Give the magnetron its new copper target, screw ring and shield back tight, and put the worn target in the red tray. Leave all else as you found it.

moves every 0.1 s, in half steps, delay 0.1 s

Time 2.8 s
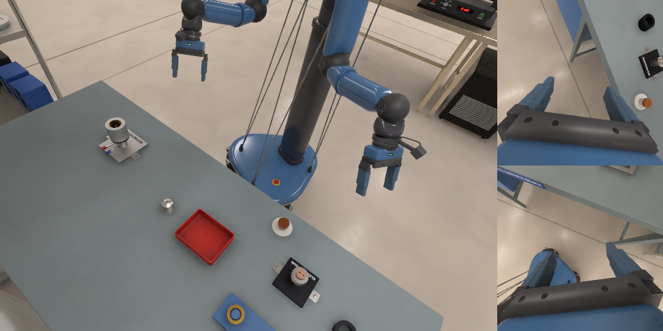C549 R461653481495590456401500510094e520617561 L605653364505587451406488468094e585618469

hold
B502501502
B507502507
B514504514
B521506520
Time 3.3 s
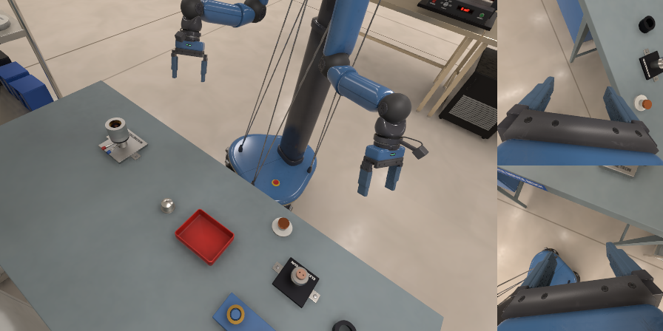C549 R461653478496590456400499509094e519617559 L607653363506587451406488467094e585618468

B527508525
B532510530
B535511534
B536512536
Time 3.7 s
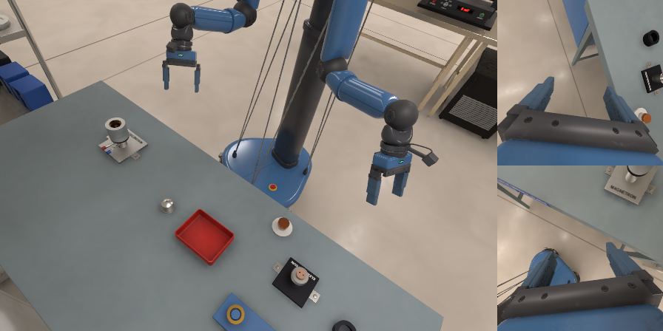C549 R456653459499590456400500500094e509617547 L611653357510587452409488459094e582618461

B536512536
B535511535
B533510532
B530509529
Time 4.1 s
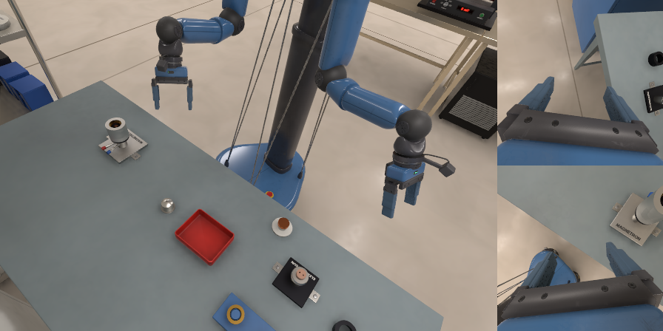C549 R454653434504590456401500489094e497617527 L619653349515587453414488450094e578618449

B525508524
B519506519
B512504512
B506502506
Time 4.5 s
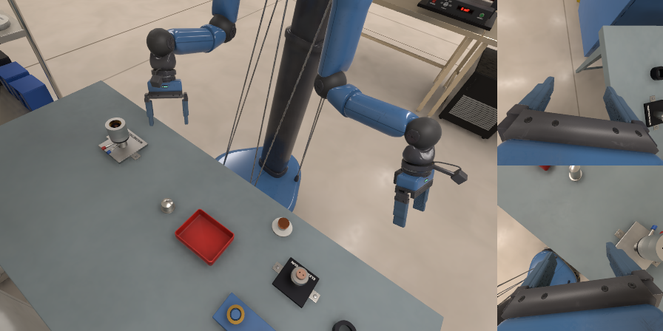C549 R453653418507590457402500483094e490617512 L624653344518587455418488444094e577618441

hold
hold
hold
hold
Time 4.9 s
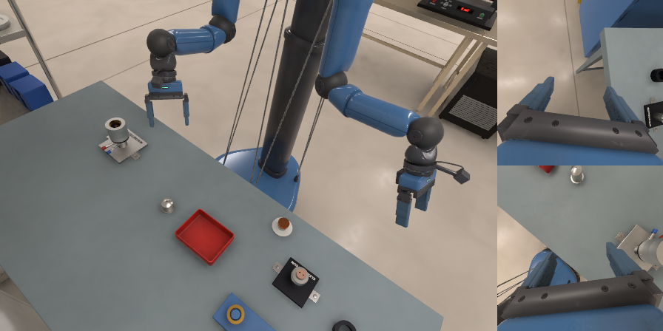C549 R454653417507590456402500482094e489617510 L625653345518587454418488443094e577618440

hold
hold
hold
hold
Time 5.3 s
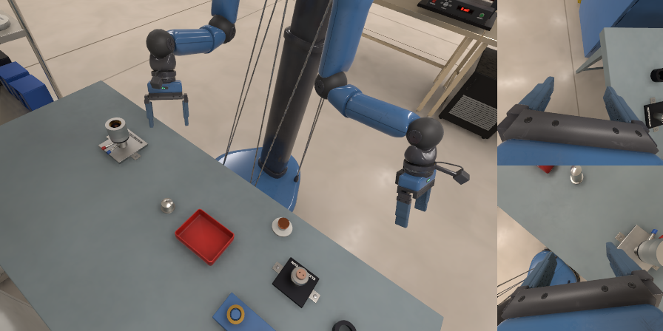C549 R454653417508590456402500482094e489617510 L625653344519587455418488443094e577618440

R468478502513516498500
R433462501526534495500
R408470497532542494500
R394486496532544494500
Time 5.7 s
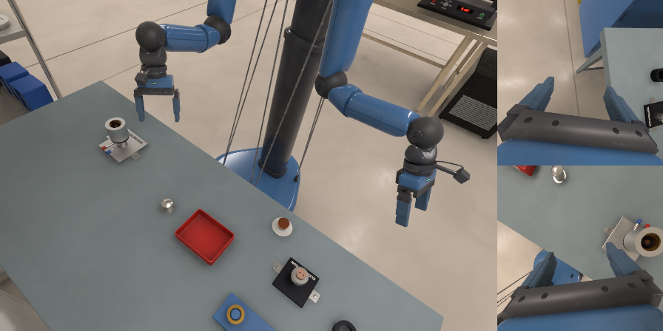C549 R444648417503594467400503499094e485616504 L625653345518587454418488443094e577618440

R390494495531546496500
R395498498530544497500
R407500501530540497500
R426500501527536498500
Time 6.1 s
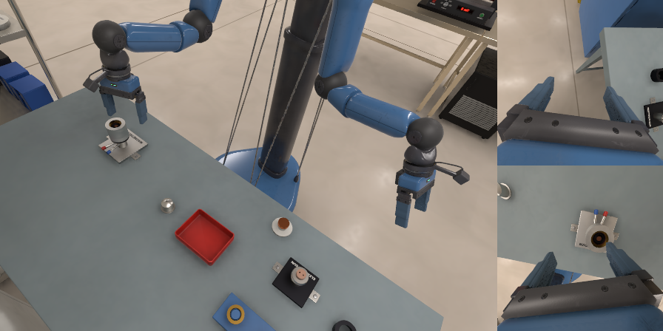C549 R421647416500599489406503533094e470607487 L625653344518587455418488443094e577618440

R460498501517522499500
hold
hold
R502498501
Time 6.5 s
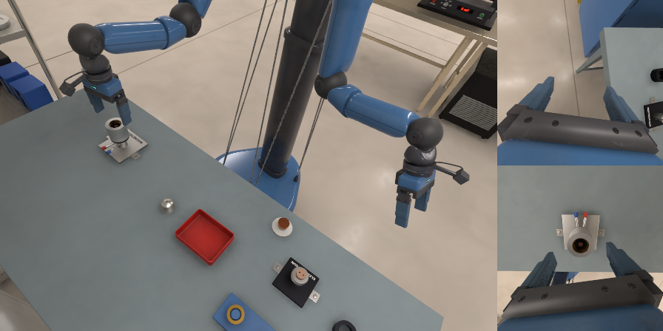C549 R413647416500600500411500546094e462599479 L625653344519587455418488443094e577618440

hold
hold
R497526498500500500482
R493550496
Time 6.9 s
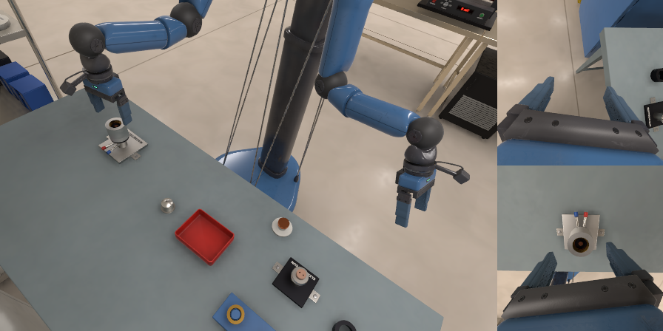C549 R413648416500600500411500545094e462599479 L625653345518587455418488443094e577618440

R497560498
R498558499
R500554500
R500544500
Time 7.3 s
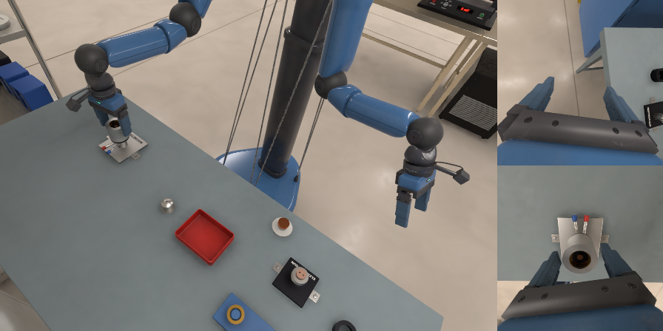C549 R412661416500600500411500545076e462599479 L625653344518587455418488443094e577618440

R500524500
hold
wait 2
R502500501500500500460
R502500501500500500460
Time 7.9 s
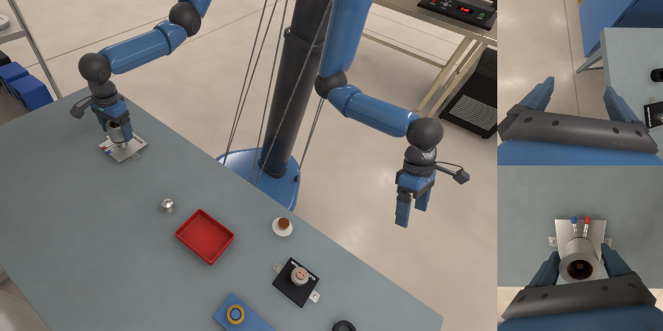C549 R412665416500600500411500545076e462599479 L625653344518587455418488443094e577618440

R500500500500500500460
R500498500500500500460
R500498500500500500460
R500498500500500500490
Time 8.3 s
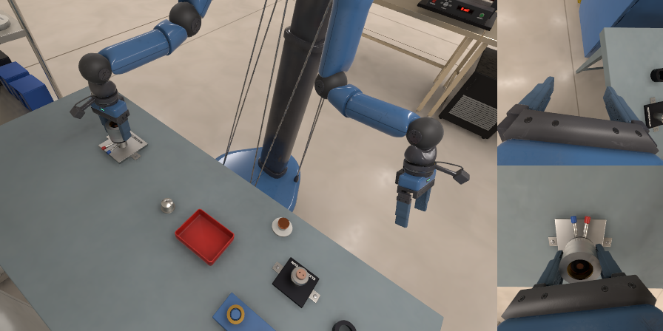C549 R413666416500600500411500545058e462599479 L625653344518587455418488443094e577618440

R500498500500494500490
R500498500500456500490
R500498500500416500500
R500498500500398500500
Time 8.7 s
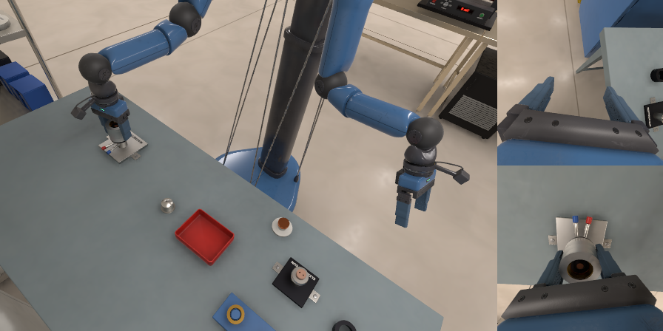C549 R413666416500600500406500533057e462599479 L625653344518587455418488443094e577618440

R500498500500396500500
R500498500500396500500
R500498500500396500500
R500498500500396500500
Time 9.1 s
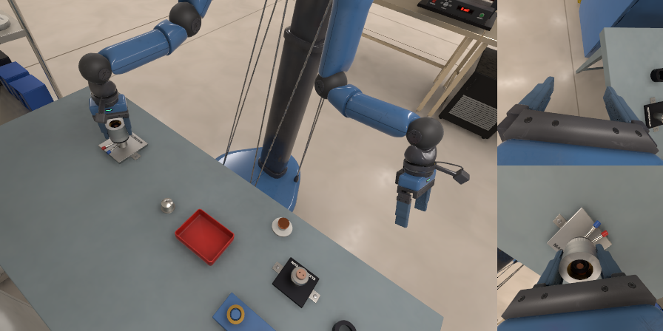C549 R413665416500600500406500467057e462599479 L625653344518587455418488443094e577618440

R500498500500398500500
R500498500500398500500
R500498500500396500500
R500498500500396500500
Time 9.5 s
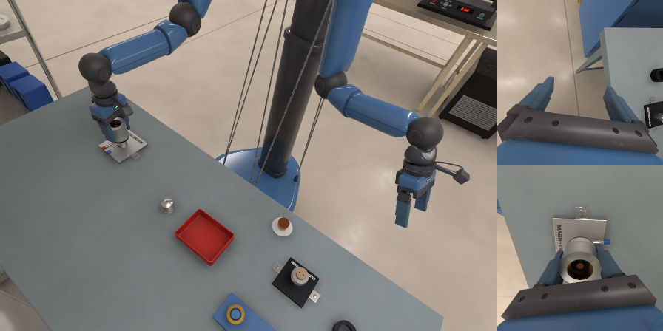C549 R413665416500600500466500406057e462599479 L625653344518587455418488443094e577618440

R500498500500396500500
R501498498500396500500
R501498498500398500500
R500498500500396500500
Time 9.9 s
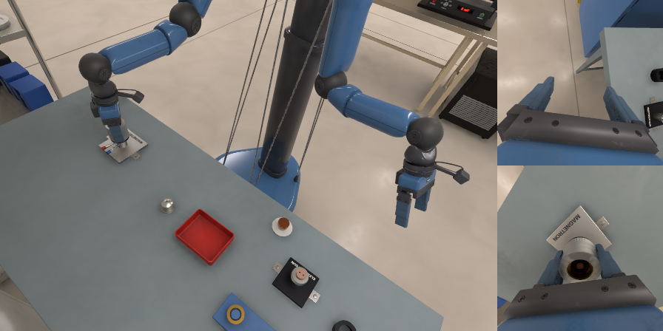C549 R413665416500600500534500406057e462599479 L625653344518587455418488443094e577618440

R500498500500396500500
R500498500500396500500
R500498500500396500500
R500498500500396500500
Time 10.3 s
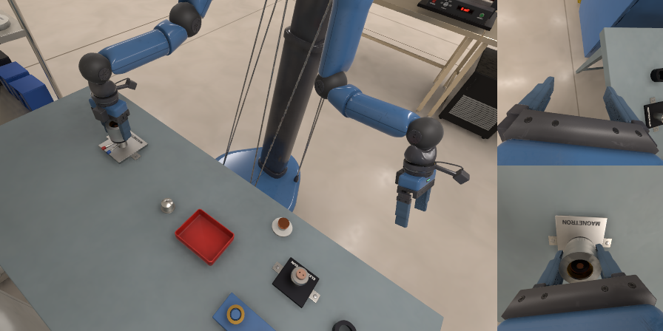C549 R413665416500600500594500467057e462599479 L625653344518587455418488443094e577618440

R501498498500398500500
R501498498500398500500
R500498500500396500500
R500498500500396500500
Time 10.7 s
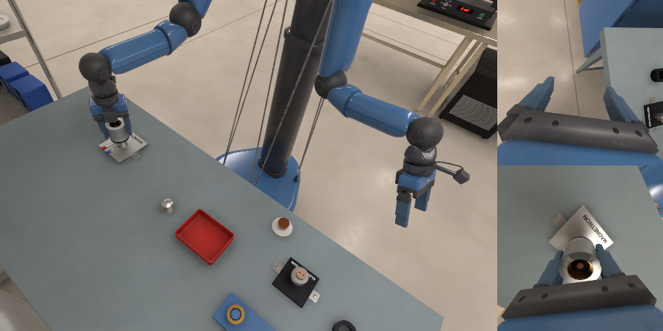C549 R413665416500600500591500542057e462599479 L625653344518587455418488443094e577618440

R500498500500396500500
R500498500500396500500
R500498500500396500500
R500498500500396500500
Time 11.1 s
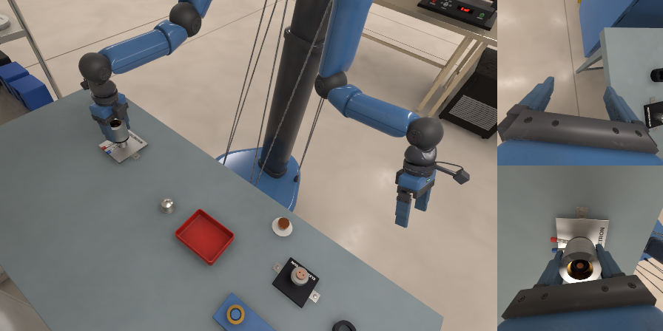C549 R413665416500600500542500591057e462599479 L625653344518587455418488443094e577618440

R500498500500396500500
R500498500500396500500
R500498500500404500500
R500498500500440500500
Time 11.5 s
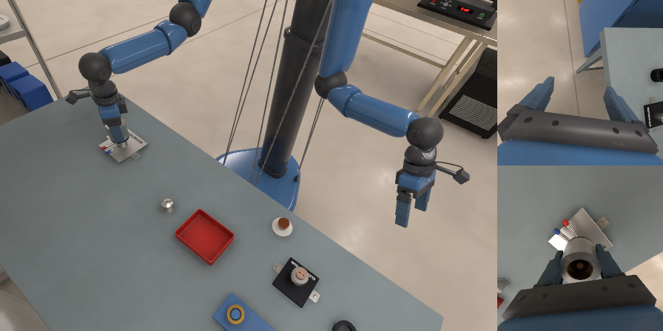C549 R413665416500600500457500590057e462599479 L625653344518587455418488443094e577618440

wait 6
R500496500
hold
hold
R500496500500500500510
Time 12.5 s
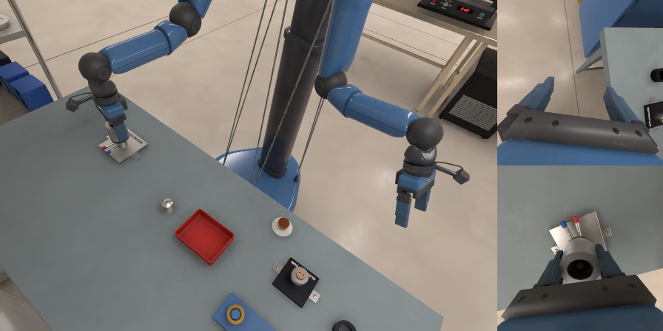C549 R413665416500600500435500576057e462599479 L625653344519587455418488443094e577618440

R500496500500500500508
hold
hold
R502502501500524500500
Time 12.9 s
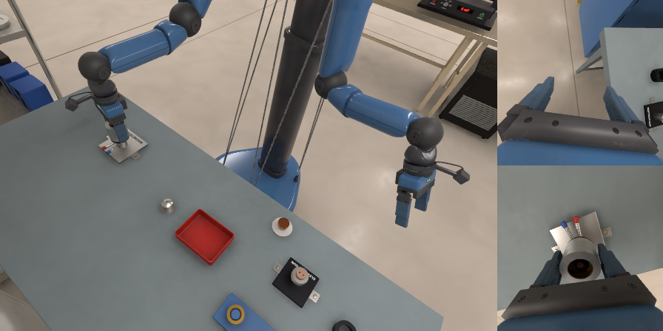C549 R412665416500600500435500576065e462599479 L625653344518587455418488443094e577618440

R500502500500568500500
R500500500500598500500
R500500500500606500500
R502500501501608498500
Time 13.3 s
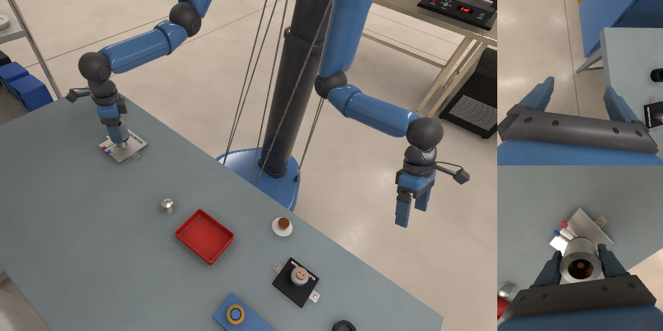C549 R412665416500600500483500599065e462599479 L625653344518587455418488443094e577618440

R502500501501608498500
R500500500500608500500
R500500500500610500500
R500498500500608500500
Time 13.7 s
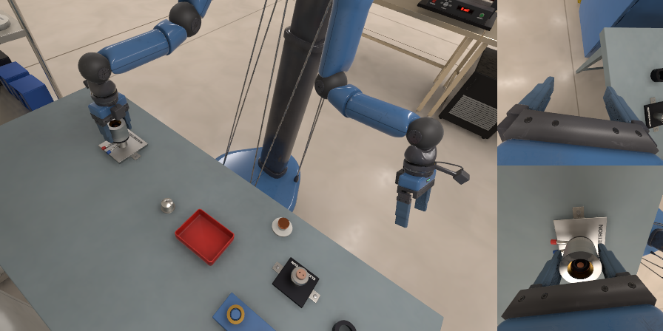C549 R413665416500600500561500580065e462599479 L625653344518587455418488443094e577618440

R500498500500608500500
R502500501500608500500
R502500501500608500500
R500500500500608500500
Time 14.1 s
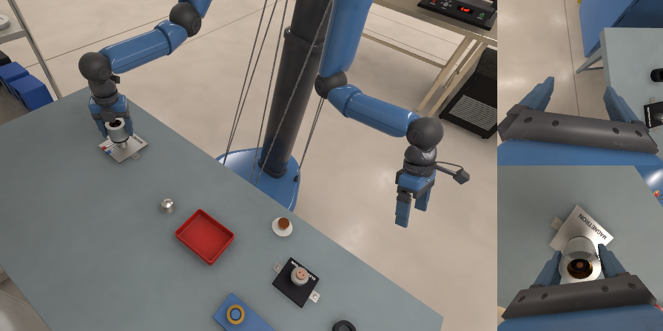C549 R413665416500600500600500510065e462599479 L625653344518587455418488443094e577618440

R499500502501608498500
R499500502501608498500
R500500500500608500500
R500500500500608500500
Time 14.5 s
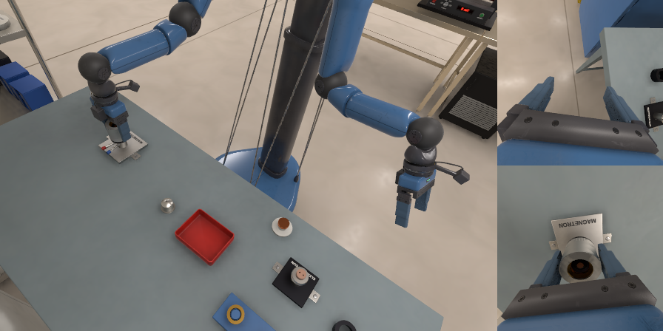C549 R413665416500600500575500434065e462599479 L625653344518587455418488443094e577618440

R502500501500608500500
R500498500500608500500
R500500500500608500500
R500500500500608500500
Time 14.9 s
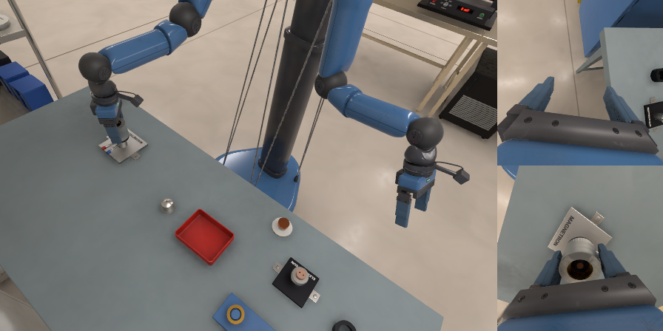C549 R413665416500600500502500400065e462599479 L625653344518587455418488443094e577618440

R500500500500608500500
R500500500500584500500
R502500501500540500500
R502498501500510500500
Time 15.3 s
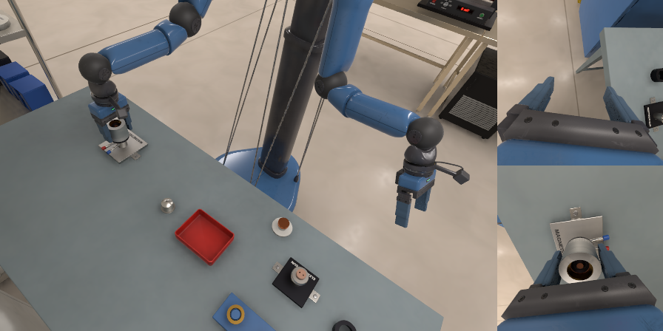C549 R413665416500600500439500421065e462599479 L625653344518587455418488443094e577618440

hold
R500500500
R500500500500500500460
R500500500500500500460
R500500500500500500460
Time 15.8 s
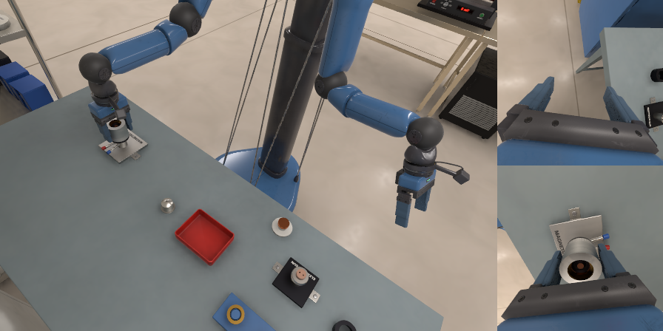C549 R413665416500600500438500422065e462599479 L625653344518587455418488443094e577618440

R500500500500500500460
R499498502500500500490
R499498502500500500490
R500498500500476500490
R500498500500432500500
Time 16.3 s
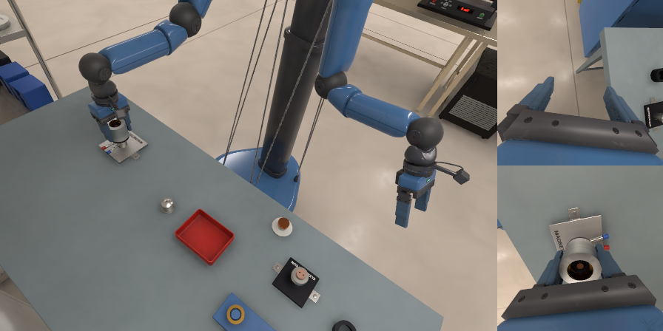C549 R413665416500600500438500422058e462599479 L625653344518587455418488443094e577618440

R500498500500402500500
R500498500500392500500
R500498500500392500500
R500498500500392500500
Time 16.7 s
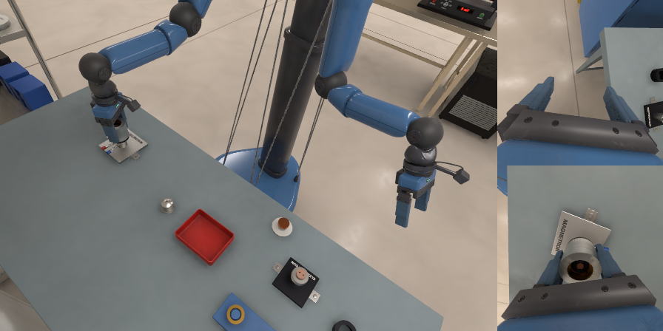C549 R413665416500600500498500400058e462599479 L625653344518587455418488443094e577618440

R500498500500392500500
R500498500500392500500
R500498500500392500500
R500498500500392500500
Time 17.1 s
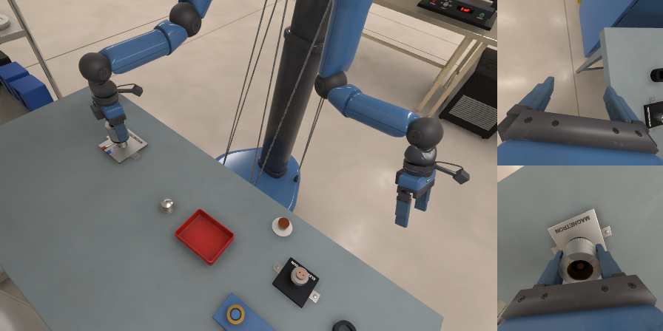C549 R413665416500600500571500430058e462599479 L625653344518587455418488443094e577618440

R500498500500392500500
R500498500500390500500
R501498498500392500500
R501498498500392500500
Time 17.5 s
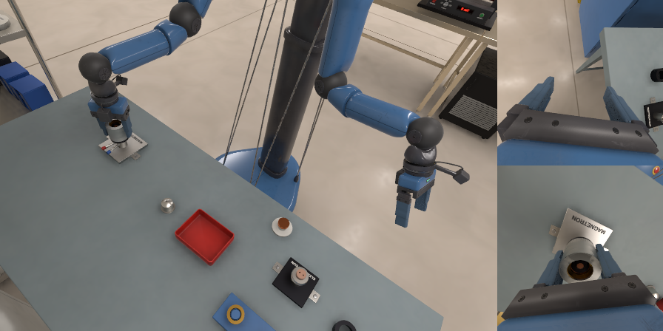C549 R413665416500600500600500505058e462599479 L625653344518587455418488443094e577618440

R501498498500390500500
R503498499500392500500
R503498499500392500500
R503498499500392500500
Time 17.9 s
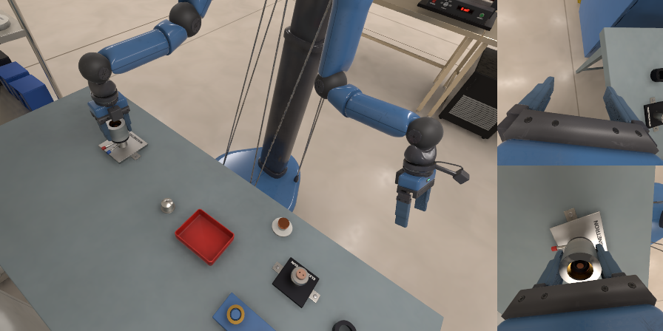C549 R412665416500600500564500577058e462599479 L624653344519587455418488443094e577618440

R503498499500392500500
R503498499500392500500
R502498501500390500500
R502498501500390500500
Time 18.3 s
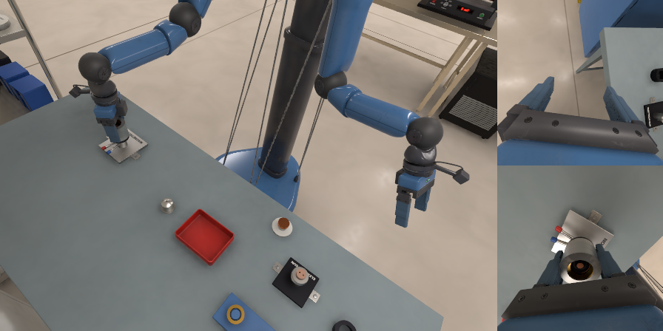C549 R412665416500600500488500599058e462599479 L625653344519587455418488443094e577618440

R502498501500416500500
R502498501500460500500
hold
hold
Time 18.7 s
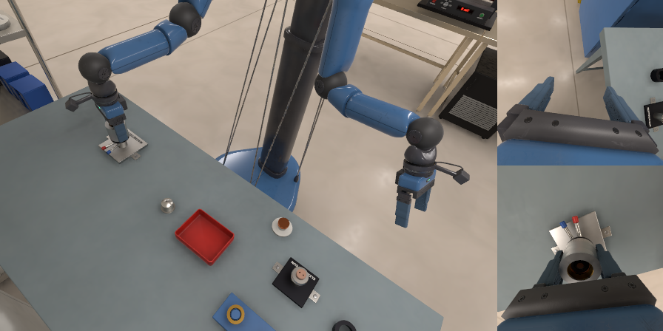C549 R412665416500600500435500576058e462599479 L625653344519587455418488443094e577618440

R502498501500500500510
R502498501500500500507
hold
hold
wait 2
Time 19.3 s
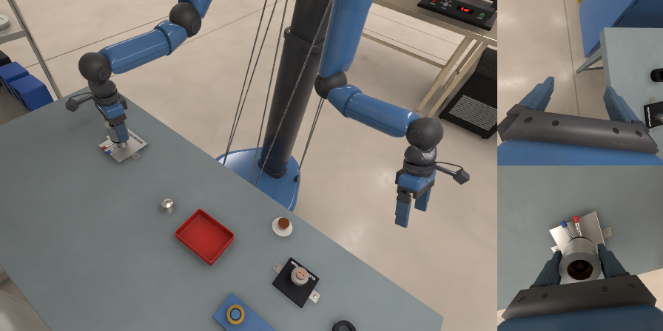C549 R413665416500600500434500575065e462599479 L625653344518587455418488443094e577618440

R500500500500508500500
R500500500500546500500
R500500500500588500500
R500500500500606500500
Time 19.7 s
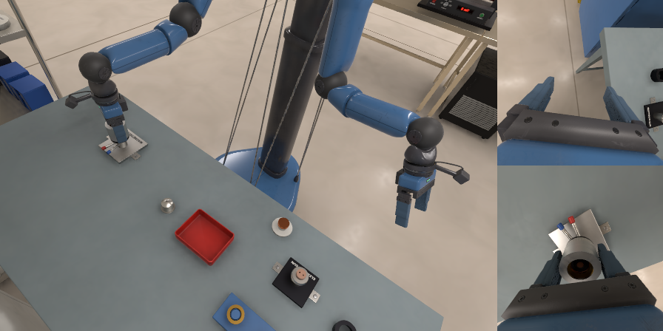C549 R413665416500600500454500589065e462599479 L625653344518587455418488443094e577618440

R500500500500608500500
R500498500500608500500
R500498500500608500500
R500500500500608500500
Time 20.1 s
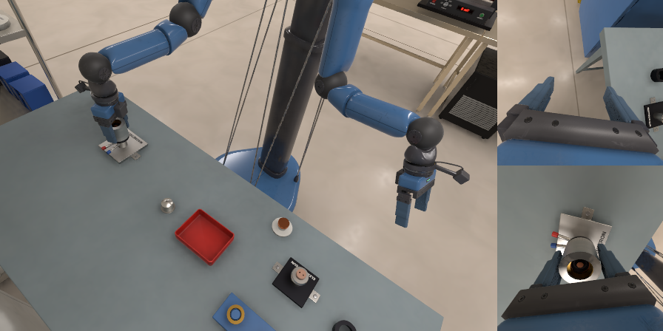C549 R413665416500600500534500594065e462599479 L625653344518587455418488443094e577618440

R500500500500608500500
R500500500500608500500
R500498500500608500500
R500498500500608500500
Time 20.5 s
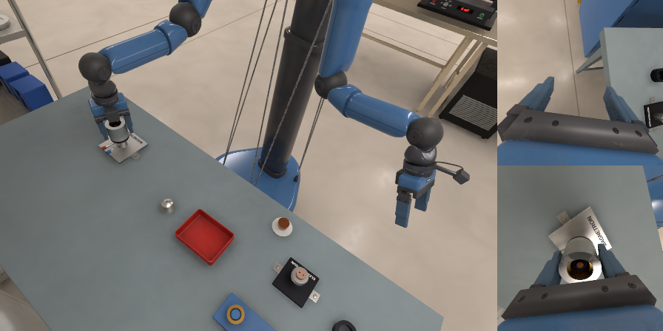C549 R413665416500600500592500539065e462599479 L625653344518587455418488443094e577618440

R500500500500608500500
R502500501500608500500
R500498500500608500500
R499500502500608500500
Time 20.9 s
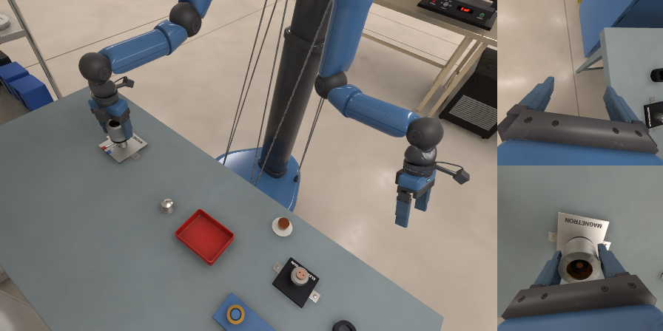C549 R413665416500600500591500460065e462599479 L625653344518587455418488443094e577618440

R499500502498608499500
R500500500498610499500
R500498500500610500500
R500500500500608500500
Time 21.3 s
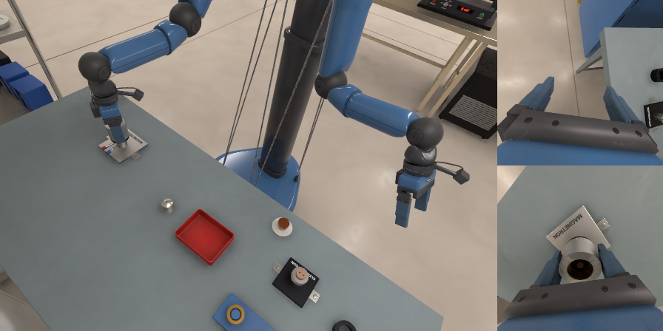C549 R413665416500600500532500405065e462599479 L625653344518587455418488443094e577618440

R500500500500608500500
R502500501500608500500
R500498500500600500500
R500500500500562500500
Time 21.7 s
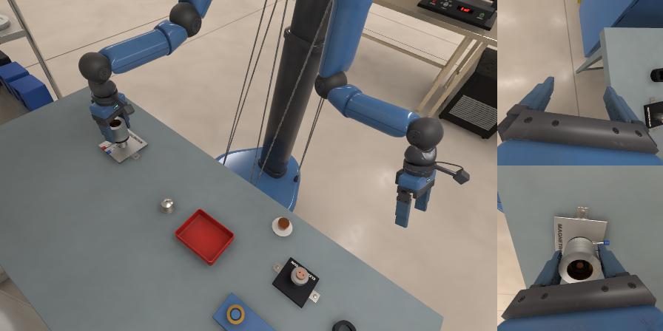C549 R413665416500600500453500412065e462599479 L625653344518587455418488443094e577618440

R500500500500522500500
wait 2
R500498500500498500460
R500498500500500500460
R500500500500500500460
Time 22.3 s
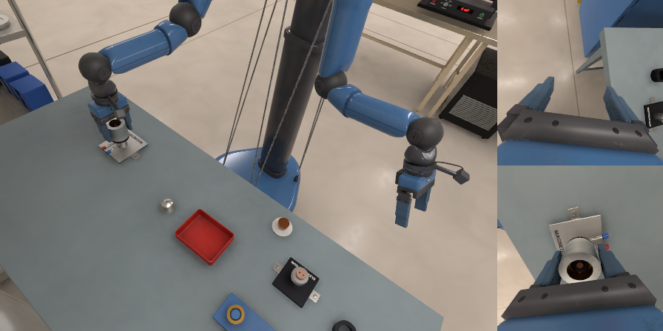C549 R413665416500600500438500422065e462599479 L625653344518587455418488443094e577618440

R500500500500500500460
R500500500500500500490
R500500500500500500490
R500500500500492500490
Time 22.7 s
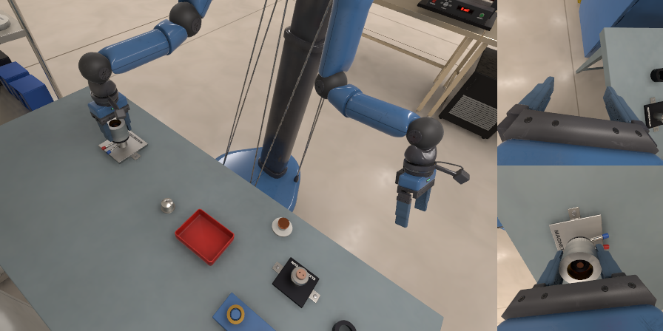C549 R413665416500600500438500422058e462599479 L625653344518587455418488443094e577618440

R500500500500454500500
R500500500500414500500
R500500500500396500500
R500500500500392500500
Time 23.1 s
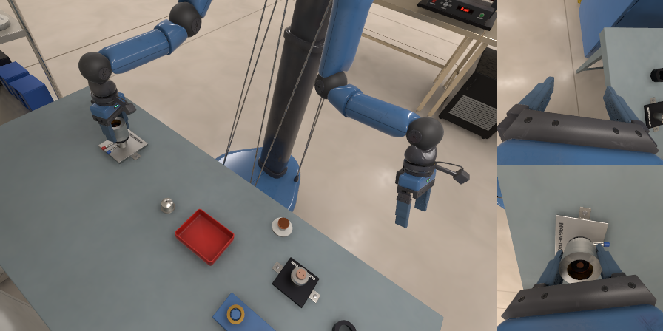C549 R413665416500600500467500405058e462599479 L625653344518587455418488443094e577618440

R500500500500392500500
R500500500500392500500
R500500500500392500500
R500500500500392500500
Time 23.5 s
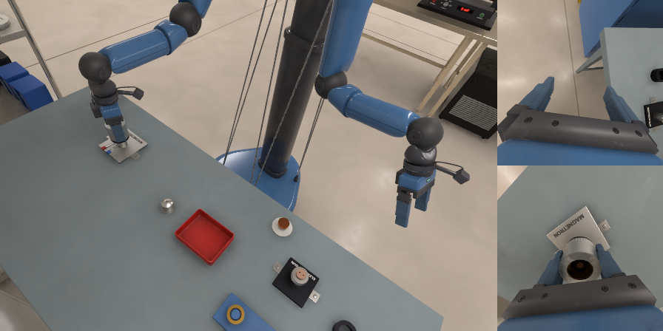C549 R413665416500600500556500417058e462599479 L625653344518587455418488443094e577618440

R500500500500392500500
R500500500500390500500
R500500500500390500500
R500500500500392500500
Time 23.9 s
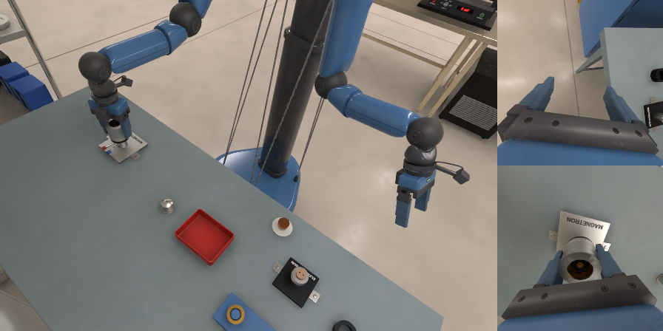C549 R413665416500600500599500485058e462599479 L625653344518587455418488443094e577618440

R500500500500392500500
R500500500500392500500
R500500500500392500500
R500500500500392500500
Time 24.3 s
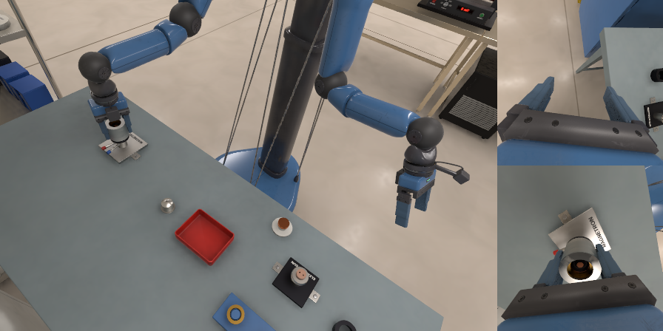C549 R413665416500600500579500562058e462599479 L625653344518587455418488443094e577618440

R500500500500392500500
R500500500500392500500
R500500500500390500500
R500500500500390500500
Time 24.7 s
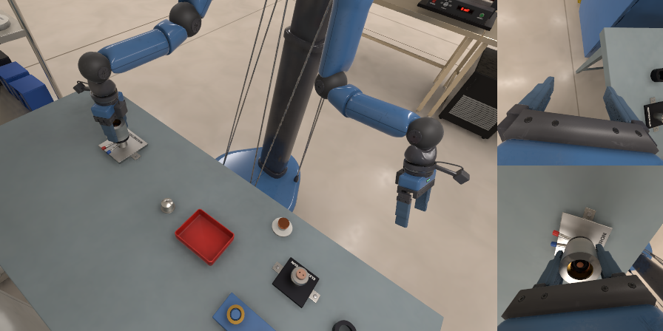C549 R413665416500600500519500598058e462599479 L625653344518587455418488443094e577618440

R500500500500392500500
R500500500500400500500
R500500500500438500500
R500500500500478500500
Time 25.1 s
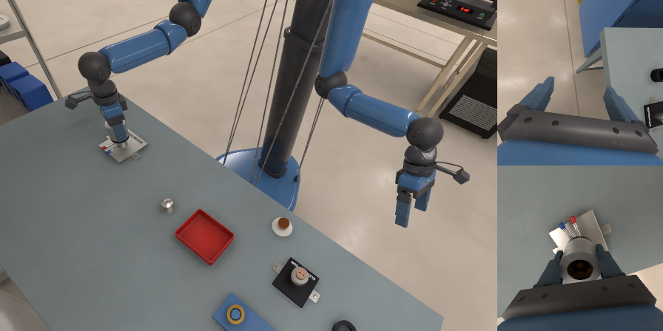C549 R413665416500600500442500582058e462599479 L625653344518587455418488443094e577618440

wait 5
R500502500
hold
hold
R500502500500500500510
R500502500500500500507
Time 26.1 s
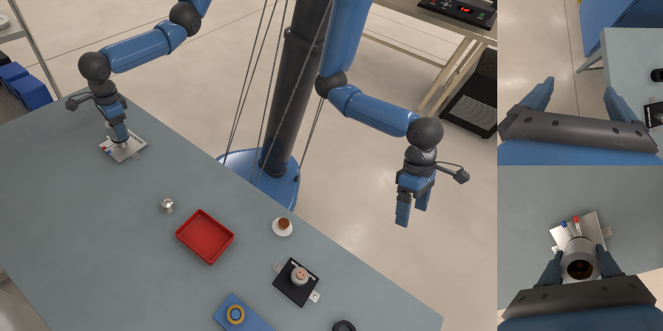C549 R413665416500600500435500576058e462598479 L625653344518587455418488443094e577618440

hold
hold
R500498500500524500500
R502498501500568500500
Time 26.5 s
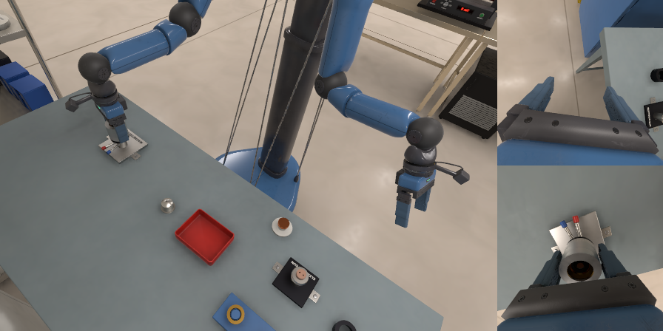C549 R413665416500600500436500577065e462599479 L625653344518587455418488443094e577618440

R500498500500598500500
R500500500500606500500
R500500500500608500500
R500500500500610500500
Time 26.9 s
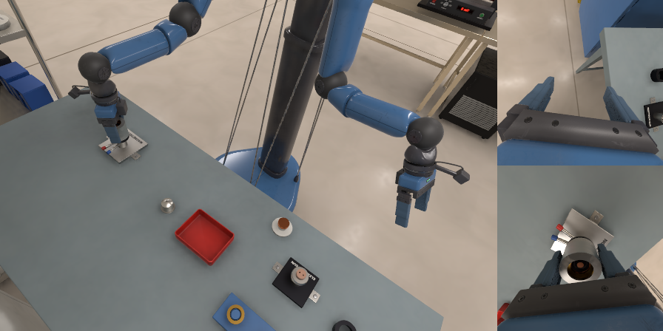C549 R413665416500600500503500600065e462599479 L625653344518587455418488443094e577618440

R500500500500610500500
R500500500500608500500
R502498501500608500500
R502498501500608500500
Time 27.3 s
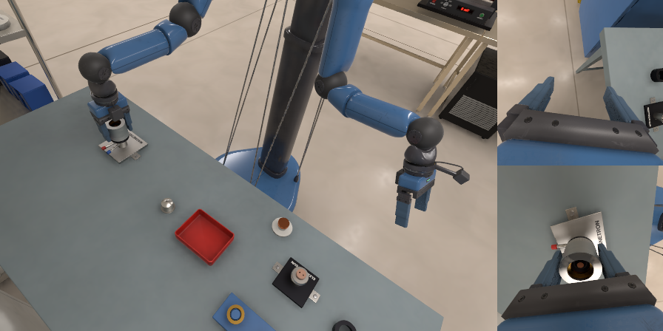C549 R413665416500600500569500573065e462599479 L625653344518587455418488443094e577618440

R499500502501608498500
R499500502501608498500
R500500500500608500500
R500500500500608500500
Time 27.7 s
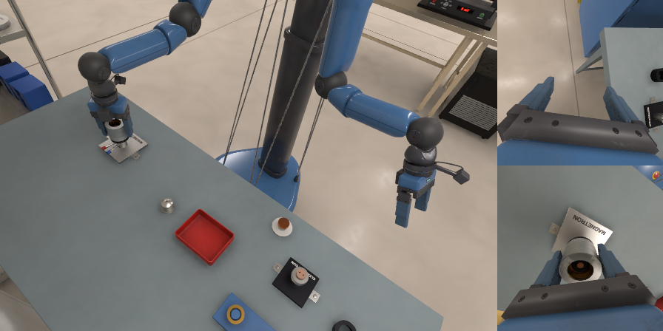C549 R413665416500600500599500489065e462599479 L625653344518587455418488443094e577618440

R500500500500608500500
R500498500500608500500
R500498500500608500500
R500500500500608500500
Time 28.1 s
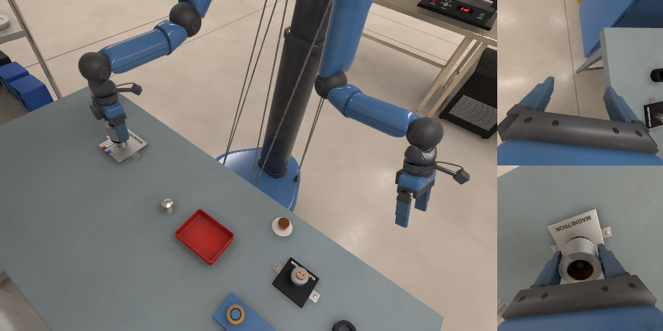C549 R413665416500600500560500420065e462599479 L625653344518587455418488443094e577618440

R502500501500608500500
R502500501500608500500
R500500500500608500500
R500500500500608500500
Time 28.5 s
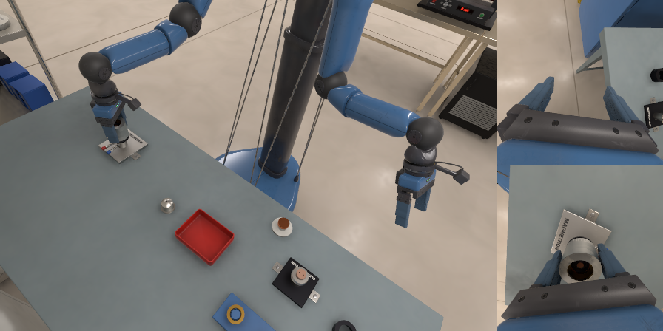C549 R413665416500600500482500402065e462599479 L625653344518587455418488443094e577618440

R500498500500584500500
R500498500500540500500
hold
hold
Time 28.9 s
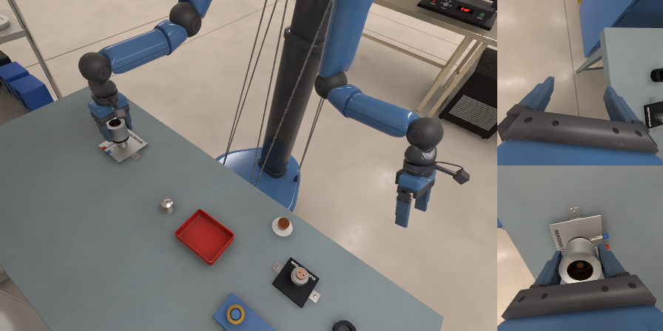C549 R413665416500600500438500422065e462599479 L625653344518587455418488443094e577618440

R500500500500500500460
R500500500500500500460
R500500500500500500460
R500500500500500500460
R500500500500500500490
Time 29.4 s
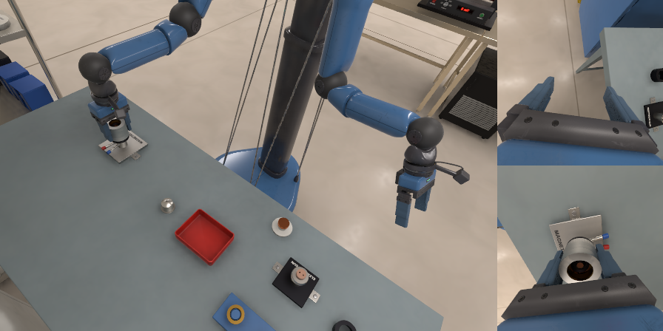C549 R413665416500600500438500422058e462599479 L625653344518587455418488443094e577618440

R500500500500500500490
R500500500500492500490
R500498500500454500500
R500498500500414500500
R500498500500396500500
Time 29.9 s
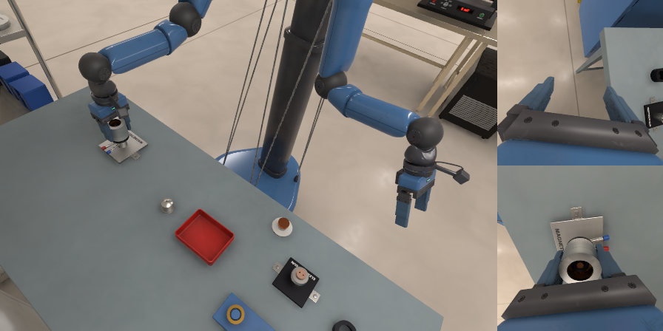C549 R413665416500600500443500418058e462599479 L625653344518587455418488443094e577618440

R500498500500392500500
R500498500500392500500
R500498500500392500500
R500498500500390500500
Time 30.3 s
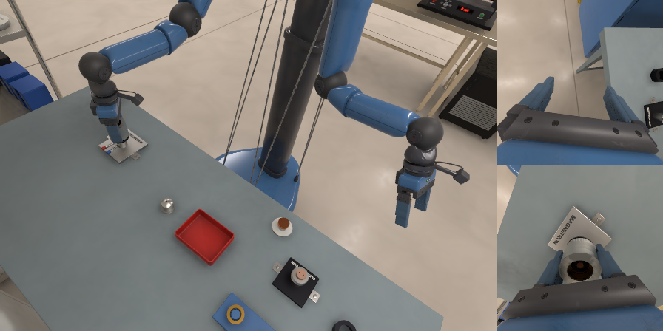C549 R413665416500600500528500404058e462599479 L625653344518587455418488443094e577618440

R500500500500392500500
R500500500500392500500
R500498500500392500500
R500498500500392500500
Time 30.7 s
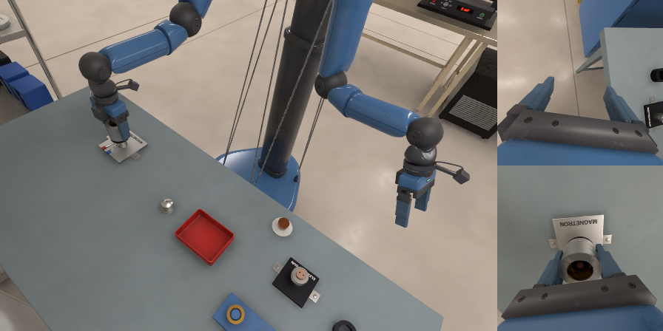C549 R413665416500600500584500446058e462599479 L625653344518587455418488443094e577618440

R500498500500392500500
R500496500500392500500
R500496500500390500500
R500496500500390500500
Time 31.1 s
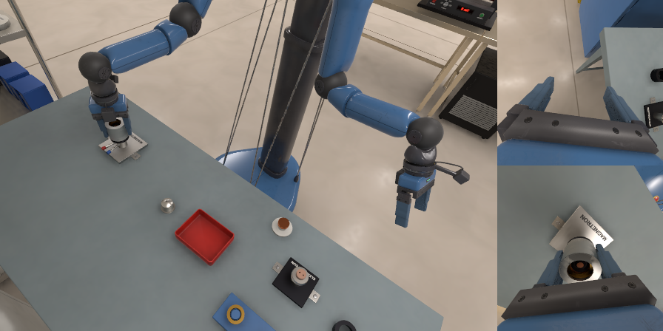C549 R413665416500600500594500535058e462599479 L625653344518587455418488443094e577618440

R500494500500392500500
R500494500500392500500
R500492500500392500500
R502492501500392500500
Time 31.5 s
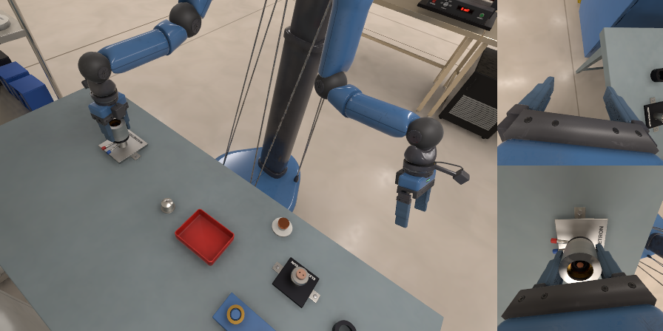C549 R413665416500600500538500593058e462599479 L625653344519587455418488443094e577618440

R502490501500392500500
R502490501500392500500
R502494501500400500500
R502500501500438500500
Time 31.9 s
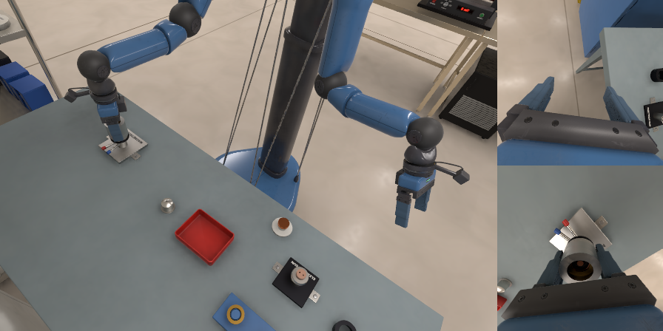C549 R413664416500600500458500591058e462599479 L625653344519587455418488443094e577618440

R500500500500478500500
R500500500500496500500
hold
R502496501
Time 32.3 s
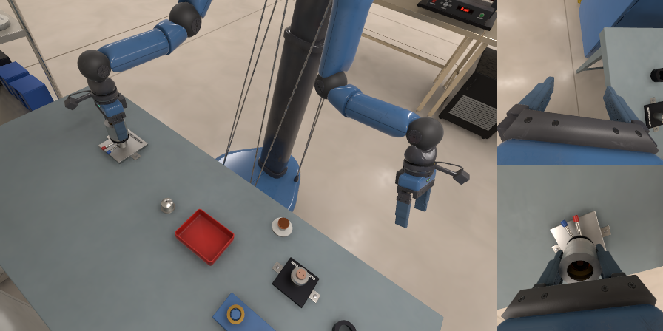C549 R413663416500600500434500576058e462599479 L625653344518587455418488443094e577618440

R502482501
R500466500
R500452500
R499446502
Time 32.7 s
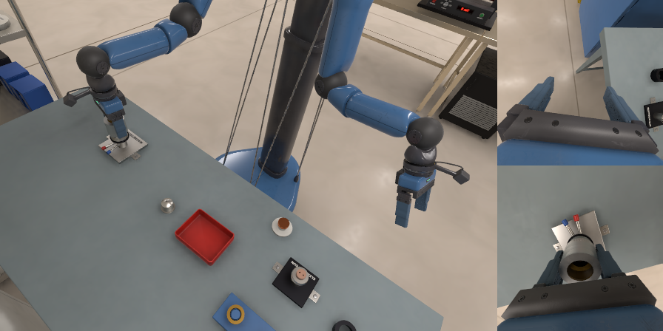C549 R413661416500600500435500576058e462599479 L625653344518587455418488443094e577618440

R501460503
R498478503500508500500
R486492522500544500500
R469496546500584500500
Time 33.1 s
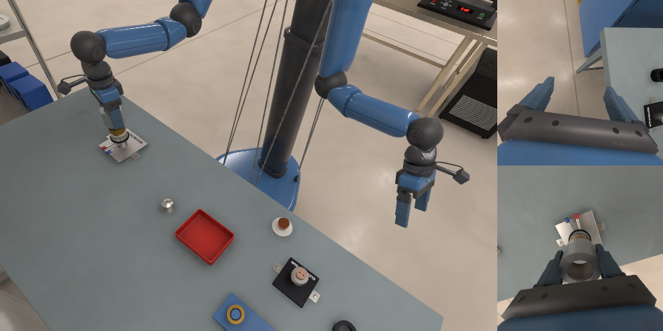C549 R413651416500600500436500577058e462599479 L625653344518587455418488443094e577618440

R453500568501606498500
R446504579500612500500
R446524579500612500500
R453546572500610500500
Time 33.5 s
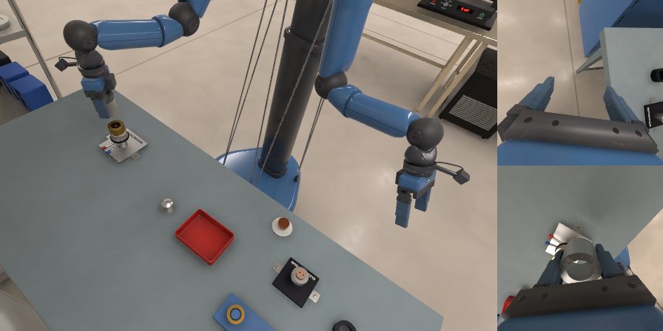C549 R403651430500600500505500600058e459602486 L625653344518587455418488443094e577618440

R458564561502610501500
R466574552502606501500
R474578538500602500500
R482576524500592500500
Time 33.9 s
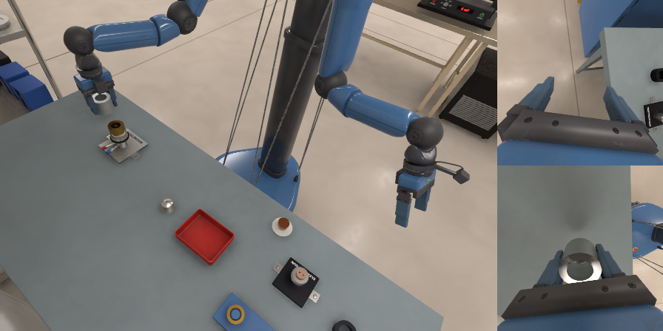C549 R394665444500600500577500564058e457603493 L625653344518587455418488443094e577618440

R492560514500556500500
R497540505499520502500
R500518500
R503504499
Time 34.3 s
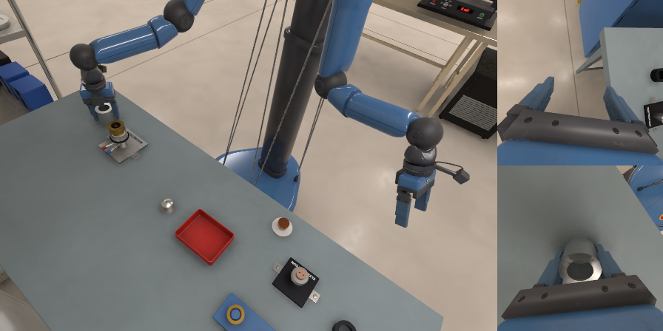C549 R391679447500600500597500524058e455602493 L625653344519587455418488443094e577618440

hold
hold
R500500500501500498526
hold
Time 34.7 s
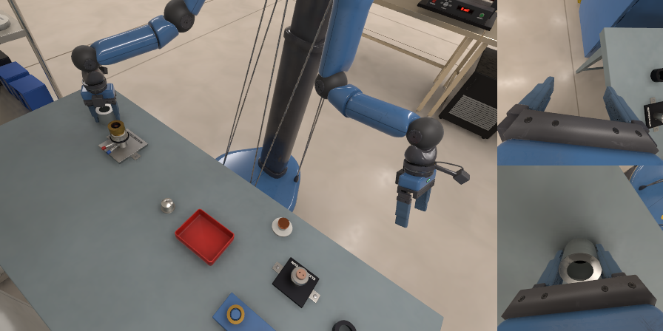C549 R392679447500600500597500524058e455602493 L625653344518587455418488443094e577618440

hold
hold
hold
hold
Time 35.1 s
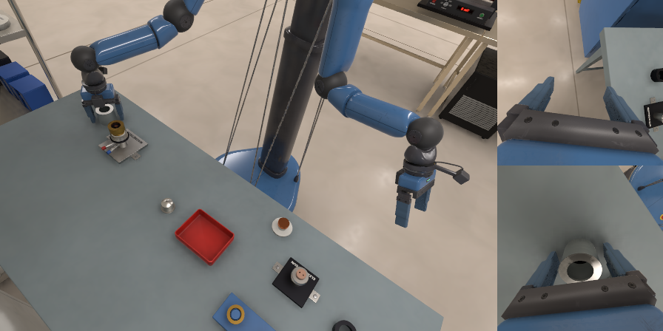C549 R392679447501600500597499524084e454602493 L625653344518587455418488443094e577618440

R500496500
R500476500
R500454500
R500436500
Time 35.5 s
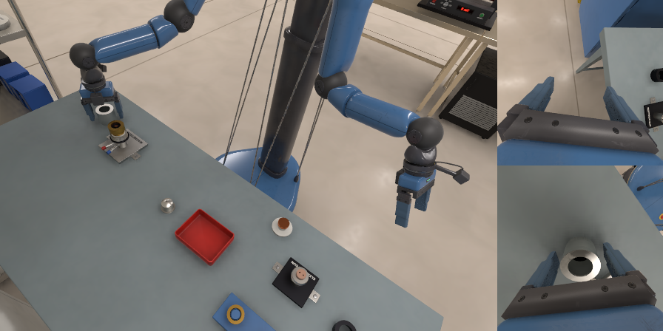C549 R392675447501600500597499524084e455602493 L625653344518587455418488443094e577618440

R504424498500506500500
R513418482500544500500
R525422464500582500500
R540440440500594500500
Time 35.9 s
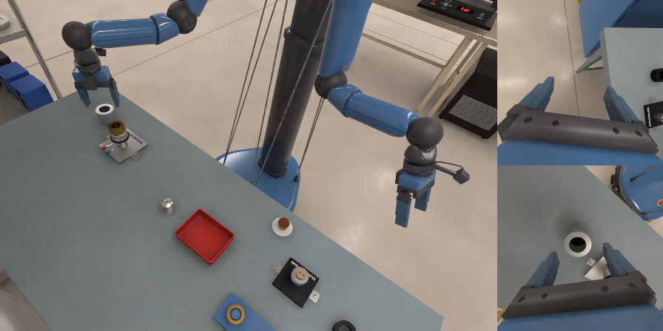C549 R393659445500600500600500502084e457604494 L625653345518587455418488443094e577618440

R551460421501594498500
R557480416501592498500
R558494414500594500500
R554508421500596500500
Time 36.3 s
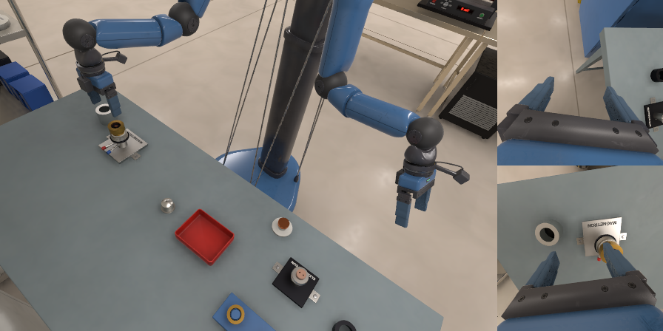C549 R403651430500600500582500443084e459602486 L625653344519587455418488443094e577618440

R546522434498598499500
R528536463498604499500
R509542489498602499500
R500528500500566500500
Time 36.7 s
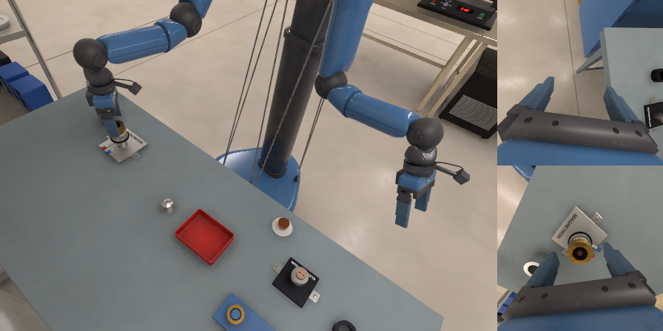C549 R413656416500600500522500402084e462599479 L625653344518587455418488443094e577618440

R499510502500524500500
hold
hold
R500498500500500500460
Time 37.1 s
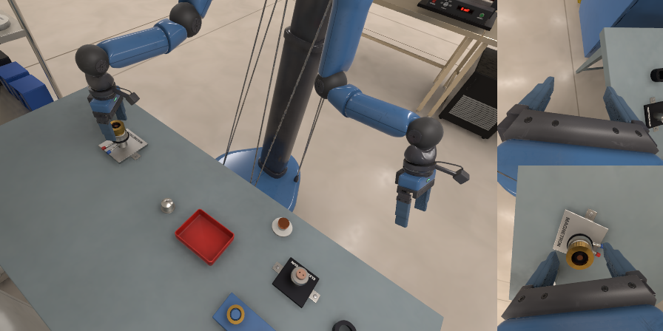C549 R413660416500600500492500400084e462599479 L625653344518587455418488443094e577618440

R499500502500500500460
R499500502500500500460
R500500500500500500460
R500498500500498500460
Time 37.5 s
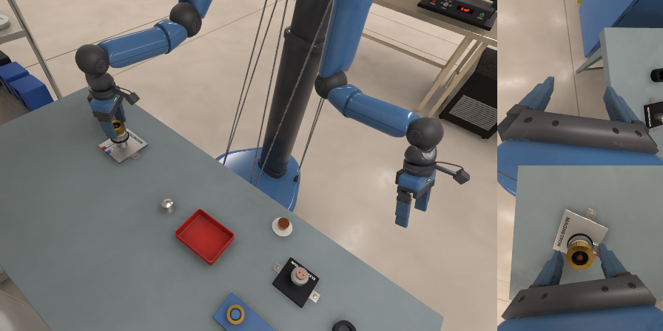C549 R413660416500600500492500400060e462599479 L625653344518587455418488443094e577618440

R502498501500498500460
R500498500500500500490
R500498500500500500490
R500498500500492500490
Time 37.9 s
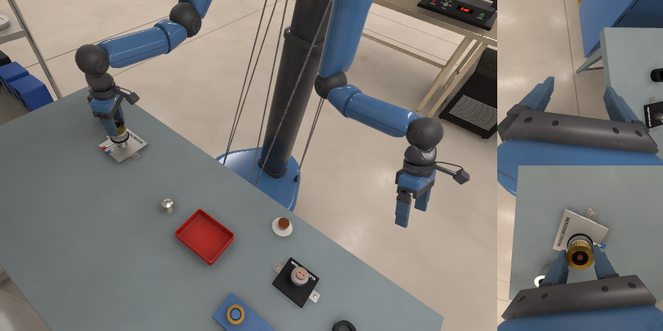C549 R413660416500600500492500400046e462599479 L625653344518587455418488443094e577618440

R500498500500456500500
R500498500500416500500
R500498500500400500500
R500498500500396500500
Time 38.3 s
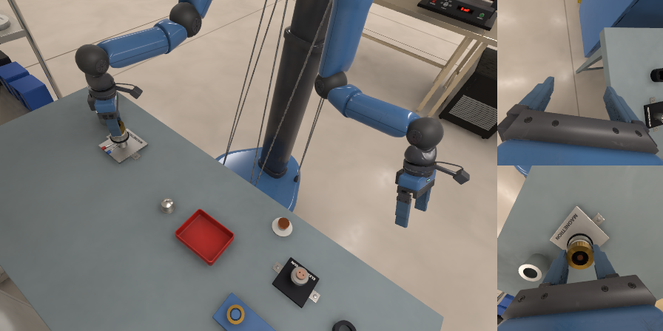C549 R413660416500600500524500403046e462599479 L625653344518587455418488443094e577618440

R500498500500396500500
R500498500500396500500
R500498500500396500500
R500498500500396500500
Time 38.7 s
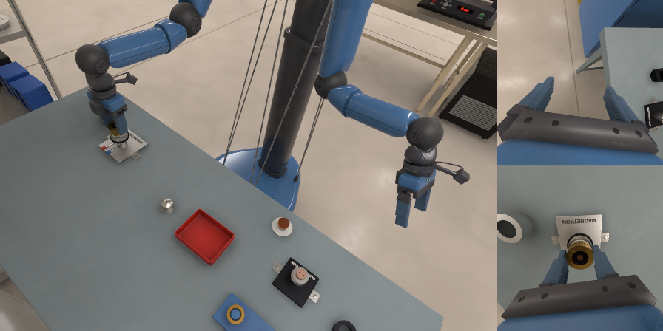C549 R413660416500600500591500457046e462599479 L625653344518587455418488443094e577618440

R500498500500396500500
R500498500500398500500
R500498500500396500500
R500498500500396500500
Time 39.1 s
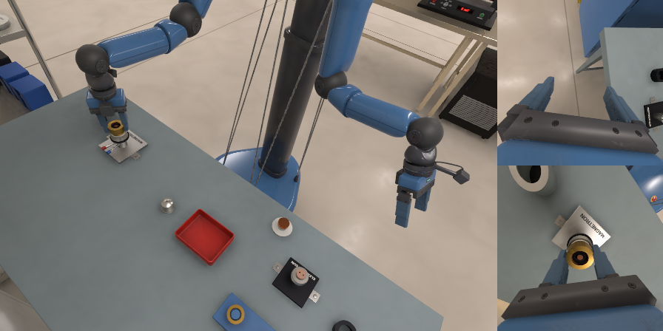C549 R413660416500600500594500534046e462599479 L625653344518587455418488443094e577618440

R500498500500396500500
R500498500500396500500
R500498500500396500500
R500498500500398500500
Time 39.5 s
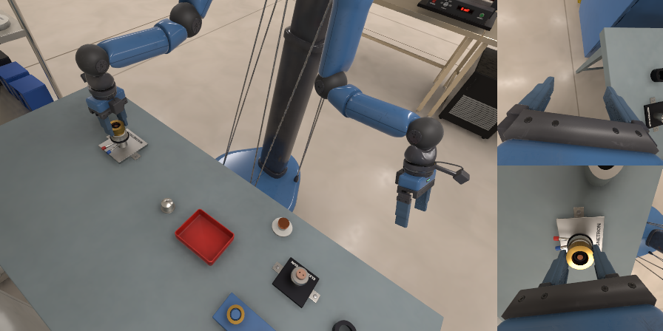C549 R413660416500600500542500591046e462599479 L625653344518587455418488443094e577618440

R500498500500398500500
R500498500500396500500
R500498500500396500500
R500498500500404500500
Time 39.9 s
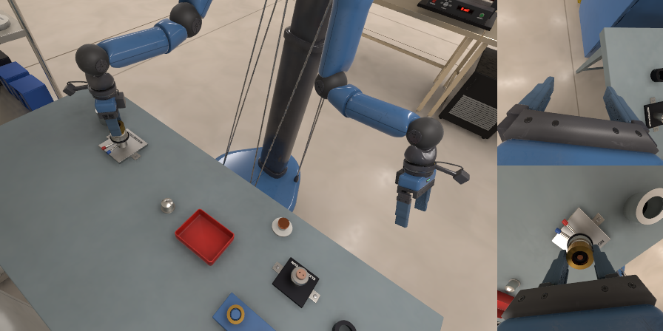C549 R413660416500600500466500594046e462599479 L625653344518587455418488443094e577618440

R500498500500440500500
R500498500500478500500
hold
hold
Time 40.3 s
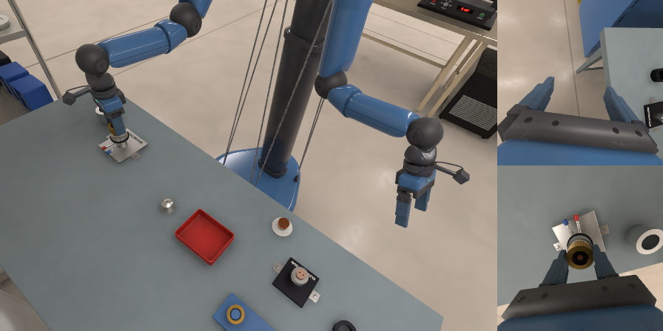C549 R413660416500600500434500575046e462599479 L625653344518587455418488443094e577618440

hold
hold
hold
R500496500
hold
hold
R500496500500500500510
R500496500500500500508
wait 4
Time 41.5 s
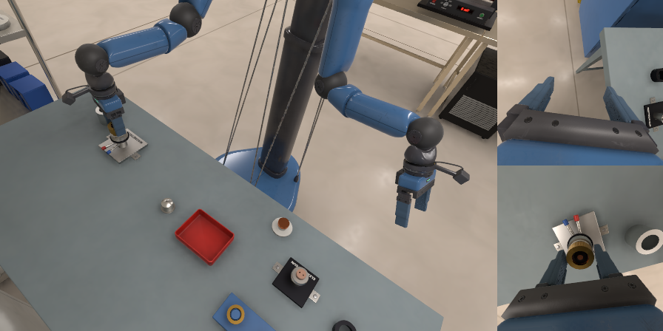C549 R413659416500600500434500575052e462599479 L625653344518587455418488443094e577618440

R502502501500524500500
R502502501500568500500
R500500500500598500500
R500498500500606500500
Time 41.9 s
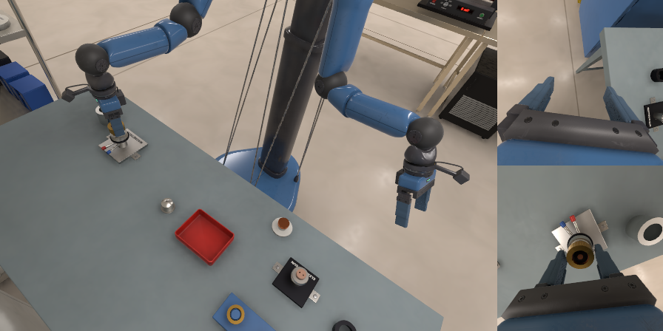C549 R413659416500600500454500589054e462599479 L625653344518587455418488443094e577618440

R500498500500608500500
R502500501501608498500
R500500500501608498500
R499500502500608500500
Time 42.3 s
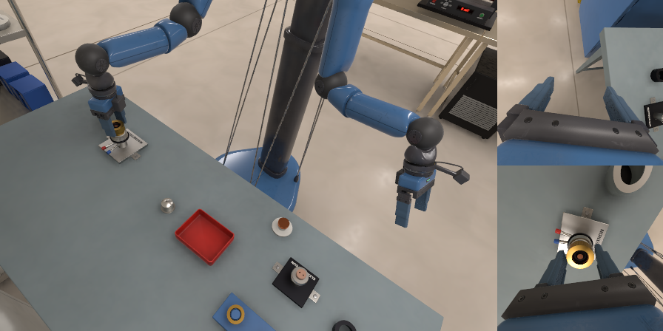C549 R413659416500600500533500594054e462599479 L625653344518587455418488443094e577618440

R500500500500608500500
R500500500500608500500
R500498500500608500500
R502498501500606500500
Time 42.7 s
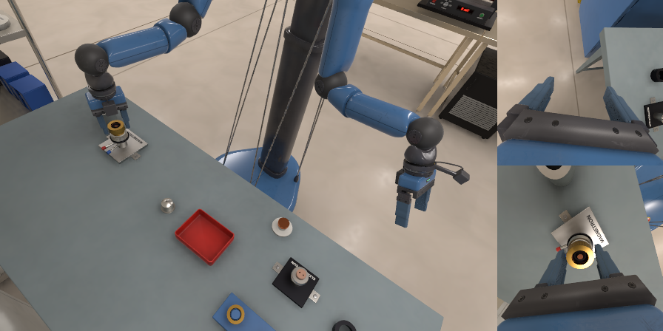C549 R413659416500600500592500540054e462599479 L625653344518587455418488443094e577618440

R502500501500608500500
R500500500500608500500
R500500500500608500500
R500498500500608500500
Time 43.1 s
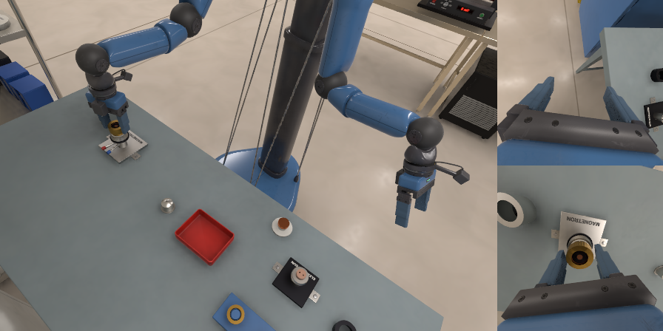C549 R413659416500600500592500461054e462599479 L625653344518587455418488443094e577618440

R500500500500606500500
R500500500500606500500
R500500500500608500500
R500498500500608500500
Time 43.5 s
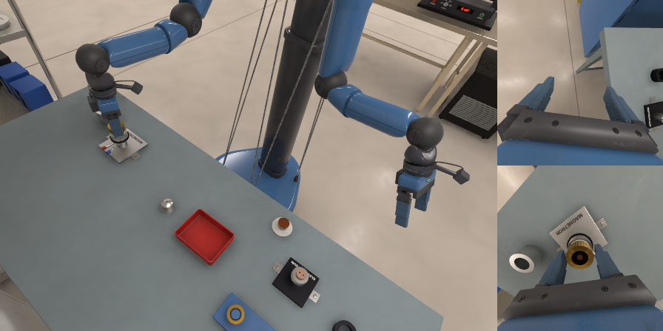C549 R413659416500600500535500406054e462599479 L625653344518587455418488443094e577618440

R499498502498608499500
R499500502498608499500
R500500500500608500500
R500498500500608500500
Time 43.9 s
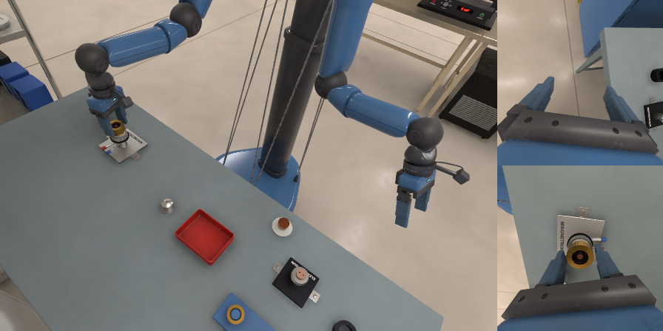C549 R413659416500600500455500411054e462599479 L625653344518587455418488443094e577618440

R500498500500606500500
R502500501500608500500
R500500500500584500500
R500500500500540500500
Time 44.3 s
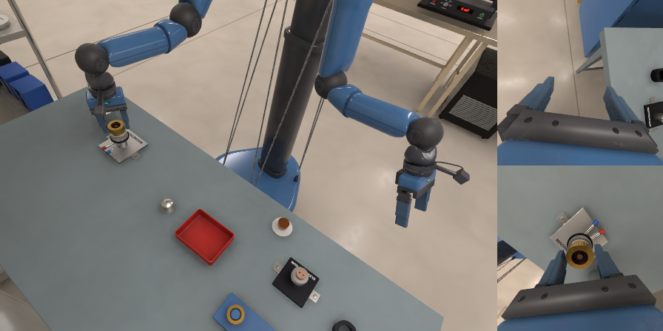C549 R413659416500600500404500472054e462599479 L625653344518587455418488443094e577618440

hold
hold
R500500500500498500460
R500500500500498500460
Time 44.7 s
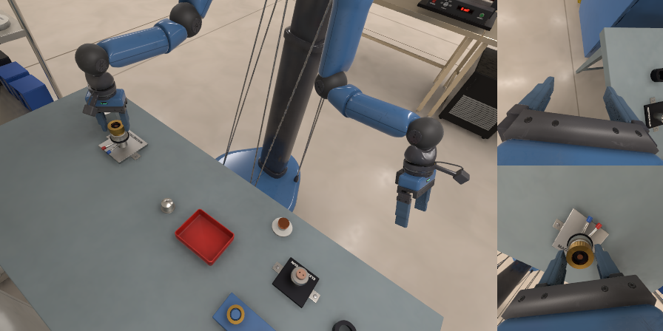C549 R413659416500600500401500489054e462599479 L625653344518587455418488443094e577618440

R500498500500500500460
R500498500500500500460
R500498500500492500490
R500498500500454500490
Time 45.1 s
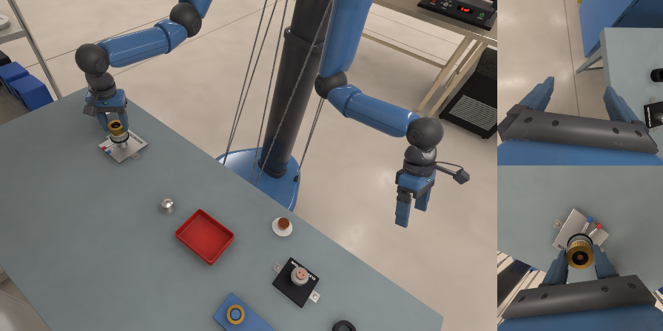C549 R413659416500600500401500489046e462599479 L625653344518587455418488443094e577618440

R500498500500414500490
R500498500500396500500
R500498500500394500500
R500498500500394500500
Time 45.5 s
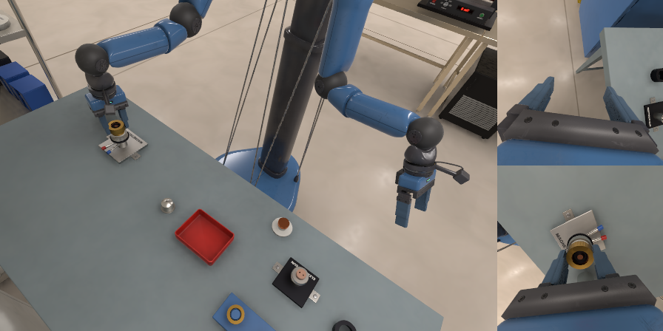C549 R413659416500600500427500432046e462599479 L625653344518587455418488443094e577618440

R500498500500392500500
R500498500500392500500
R500498500500392500500
R500498500500392500500
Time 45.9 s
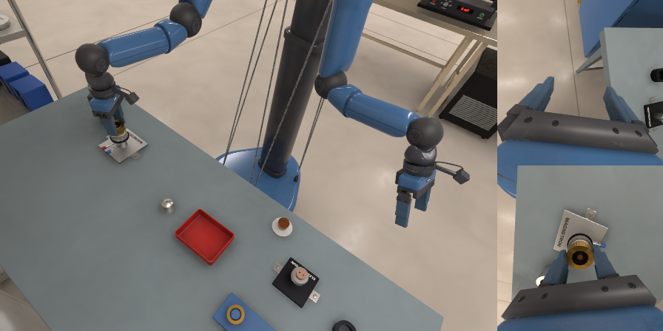C549 R413659416500600500500500400046e462599479 L625653344518587455418488443094e577618440

R500498500500392500500
R500498500500392500500
R500498500500392500500
R500498500500392500500
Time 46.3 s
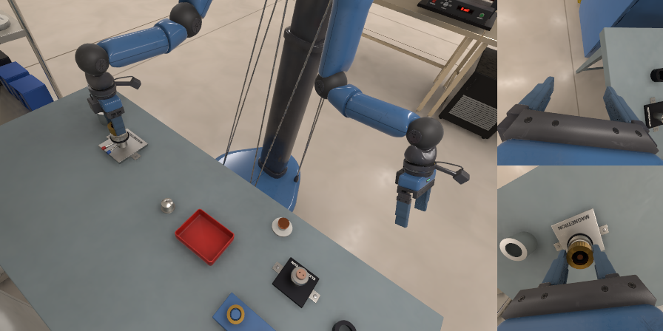C549 R413659416500600500573500432046e462599479 L625653344518587455418488443094e577618440

R500498500500392500500
R500498500500392500500
R500498500500392500500
R500498500500392500500
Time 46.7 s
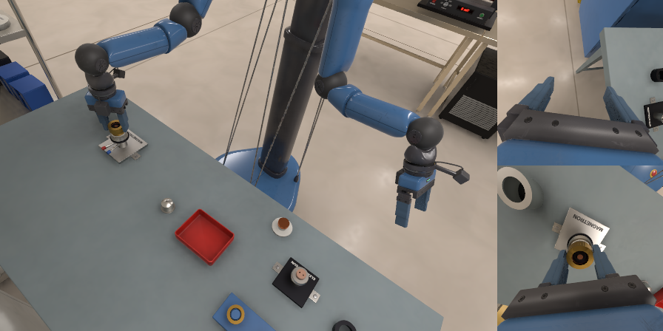C549 R413659416500600500600500507046e462599479 L625653344518587455418488443094e577618440

R500498500500392500500
R500498500500394500500
R500498500500392500500
R500498500500392500500
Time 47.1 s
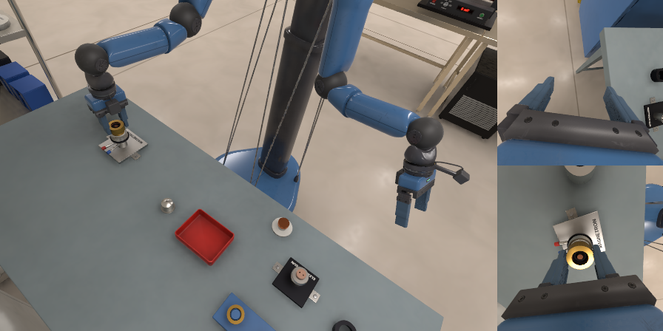C549 R413659416500600500564500577046e462599479 L625653344518587455418488443094e577618440

R500498500500392500500
R500498500500392500500
R502498501500392500500
R502498501500392500500
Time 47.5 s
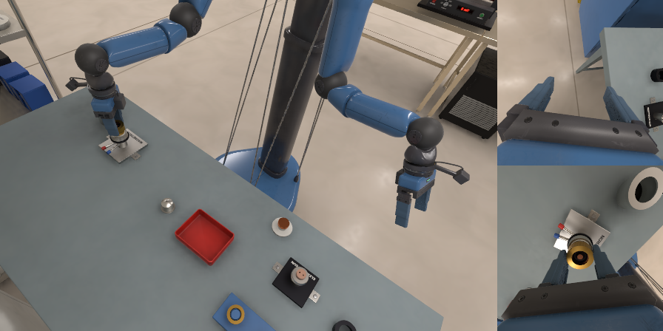C549 R413659416500600500497500600046e462599479 L625653344518587455418488443094e577618440

R502498501500400500500
R502498501500438500500
R502498501500478500500
hold
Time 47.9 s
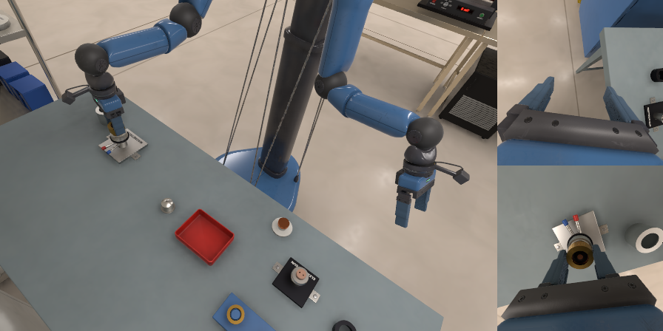C549 R413659416500600500436500577046e462599479 L625653344519587455418488443094e577618440

hold
R502498501500500500510
R502498501500500500508
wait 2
R500500500500508500500
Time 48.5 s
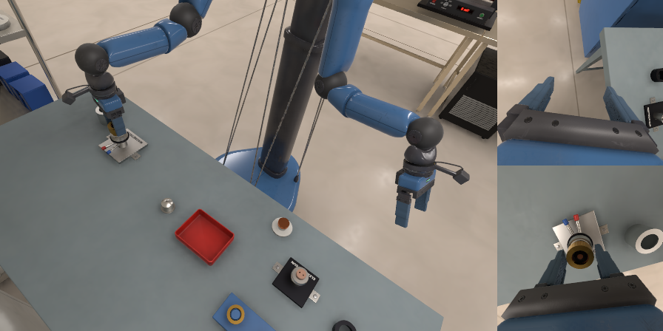C549 R413659416500600500434500575054e462599479 L625653344518587455418488443094e577618440

R500500500500546500500
R500500500500586500500
R500500500500604500500
R500500500500608500500
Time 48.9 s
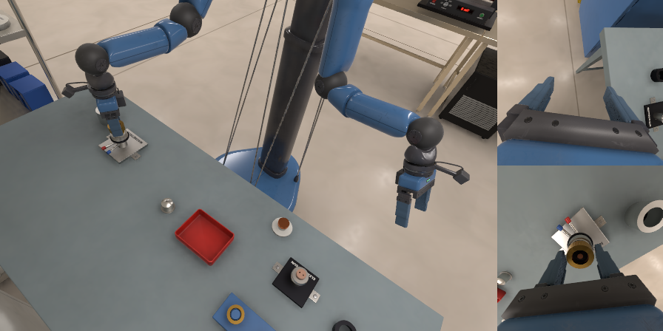C549 R413659416500600500473500596054e462599479 L625653344518587455418488443094e577618440

R500498500500608500500
R499498502500608500500
R499498502500608500500
R500500500500608500500
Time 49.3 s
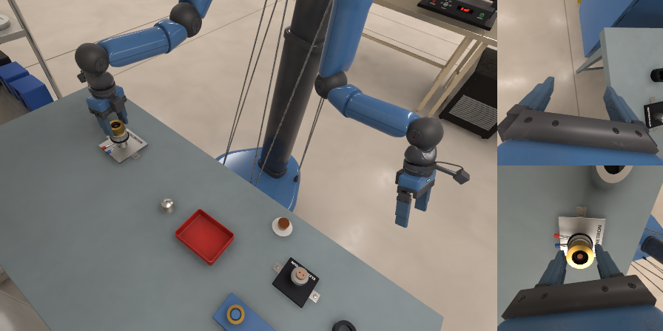C549 R413659416500600500552500586054e462599479 L625653344518587455418488443094e577618440

R500500500500608500500
R500500500500606500500
R500500500500606500500
R500500500500608500500
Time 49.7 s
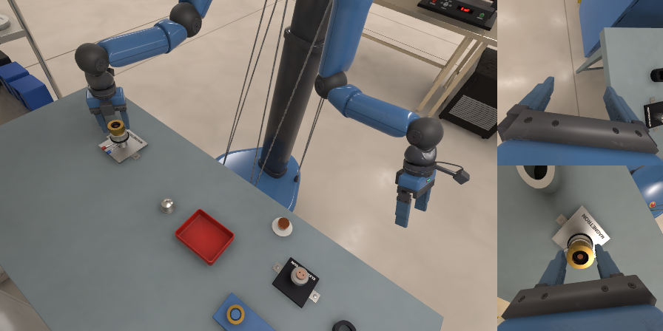C549 R413659416500600500598500521054e462599479 L625653344518587455418488443094e577618440

R500498500500608500500
R500498500500608500500
R500500500500608500500
R502500501500608500500
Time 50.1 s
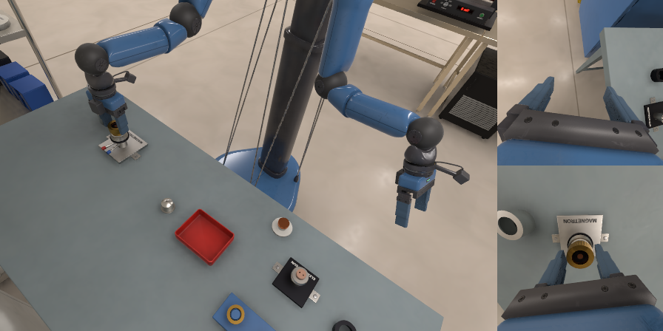C549 R413659416500600500588500452054e462599479 L625653344518587455418488443094e577618440

R502500501498608499500
R500500500498606499500
R500500500500606500500
R500498500500608500500
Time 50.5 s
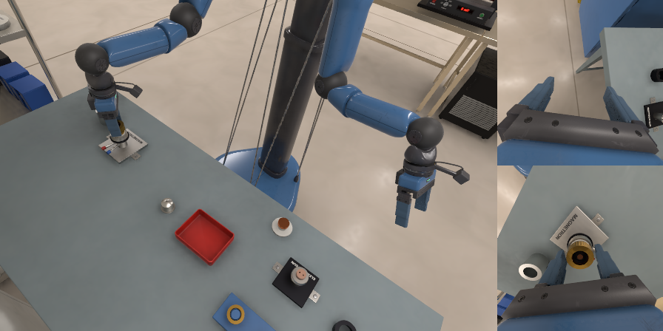C549 R413659416500600500515500401054e462599479 L625653344518587455418488443094e577618440

R500498500500608500500
R500500500500608500500
R500500500500608500500
R500500500500608500500
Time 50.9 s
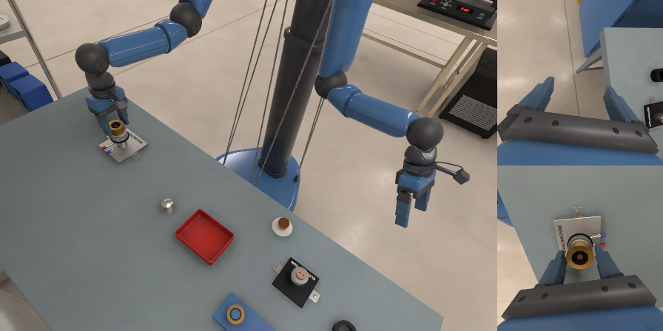C549 R413659416500600500438500422054e462599479 L625653344518587455418488443094e577618440

R500498500500608500500
R500498500500600500500
R500500500500562500500
hold
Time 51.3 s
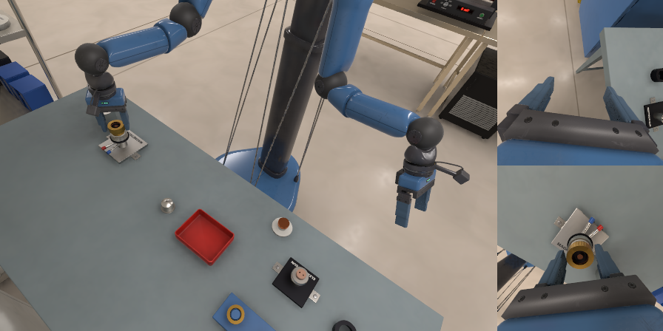C549 R413659416500600500401500485054e462599479 L625653344518587455418488443094e577618440

hold
R500498500500500500500
hold
R500500500500500500460
R501500503500500500460
R501500503500500500460
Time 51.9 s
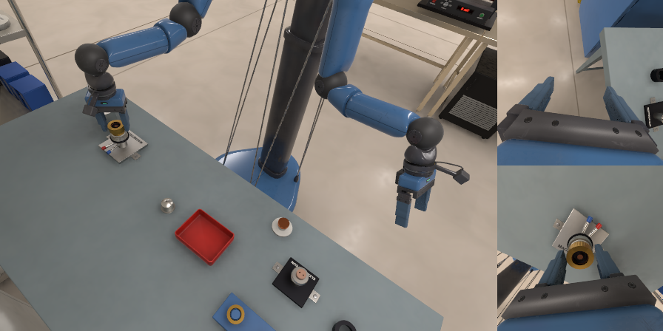C549 R413659416500600500401500489054e462599479 L625653344518587455418488443094e577618440

R500500500
hold
R500498500500500500490
R500498500500492500490
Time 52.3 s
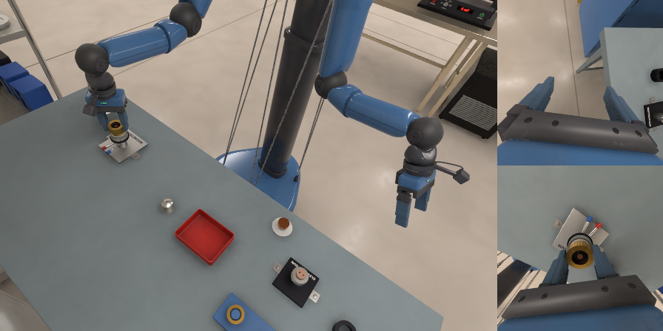C549 R413659416500600500401500489046e462599479 L625653344518587455418488443094e577618440

R500498500500454500490
R500498500500414500500
R500498500500396500500
R500498500500392500500
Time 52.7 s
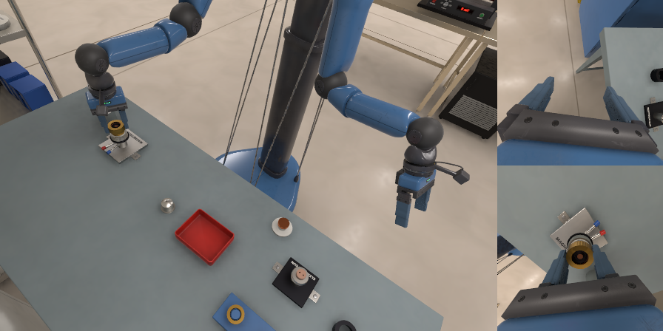C549 R413659416500600500415500448046e462599479 L625653344518587455418488443094e577618440

R501498498500392500500
R501498498500394500500
R500498500500392500500
R500498500500392500500
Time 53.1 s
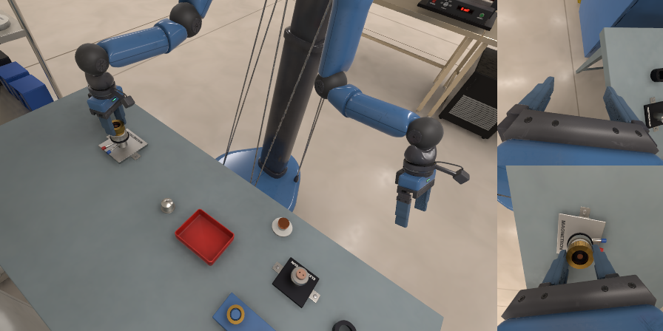C549 R413659416500600500479500402046e462599479 L625653344518587455418488443094e577618440

R502498501500392500500
R502498501500392500500
R502498501500392500500
R502498501500392500500
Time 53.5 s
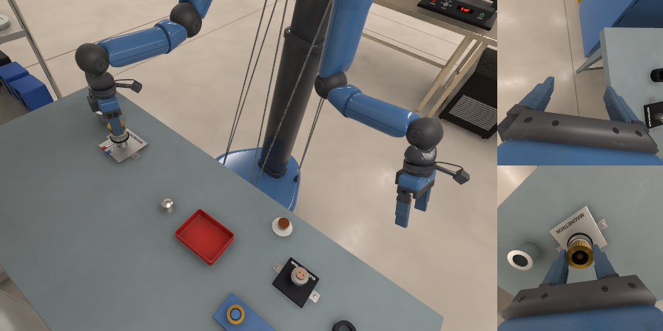C549 R413659416500600500558500418046e462599479 L625653344519587455418488443094e577618440

R502498501500392500500
R502498501500392500500
R502498501500392500500
R502498501500394500500
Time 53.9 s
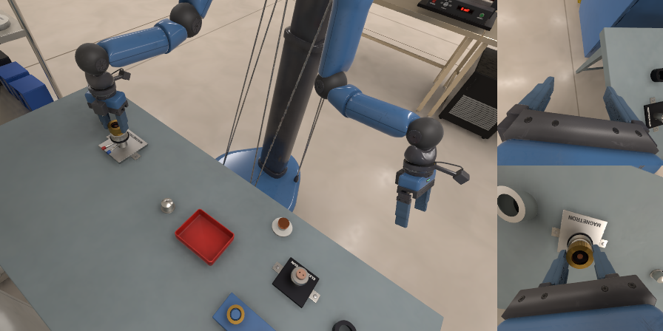C549 R413659416500600500597500476046e462599479 L625653344519587455418488443094e577618440

R500498500500394500500
R500498500500392500500
R500498500500392500500
R500498500500392500500
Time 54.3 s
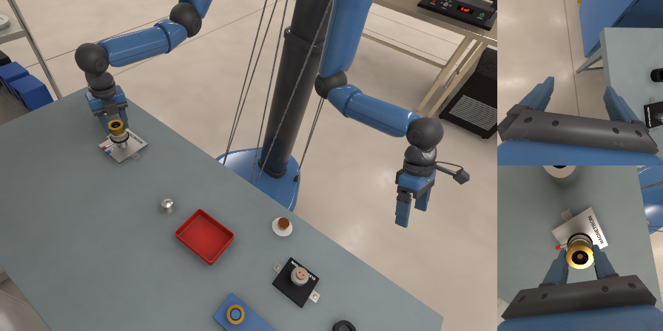C549 R413659416500600500578500563046e462599479 L625653344518587455418488443094e577618440

R499498502500392500500
R499498502500392500500
R500498500500392500500
R500498500500392500500
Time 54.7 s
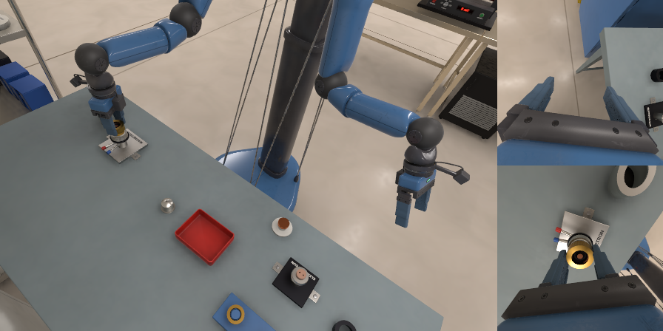C549 R413659416500600500507500600046e462599479 L625653344518587455418488443094e577618440

R500498500500392500500
R500498500500400500500
R500498500500438500500
R500498500499478502500
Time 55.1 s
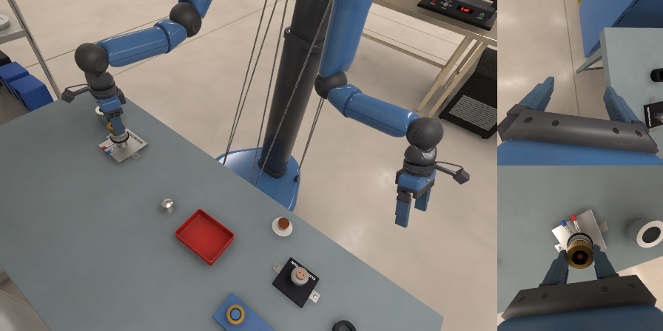C549 R413659416500600500438500578046e462599479 L625653344518587455418488443094e577618440

hold
R500498500500500500500
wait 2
R500498500500500500510
R500498500500500500508
hold
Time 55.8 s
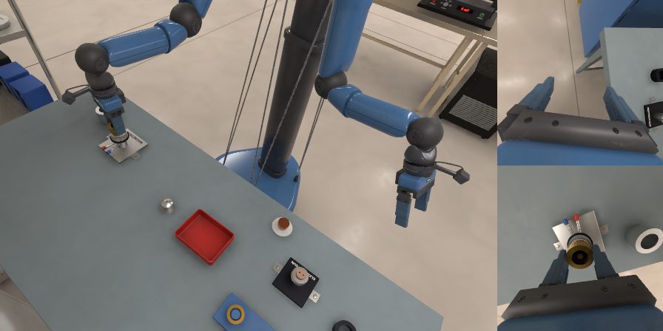C549 R413659416500600500434500575046e462599479 L625653344518587455418488443094e577618440

hold
hold
hold
R500500500500508500500
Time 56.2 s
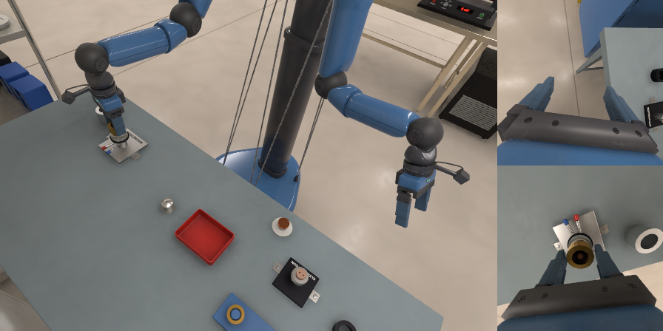C549 R413659416500600500434500575054e462599479 L625653344518587455418488443094e577618440

R500500500500546500500
R500500500500586500500
R500500500500604500500
R500500500500606500500
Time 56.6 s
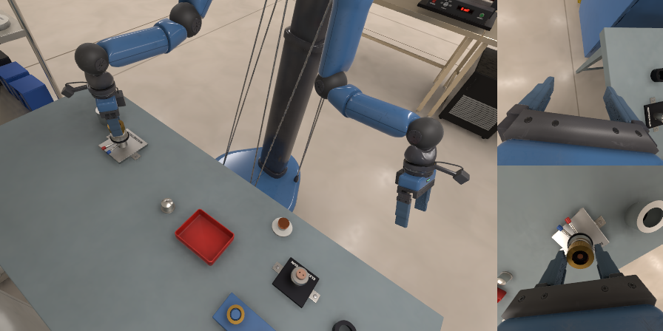C549 R413659416500600500473500596054e462599479 L625653344518587455418488443094e577618440

R502500501500608500500
R502500501500608500500
R500498500500608500500
R500498500500608500500
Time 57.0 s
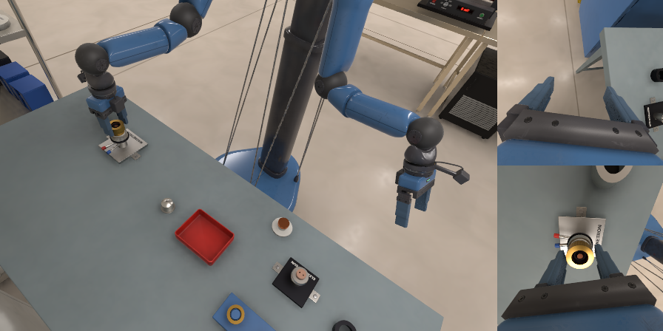C549 R413659416500600500551500586054e462599479 L625653344518587455418488443094e577618440

R500500500500608500500
R499500502500606500500
R500500500500606500500
R500500500500608500500
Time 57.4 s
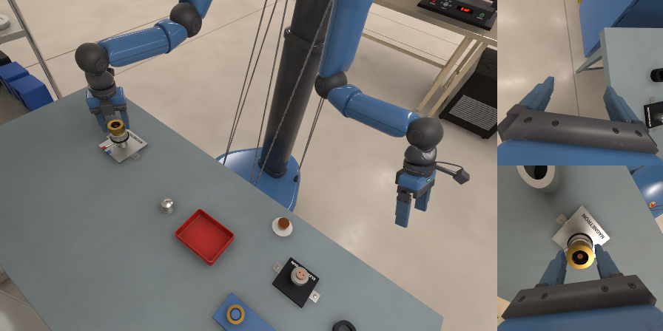C549 R413659416500600500595500531054e462599479 L625653344518587455418488443094e577618440

R500500500500608500500
R500498500500608500500
R500498500500608500500
R500498500498608499500
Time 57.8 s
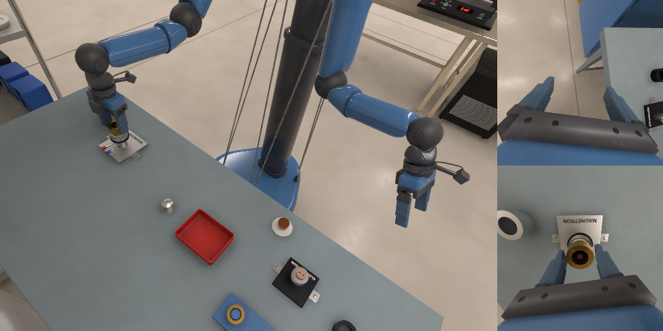C549 R413659416500600500588500452054e462599479 L625653344518587455418488443094e577618440

R502500501498608499500
R501500503500608500500
R500500500500606500500
R500500500500608500500
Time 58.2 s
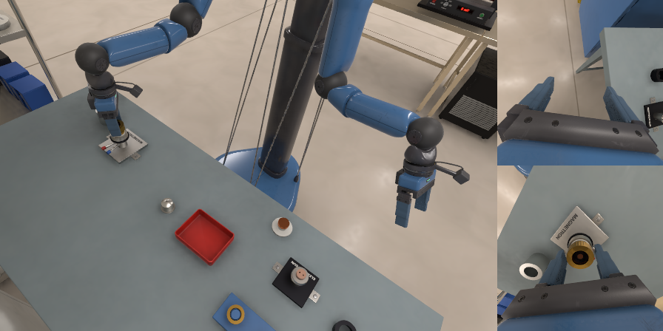C549 R413659416500600500525500403054e462599479 L625653344518587455418488443094e577618440

R500500500500608500500
R500498500500608500500
R500498500500608500500
R500500500500600500500
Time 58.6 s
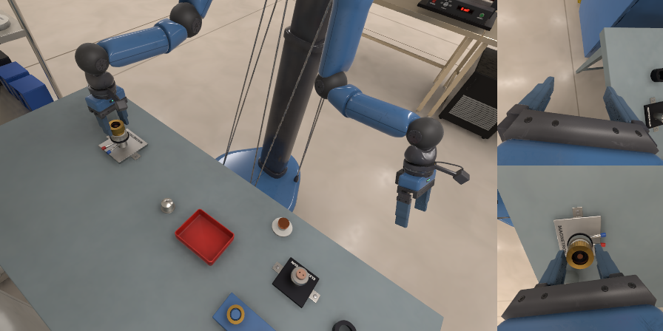C549 R413659416500600500438500422054e462599479 L625653344518587455418488443094e577618440

R500500500500562500500
hold
hold
R500500500500500500500
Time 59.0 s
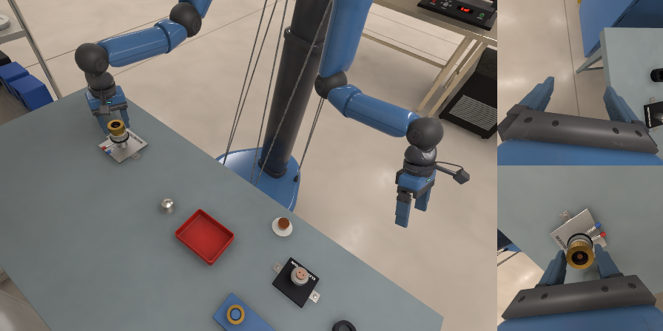C549 R413659416500600500413500450054e462599479 L625653344518587455418488443094e577618440

hold
R500498500500500500460
R501498503500500500460
R501500503500500500460
R500500500
R500500500500500500460
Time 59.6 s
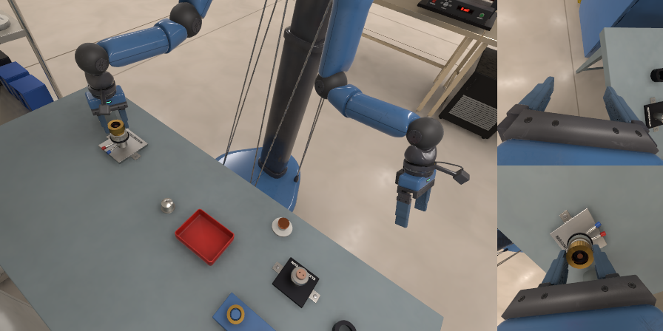C549 R413659416500600500413500451047e462599479 L625653344518587455418488443094e577618440

R500500500500500500490
R500500500500492500490 L493498500500502500500
R500500500500454500490 L459496498499508497500
R500500500500414500500 L419492497498516496500
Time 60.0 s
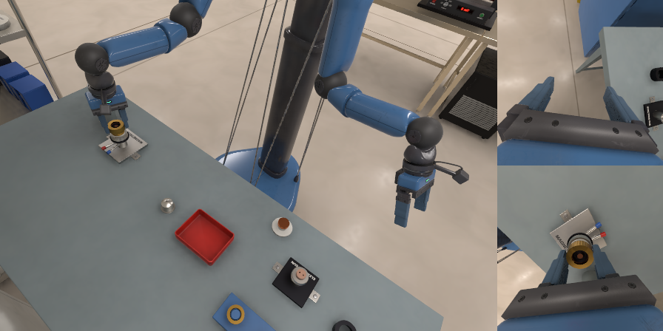C549 R413659416500600500417500444046e462599479 L623653344518587454418488445094e577618440

R500500500500396500500 L398490498498522496500
R500500500500394500500 L392488499496526495500
R500500500500392500500 L390490502495528497500
R500500500500392500500 L391492505497528498500
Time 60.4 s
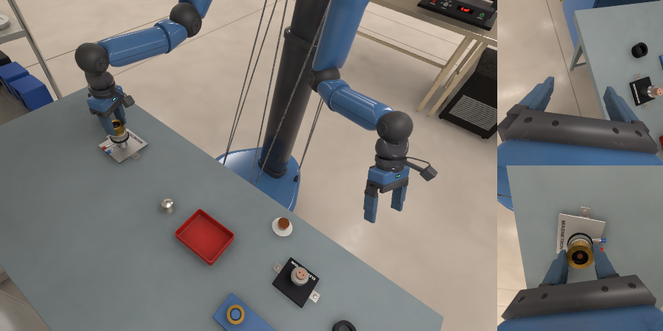C549 R413659416500600500479500402046e462599479 L601651344513585450409490460094e573619447

R502500501500392500500 L391492508497528498500
R502500501500392500500 L389490511497528498500
R502500501500392500500 L390490514497528498500
R502500501500392500500 L391490517496530500500
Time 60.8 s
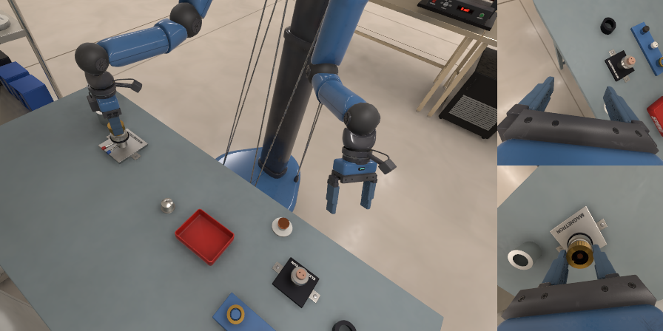C549 R413659416500600500558500418046e462599479 L577649346505584446402492480094e572618455

R502500501500392500500 L392492522494532499500
R502500501500392500500 L393492525494532499500
R502498501500392500500 L392492529496530500500
R502498501500394500500 L393492532496530500500
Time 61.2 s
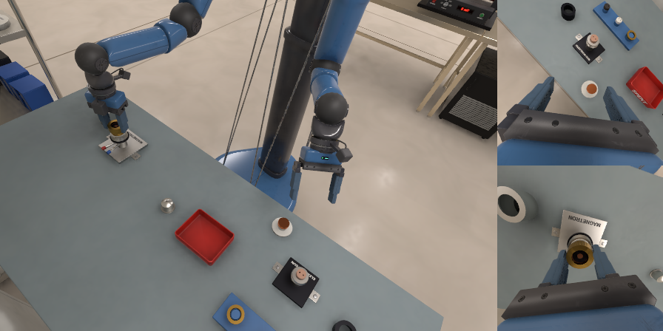C549 R413659416500600500599500486046e462599479 L553647351493582443400494503094e576618460

R500498500500394500500 L393492535496532500500
R500496500500392500500 L396494539496532500500
R499496502500392500500 L398494543496532500500
R499494502500392500500 L398494547496532502500
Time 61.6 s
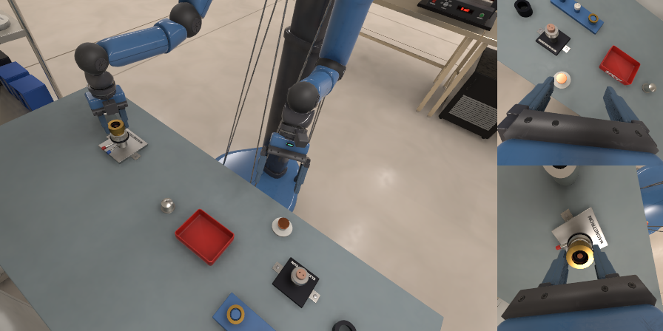C549 R413659416500600500578500563046e462599479 L530645359481580443404496526094e580618460

R500494500500392500500 L398494550496532502500
R500494500500392500500 L401494554494532501500
R500492500500392500500 L403494557494532501500
R500492500500392500500 L404494560496530502500
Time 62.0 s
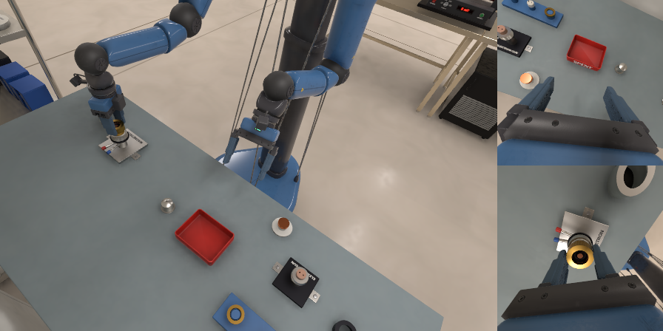C549 R413659416500600500508500600046e462599479 L508644371468577446412497548094e583618457

R500490500500392500500 L406494564496530502500
R500494500500400500500 L409496566495530504500
R502498501500438500500 L410498569495528504500
R502500501500478500500 L412498573496528502500
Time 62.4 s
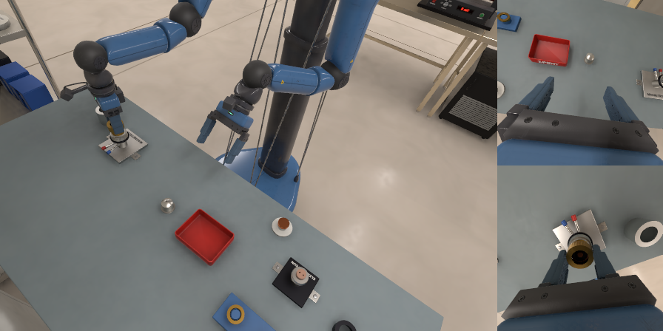C549 R413657416500600500442500581046e462599479 L490643383456575450423498564094e582618453

L416496575496528502500
R499500502 L417496576497526505500
L420498580497526505500
L424498580496526502500
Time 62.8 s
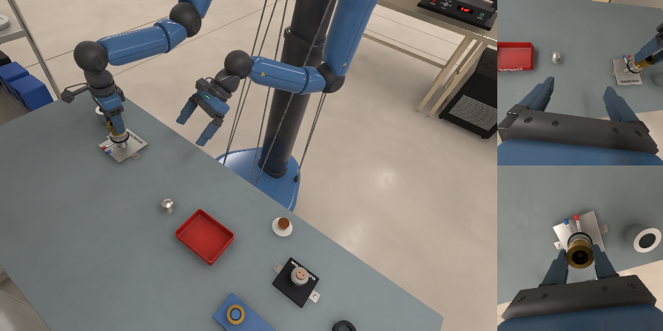C549 R413658416500600500434500575046e462599479 L469643401444572459439499580094e577619449

L433498574496522502500
L445498562498518503500
L468498537
hold
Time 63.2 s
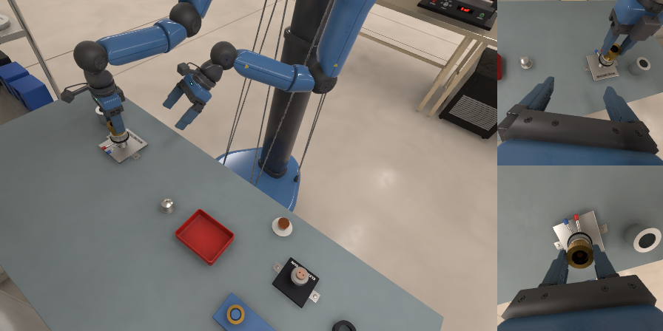C549 R413658416500600500434500575046e462599479 L456642416438570465452500588094e571619447

L499500502
hold
R500496500 L500498500499500502460
R500484500
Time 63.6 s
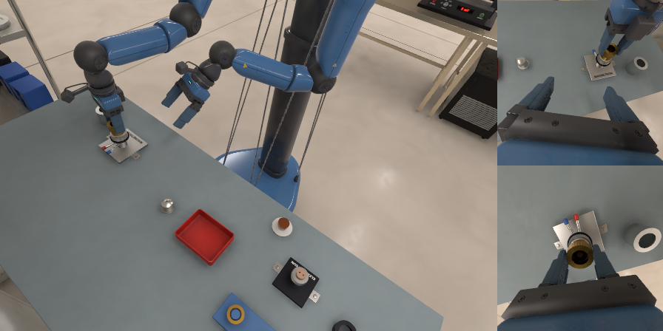C549 R413658416500600500434500575046e462599479 L456642416437570466452500588094e570619447

R500472500
R502474501
R499482502
R483490516500506500500
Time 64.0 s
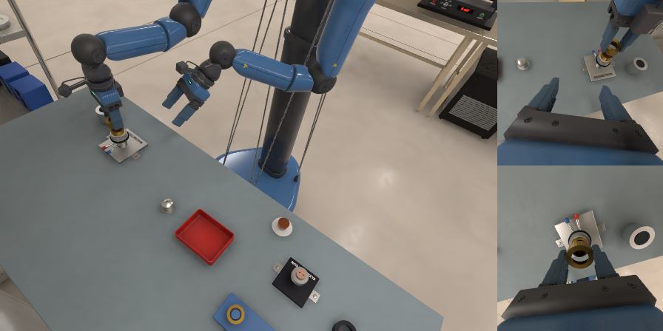C549 R413653416500600500434500575046e462599479 L456642416437569465452500588070e570619447

R466496533500510500500 L493500500
R450500549500514500500 L458504500500502500500
R440502559500518500500 L421508498500504500500
R432502564500520500500 L398510498500506500500
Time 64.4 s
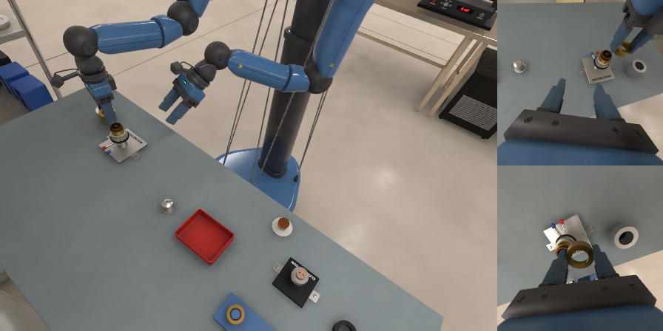C549 R404652424500600500441500581046e459599482 L450643416436569466453500588054e567619446

R433502562500518500500 L391512498500506500500
R444500552500516500500 L391512498501504498500
R457498542502514501500 L393512497500504500500
R478496524 L401518497
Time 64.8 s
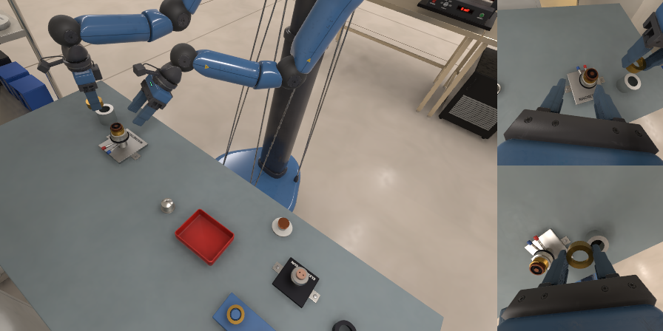C549 R391653437501600500452500588046e453599487 L425646416436570468456500590054e545614444

L417528498502504501500
L449532499
L482532498
L500524500
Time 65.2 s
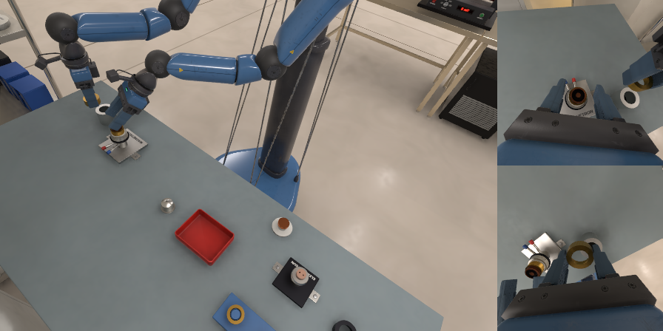C549 R389653439500600501454499589046e452598488 L410652415435570470458500591054e528607442

L503516499
L502508501
hold
hold
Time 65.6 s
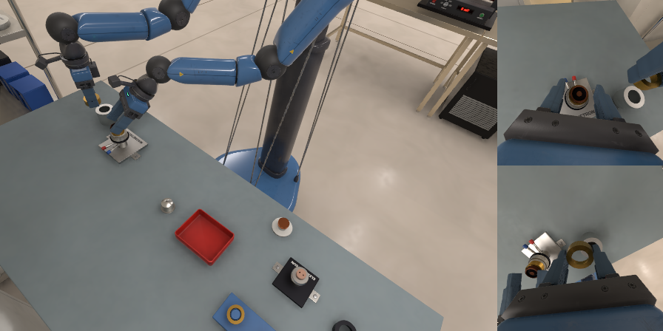C549 R389652439500600501454499589046e452598488 L410655415435570470458500591054e528607442

hold
L500500500500500500460
R500498500 L503498499500500500460
L503498499500500500460
hold
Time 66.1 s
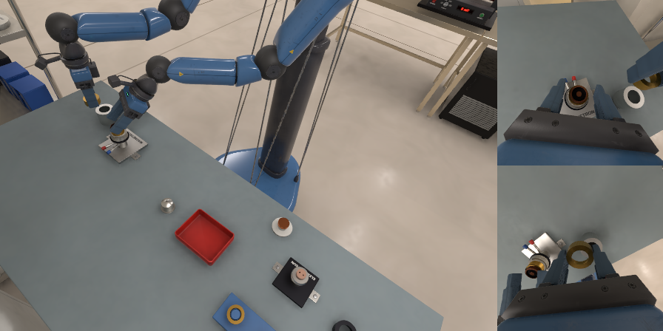C549 R389652439500600501454499589046e452598488 L410655415435570470458500591054e528607442

hold
L500500500500500500460
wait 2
L500498500
L500488500
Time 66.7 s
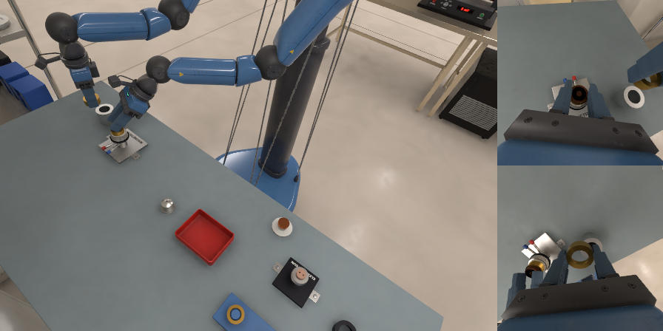C549 R389652439500600501454499589046e452598488 L410655415435570470458500591031e528607442

L505476496500498500500
L527476472500494500500
L551480445500488500500
L569488427500484500500
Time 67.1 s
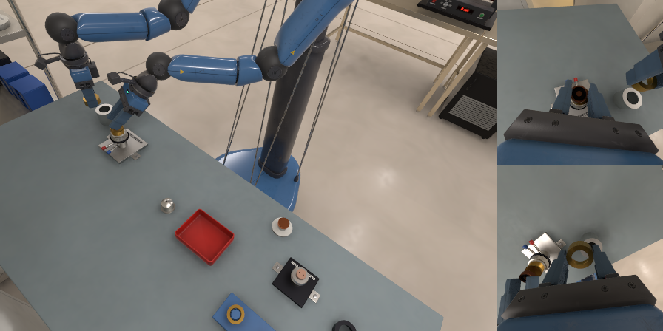C549 R389653439500600501454499589046e452598488 L413652412436570469456500590031e530608441

L576496420499482502500
L575502417499482502500
L574504419498480499500
L574504419498480499500
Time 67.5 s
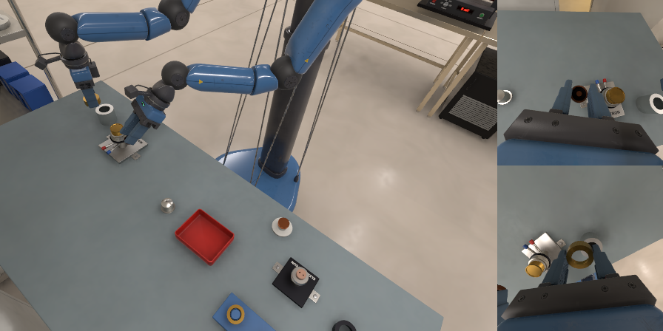C549 R389652439500600501454499589046e452598488 L428651395440569461445499584031e541613439

L576502420500480500500
L577502418500478500500
L577502418498478499500
L577504418498478499500
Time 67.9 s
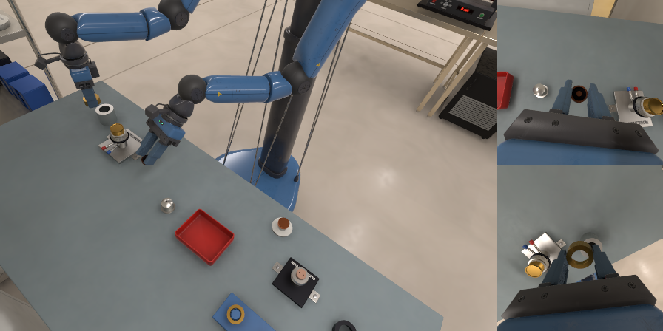C549 R389653439500600501454499589046e452598488 L445651377447570452433499574031e550615437

L577504418500476500500
L577504418500476500500
L576502420500478500500
L577502421500478500500
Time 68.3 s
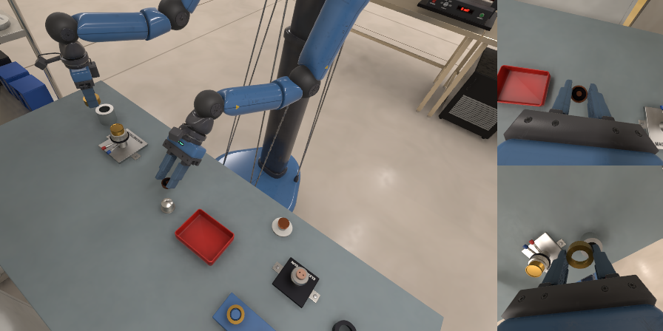C549 R389652439500600501454499589046e452598488 L462652359456570444421500562031e555616436

L577506421498476499500
L574520423498476499500
L568534429500480500500
L552548447500486500500
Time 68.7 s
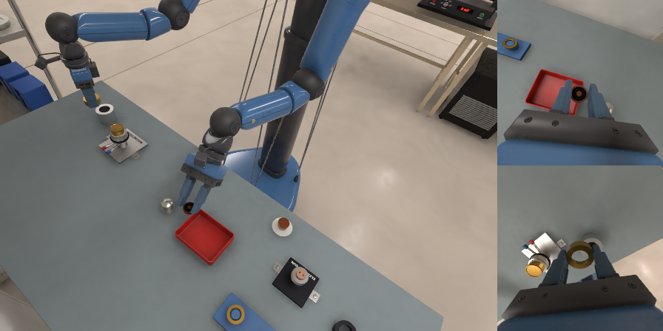C549 R389652439500600501454499589046e452598488 L478655342466570437412500547031e557616433

L532554468498490499500
L514534485
L504510498
hold
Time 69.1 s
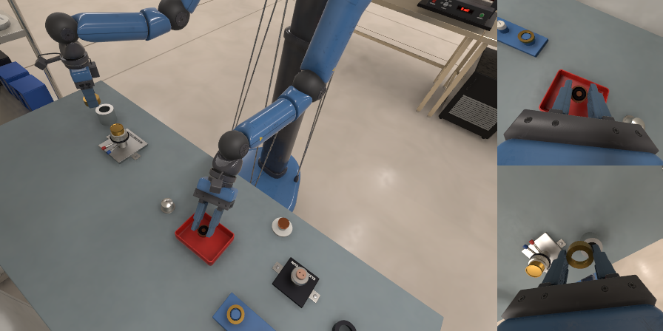C549 R389653439500600501454499589046e452598488 L486665333471570434408500540031e557616430

hold
hold
hold
L500526500
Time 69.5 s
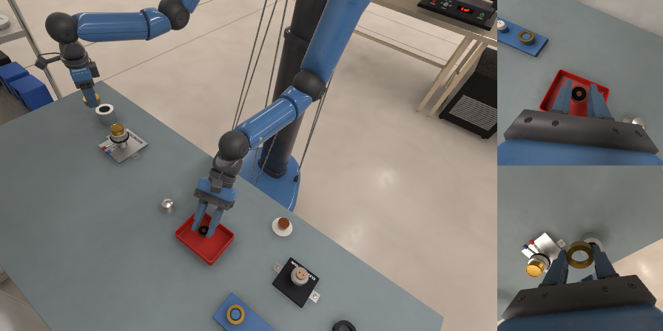C549 R389652439500600501454499589046e452598488 L486665333471570434408500540031e557616430

L500550500
L500552500
L499538502
L501520503
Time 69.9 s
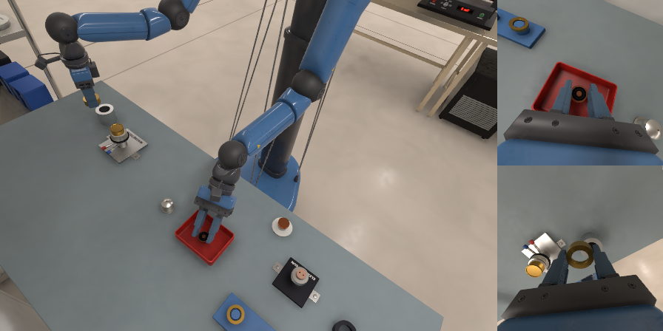C549 R389652439500600501454499589046e452598488 L486674333471570434408500540031e556616429

hold
hold
hold
L500500500500500500522
hold
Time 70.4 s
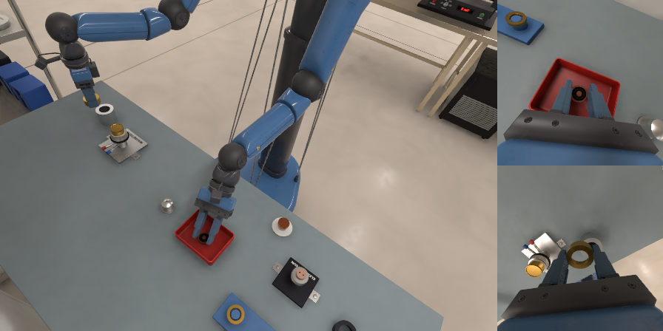C549 R389652439500600501454499589046e452598488 L486676333471570434408500540031e556615429

hold
hold
hold
hold
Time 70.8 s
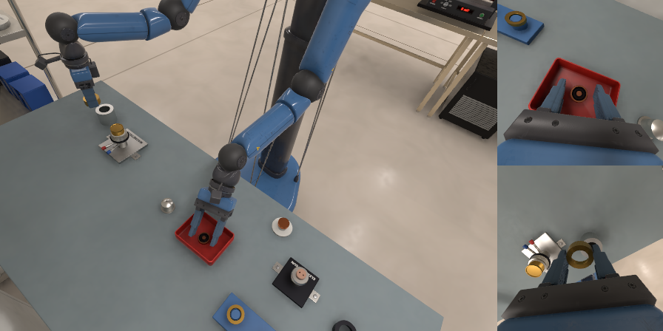C549 R389653439500600501454499589046e452598488 L486676333471570434408500540053e556615429

L500494500
L500474500
L506452501
L532438506500496500500
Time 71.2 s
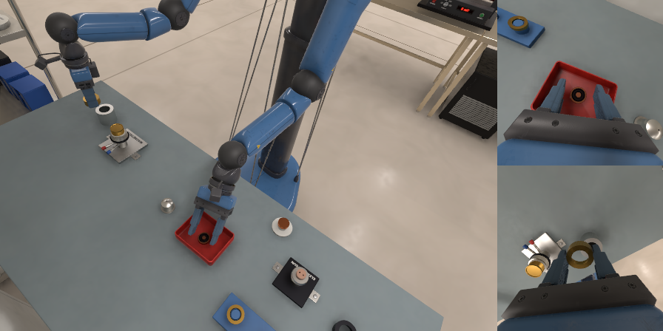C549 R389653439500600501454499589046e452598488 L486674333471570434408500540053e556616429

L561438512502490501500
L585454518503486499500
R502498501 L605474521501484498500
L614490521500482500500
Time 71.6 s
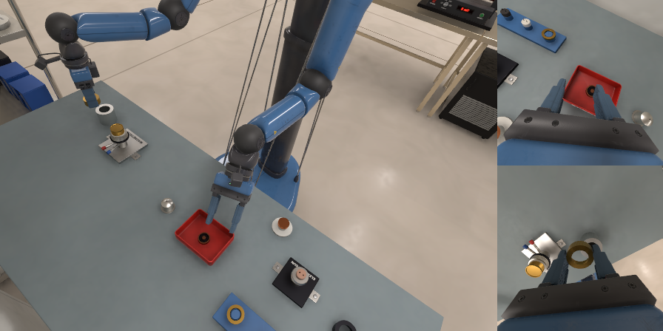C549 R389653439500600501454499589046e452598488 L501661336476570433406500533053e564618436

L616500522500480500500
L616506522501476498500
L613510523501476498500
L599514519501478498500
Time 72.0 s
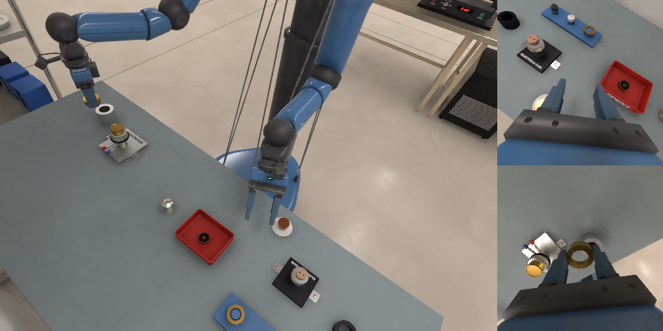C549 R389653439500600501454499589046e452598488 L523661341486571431402500520053e574619449

L579516516500482500500
L546510510500488500500
hold
hold
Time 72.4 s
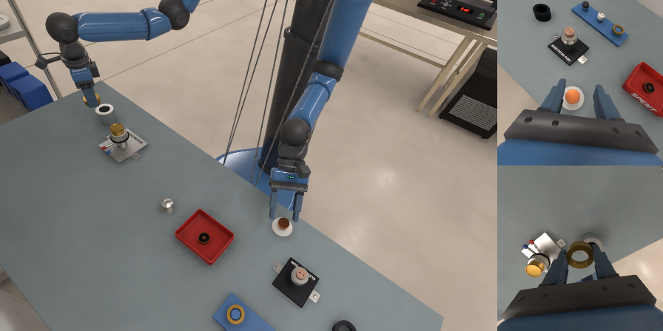C549 R389652439500600501454499589046e452598488 L540663344495571430400499507053e578618457

hold
L509516501
L518532502500498500500
L515536502
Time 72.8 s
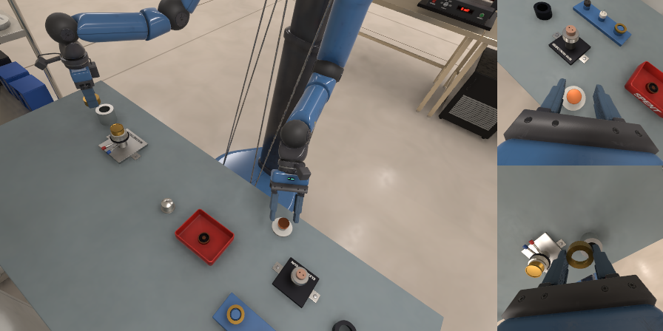C549 R389653439500600501454499589046e452598488 L541666344495571430400500507053e578618457

L506532501500498500500
L502520501
hold
hold
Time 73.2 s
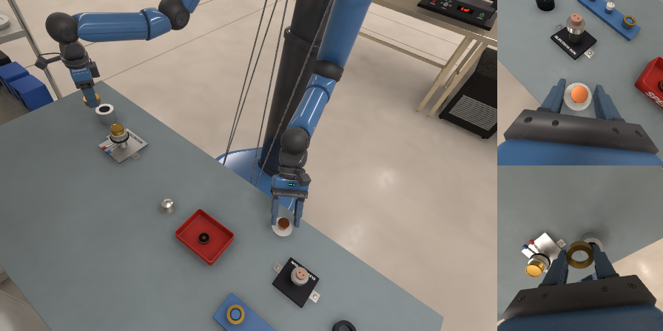C549 R389653439500600501454499589046e452598488 L542671344496571430400500505053e578618457

hold
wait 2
L500500500500500500460
L500500500500500500460
L500498500500500500460
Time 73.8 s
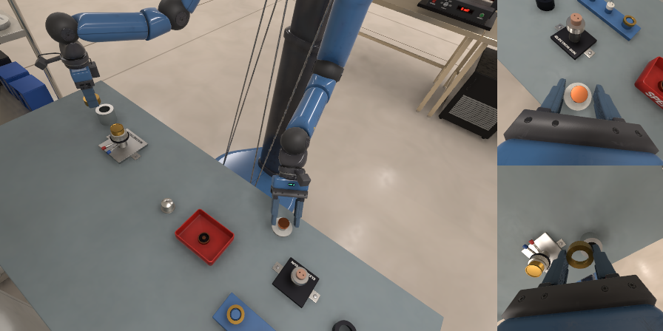C549 R389653439500600501454499589046e452598488 L542671344496571430400500505053e578618457

hold
L500500500500500500462
hold
L500492500
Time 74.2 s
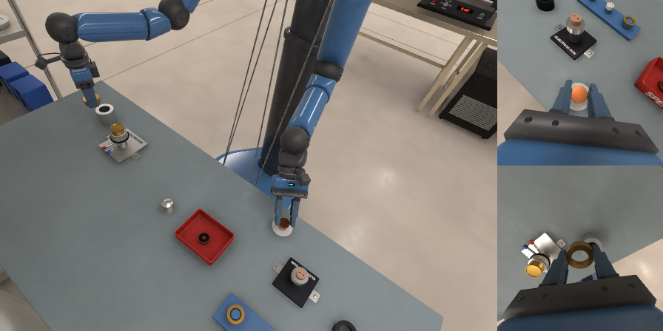C549 R389653439500600501454499589046e452598488 L542671344496571430400500505031e578618457

L500480500
L492458505500502500500
L479432511500506500500
L458420521500512500500
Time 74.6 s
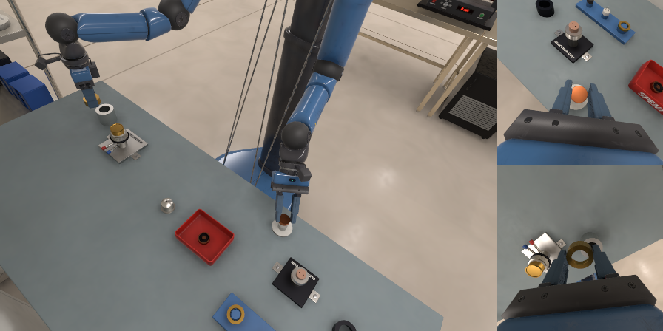C549 R389653439500600501454499589046e452598488 L541665345496572430400500507031e578618458

L438424532500518500500
L420444542500524500500
L406470550500530500500
L397488552500532500500
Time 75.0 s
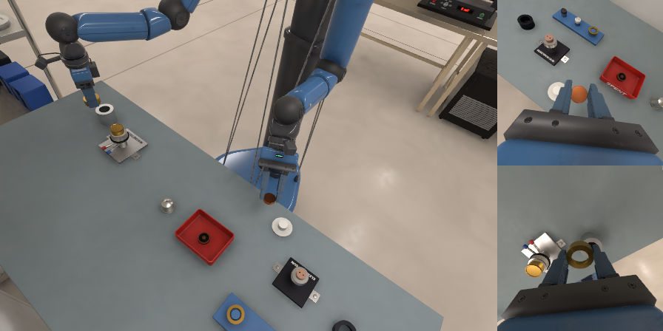C549 R389653439500600501454499589046e452598488 L526650353485571432402501521031e580618458

L395498552501532503500
L395500555501532503500
L395500555500532500500
L395500555500532500500
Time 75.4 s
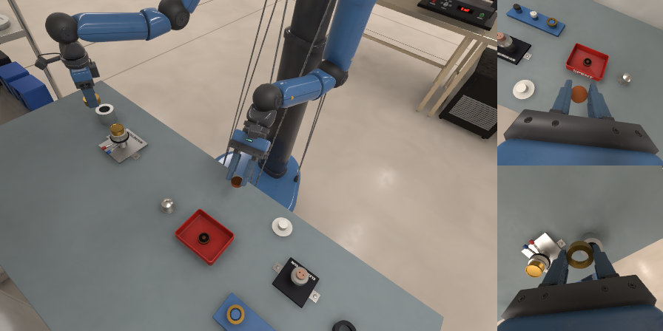C549 R389653439500600501454499589046e452598488 L506650363471571436409500541031e581618455

L394502557502530501500
L394500557502530501500
L397500556502528501500
L398500554499526502500
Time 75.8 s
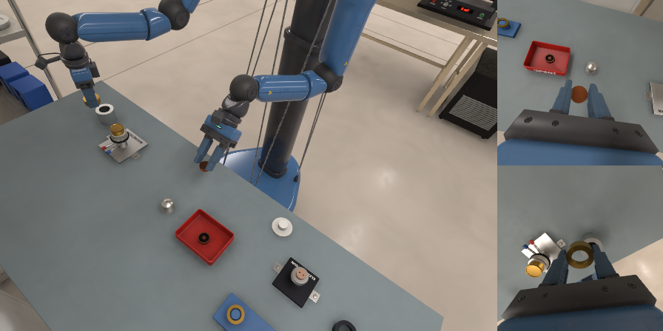C549 R389653439500600501454499589046e452598488 L481650377457572445422500563031e576619449

L397500556499526502500
L397500556502524501500
L398500554502522501500
L400500555500522500500
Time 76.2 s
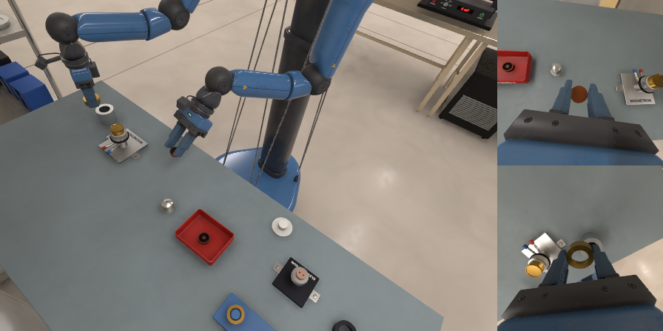C549 R389653439500600501454499589046e452598488 L458650389447571454434500575031e565618444

L399500557500520500500
L399500557502518501500
L400498555502518501500
L401498554500518500500
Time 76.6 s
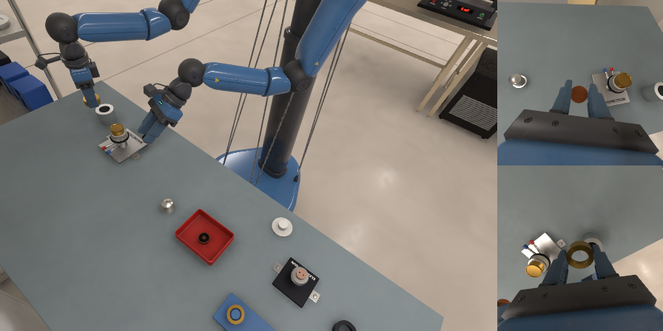C549 R389653439500600501454499589046e452598488 L439650399442571461445500583031e550616442

L401500554500516500500
L409504552500514500500
L423510544500510500500
L447510528502508501500
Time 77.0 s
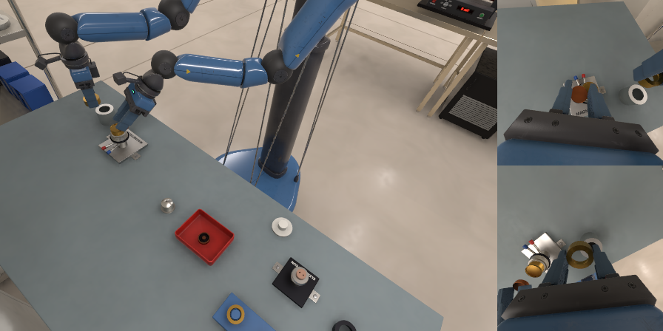C549 R389653439500600501454499589046e452598488 L415651412438572469456501590031e533609441

L478504512
hold
L503498499
hold
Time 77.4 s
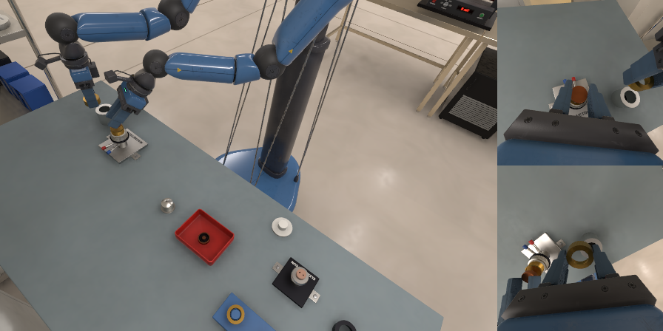C549 R389653439500600501454499589046e452598488 L410652415437572471458500591031e527606442

hold
L498508499
L498516499
L500516500
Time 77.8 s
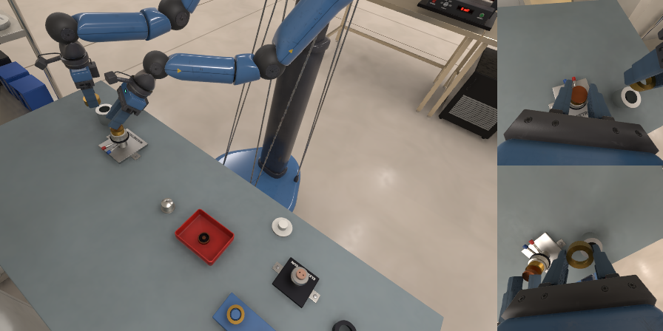C549 R389653439500600501454499589046e452598488 L410653415437572471458500591031e527606442

L502514501
L502508501
hold
hold
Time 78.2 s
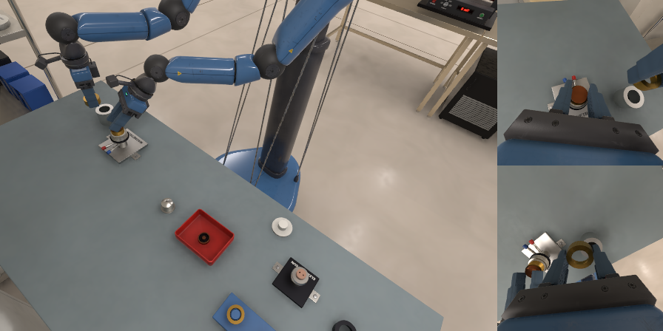C549 R389652439500600501454499589046e452598488 L410655415436571471458500591031e527606442

L500504500500500500517
hold
hold
hold
hold
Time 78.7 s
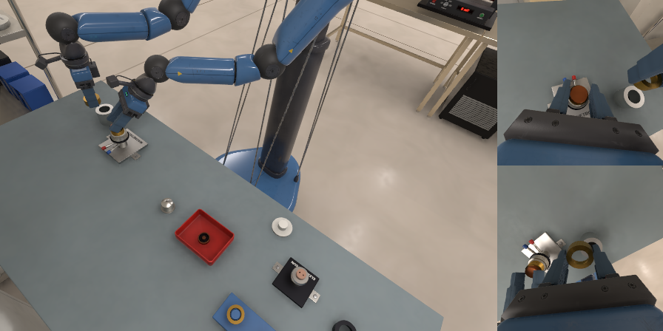C549 R389653439500600501454499589046e452598488 L410656415436571471458500591044e527606442

hold
L501496498
L503486499
L506474501
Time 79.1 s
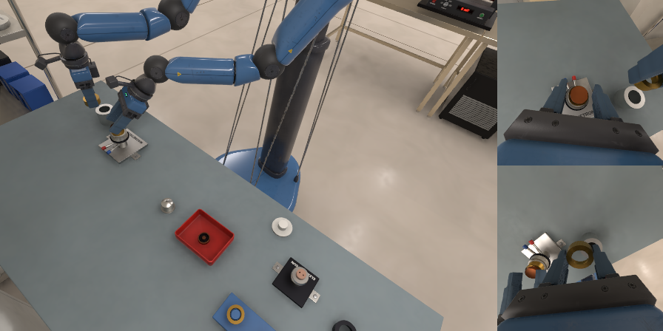C549 R389653439500600501454499589046e452598488 L410655415436571471458500591048e527606442

L527464502499498502500
R504498498 L553458502
R524498480500494500500 L576466503500498500500
R547498459500486500500 L591476502499496502500
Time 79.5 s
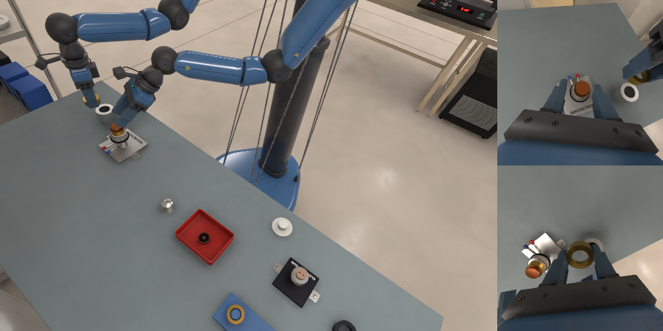C549 R390653438500600501454499589046e452598488 L418647415436571470457500590048e533610442

R559496443499482502500 L598484502
R565496437500482500500 L599488500500496500500
R564498439500482500500 L596490501500496500500
R558500444498482499500 L592492503497496501500
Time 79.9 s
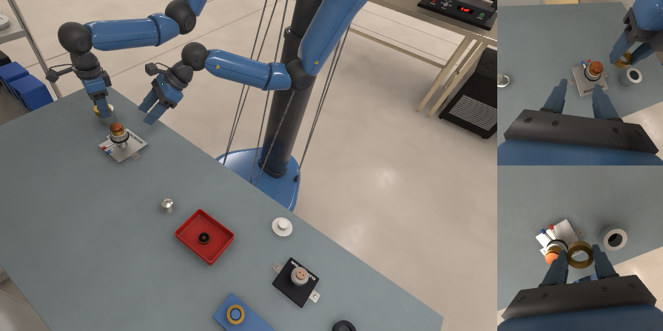C549 R403652425500600501442499582046e457599484 L439644416436570468455499589048e552616444

R549500455498486499500 L581494503497496501500
R537498467498490499500 L564494502500496500500
R521498482 L538496500
R506500494500498500500
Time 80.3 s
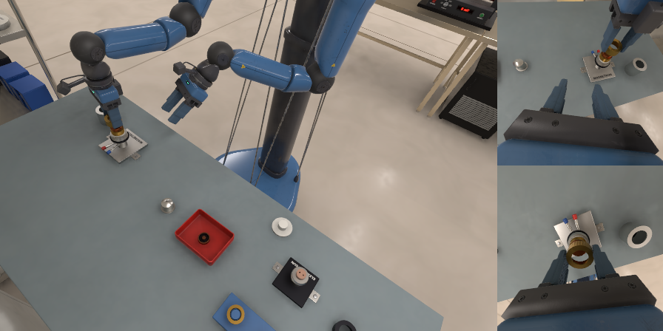C549 R412652417500600500435500576046e462599479 L454643416437570466453500588048e568619447

R498500499 L500502500
hold
hold
L502498501
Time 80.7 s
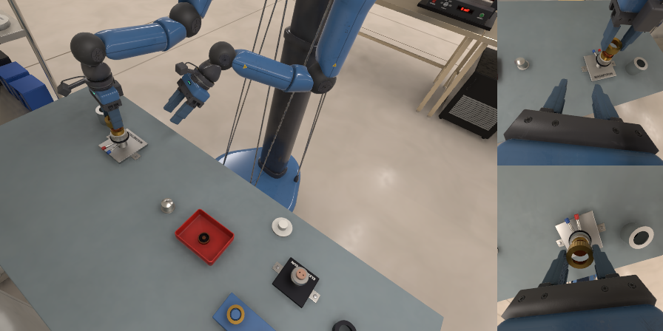C549 R412652416500600500434500575046e462599479 L455643416437570466452500588048e570619447

R502504501
R502518501
R502530501
R500530500
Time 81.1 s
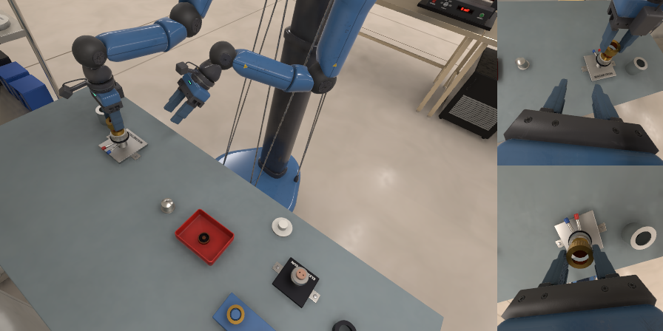C549 R413655416500600500434500575046e462599479 L456642416437570466452500588048e570619447

R500522500
hold
hold
hold
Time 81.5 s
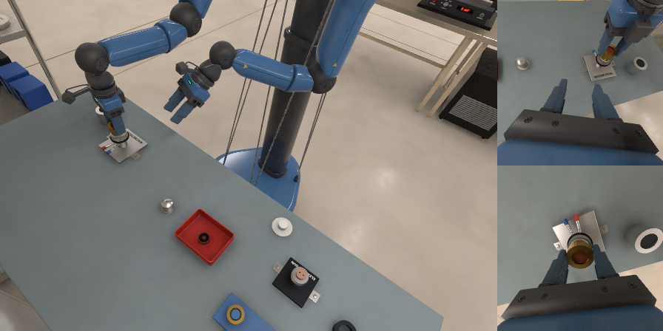C549 R413659416500600500434500575046e462599479 L456642416437570466452500588048e570619447

R500502500500544500500
R500502500500588500500
R500502500500602500500
R500502500500604500500
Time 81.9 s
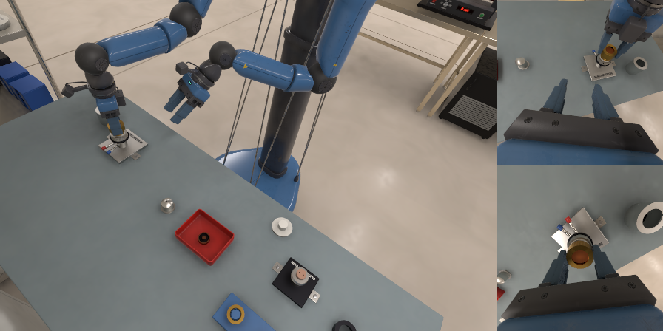C549 R413659416500600500471500596046e462599479 L456642416437570466452500588048e570619447

R500502500500606500500
R500502500500606500500
R500502500500604500500
R500502500500604500500
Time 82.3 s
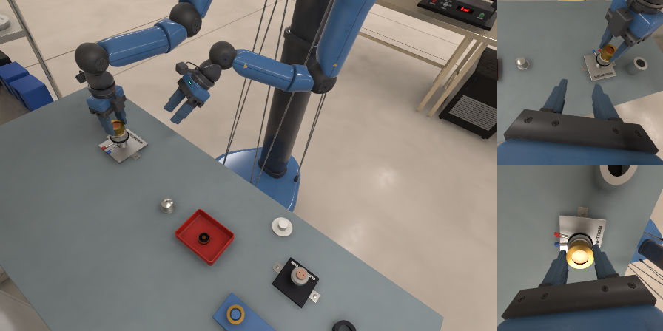C549 R413659416500600500547500588046e462599479 L456642416437570466452500588048e570619447

R500502500500606500500
R500502500500606500500
R500502500500604500500
R499502502500604500500
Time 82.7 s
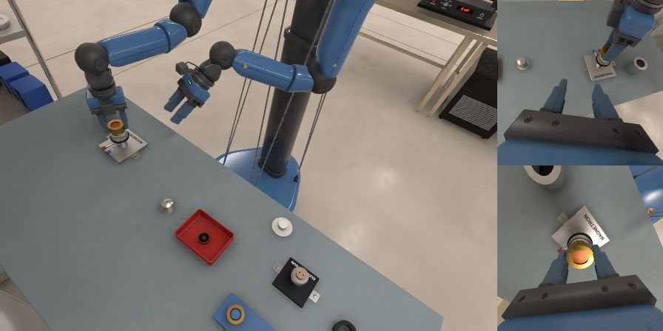C549 R413659416500600500592500538046e462599479 L456642416437570466452500588048e570619447

R500502500500606500500
R500502500500606500500
R500502500500604500500
R500502500500604500500
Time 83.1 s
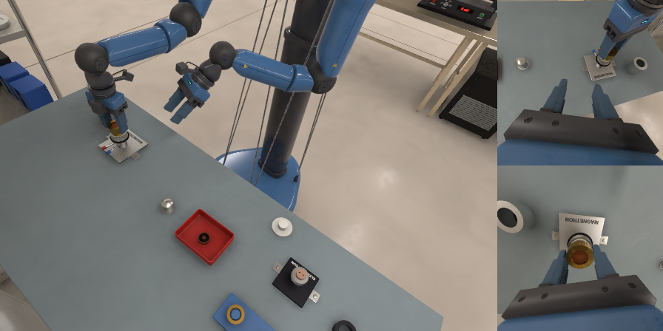C549 R413659416500600500588500453046e462599479 L456642416437570466452500588048e570619447

R502502501500606500500
R502502501500606500500
R502502501500604500500
R502502501500604500500
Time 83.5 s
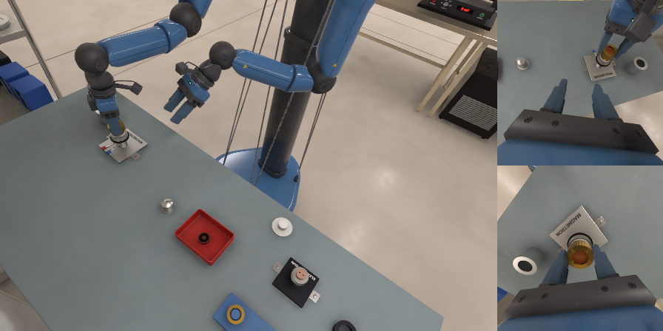C549 R413659416500600500529500404046e462599479 L456642416437570466452500588048e570619447

R500502500500604500500
R500502500500604500500
R500502500500606500500
R500502500500606500500
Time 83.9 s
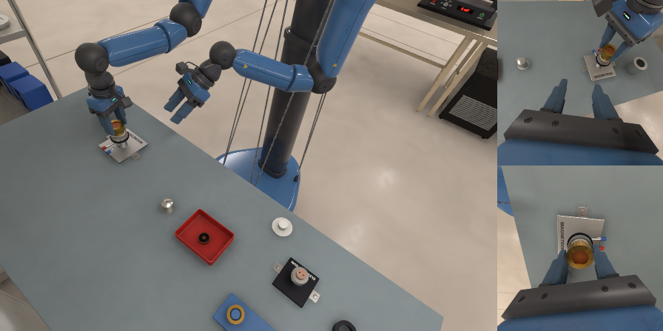C549 R413659416500600500462500408046e462599479 L456642416437570466452500588048e570619447

R500502500500604500500
R500502500500604500500
R500502500500604500500
R500502500500604500500
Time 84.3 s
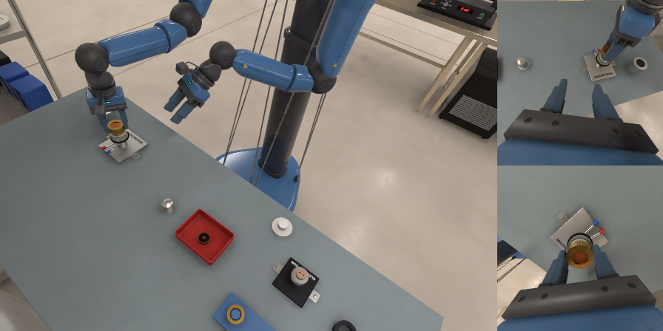C549 R413659416500600500404500471046e462599479 L456642416437570466452500588048e570619447

R500502500500604500500
R500502500500598500500
R500502500500562500500
hold
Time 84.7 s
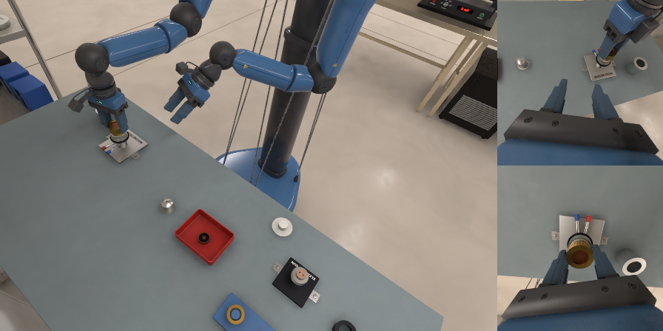C549 R413659416500600500409500542046e462599479 L456642416437570466452500588048e570619447

hold
hold
R500502500500500500510
R500502500500500500508
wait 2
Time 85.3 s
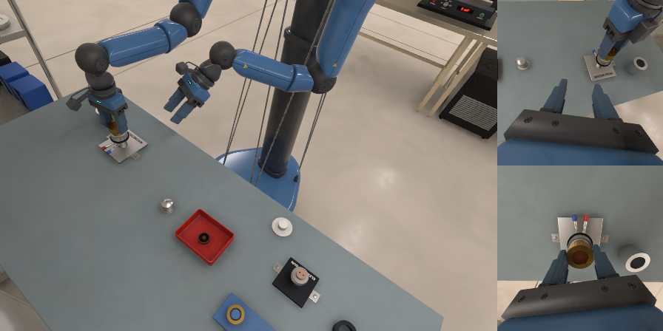C549 R413659416500600500411500545048e462599479 L456642416437570466452500588048e570619447

R500502500
R500500500
R500498500500476500500
R500498500500434500500
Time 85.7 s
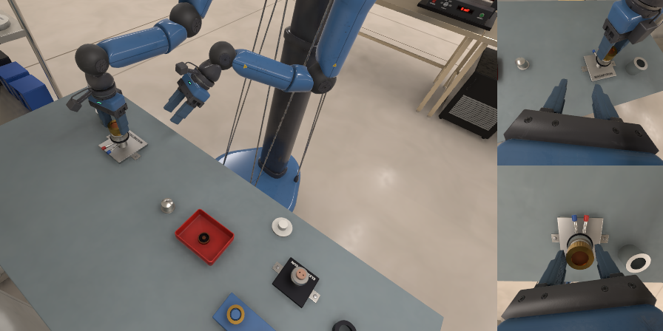C549 R413659416500600500410500543054e462599479 L456642416437570466452500588048e570619447

R500500500500404500500
R500500500500394500500
R500498500500394500500
R500498500500394500500
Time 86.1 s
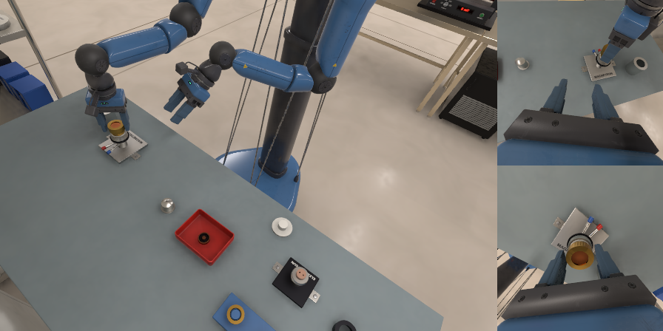C549 R413659416500600500403500474054e462599479 L456642416437570466452500588048e570619447

R502500501500394500500
R502500501500392500500
R500498500500392500500
R500498500500394500500
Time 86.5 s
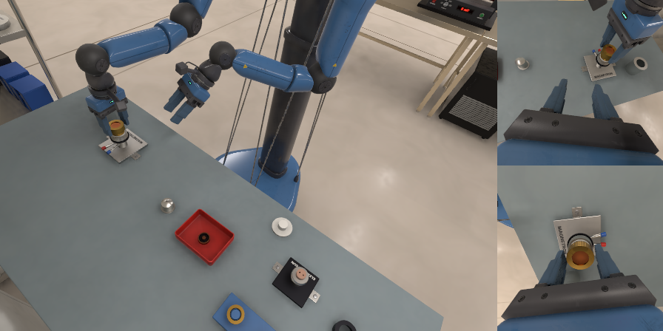C549 R413659416500600500453500412054e462599479 L456642416437570466452500588048e570619447

R500498500500394500500
R500500500500394500500
R500500500500394500500
R500500500500394500500
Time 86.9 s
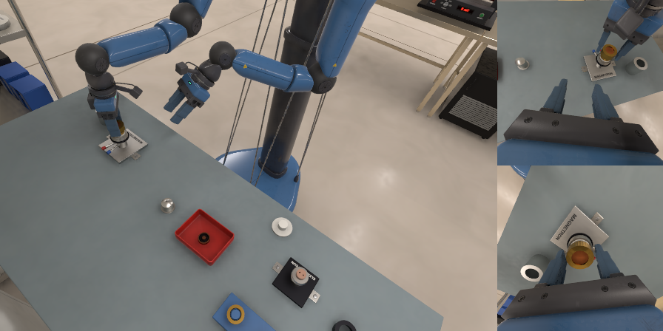C549 R413659416500600500521500402054e462599479 L456642416437570466452500588048e570619447

R500498500500392500500
R500498500500392500500
R502498501500394500500
R502500501500394500500
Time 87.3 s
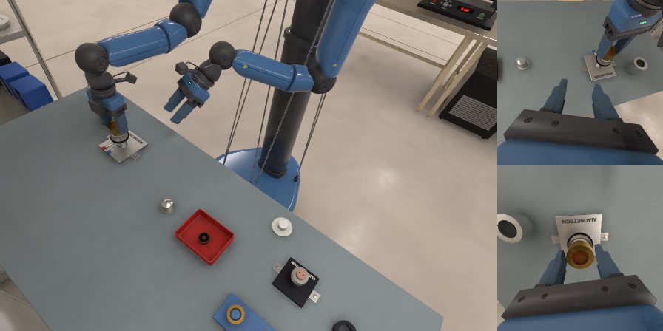C549 R413659416500600500590500457054e462599479 L456642416437570466452500588048e570619447

R500500500500394500500
R500498500500394500500
R500498500500394500500
R500500500500392500500
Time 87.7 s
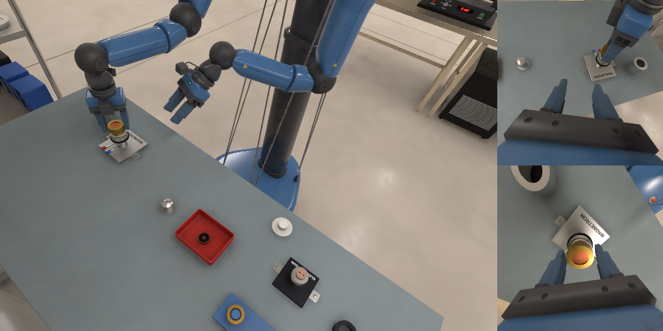C549 R413659416501600500594500535054e462599479 L456642416437570466452500588048e570619447

R500500500500416500500
R500498500499460502500
hold
R502500501
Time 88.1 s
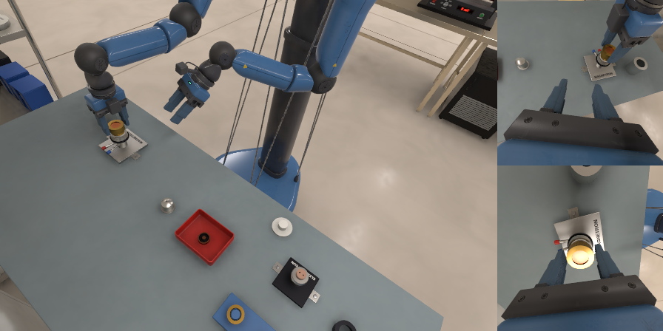C549 R413659416500600500566500575054e462599479 L456642416437570466452500588048e570619447

hold
R500500500500500500460
R500500500500500500460
R500500500500500500460
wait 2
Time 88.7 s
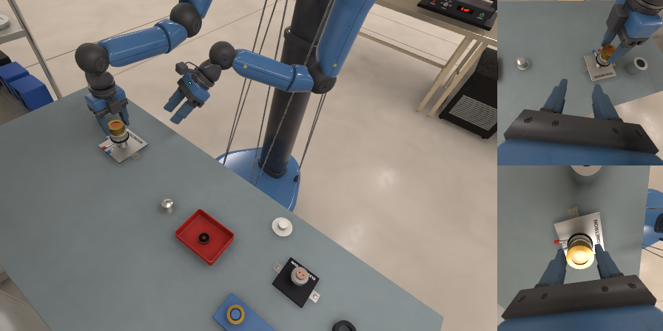C549 R413659416500600500566500575054e462599479 L456642416437570466452500588048e570619447

R500498500500500500490
R500498500500526500490
R500498500500568500490
R500498500500596500500
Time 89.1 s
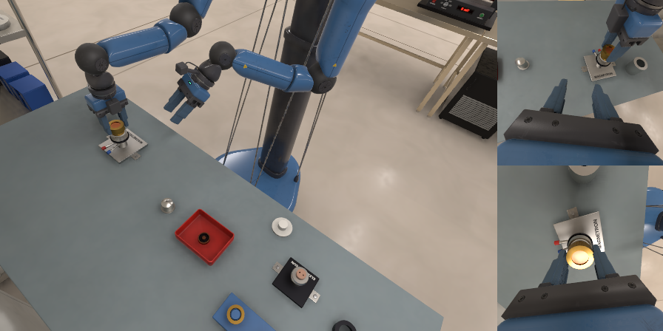C549 R413659416500600500572500570046e462599479 L456642416437570466452500588048e570619447

R500498500500606500500
R500498500501606498500
R500498500501606498500
R500498500500606500500
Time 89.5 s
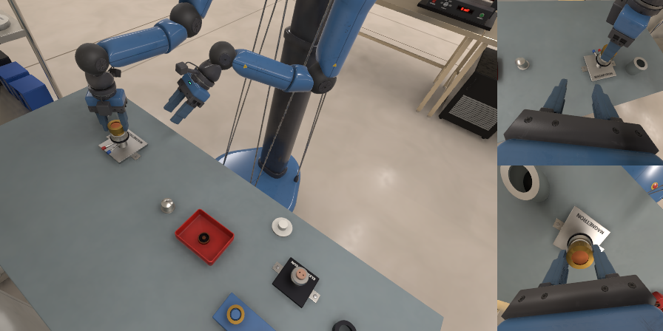C549 R413659416500600500600500501046e462599479 L456642416437570466452500588048e570619447

R500498500500608500500
R500498500500608500500
R500498500500606500500
R500498500500606500500
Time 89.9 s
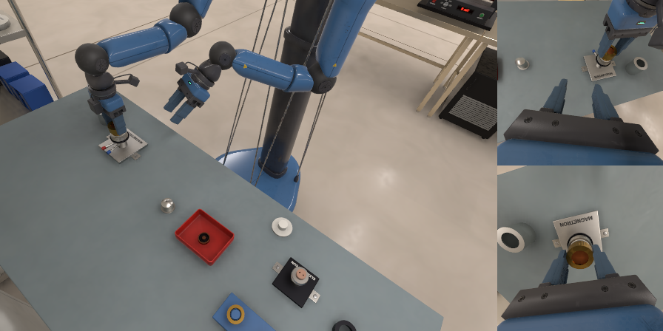C549 R413659416500600500576500435046e462599479 L456642416437570466452500588048e570619447

R500498500500606500500
R500498500500606500500
R500498500500608500500
R500498500500608500500
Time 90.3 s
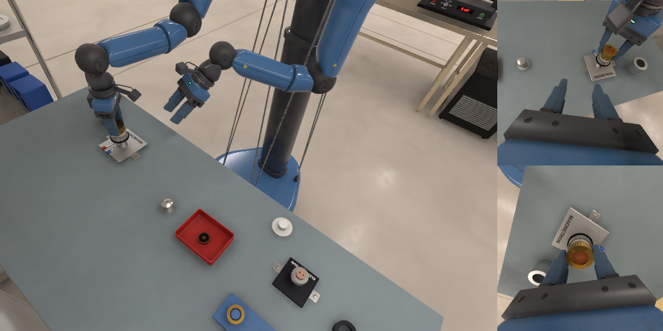C549 R413659416500600500496500400046e462599479 L456642416437570466452500588048e570619447

R500498500500606500500
R500498500500606500500
R500498500500608500500
R500498500500606500500
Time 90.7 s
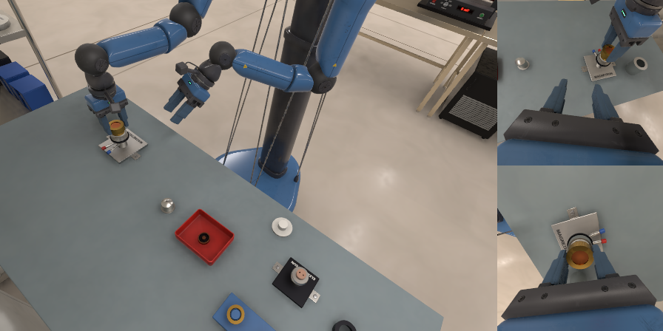C549 R413659416500600500425500434046e462599479 L456642416437570466452500588048e570619447

R500498500500606500500
R500498500500606500500
R500498500500608500500
R500498500500584500500
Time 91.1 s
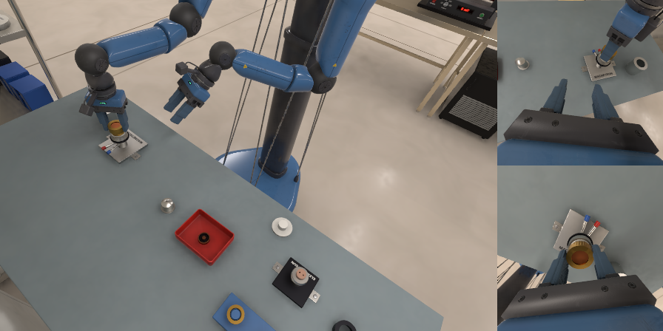C549 R413659416500600500400500499046e462599479 L456642416437570466452500588048e570619447

R500498500500540500500
hold
hold
R500498500500500500510
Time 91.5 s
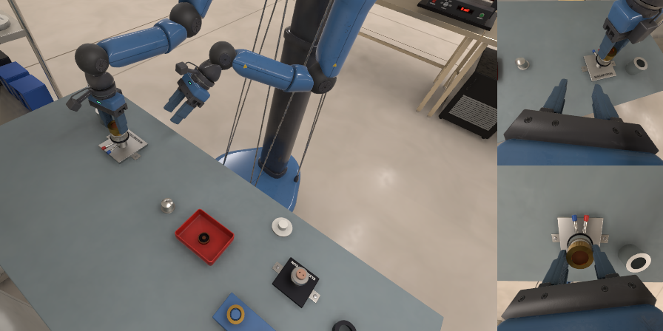C549 R413659416500600500411500546046e462599479 L456642416437570466452500588048e570619447

R500498500500500500508
hold
hold
R502500501500492500500
R502500501500454500500
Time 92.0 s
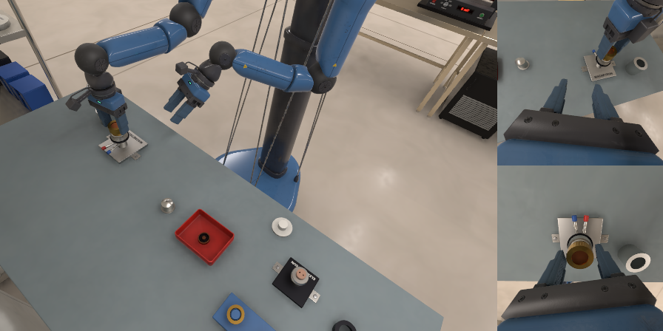C549 R413659416500600500411500546056e462599479 L456642416437570466452500588048e570619447

R502500501500414500500
R500500500500398500500
R500500500500394500500
R500500500500394500500
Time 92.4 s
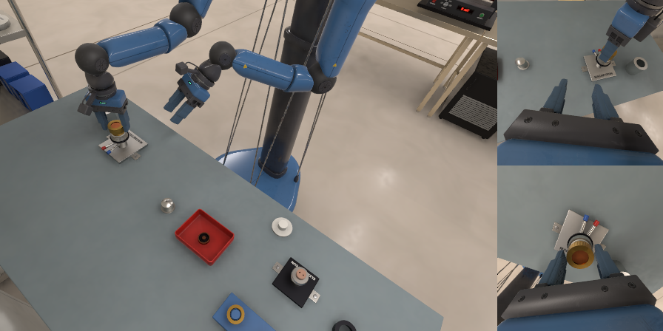C549 R413659416500600500400500494054e462599479 L456642416437570466452500588048e570619447

R500500500500394500500
R500500500500394500500
R500498500500392500500
R502498501500392500500
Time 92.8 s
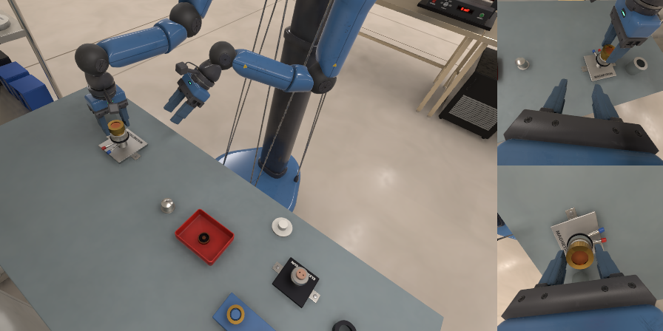C549 R413659416500600500435500424054e462599479 L456642416437570466452500588048e570619447

R502500501500394500500
R500500500500394500500
R500500500500394500500
R500498500500394500500
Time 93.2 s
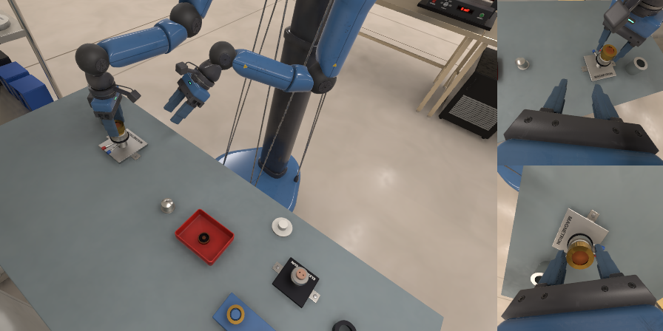C549 R413659416500600500511500401054e462599479 L456642416437570466452500588048e570619447

R500500500500392500500
R500500500500392500500
R499500502500394500500
R500498500500394500500
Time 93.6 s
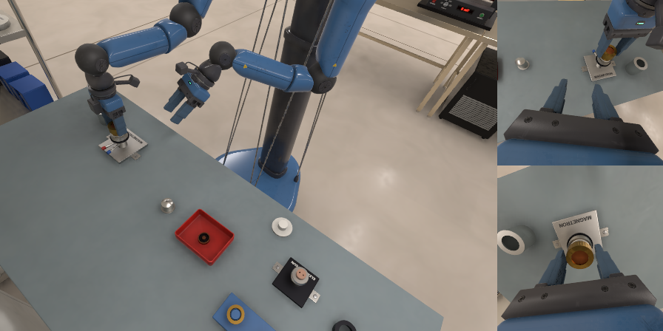C549 R413659416500600500573500432054e462599479 L456642416437570466452500588048e570619447

R502498501500394500500
R502500501500394500500
R500500500500394500500
R500498500500394500500
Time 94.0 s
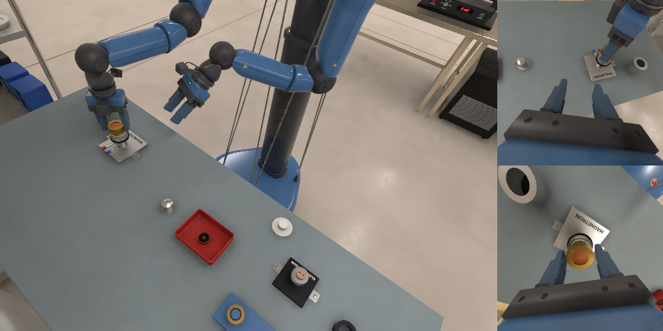C549 R413659416500600500600500506054e462599479 L456642416437570466452500588048e570619447

R500498500500400500500
R500500500500438500500
R500500500500478500500
hold
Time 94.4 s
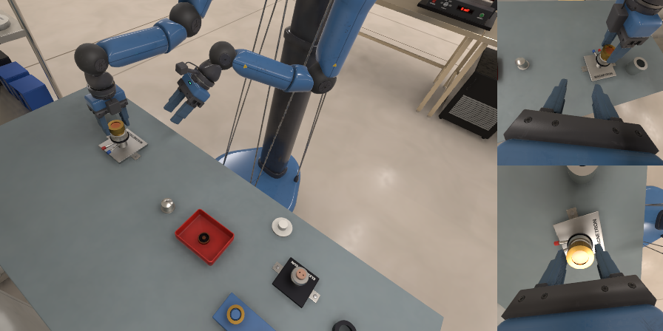C549 R413659416500600500568500574054e462599479 L456642416437570466452500588048e570619447

hold
R500500500500502500460
R500500500500502500460
R500498500500500500460
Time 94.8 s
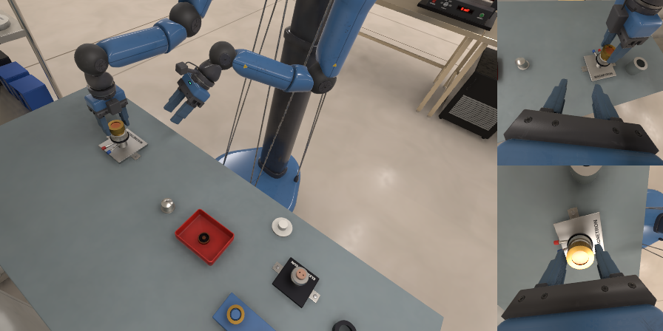C549 R413659416500600500567500575054e462599479 L456642416437570466452500588048e570619447

hold
hold
R500500500499500502460
R500500500499508502490
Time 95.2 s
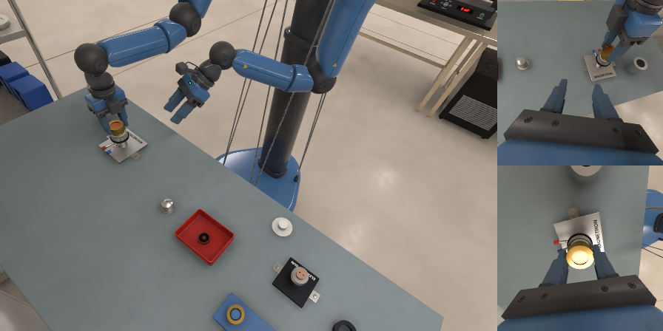C549 R413659416501600500567499575046e462599479 L456642416437570466452500588048e570619447

R500500500500546500490
R500500500500584500490
R500500500500602500500
R500500500500606500500
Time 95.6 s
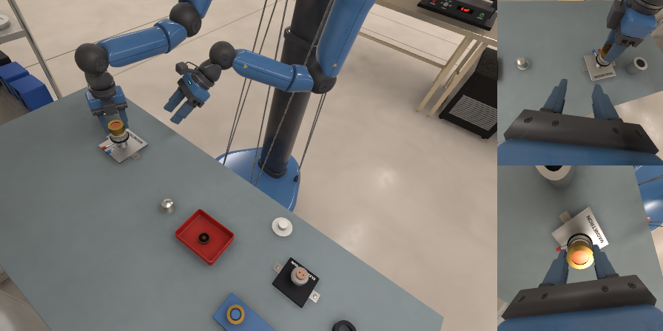C549 R413659416500600500592500540046e462599479 L456642416437570466452500588048e570619447

R500500500500606500500
R500500500500608500500
R500500500500608500500
R500500500500606500500
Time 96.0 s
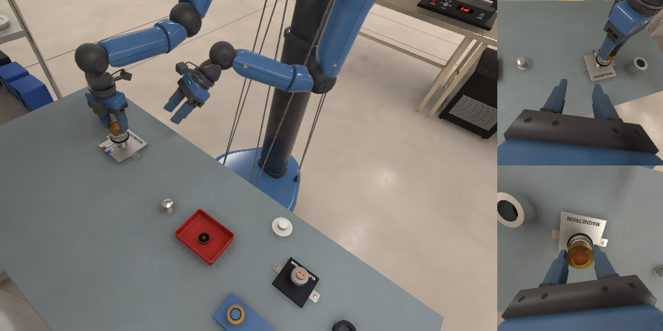C549 R413659416500600500592500461046e462599479 L456642416437570466452500588048e570619447

R500500500500606500500
R500500500500608500500
R500500500500606500500
R500500500500606500500
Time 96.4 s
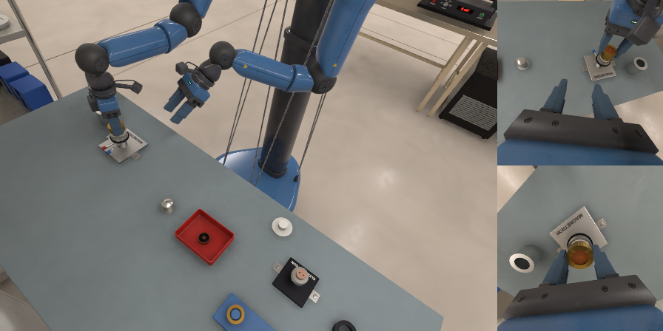C549 R413659416500600500535500406046e462599479 L456642416437570466452500588048e570619447

R500500500500606500500
R500500500500608500500
R500500500500608500500
R500500500500606500500
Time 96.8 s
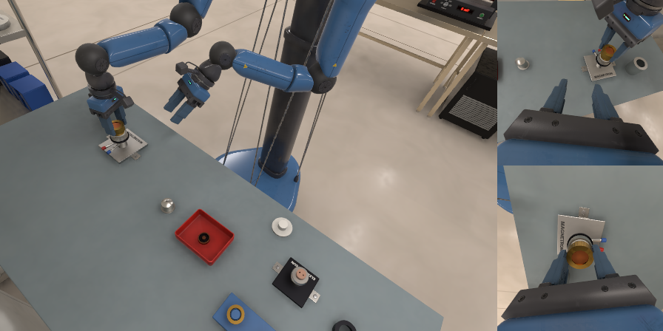C549 R413659416500600500456500410046e462599479 L456642416437570466452500588048e570619447

R500500500500606500500
R500500500500608500500
R500500500500606500500
R500500500500606500500
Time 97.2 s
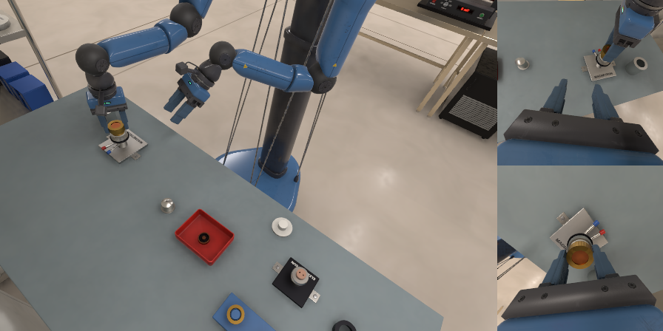C549 R413659416500600500405500470046e462599479 L456642416437570466452500588048e570619447

R500500500500608500500
R500500500500600500500
R500500500500562500500
hold
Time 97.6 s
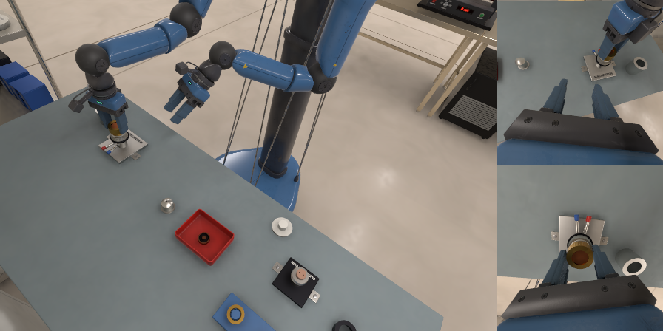C549 R413659416500600500409499542046e462599479 L456642416437570466452500588048e570619447

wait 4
R500502500
hold
hold
R500502500500500500510
R500502500500500500508
hold
hold
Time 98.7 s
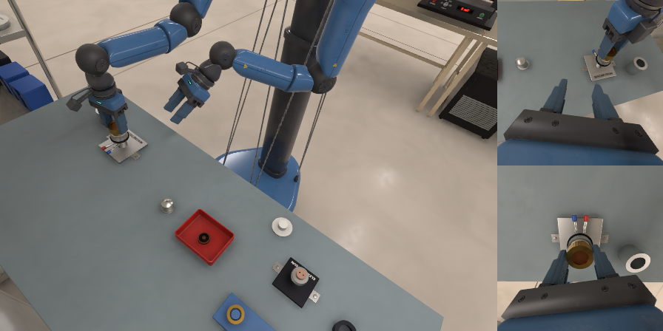C549 R413659416500600500411499545046e462599479 L456642416437570466452500588048e570619447

hold
hold
R501498503500478500500
R501498503500436500500
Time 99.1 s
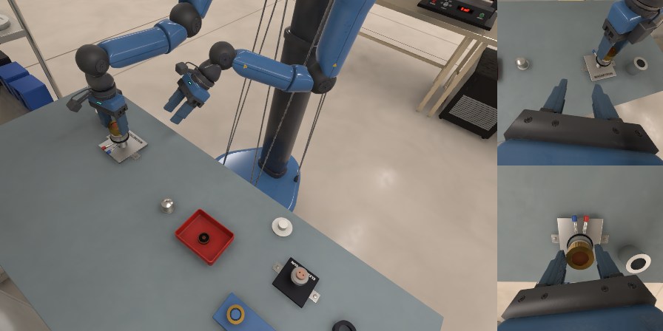C549 R413660416500600500410499543054e462599479 L456642416437570466452500588048e570619447

R500500500500406500500
R501500498500398500500
R500500500500396500500
R500500500500396500500
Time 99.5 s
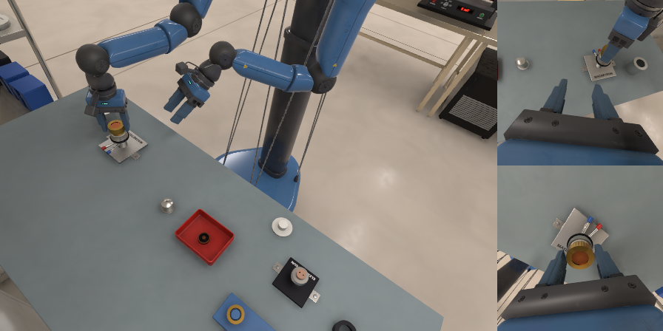C549 R413660416499600500403499476054e462599479 L456642416437570466452500588048e570619447

R500498500500398500500
R502498501500398500500
R502500501500396500500
R500500500500396500500
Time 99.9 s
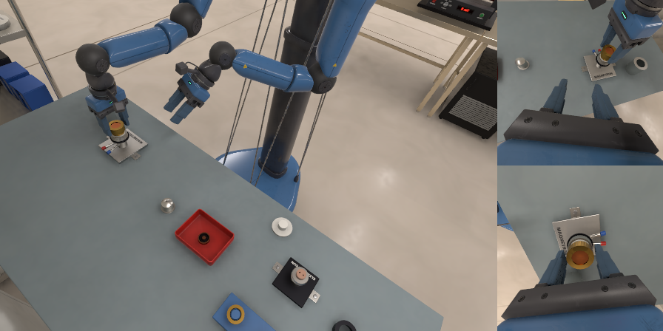C549 R413660416500600500448499415054e462599479 L456642416437570466452500588048e570619447

R500498500500398500500
R500498500500398500500
R500500500500396500500
R500500500500396500500
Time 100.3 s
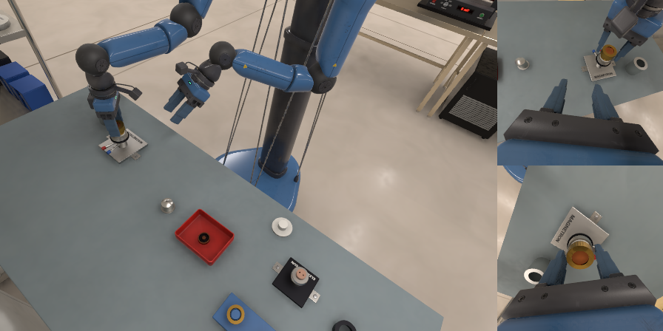C549 R413660416500600499523499403054e462599479 L456642416437570466452500588048e570619447

R500500500500398500500
R500500500502398501500
R500498500502396501500
R502498501500396500500
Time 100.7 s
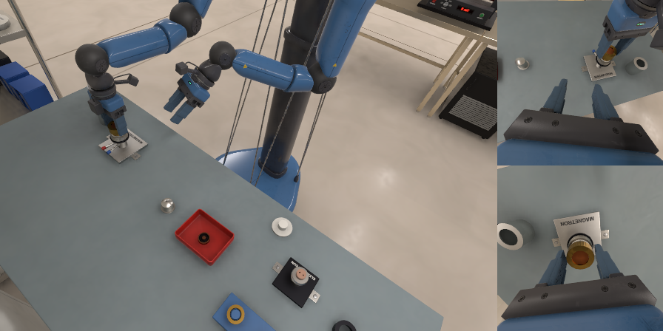C549 R413660416500600500585500447054e462599479 L456642416437570466452500588048e570619447

R502500501500398500500
R500500500500398500500
R500500500500396500500
R500500500500396500500
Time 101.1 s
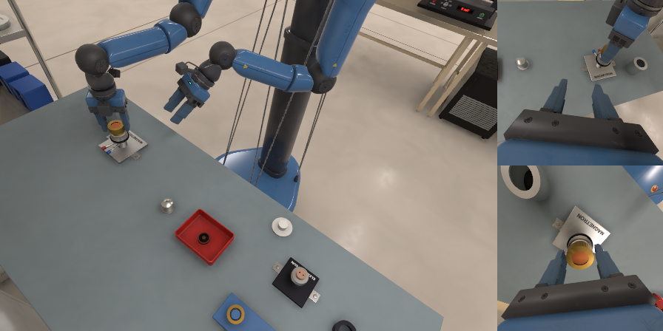C549 R413660416500600500599500513054e462599479 L456642416437570466452500588048e570619447

R500500500500398500500
R500498500500398500500
R500498500500420500500
R500500500500460500500
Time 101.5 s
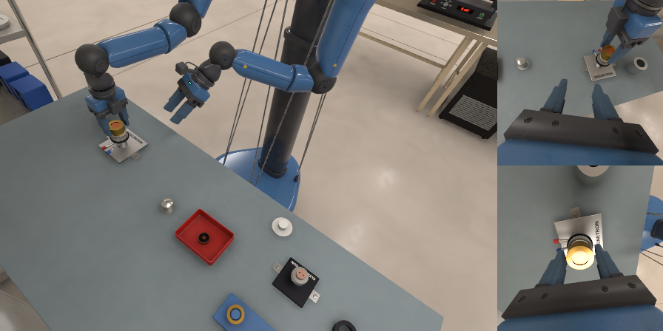C549 R413660416500600500555500584054e462599479 L456642416437570466452500588048e570619447

hold
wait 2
R500498500500502500460
R500498500500500500460
R500498500500500500460
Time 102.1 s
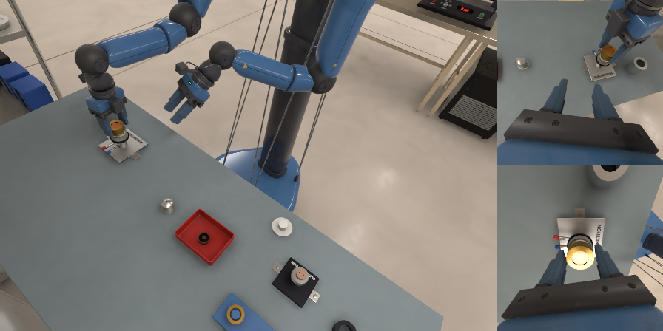C549 R413660416500600500547500588054e462599479 L456642416437570466452500588048e570619447

hold
R502500501500500500460
R500500500500500500490
R500500500500524500490
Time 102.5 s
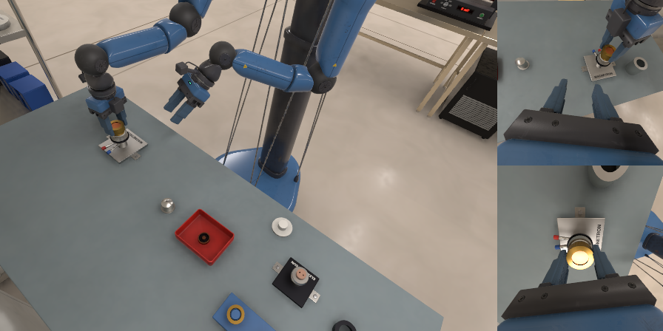C549 R413660416500600500547500588046e462599479 L456642416437570466452500588048e570619447

R500500500500568500490
R500500500500596500500
R500500500500604500500
R500500500500606500500
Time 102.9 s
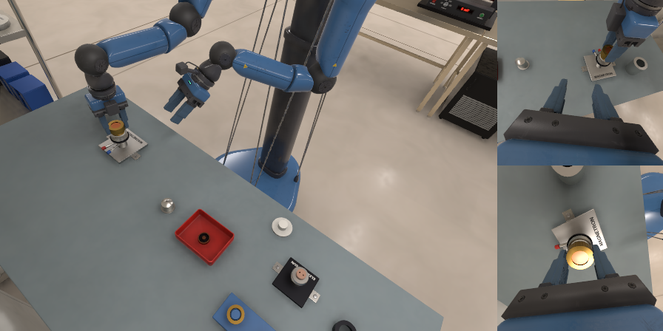C549 R413660416500600500585499553046e462599479 L456642416437570466452500588048e570619447

R500500500500608500500
R500500500500608500500
R500500500500608500500
R500500500500606500500
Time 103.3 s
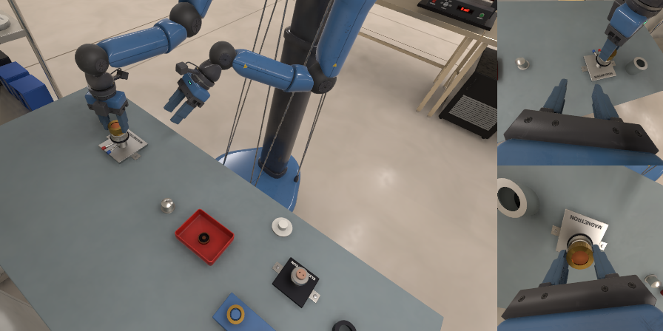C549 R413660416500600500597500474046e462599479 L456642416437570466452500588048e570619447

R500500500500606500500
R500500500500606500500
R500500500500608500500
R500500500500608500500
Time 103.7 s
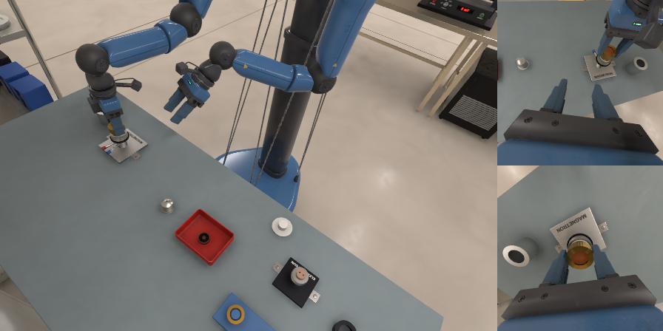C549 R413660416500600500557500418046e462599479 L456642416437570466452500588048e570619447

R500500500500606500500
R500500500500606500500
R500500500500606500500
R500500500500606500500
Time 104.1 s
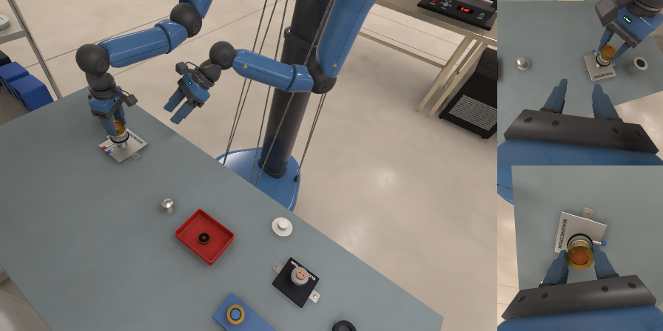C549 R413660416500600500470500405046e462599479 L456642416437570466452500588048e570619447

R499500502500608500500
R499500502500608500500
R499500502500606500500
R500500500500606500500
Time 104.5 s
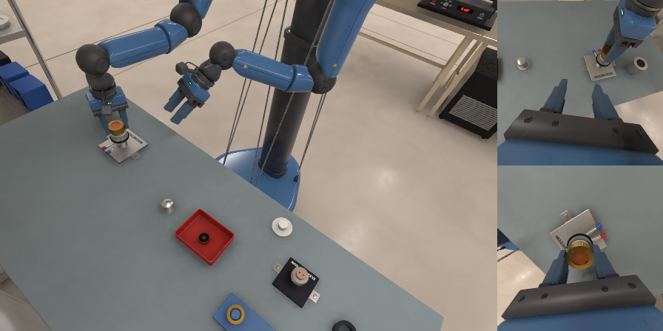C549 R413660416500600500410500456046e462599479 L456642416437570466452500588048e570619447

R500500500500608500500
R500500500500584500500
R499500502500544500490
R500500500500514500490
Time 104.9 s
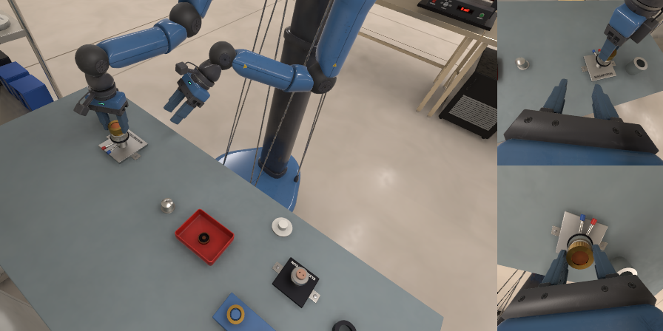C549 R413660416500600500402500520047e462599479 L456642416437570466452500588048e570619447

R500500500500504500490
hold
hold
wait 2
R500500500500526500500
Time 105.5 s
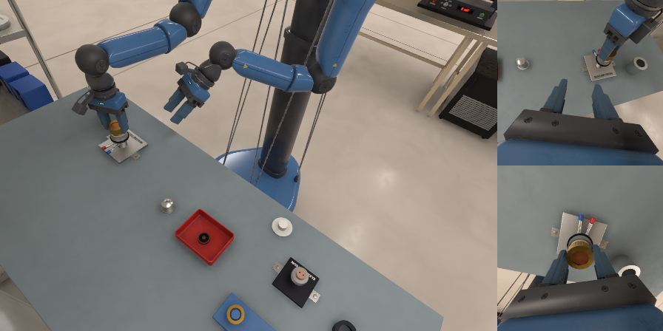C549 R413660416500600500403500523046e462599479 L456642416437570466452500588048e570619447

R500500500500550500500
R501500503500540500500
R501498503500518500500
hold
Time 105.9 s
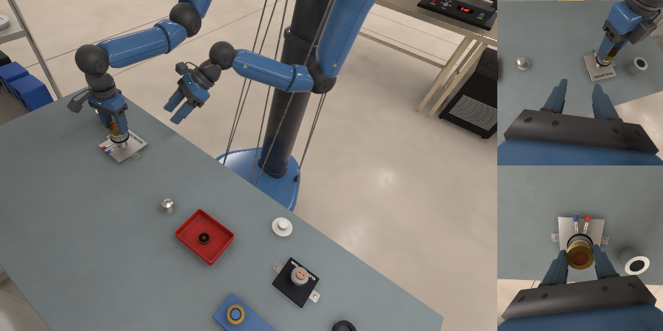C549 R413660416500600500410500543047e462599479 L456642416437570466452500588048e570619447

R500498500
R500498500500502500537
hold
hold
hold
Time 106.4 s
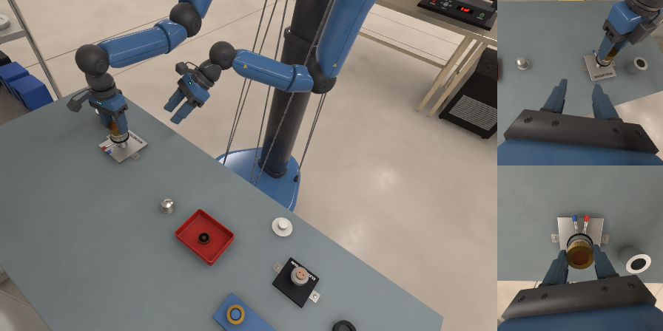C549 R413660416500600500410500545049e462599479 L456642416437570466452500588048e570619447

hold
hold
R500496500
R500476500
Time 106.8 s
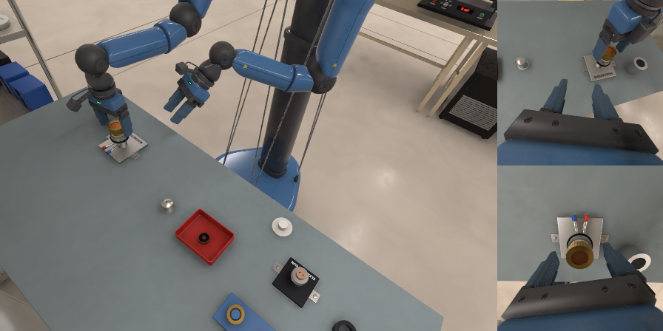C549 R413660416500600500411500545084e462599479 L456642416437570466452500588048e570619447

R498456503500492500500
R484460525500454500500
R469476549500414500500
R454490570500398500500
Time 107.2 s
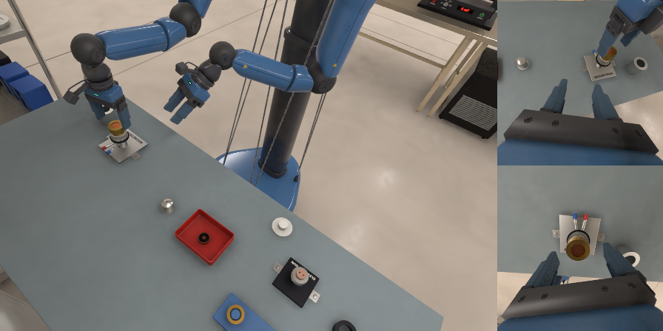C549 R411653418500600500405500532084e461599480 L456642416437570466452500588048e570619447

R442500582500398500500
R443520584500398500500
R447540578500398500500
R454548566502394501500
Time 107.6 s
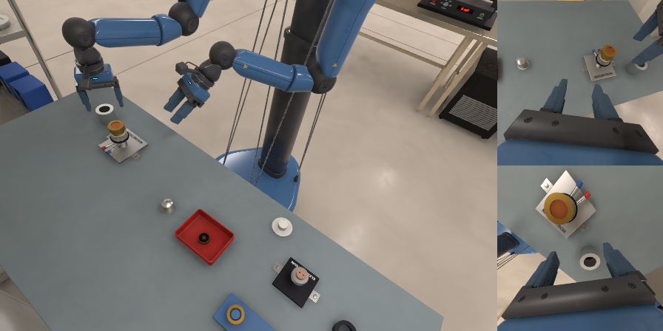C549 R400653435500600499410500457084e459603489 L456642416437570466452500588048e570619447

R463548555502392501500
R476536535500418500500
R492516514500462500500
hold
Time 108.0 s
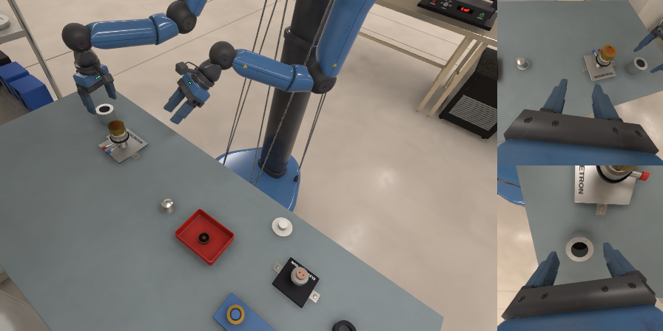C549 R392663447500600500462500408084e456604494 L456642416437570466452500588048e570619447

hold
hold
R500502500500494500488
R500520500500456500500
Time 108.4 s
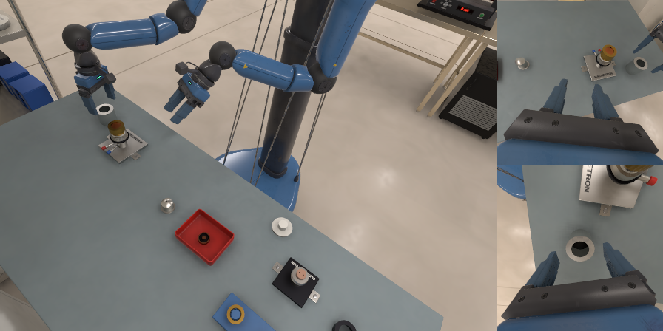C549 R392663447500600500466500406084e456604494 L456642416437570466452500588048e570619447

R500540500500414500500
R500550500500396500500
R500550500499400502500
R502544501499438502500
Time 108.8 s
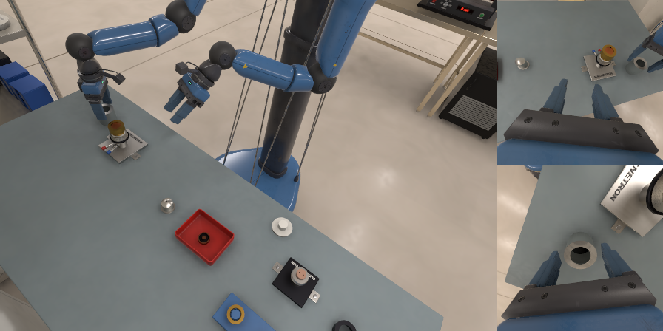C549 R391671447500600500519500402071e456603494 L456642416437570466452500588048e570619447

R502536501500478500500
R500520500
hold
hold
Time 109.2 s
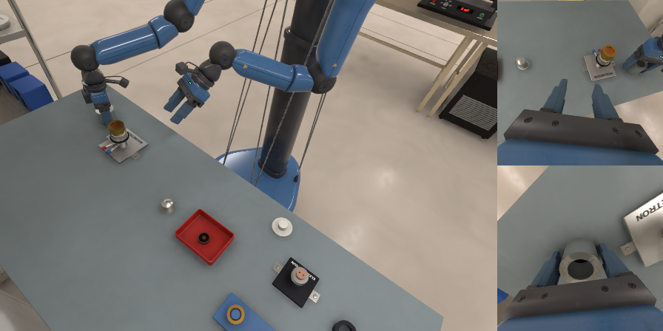C549 R392679447500600500545500411072e455602493 L456642416437570466452500588048e570619447

hold
R502498501500500500460
R502500501500500500460
R500500500500500500460
hold
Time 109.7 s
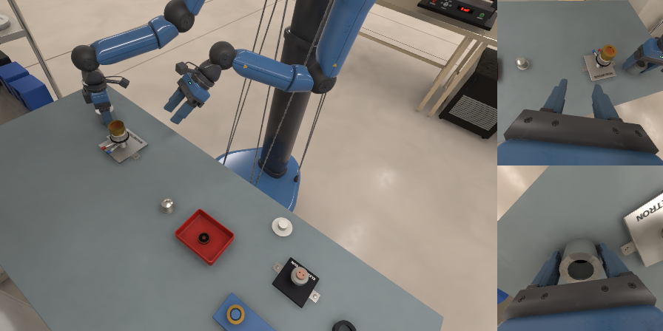C549 R392679447500600500545500411072e455602493 L456642416437570466452500588048e570619447

R500498500500500500460
R500500500500500500490
R500494500500500500490
R501466498500500500490
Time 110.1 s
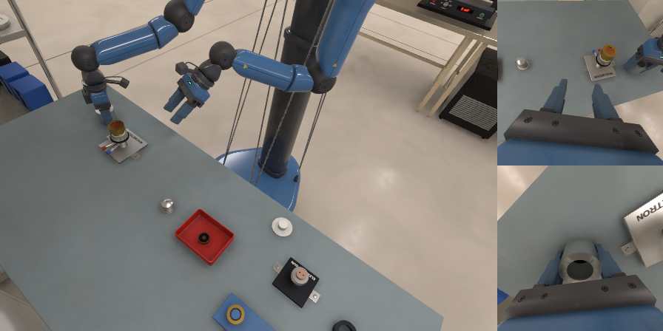C549 R392679447500600500545500411058e455602493 L456642416437570466452500588048e570619447

R503434495500492500500
R512418484500456500500
R522414472500420500500
R528418459500400500500
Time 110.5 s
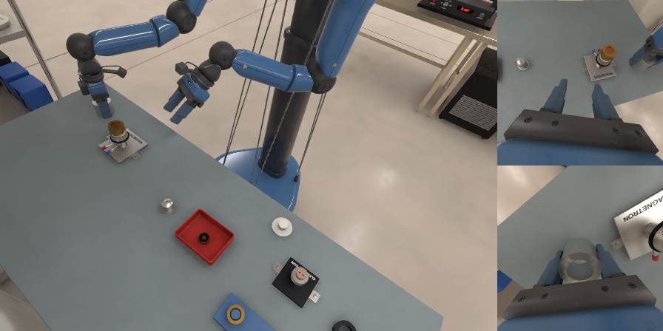C549 R392669446500600500551500414058e457604494 L455643416437570466452500588048e570619447

R533428450501394498500
R541452438501392498500
R550478427500390500500
R552492424500388500500
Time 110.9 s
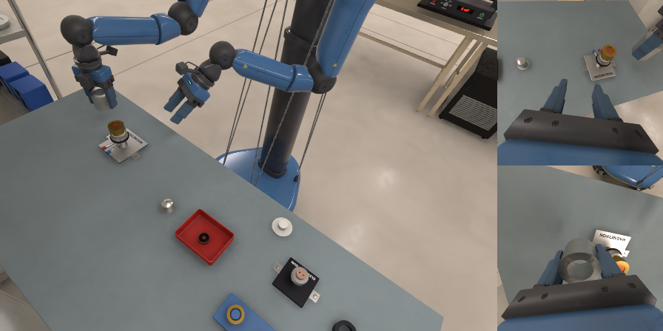C549 R399653437500600500596500473058e458602488 L456642416437570466452500588048e570619447

R549496429500388500500
R541498441500392500500
R531500454498404499500
R518500476498440499500
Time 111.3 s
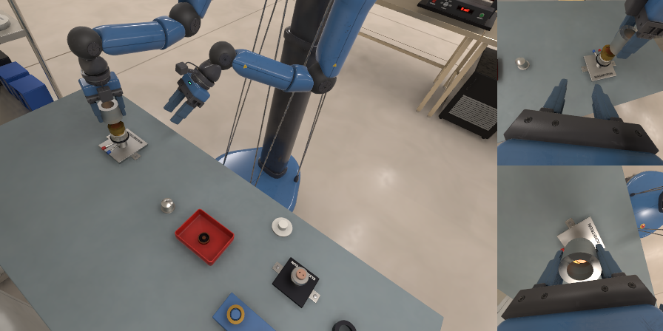C549 R411651419500600501578500562058e461599480 L456642416437570466452500588048e570619447

hold
hold
hold
R500518500
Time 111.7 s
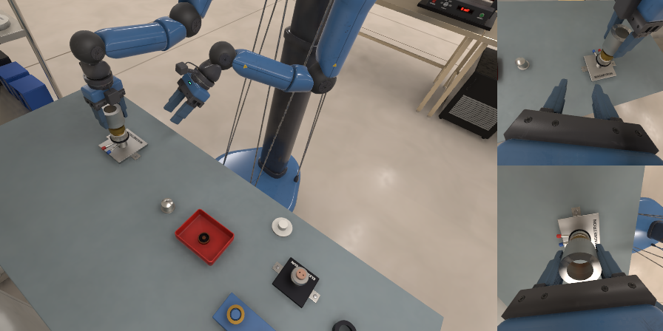C549 R413651416500600500559500581058e462599479 L456642416437570466452500588048e570619447

R500538500
R500546500
R500544500
R500540500
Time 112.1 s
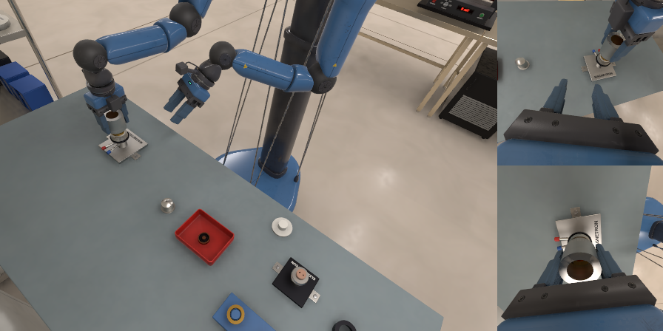C549 R413658416500600500559499580058e462599479 L456642416437570466452500588048e570619447

R500532500
R502518501
hold
hold
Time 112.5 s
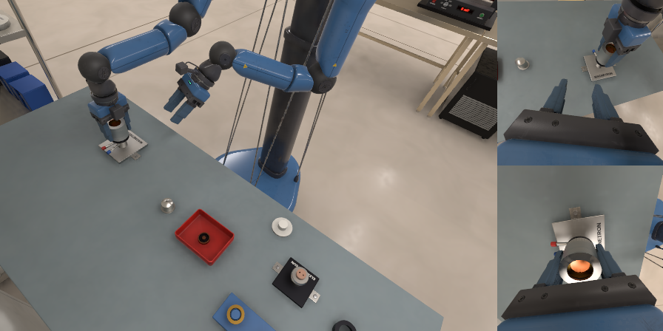C549 R413665416500600500559500580058e462598479 L456642416437570466452500588048e570619447

hold
R500504500500546500500
R500504500500592500500
R500504500500608500500
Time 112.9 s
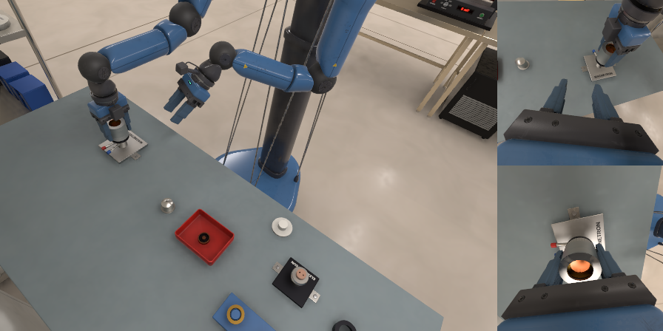C549 R413665416500600500570500572058e462599479 L456642416437570466452500588048e570619447

R500504500500610500500
R500504500500610500500
R500504500500610500500
R500504500500610500500
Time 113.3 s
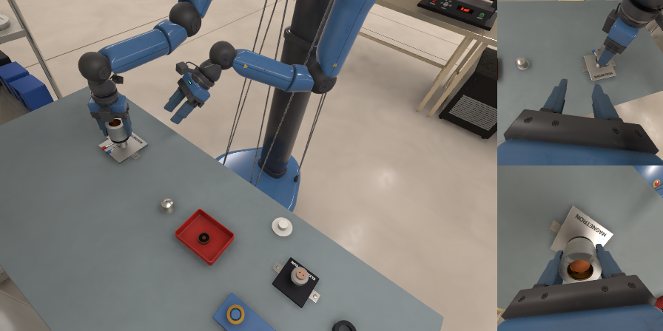C549 R413665416500600500600500498058e462599479 L456642416437570466452500588048e570619447

R500504500500610500500
R500504500500610500500
R500504500500610500500
R500504500500610500500
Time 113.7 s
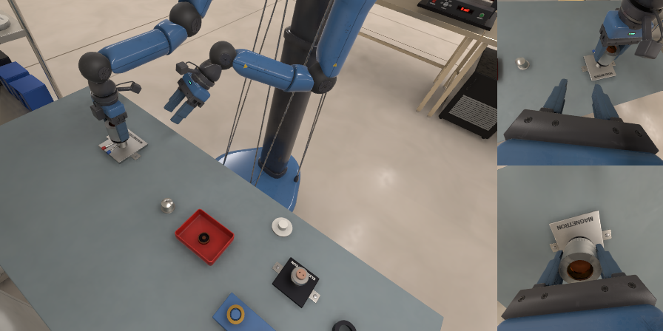C549 R413665416500600500567500425058e462599479 L456642416437570466452500588048e570619447

R500504500500610500500
R500504500500610500500
R500504500500610500500
R500504500500610500500
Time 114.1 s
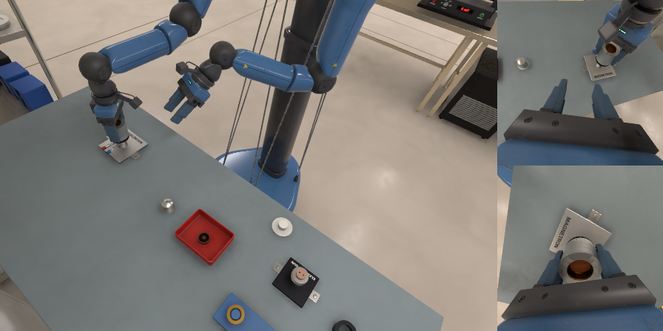C549 R413665416500600500490500400058e462599479 L456642416437570466452500588048e570619447

R500504500500612500500
R500504500500612500500
R500504500500610500500
R500504500500610500500
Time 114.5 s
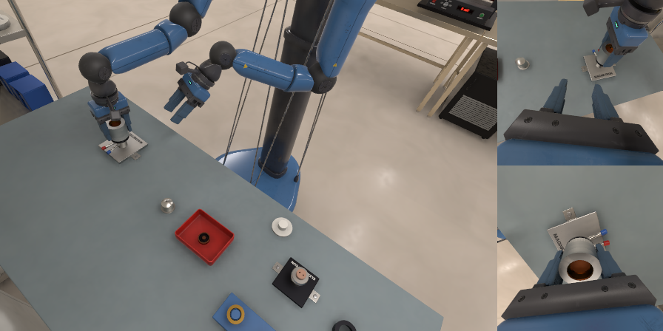C549 R413665416500600500420500440058e462599479 L456642416437570466452500588048e570619447

R500504500500610500500
R500504500500610500500
R500504500500604500500
R500504500500564500500
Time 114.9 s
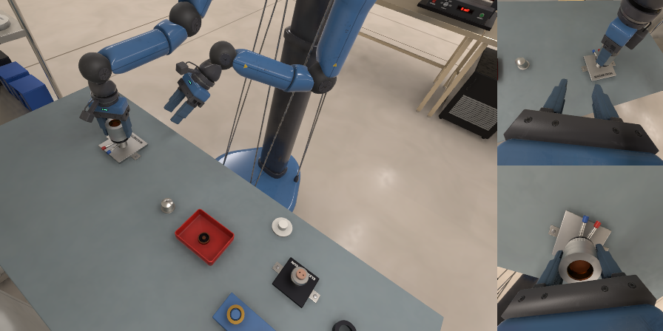C549 R413665416500600500402500518058e462598479 L456642416437570466452500588048e570619447

R500504500500522500500
hold
R500504500500502500500
hold
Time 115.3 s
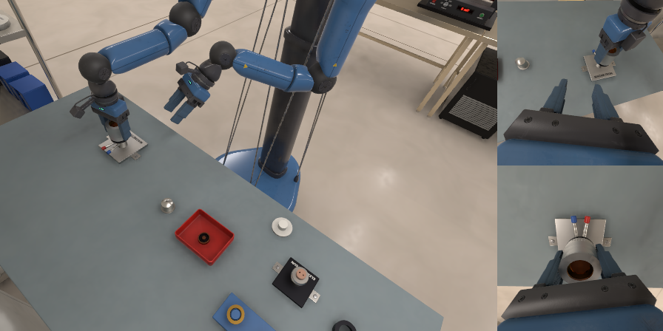C549 R413665416500600500411500545058e462598479 L456642416437570466452500588048e570619447

R500504500500500500510
R500504500500500500507
hold
hold
hold
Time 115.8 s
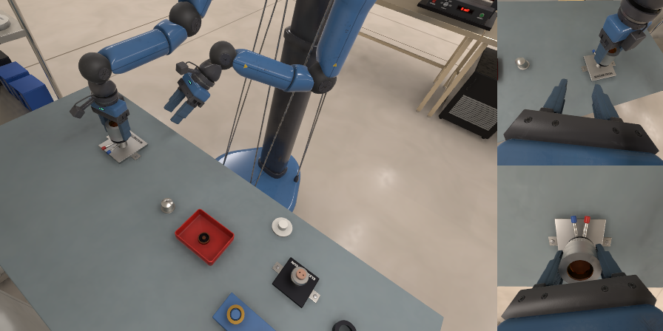C549 R413665416500600500411500545062e462598479 L456642416437570466452500588048e570619447

hold
R500498500500494500500
R502498501500456500500
R502498501500414500500
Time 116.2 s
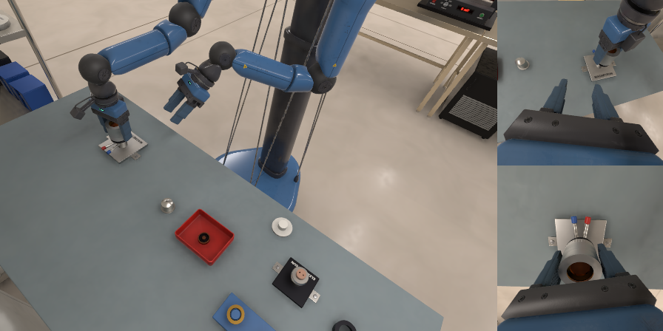C549 R413666416500600500410500544065e462598479 L456643416437570466452500588048e570619447

R500498500500396500500
R500498500500392500500
R500500500498392499500
R500500500498392499500
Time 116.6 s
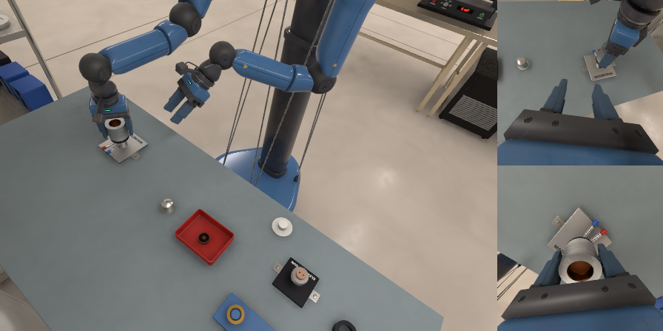C549 R413665416500600500407500463065e462599479 L456642416437570466452500588048e570619447

R500498500500392500500
R500498500500392500500
R500500500500392500500
R500500500500392500500
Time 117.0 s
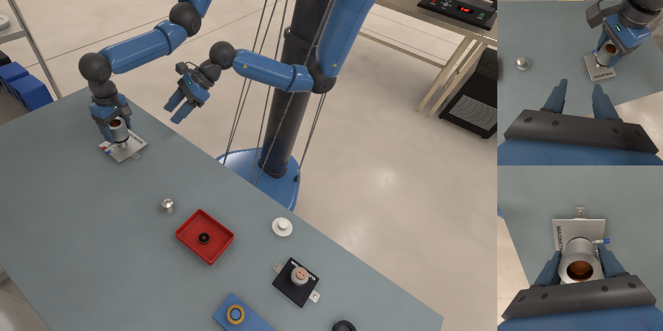C549 R413665416500600500463500407065e462599479 L456642416437570466452500588048e570619447

R502498501500392500500
R502498501500392500500
R500500500500394500500
R500500500500394500500
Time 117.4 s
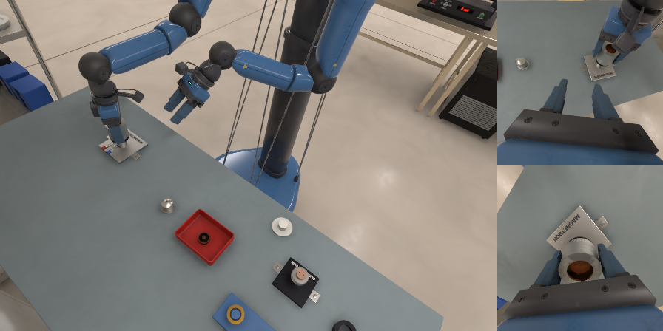C549 R413665416500600500543500410065e462599479 L456642416437570466452500588048e570619447

R500498500500392500500
R500498500500392500500
R500498500500392500500
R500498500500392500500
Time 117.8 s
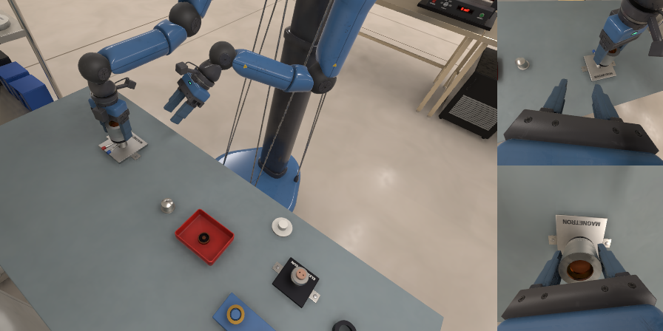C549 R413665416500600500595500469065e462599479 L456642416437570466452500588048e570619447

R500498500500392500500
R502500501500392500500
R502500501500392500500
R500498500500394500500
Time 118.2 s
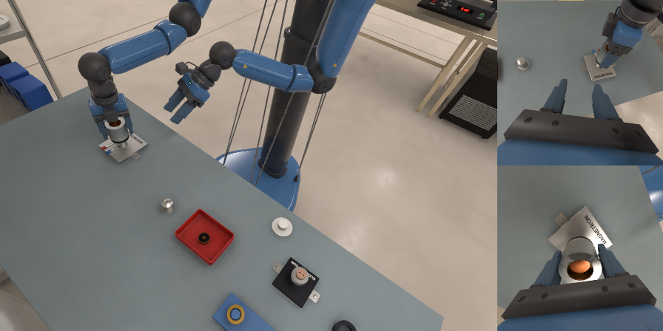C549 R413665416500600500592499539065e462598479 L456642416437570466452500588048e570619447

R500498500500394500500
R499500502500400500500
R500500500500436500500
hold
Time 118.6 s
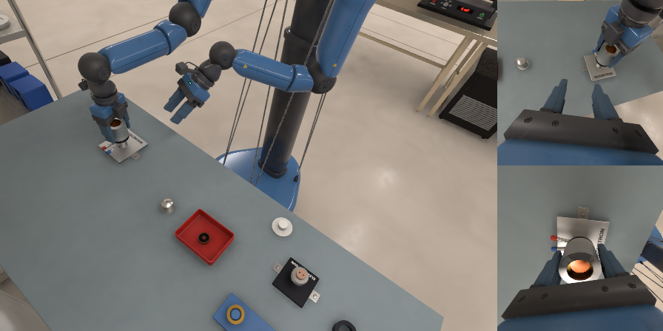C549 R413665416500600501531499595065e462598479 L456642416437570466452500588048e570619447

hold
hold
R499500502500500500460
R499500502500500500460
R500498500500500500460
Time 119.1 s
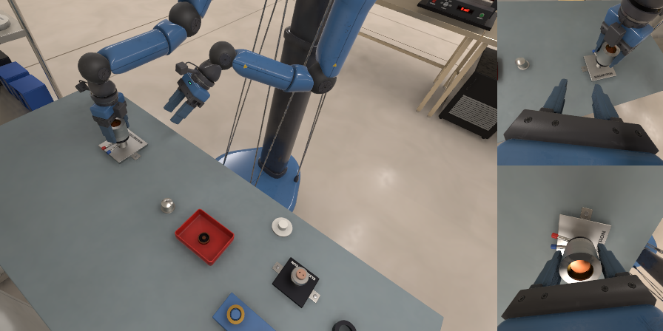C549 R412665416500600501527499596065e462598478 L456642416437570466452500588048e570619447

hold
R500500500500500500460
R500500500500500500490
R500500500500524500490
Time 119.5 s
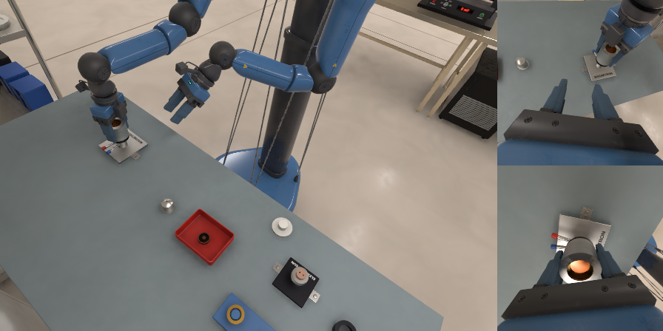C549 R412665416500600501527499596058e461598479 L456642416437570466452500588048e570619447

R500500500500568500490
R500500500500598500500
R500500500500606500500
R500500500500608500500
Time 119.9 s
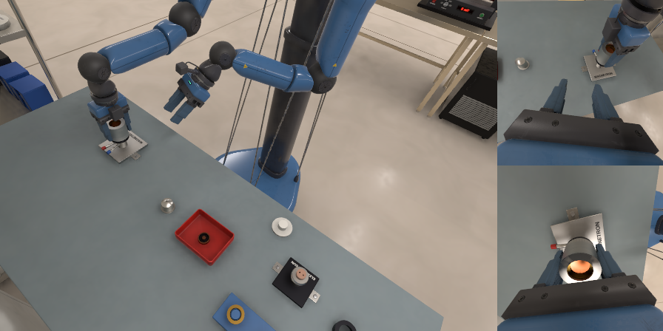C549 R413665416500600500566499575058e461598479 L456642416437570466452500588048e570619447

R500500500500608500500
R500500500500608500500
R500500500500608500500
R500500500500608500500
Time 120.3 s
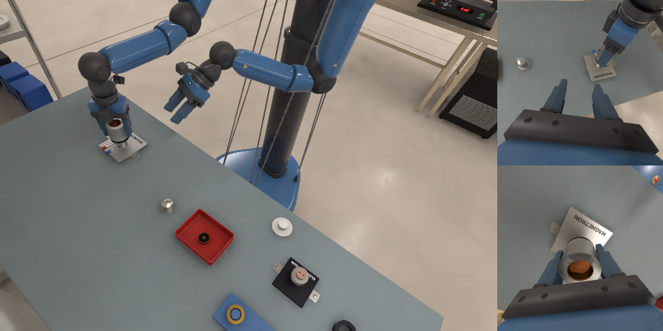C549 R413665416501600500600499493058e462599479 L456642416437570466452500588048e570619447

R500500500500608500500
R500500500500608500500
R500500500500606500500
R500500500500606500500
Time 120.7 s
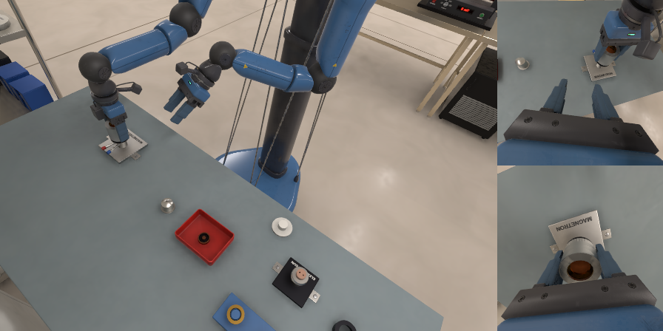C549 R413665416500600500563499423058e462599479 L456642416437570466452500588048e570619447

R500500500500608500500
R499500502500608500500
R499500502500608500500
R499500502500608500500
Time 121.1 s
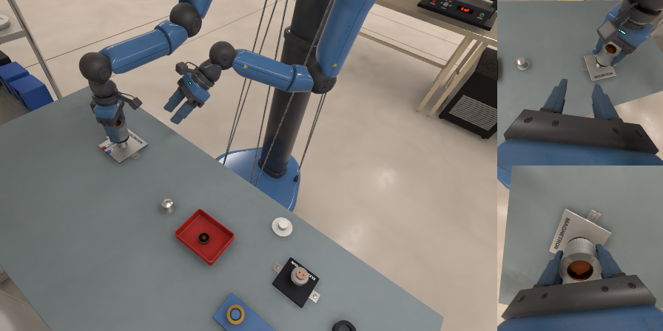C549 R413665416500600499487499401058e462599479 L456642416437570466452500588048e570619447

R499500502500608500500
R499500502500608500500
R499500502500608500500
R499500502500608500500
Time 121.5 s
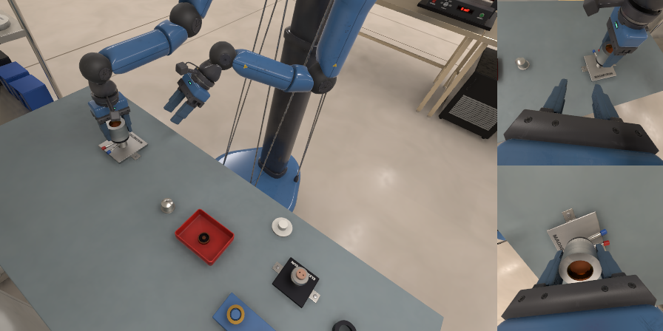C549 R413665416499600500419499442058e462599479 L456642416437570466452500588048e570619447

R499500502500608500500
R501500503500608500500
R501500503500608500500
R501500503500582500500
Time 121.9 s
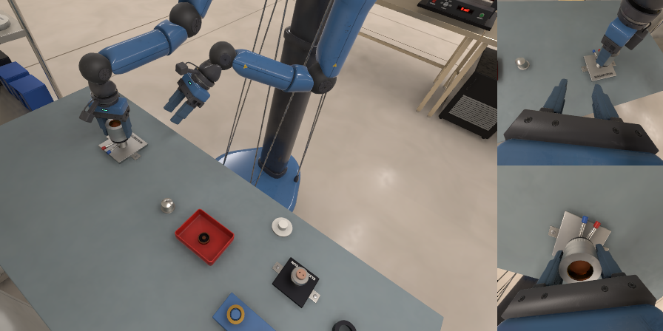C549 R413665416499600500402499520058e462599479 L456643416437570466452500588048e570619447

R501500503500540500500
hold
hold
R502500501500498500510
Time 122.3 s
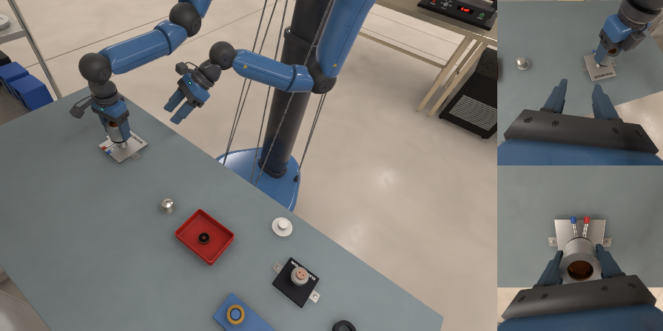C549 R412665416500600500411499546058e462599479 L456642416437570466452500588048e570619447

R502500501500498500507
hold
hold
R500498500498492499500
R500498500498454499500
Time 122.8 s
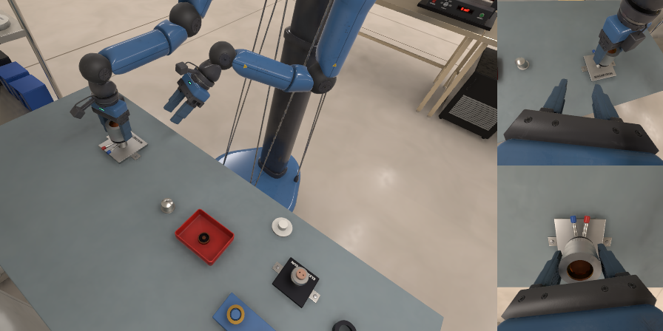C549 R413665416500600500411499546065e462599479 L456642416437570466452500588048e570619447

R500498500500414500500
R500500500500396500500
R500500500500392500500
R500500500500392500500
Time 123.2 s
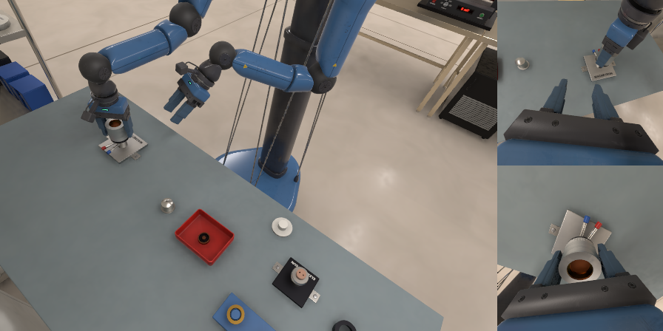C549 R413665416500600500400500493065e462599479 L456642416437570466452500588048e570619447

R500498500500394500500
R500498500500392500500
R500498500500392500500
R500500500500392500500
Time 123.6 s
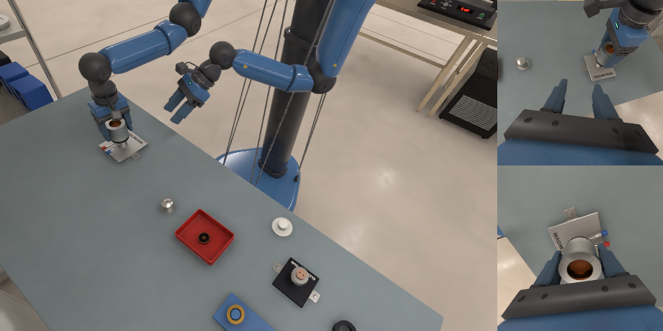C549 R413665416500600500437500423065e462599479 L456642416437570466452500588048e570619447

R500500500500392500500
R500500500500394500500
R502498501500394500500
R502498501500392500500
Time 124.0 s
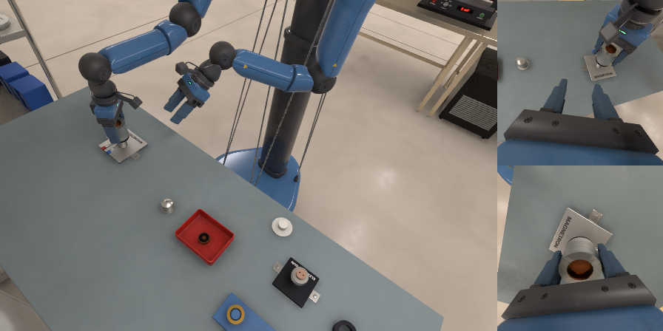C549 R412665416500600500513500401065e462599479 L456642416437570466452500588048e570619447

R500500500500392500500
R500500500500392500500
R500500500500392500500
R500500500500392500500
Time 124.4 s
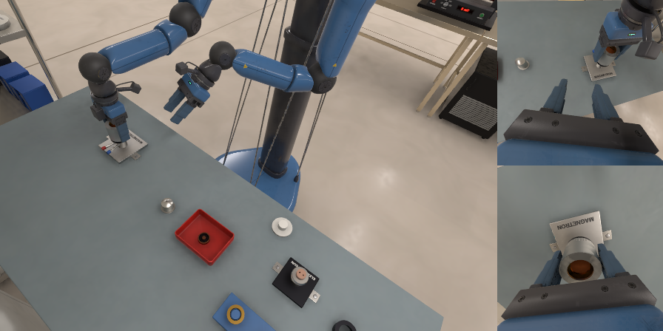C549 R413665416500600500581500442065e462599479 L456642416437570466452500588048e570619447

R500500500500392500500
R500498500500392500500
R500498500500394500500
R500500500500394500500
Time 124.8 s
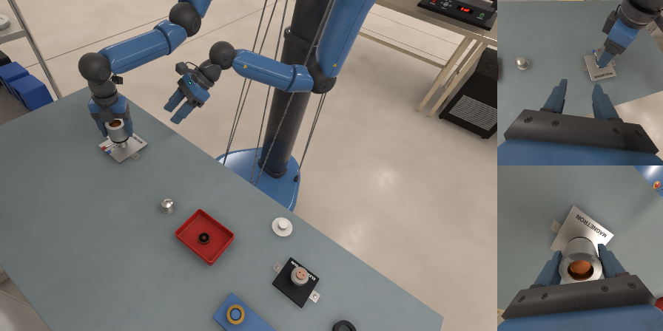C549 R413665416500600500598500520065e462599479 L456642416437570466452500588048e570619447

R502500501500392500500
R502498501500392500500
R500498500500400500500
R500500500500438500500
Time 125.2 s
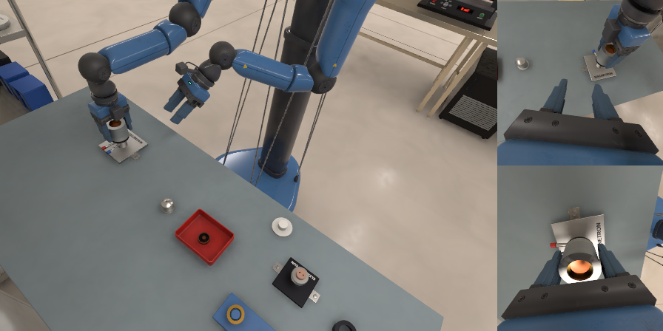C549 R413665416500600500553499585065e462599479 L456642416437570466452500588048e570619447

R500500500500478500500
hold
hold
R500500500499500502460
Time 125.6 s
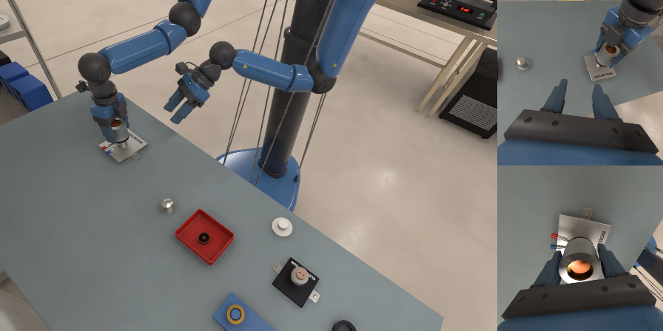C549 R413665416500600500527499596065e461598479 L456642416437570466452500588048e570619447

R500500500499500502460
R502498501500500500460
hold
R500500500
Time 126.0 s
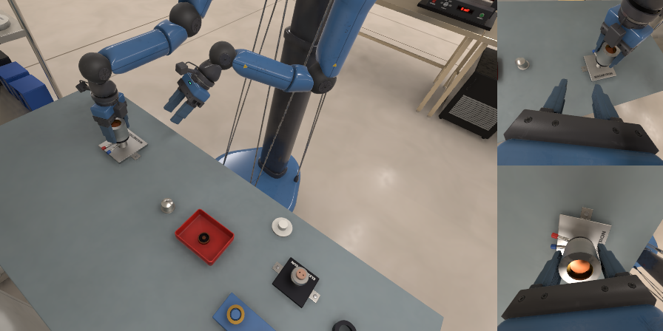C549 R413665416500600500527500596059e462599479 L456642416437570466452500588048e570619447

R500500500500500500490
R500500500500508500490
R500500500500546500490
R500502500500586500500
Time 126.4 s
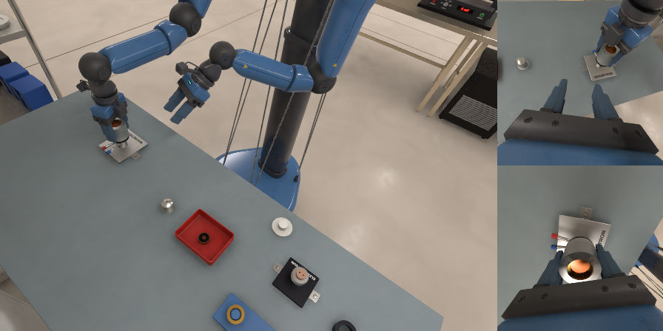C549 R413665416500600500534500594058e462599479 L456642416437570466452500588048e570619447

R500502500500604500500
R500502500500608500500
R500502500500608500500
R500502500500608500500
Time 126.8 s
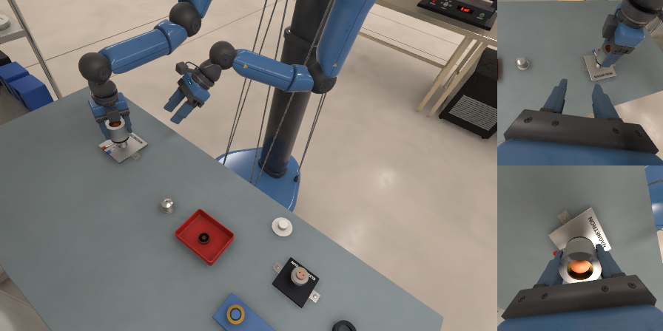C549 R413665416500600500590500543058e462599479 L456642416437570466452500588048e570619447

R500502500500608500500
R500502500500608500500
R500502500500606500500
R500502500500608500500
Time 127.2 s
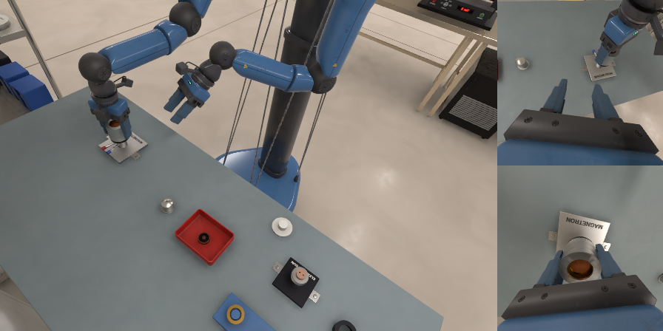C549 R413665416500600500596500473058e462599479 L456642416437570466452500588048e570619447

R500502500500608500500
R500502500500608500500
R500502500500608500500
R500502500500608500500
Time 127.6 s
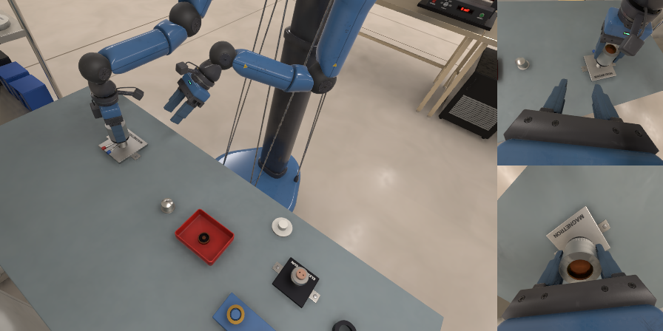C549 R413665416500600500537500407058e462599479 L456642416437570466452500588048e570619447

R500502500500608500500
R500502500500608500500
R500502500500608500500
R500502500500606500500
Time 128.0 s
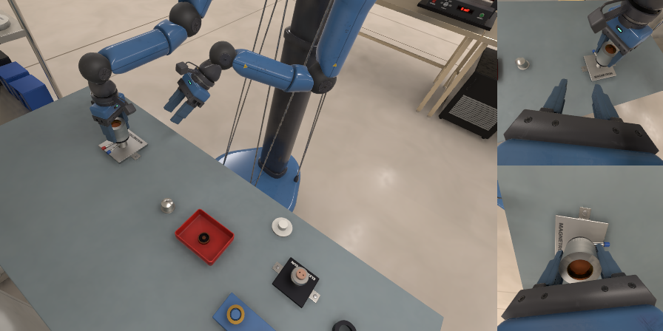C549 R413665416500600500457500410058e462599479 L456642416437570466452500588048e570619447

R500502500500606500500
R500502500500608500500
R500502500500608500500
R500502500500608500500
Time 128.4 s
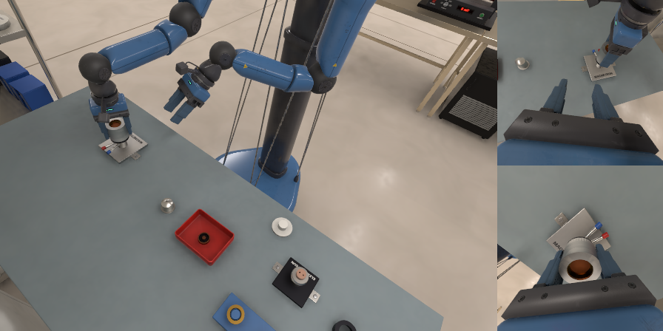C549 R413665416500600500409500459058e462599479 L456642416437570466452500588048e570619447

R500502500500608500500
R500502500500600500500
R500502500500562500500
R500500500500522500500
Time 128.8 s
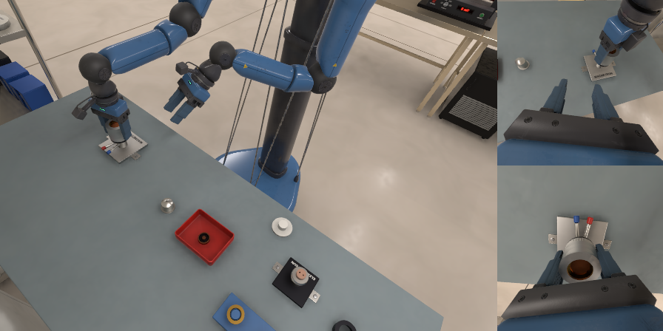C549 R413665416500600500409500542058e462599479 L456642416437570466452500588048e570619447

hold
hold
R500500500500500500510
R500500500500500500507
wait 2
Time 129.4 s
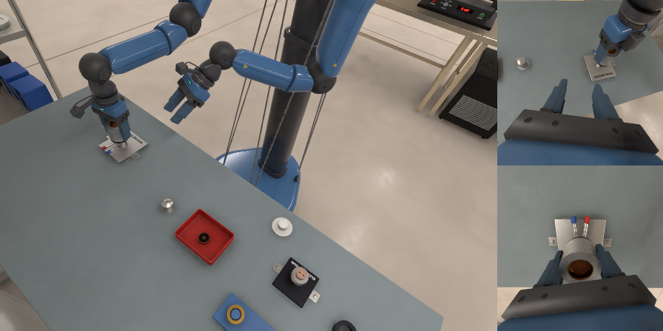C549 R413665416500600500411500546058e462599479 L456642416437570466452500588048e570619447

R500500500500492500500
R500500500500456500500
R500500500500416500500
R500498500500398500500
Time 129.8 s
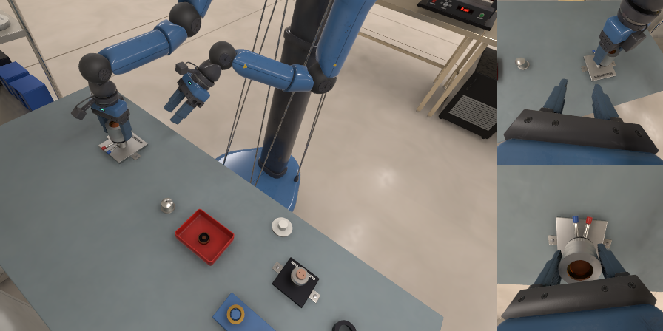C549 R413666416500600500406500533065e462599479 L456642416437570466452500588048e570619447

R500498500500396500500
R500500500500396500500
R502500501500396500500
R502500501500396500500
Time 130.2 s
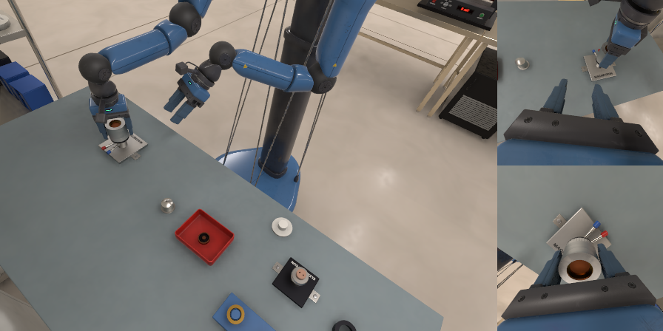C549 R413666416500600500410500457065e462599479 L456642416437570466452500588048e570619447

R500500500500396500500
R500500500500396500500
R500498500500396500500
R500498500500396500500
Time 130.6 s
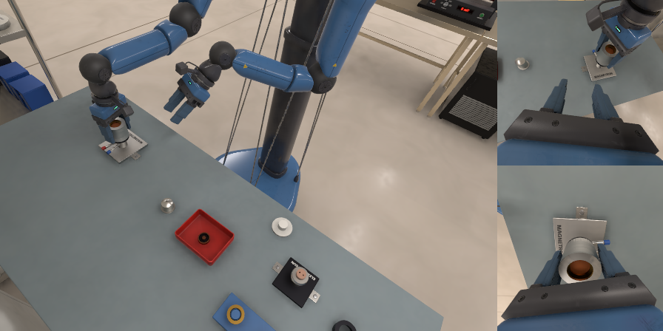C549 R413666416500600500467500405065e462599479 L456642416437570466452500588048e570619447

R500500500500396500500
R500500500500396500500
R502500501500396500500
R502498501500396500500
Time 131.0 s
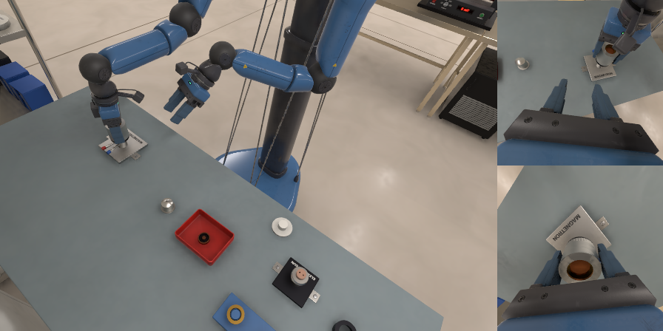C549 R413666416500600500544500410065e462599479 L456642416437570466452500588048e570619447

R500500500500396500500
R500500500500396500500
R499500502500396500500
R500498500500394500500
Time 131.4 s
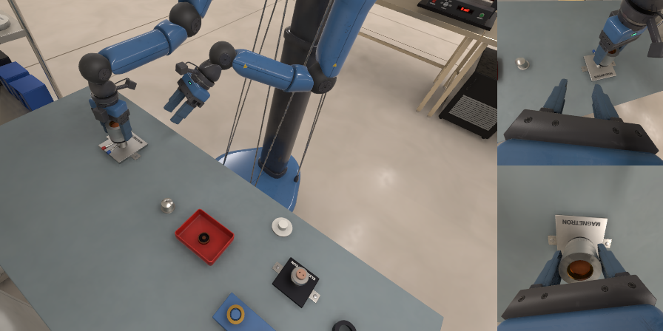C549 R413666416500600500595500468065e462599479 L456642416437570466452500588048e570619447

R500498500500396500500
R500500500500396500500
R500500500500396500500
R500498500499396502500
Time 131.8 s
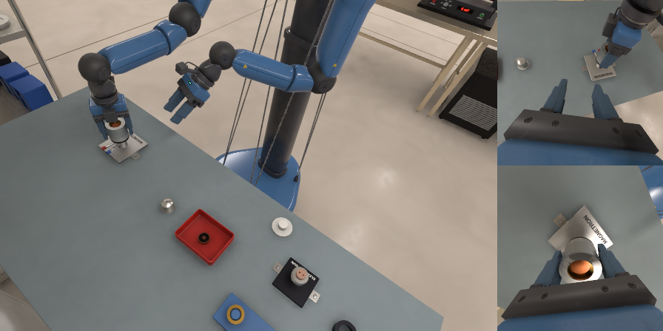C549 R413666416501600500589499546065e461598479 L456642416437570466452500588048e570619447

R502498501499396502500
R502500501500396500500
R500500500500402500500
R500500500500440500500
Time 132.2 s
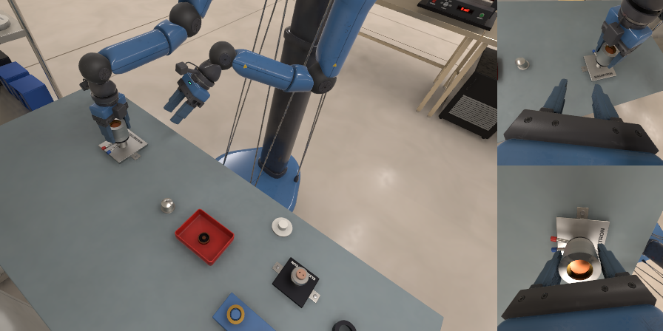C549 R413665416500600500530500595065e462599479 L456642416437570466452500588048e570619447

R500500500500480500500
hold
R500498500500500500500
hold
R500500500500500500460
R500500500500500500460
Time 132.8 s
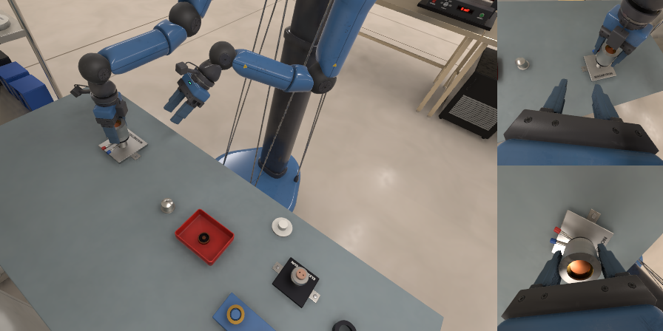C549 R413665416500600500503500600065e462599479 L456642416437570466452500588048e570619447

R500500500500500500460
R500498500500500500460
R500498500500508500490
R500498500500546500490
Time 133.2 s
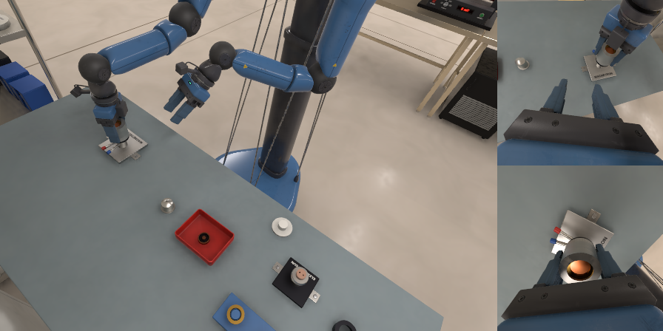C549 R413666416500600500503500600058e461598479 L456642416437570466452500588048e570619447

R500498500500586500490
R500498500500604500500
R500498500500606500500
R500498500500606500500
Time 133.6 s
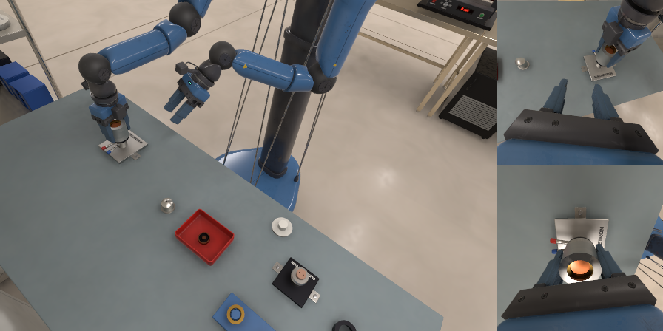C549 R413666416500600500546500589058e462599479 L456642416437570466452500588048e570619447

R500498500500608500500
R500498500500608500500
R500498500500608500500
R500498500500608500500
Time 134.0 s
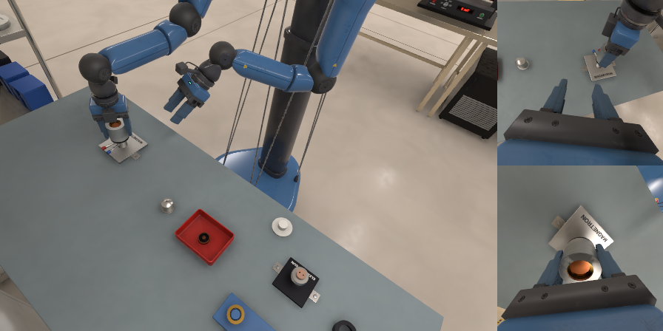C549 R413666416500600500598500518058e462599479 L456642416437570466452500588048e570619447

R500498500500608500500
R500498500500608500500
R500498500500608500500
R500498500500606500500
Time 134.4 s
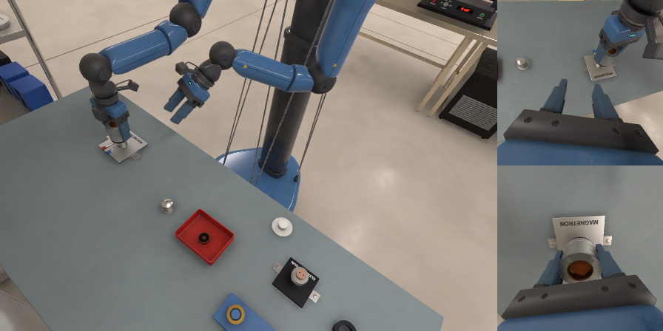C549 R413666416500600500580500440058e462599479 L456642416437570466452500588048e570619447

R500498500500606500500
R500498500500608500500
R500498500500608500500
R500498500500608500500
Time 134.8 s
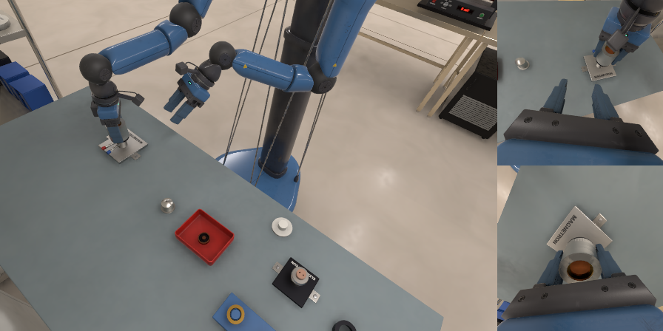C549 R413666416500600500512500401058e462599479 L456642416437570466452500588048e570619447

R500498500500608500500
R500498500500608500500
R500498500498608499500
R499498502498608499500
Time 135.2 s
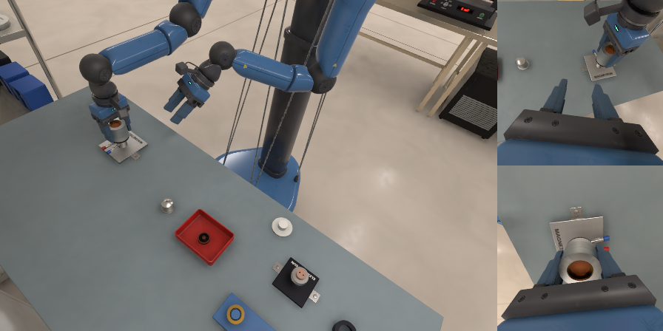C549 R413666416500600500435500424058e462599479 L456642416437570466452500588048e570619447

R499498502500608500500
R500498500500608500500
R500498500500600500500
R500498500500564500500
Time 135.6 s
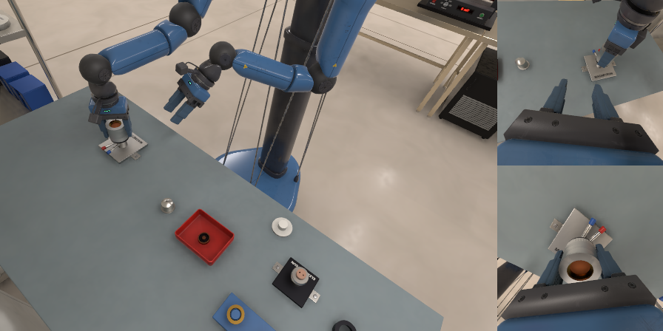C549 R413666416500600500400500494058e462599479 L456642416437570466452500588048e570619447

R500498500500532500500
hold
hold
R500498500500506500500
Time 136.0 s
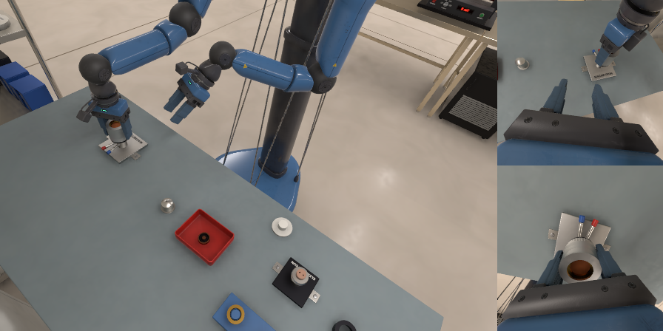C549 R413666416500600500402500520058e462598479 L456642416437570466452500588048e570619447

hold
R500498500500504500531
hold
hold
hold
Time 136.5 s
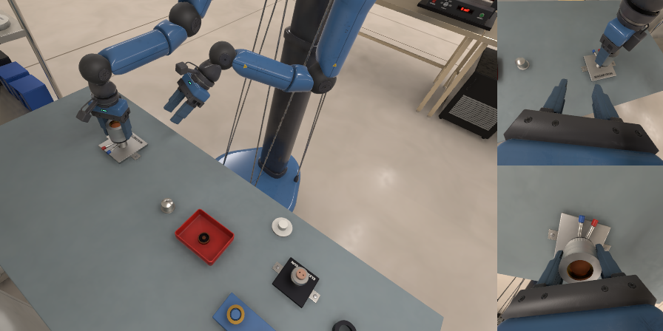C549 R413666416500600500402500521063e462598479 L456642416437570466452500588048e570619447

hold
hold
R502488501
R502466501
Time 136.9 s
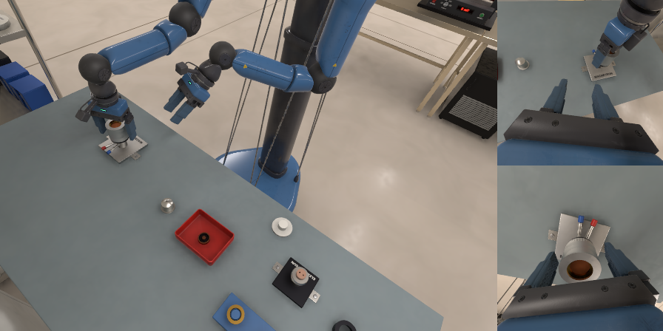C549 R413666416500600500403500522088e462598479 L456642416437570466452500588048e570619447

R500446500
R500436500
R502438501491502504500
R504446505478506510500
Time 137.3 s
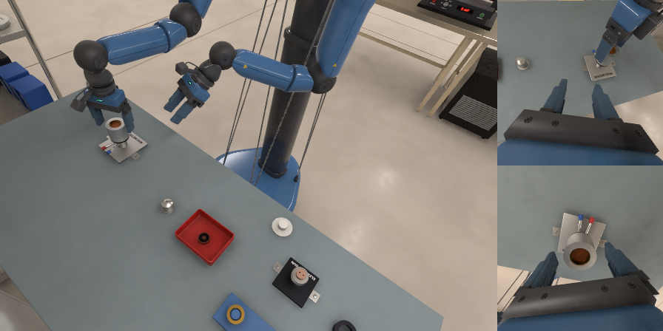C549 R413655416500600500403500522088e462599479 L456642416437570466452500588048e570619447

R514458518468510513500
R527466533465510514500
R535472543464510513500
R535474546462510512500
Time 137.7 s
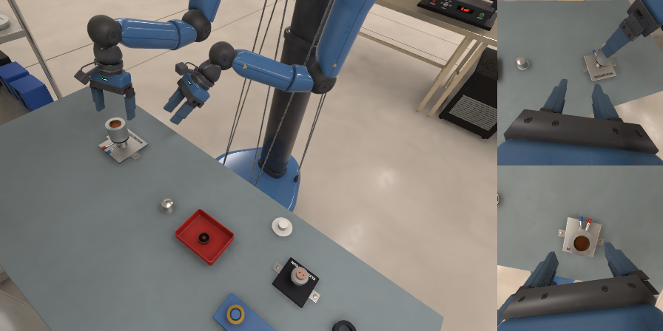C549 R416645420490597479404497528088e470609491 L456643416437570466452500588048e570619447

R535474543462510512500
R534474540462510512500
R530476535463510510500
R526478530463508510500
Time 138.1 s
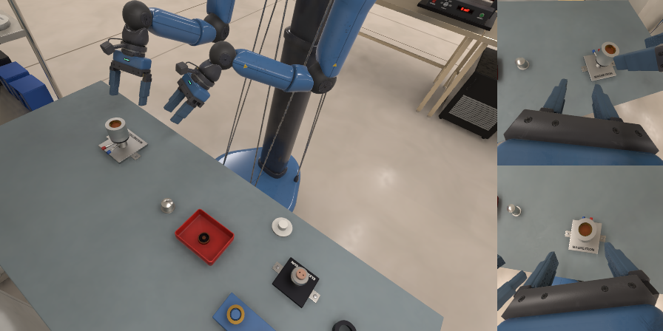C549 R423639429479586454407497537088e485617511 L456642416437570466452500588048e570619447

R517484522471506508500
hold
hold
R498502499500500500500
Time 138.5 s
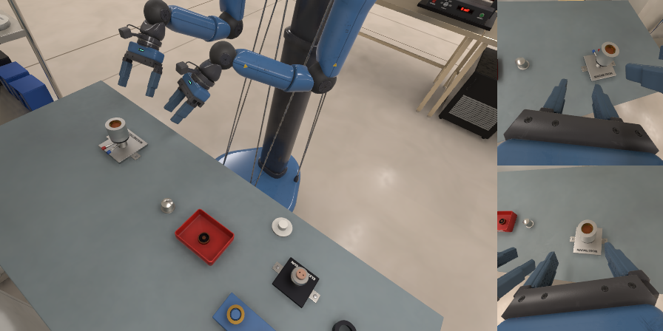C549 R427635434473575439409500541088e496619523 L456642416437570466452500588048e570619447

hold
hold
R502498501
hold
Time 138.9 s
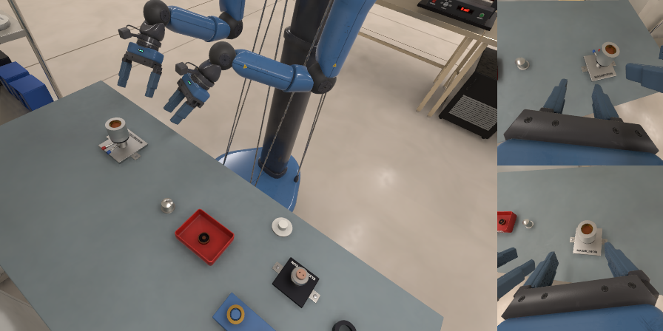C549 R427636433473575439409500541088e496619523 L456643416437570466452500588048e570619447

hold
hold
hold
hold
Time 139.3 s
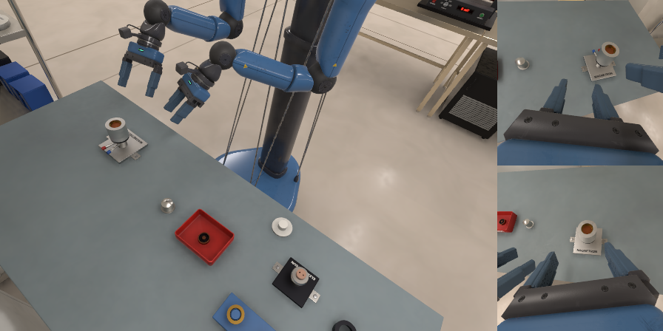C549 R427636434473575439409500541088e496619523 L456642416437570466452500588048e570619447

hold
hold
hold
hold
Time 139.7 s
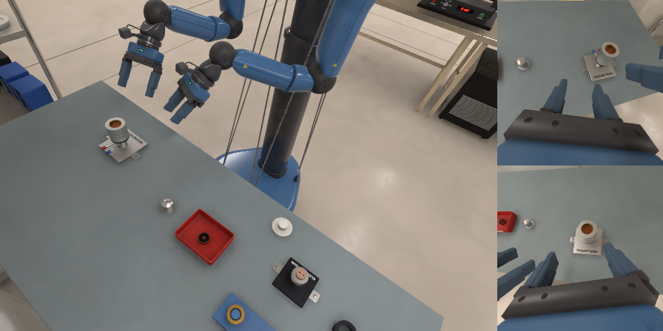C549 R427636434473575439409500541088e496619523 L456642416437570466452500588048e570619447

hold
hold
hold
hold
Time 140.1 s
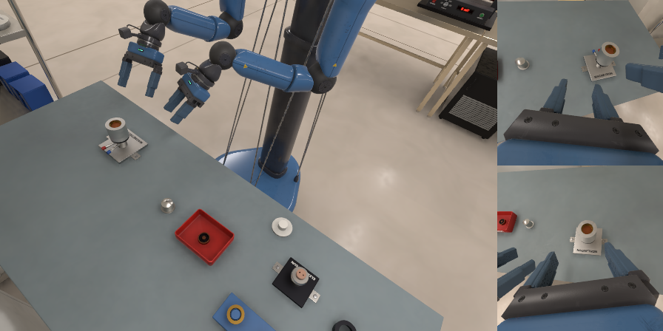C549 R427636434473575439409500541088e496619523 L456642416437570466452500588048e570619447

done
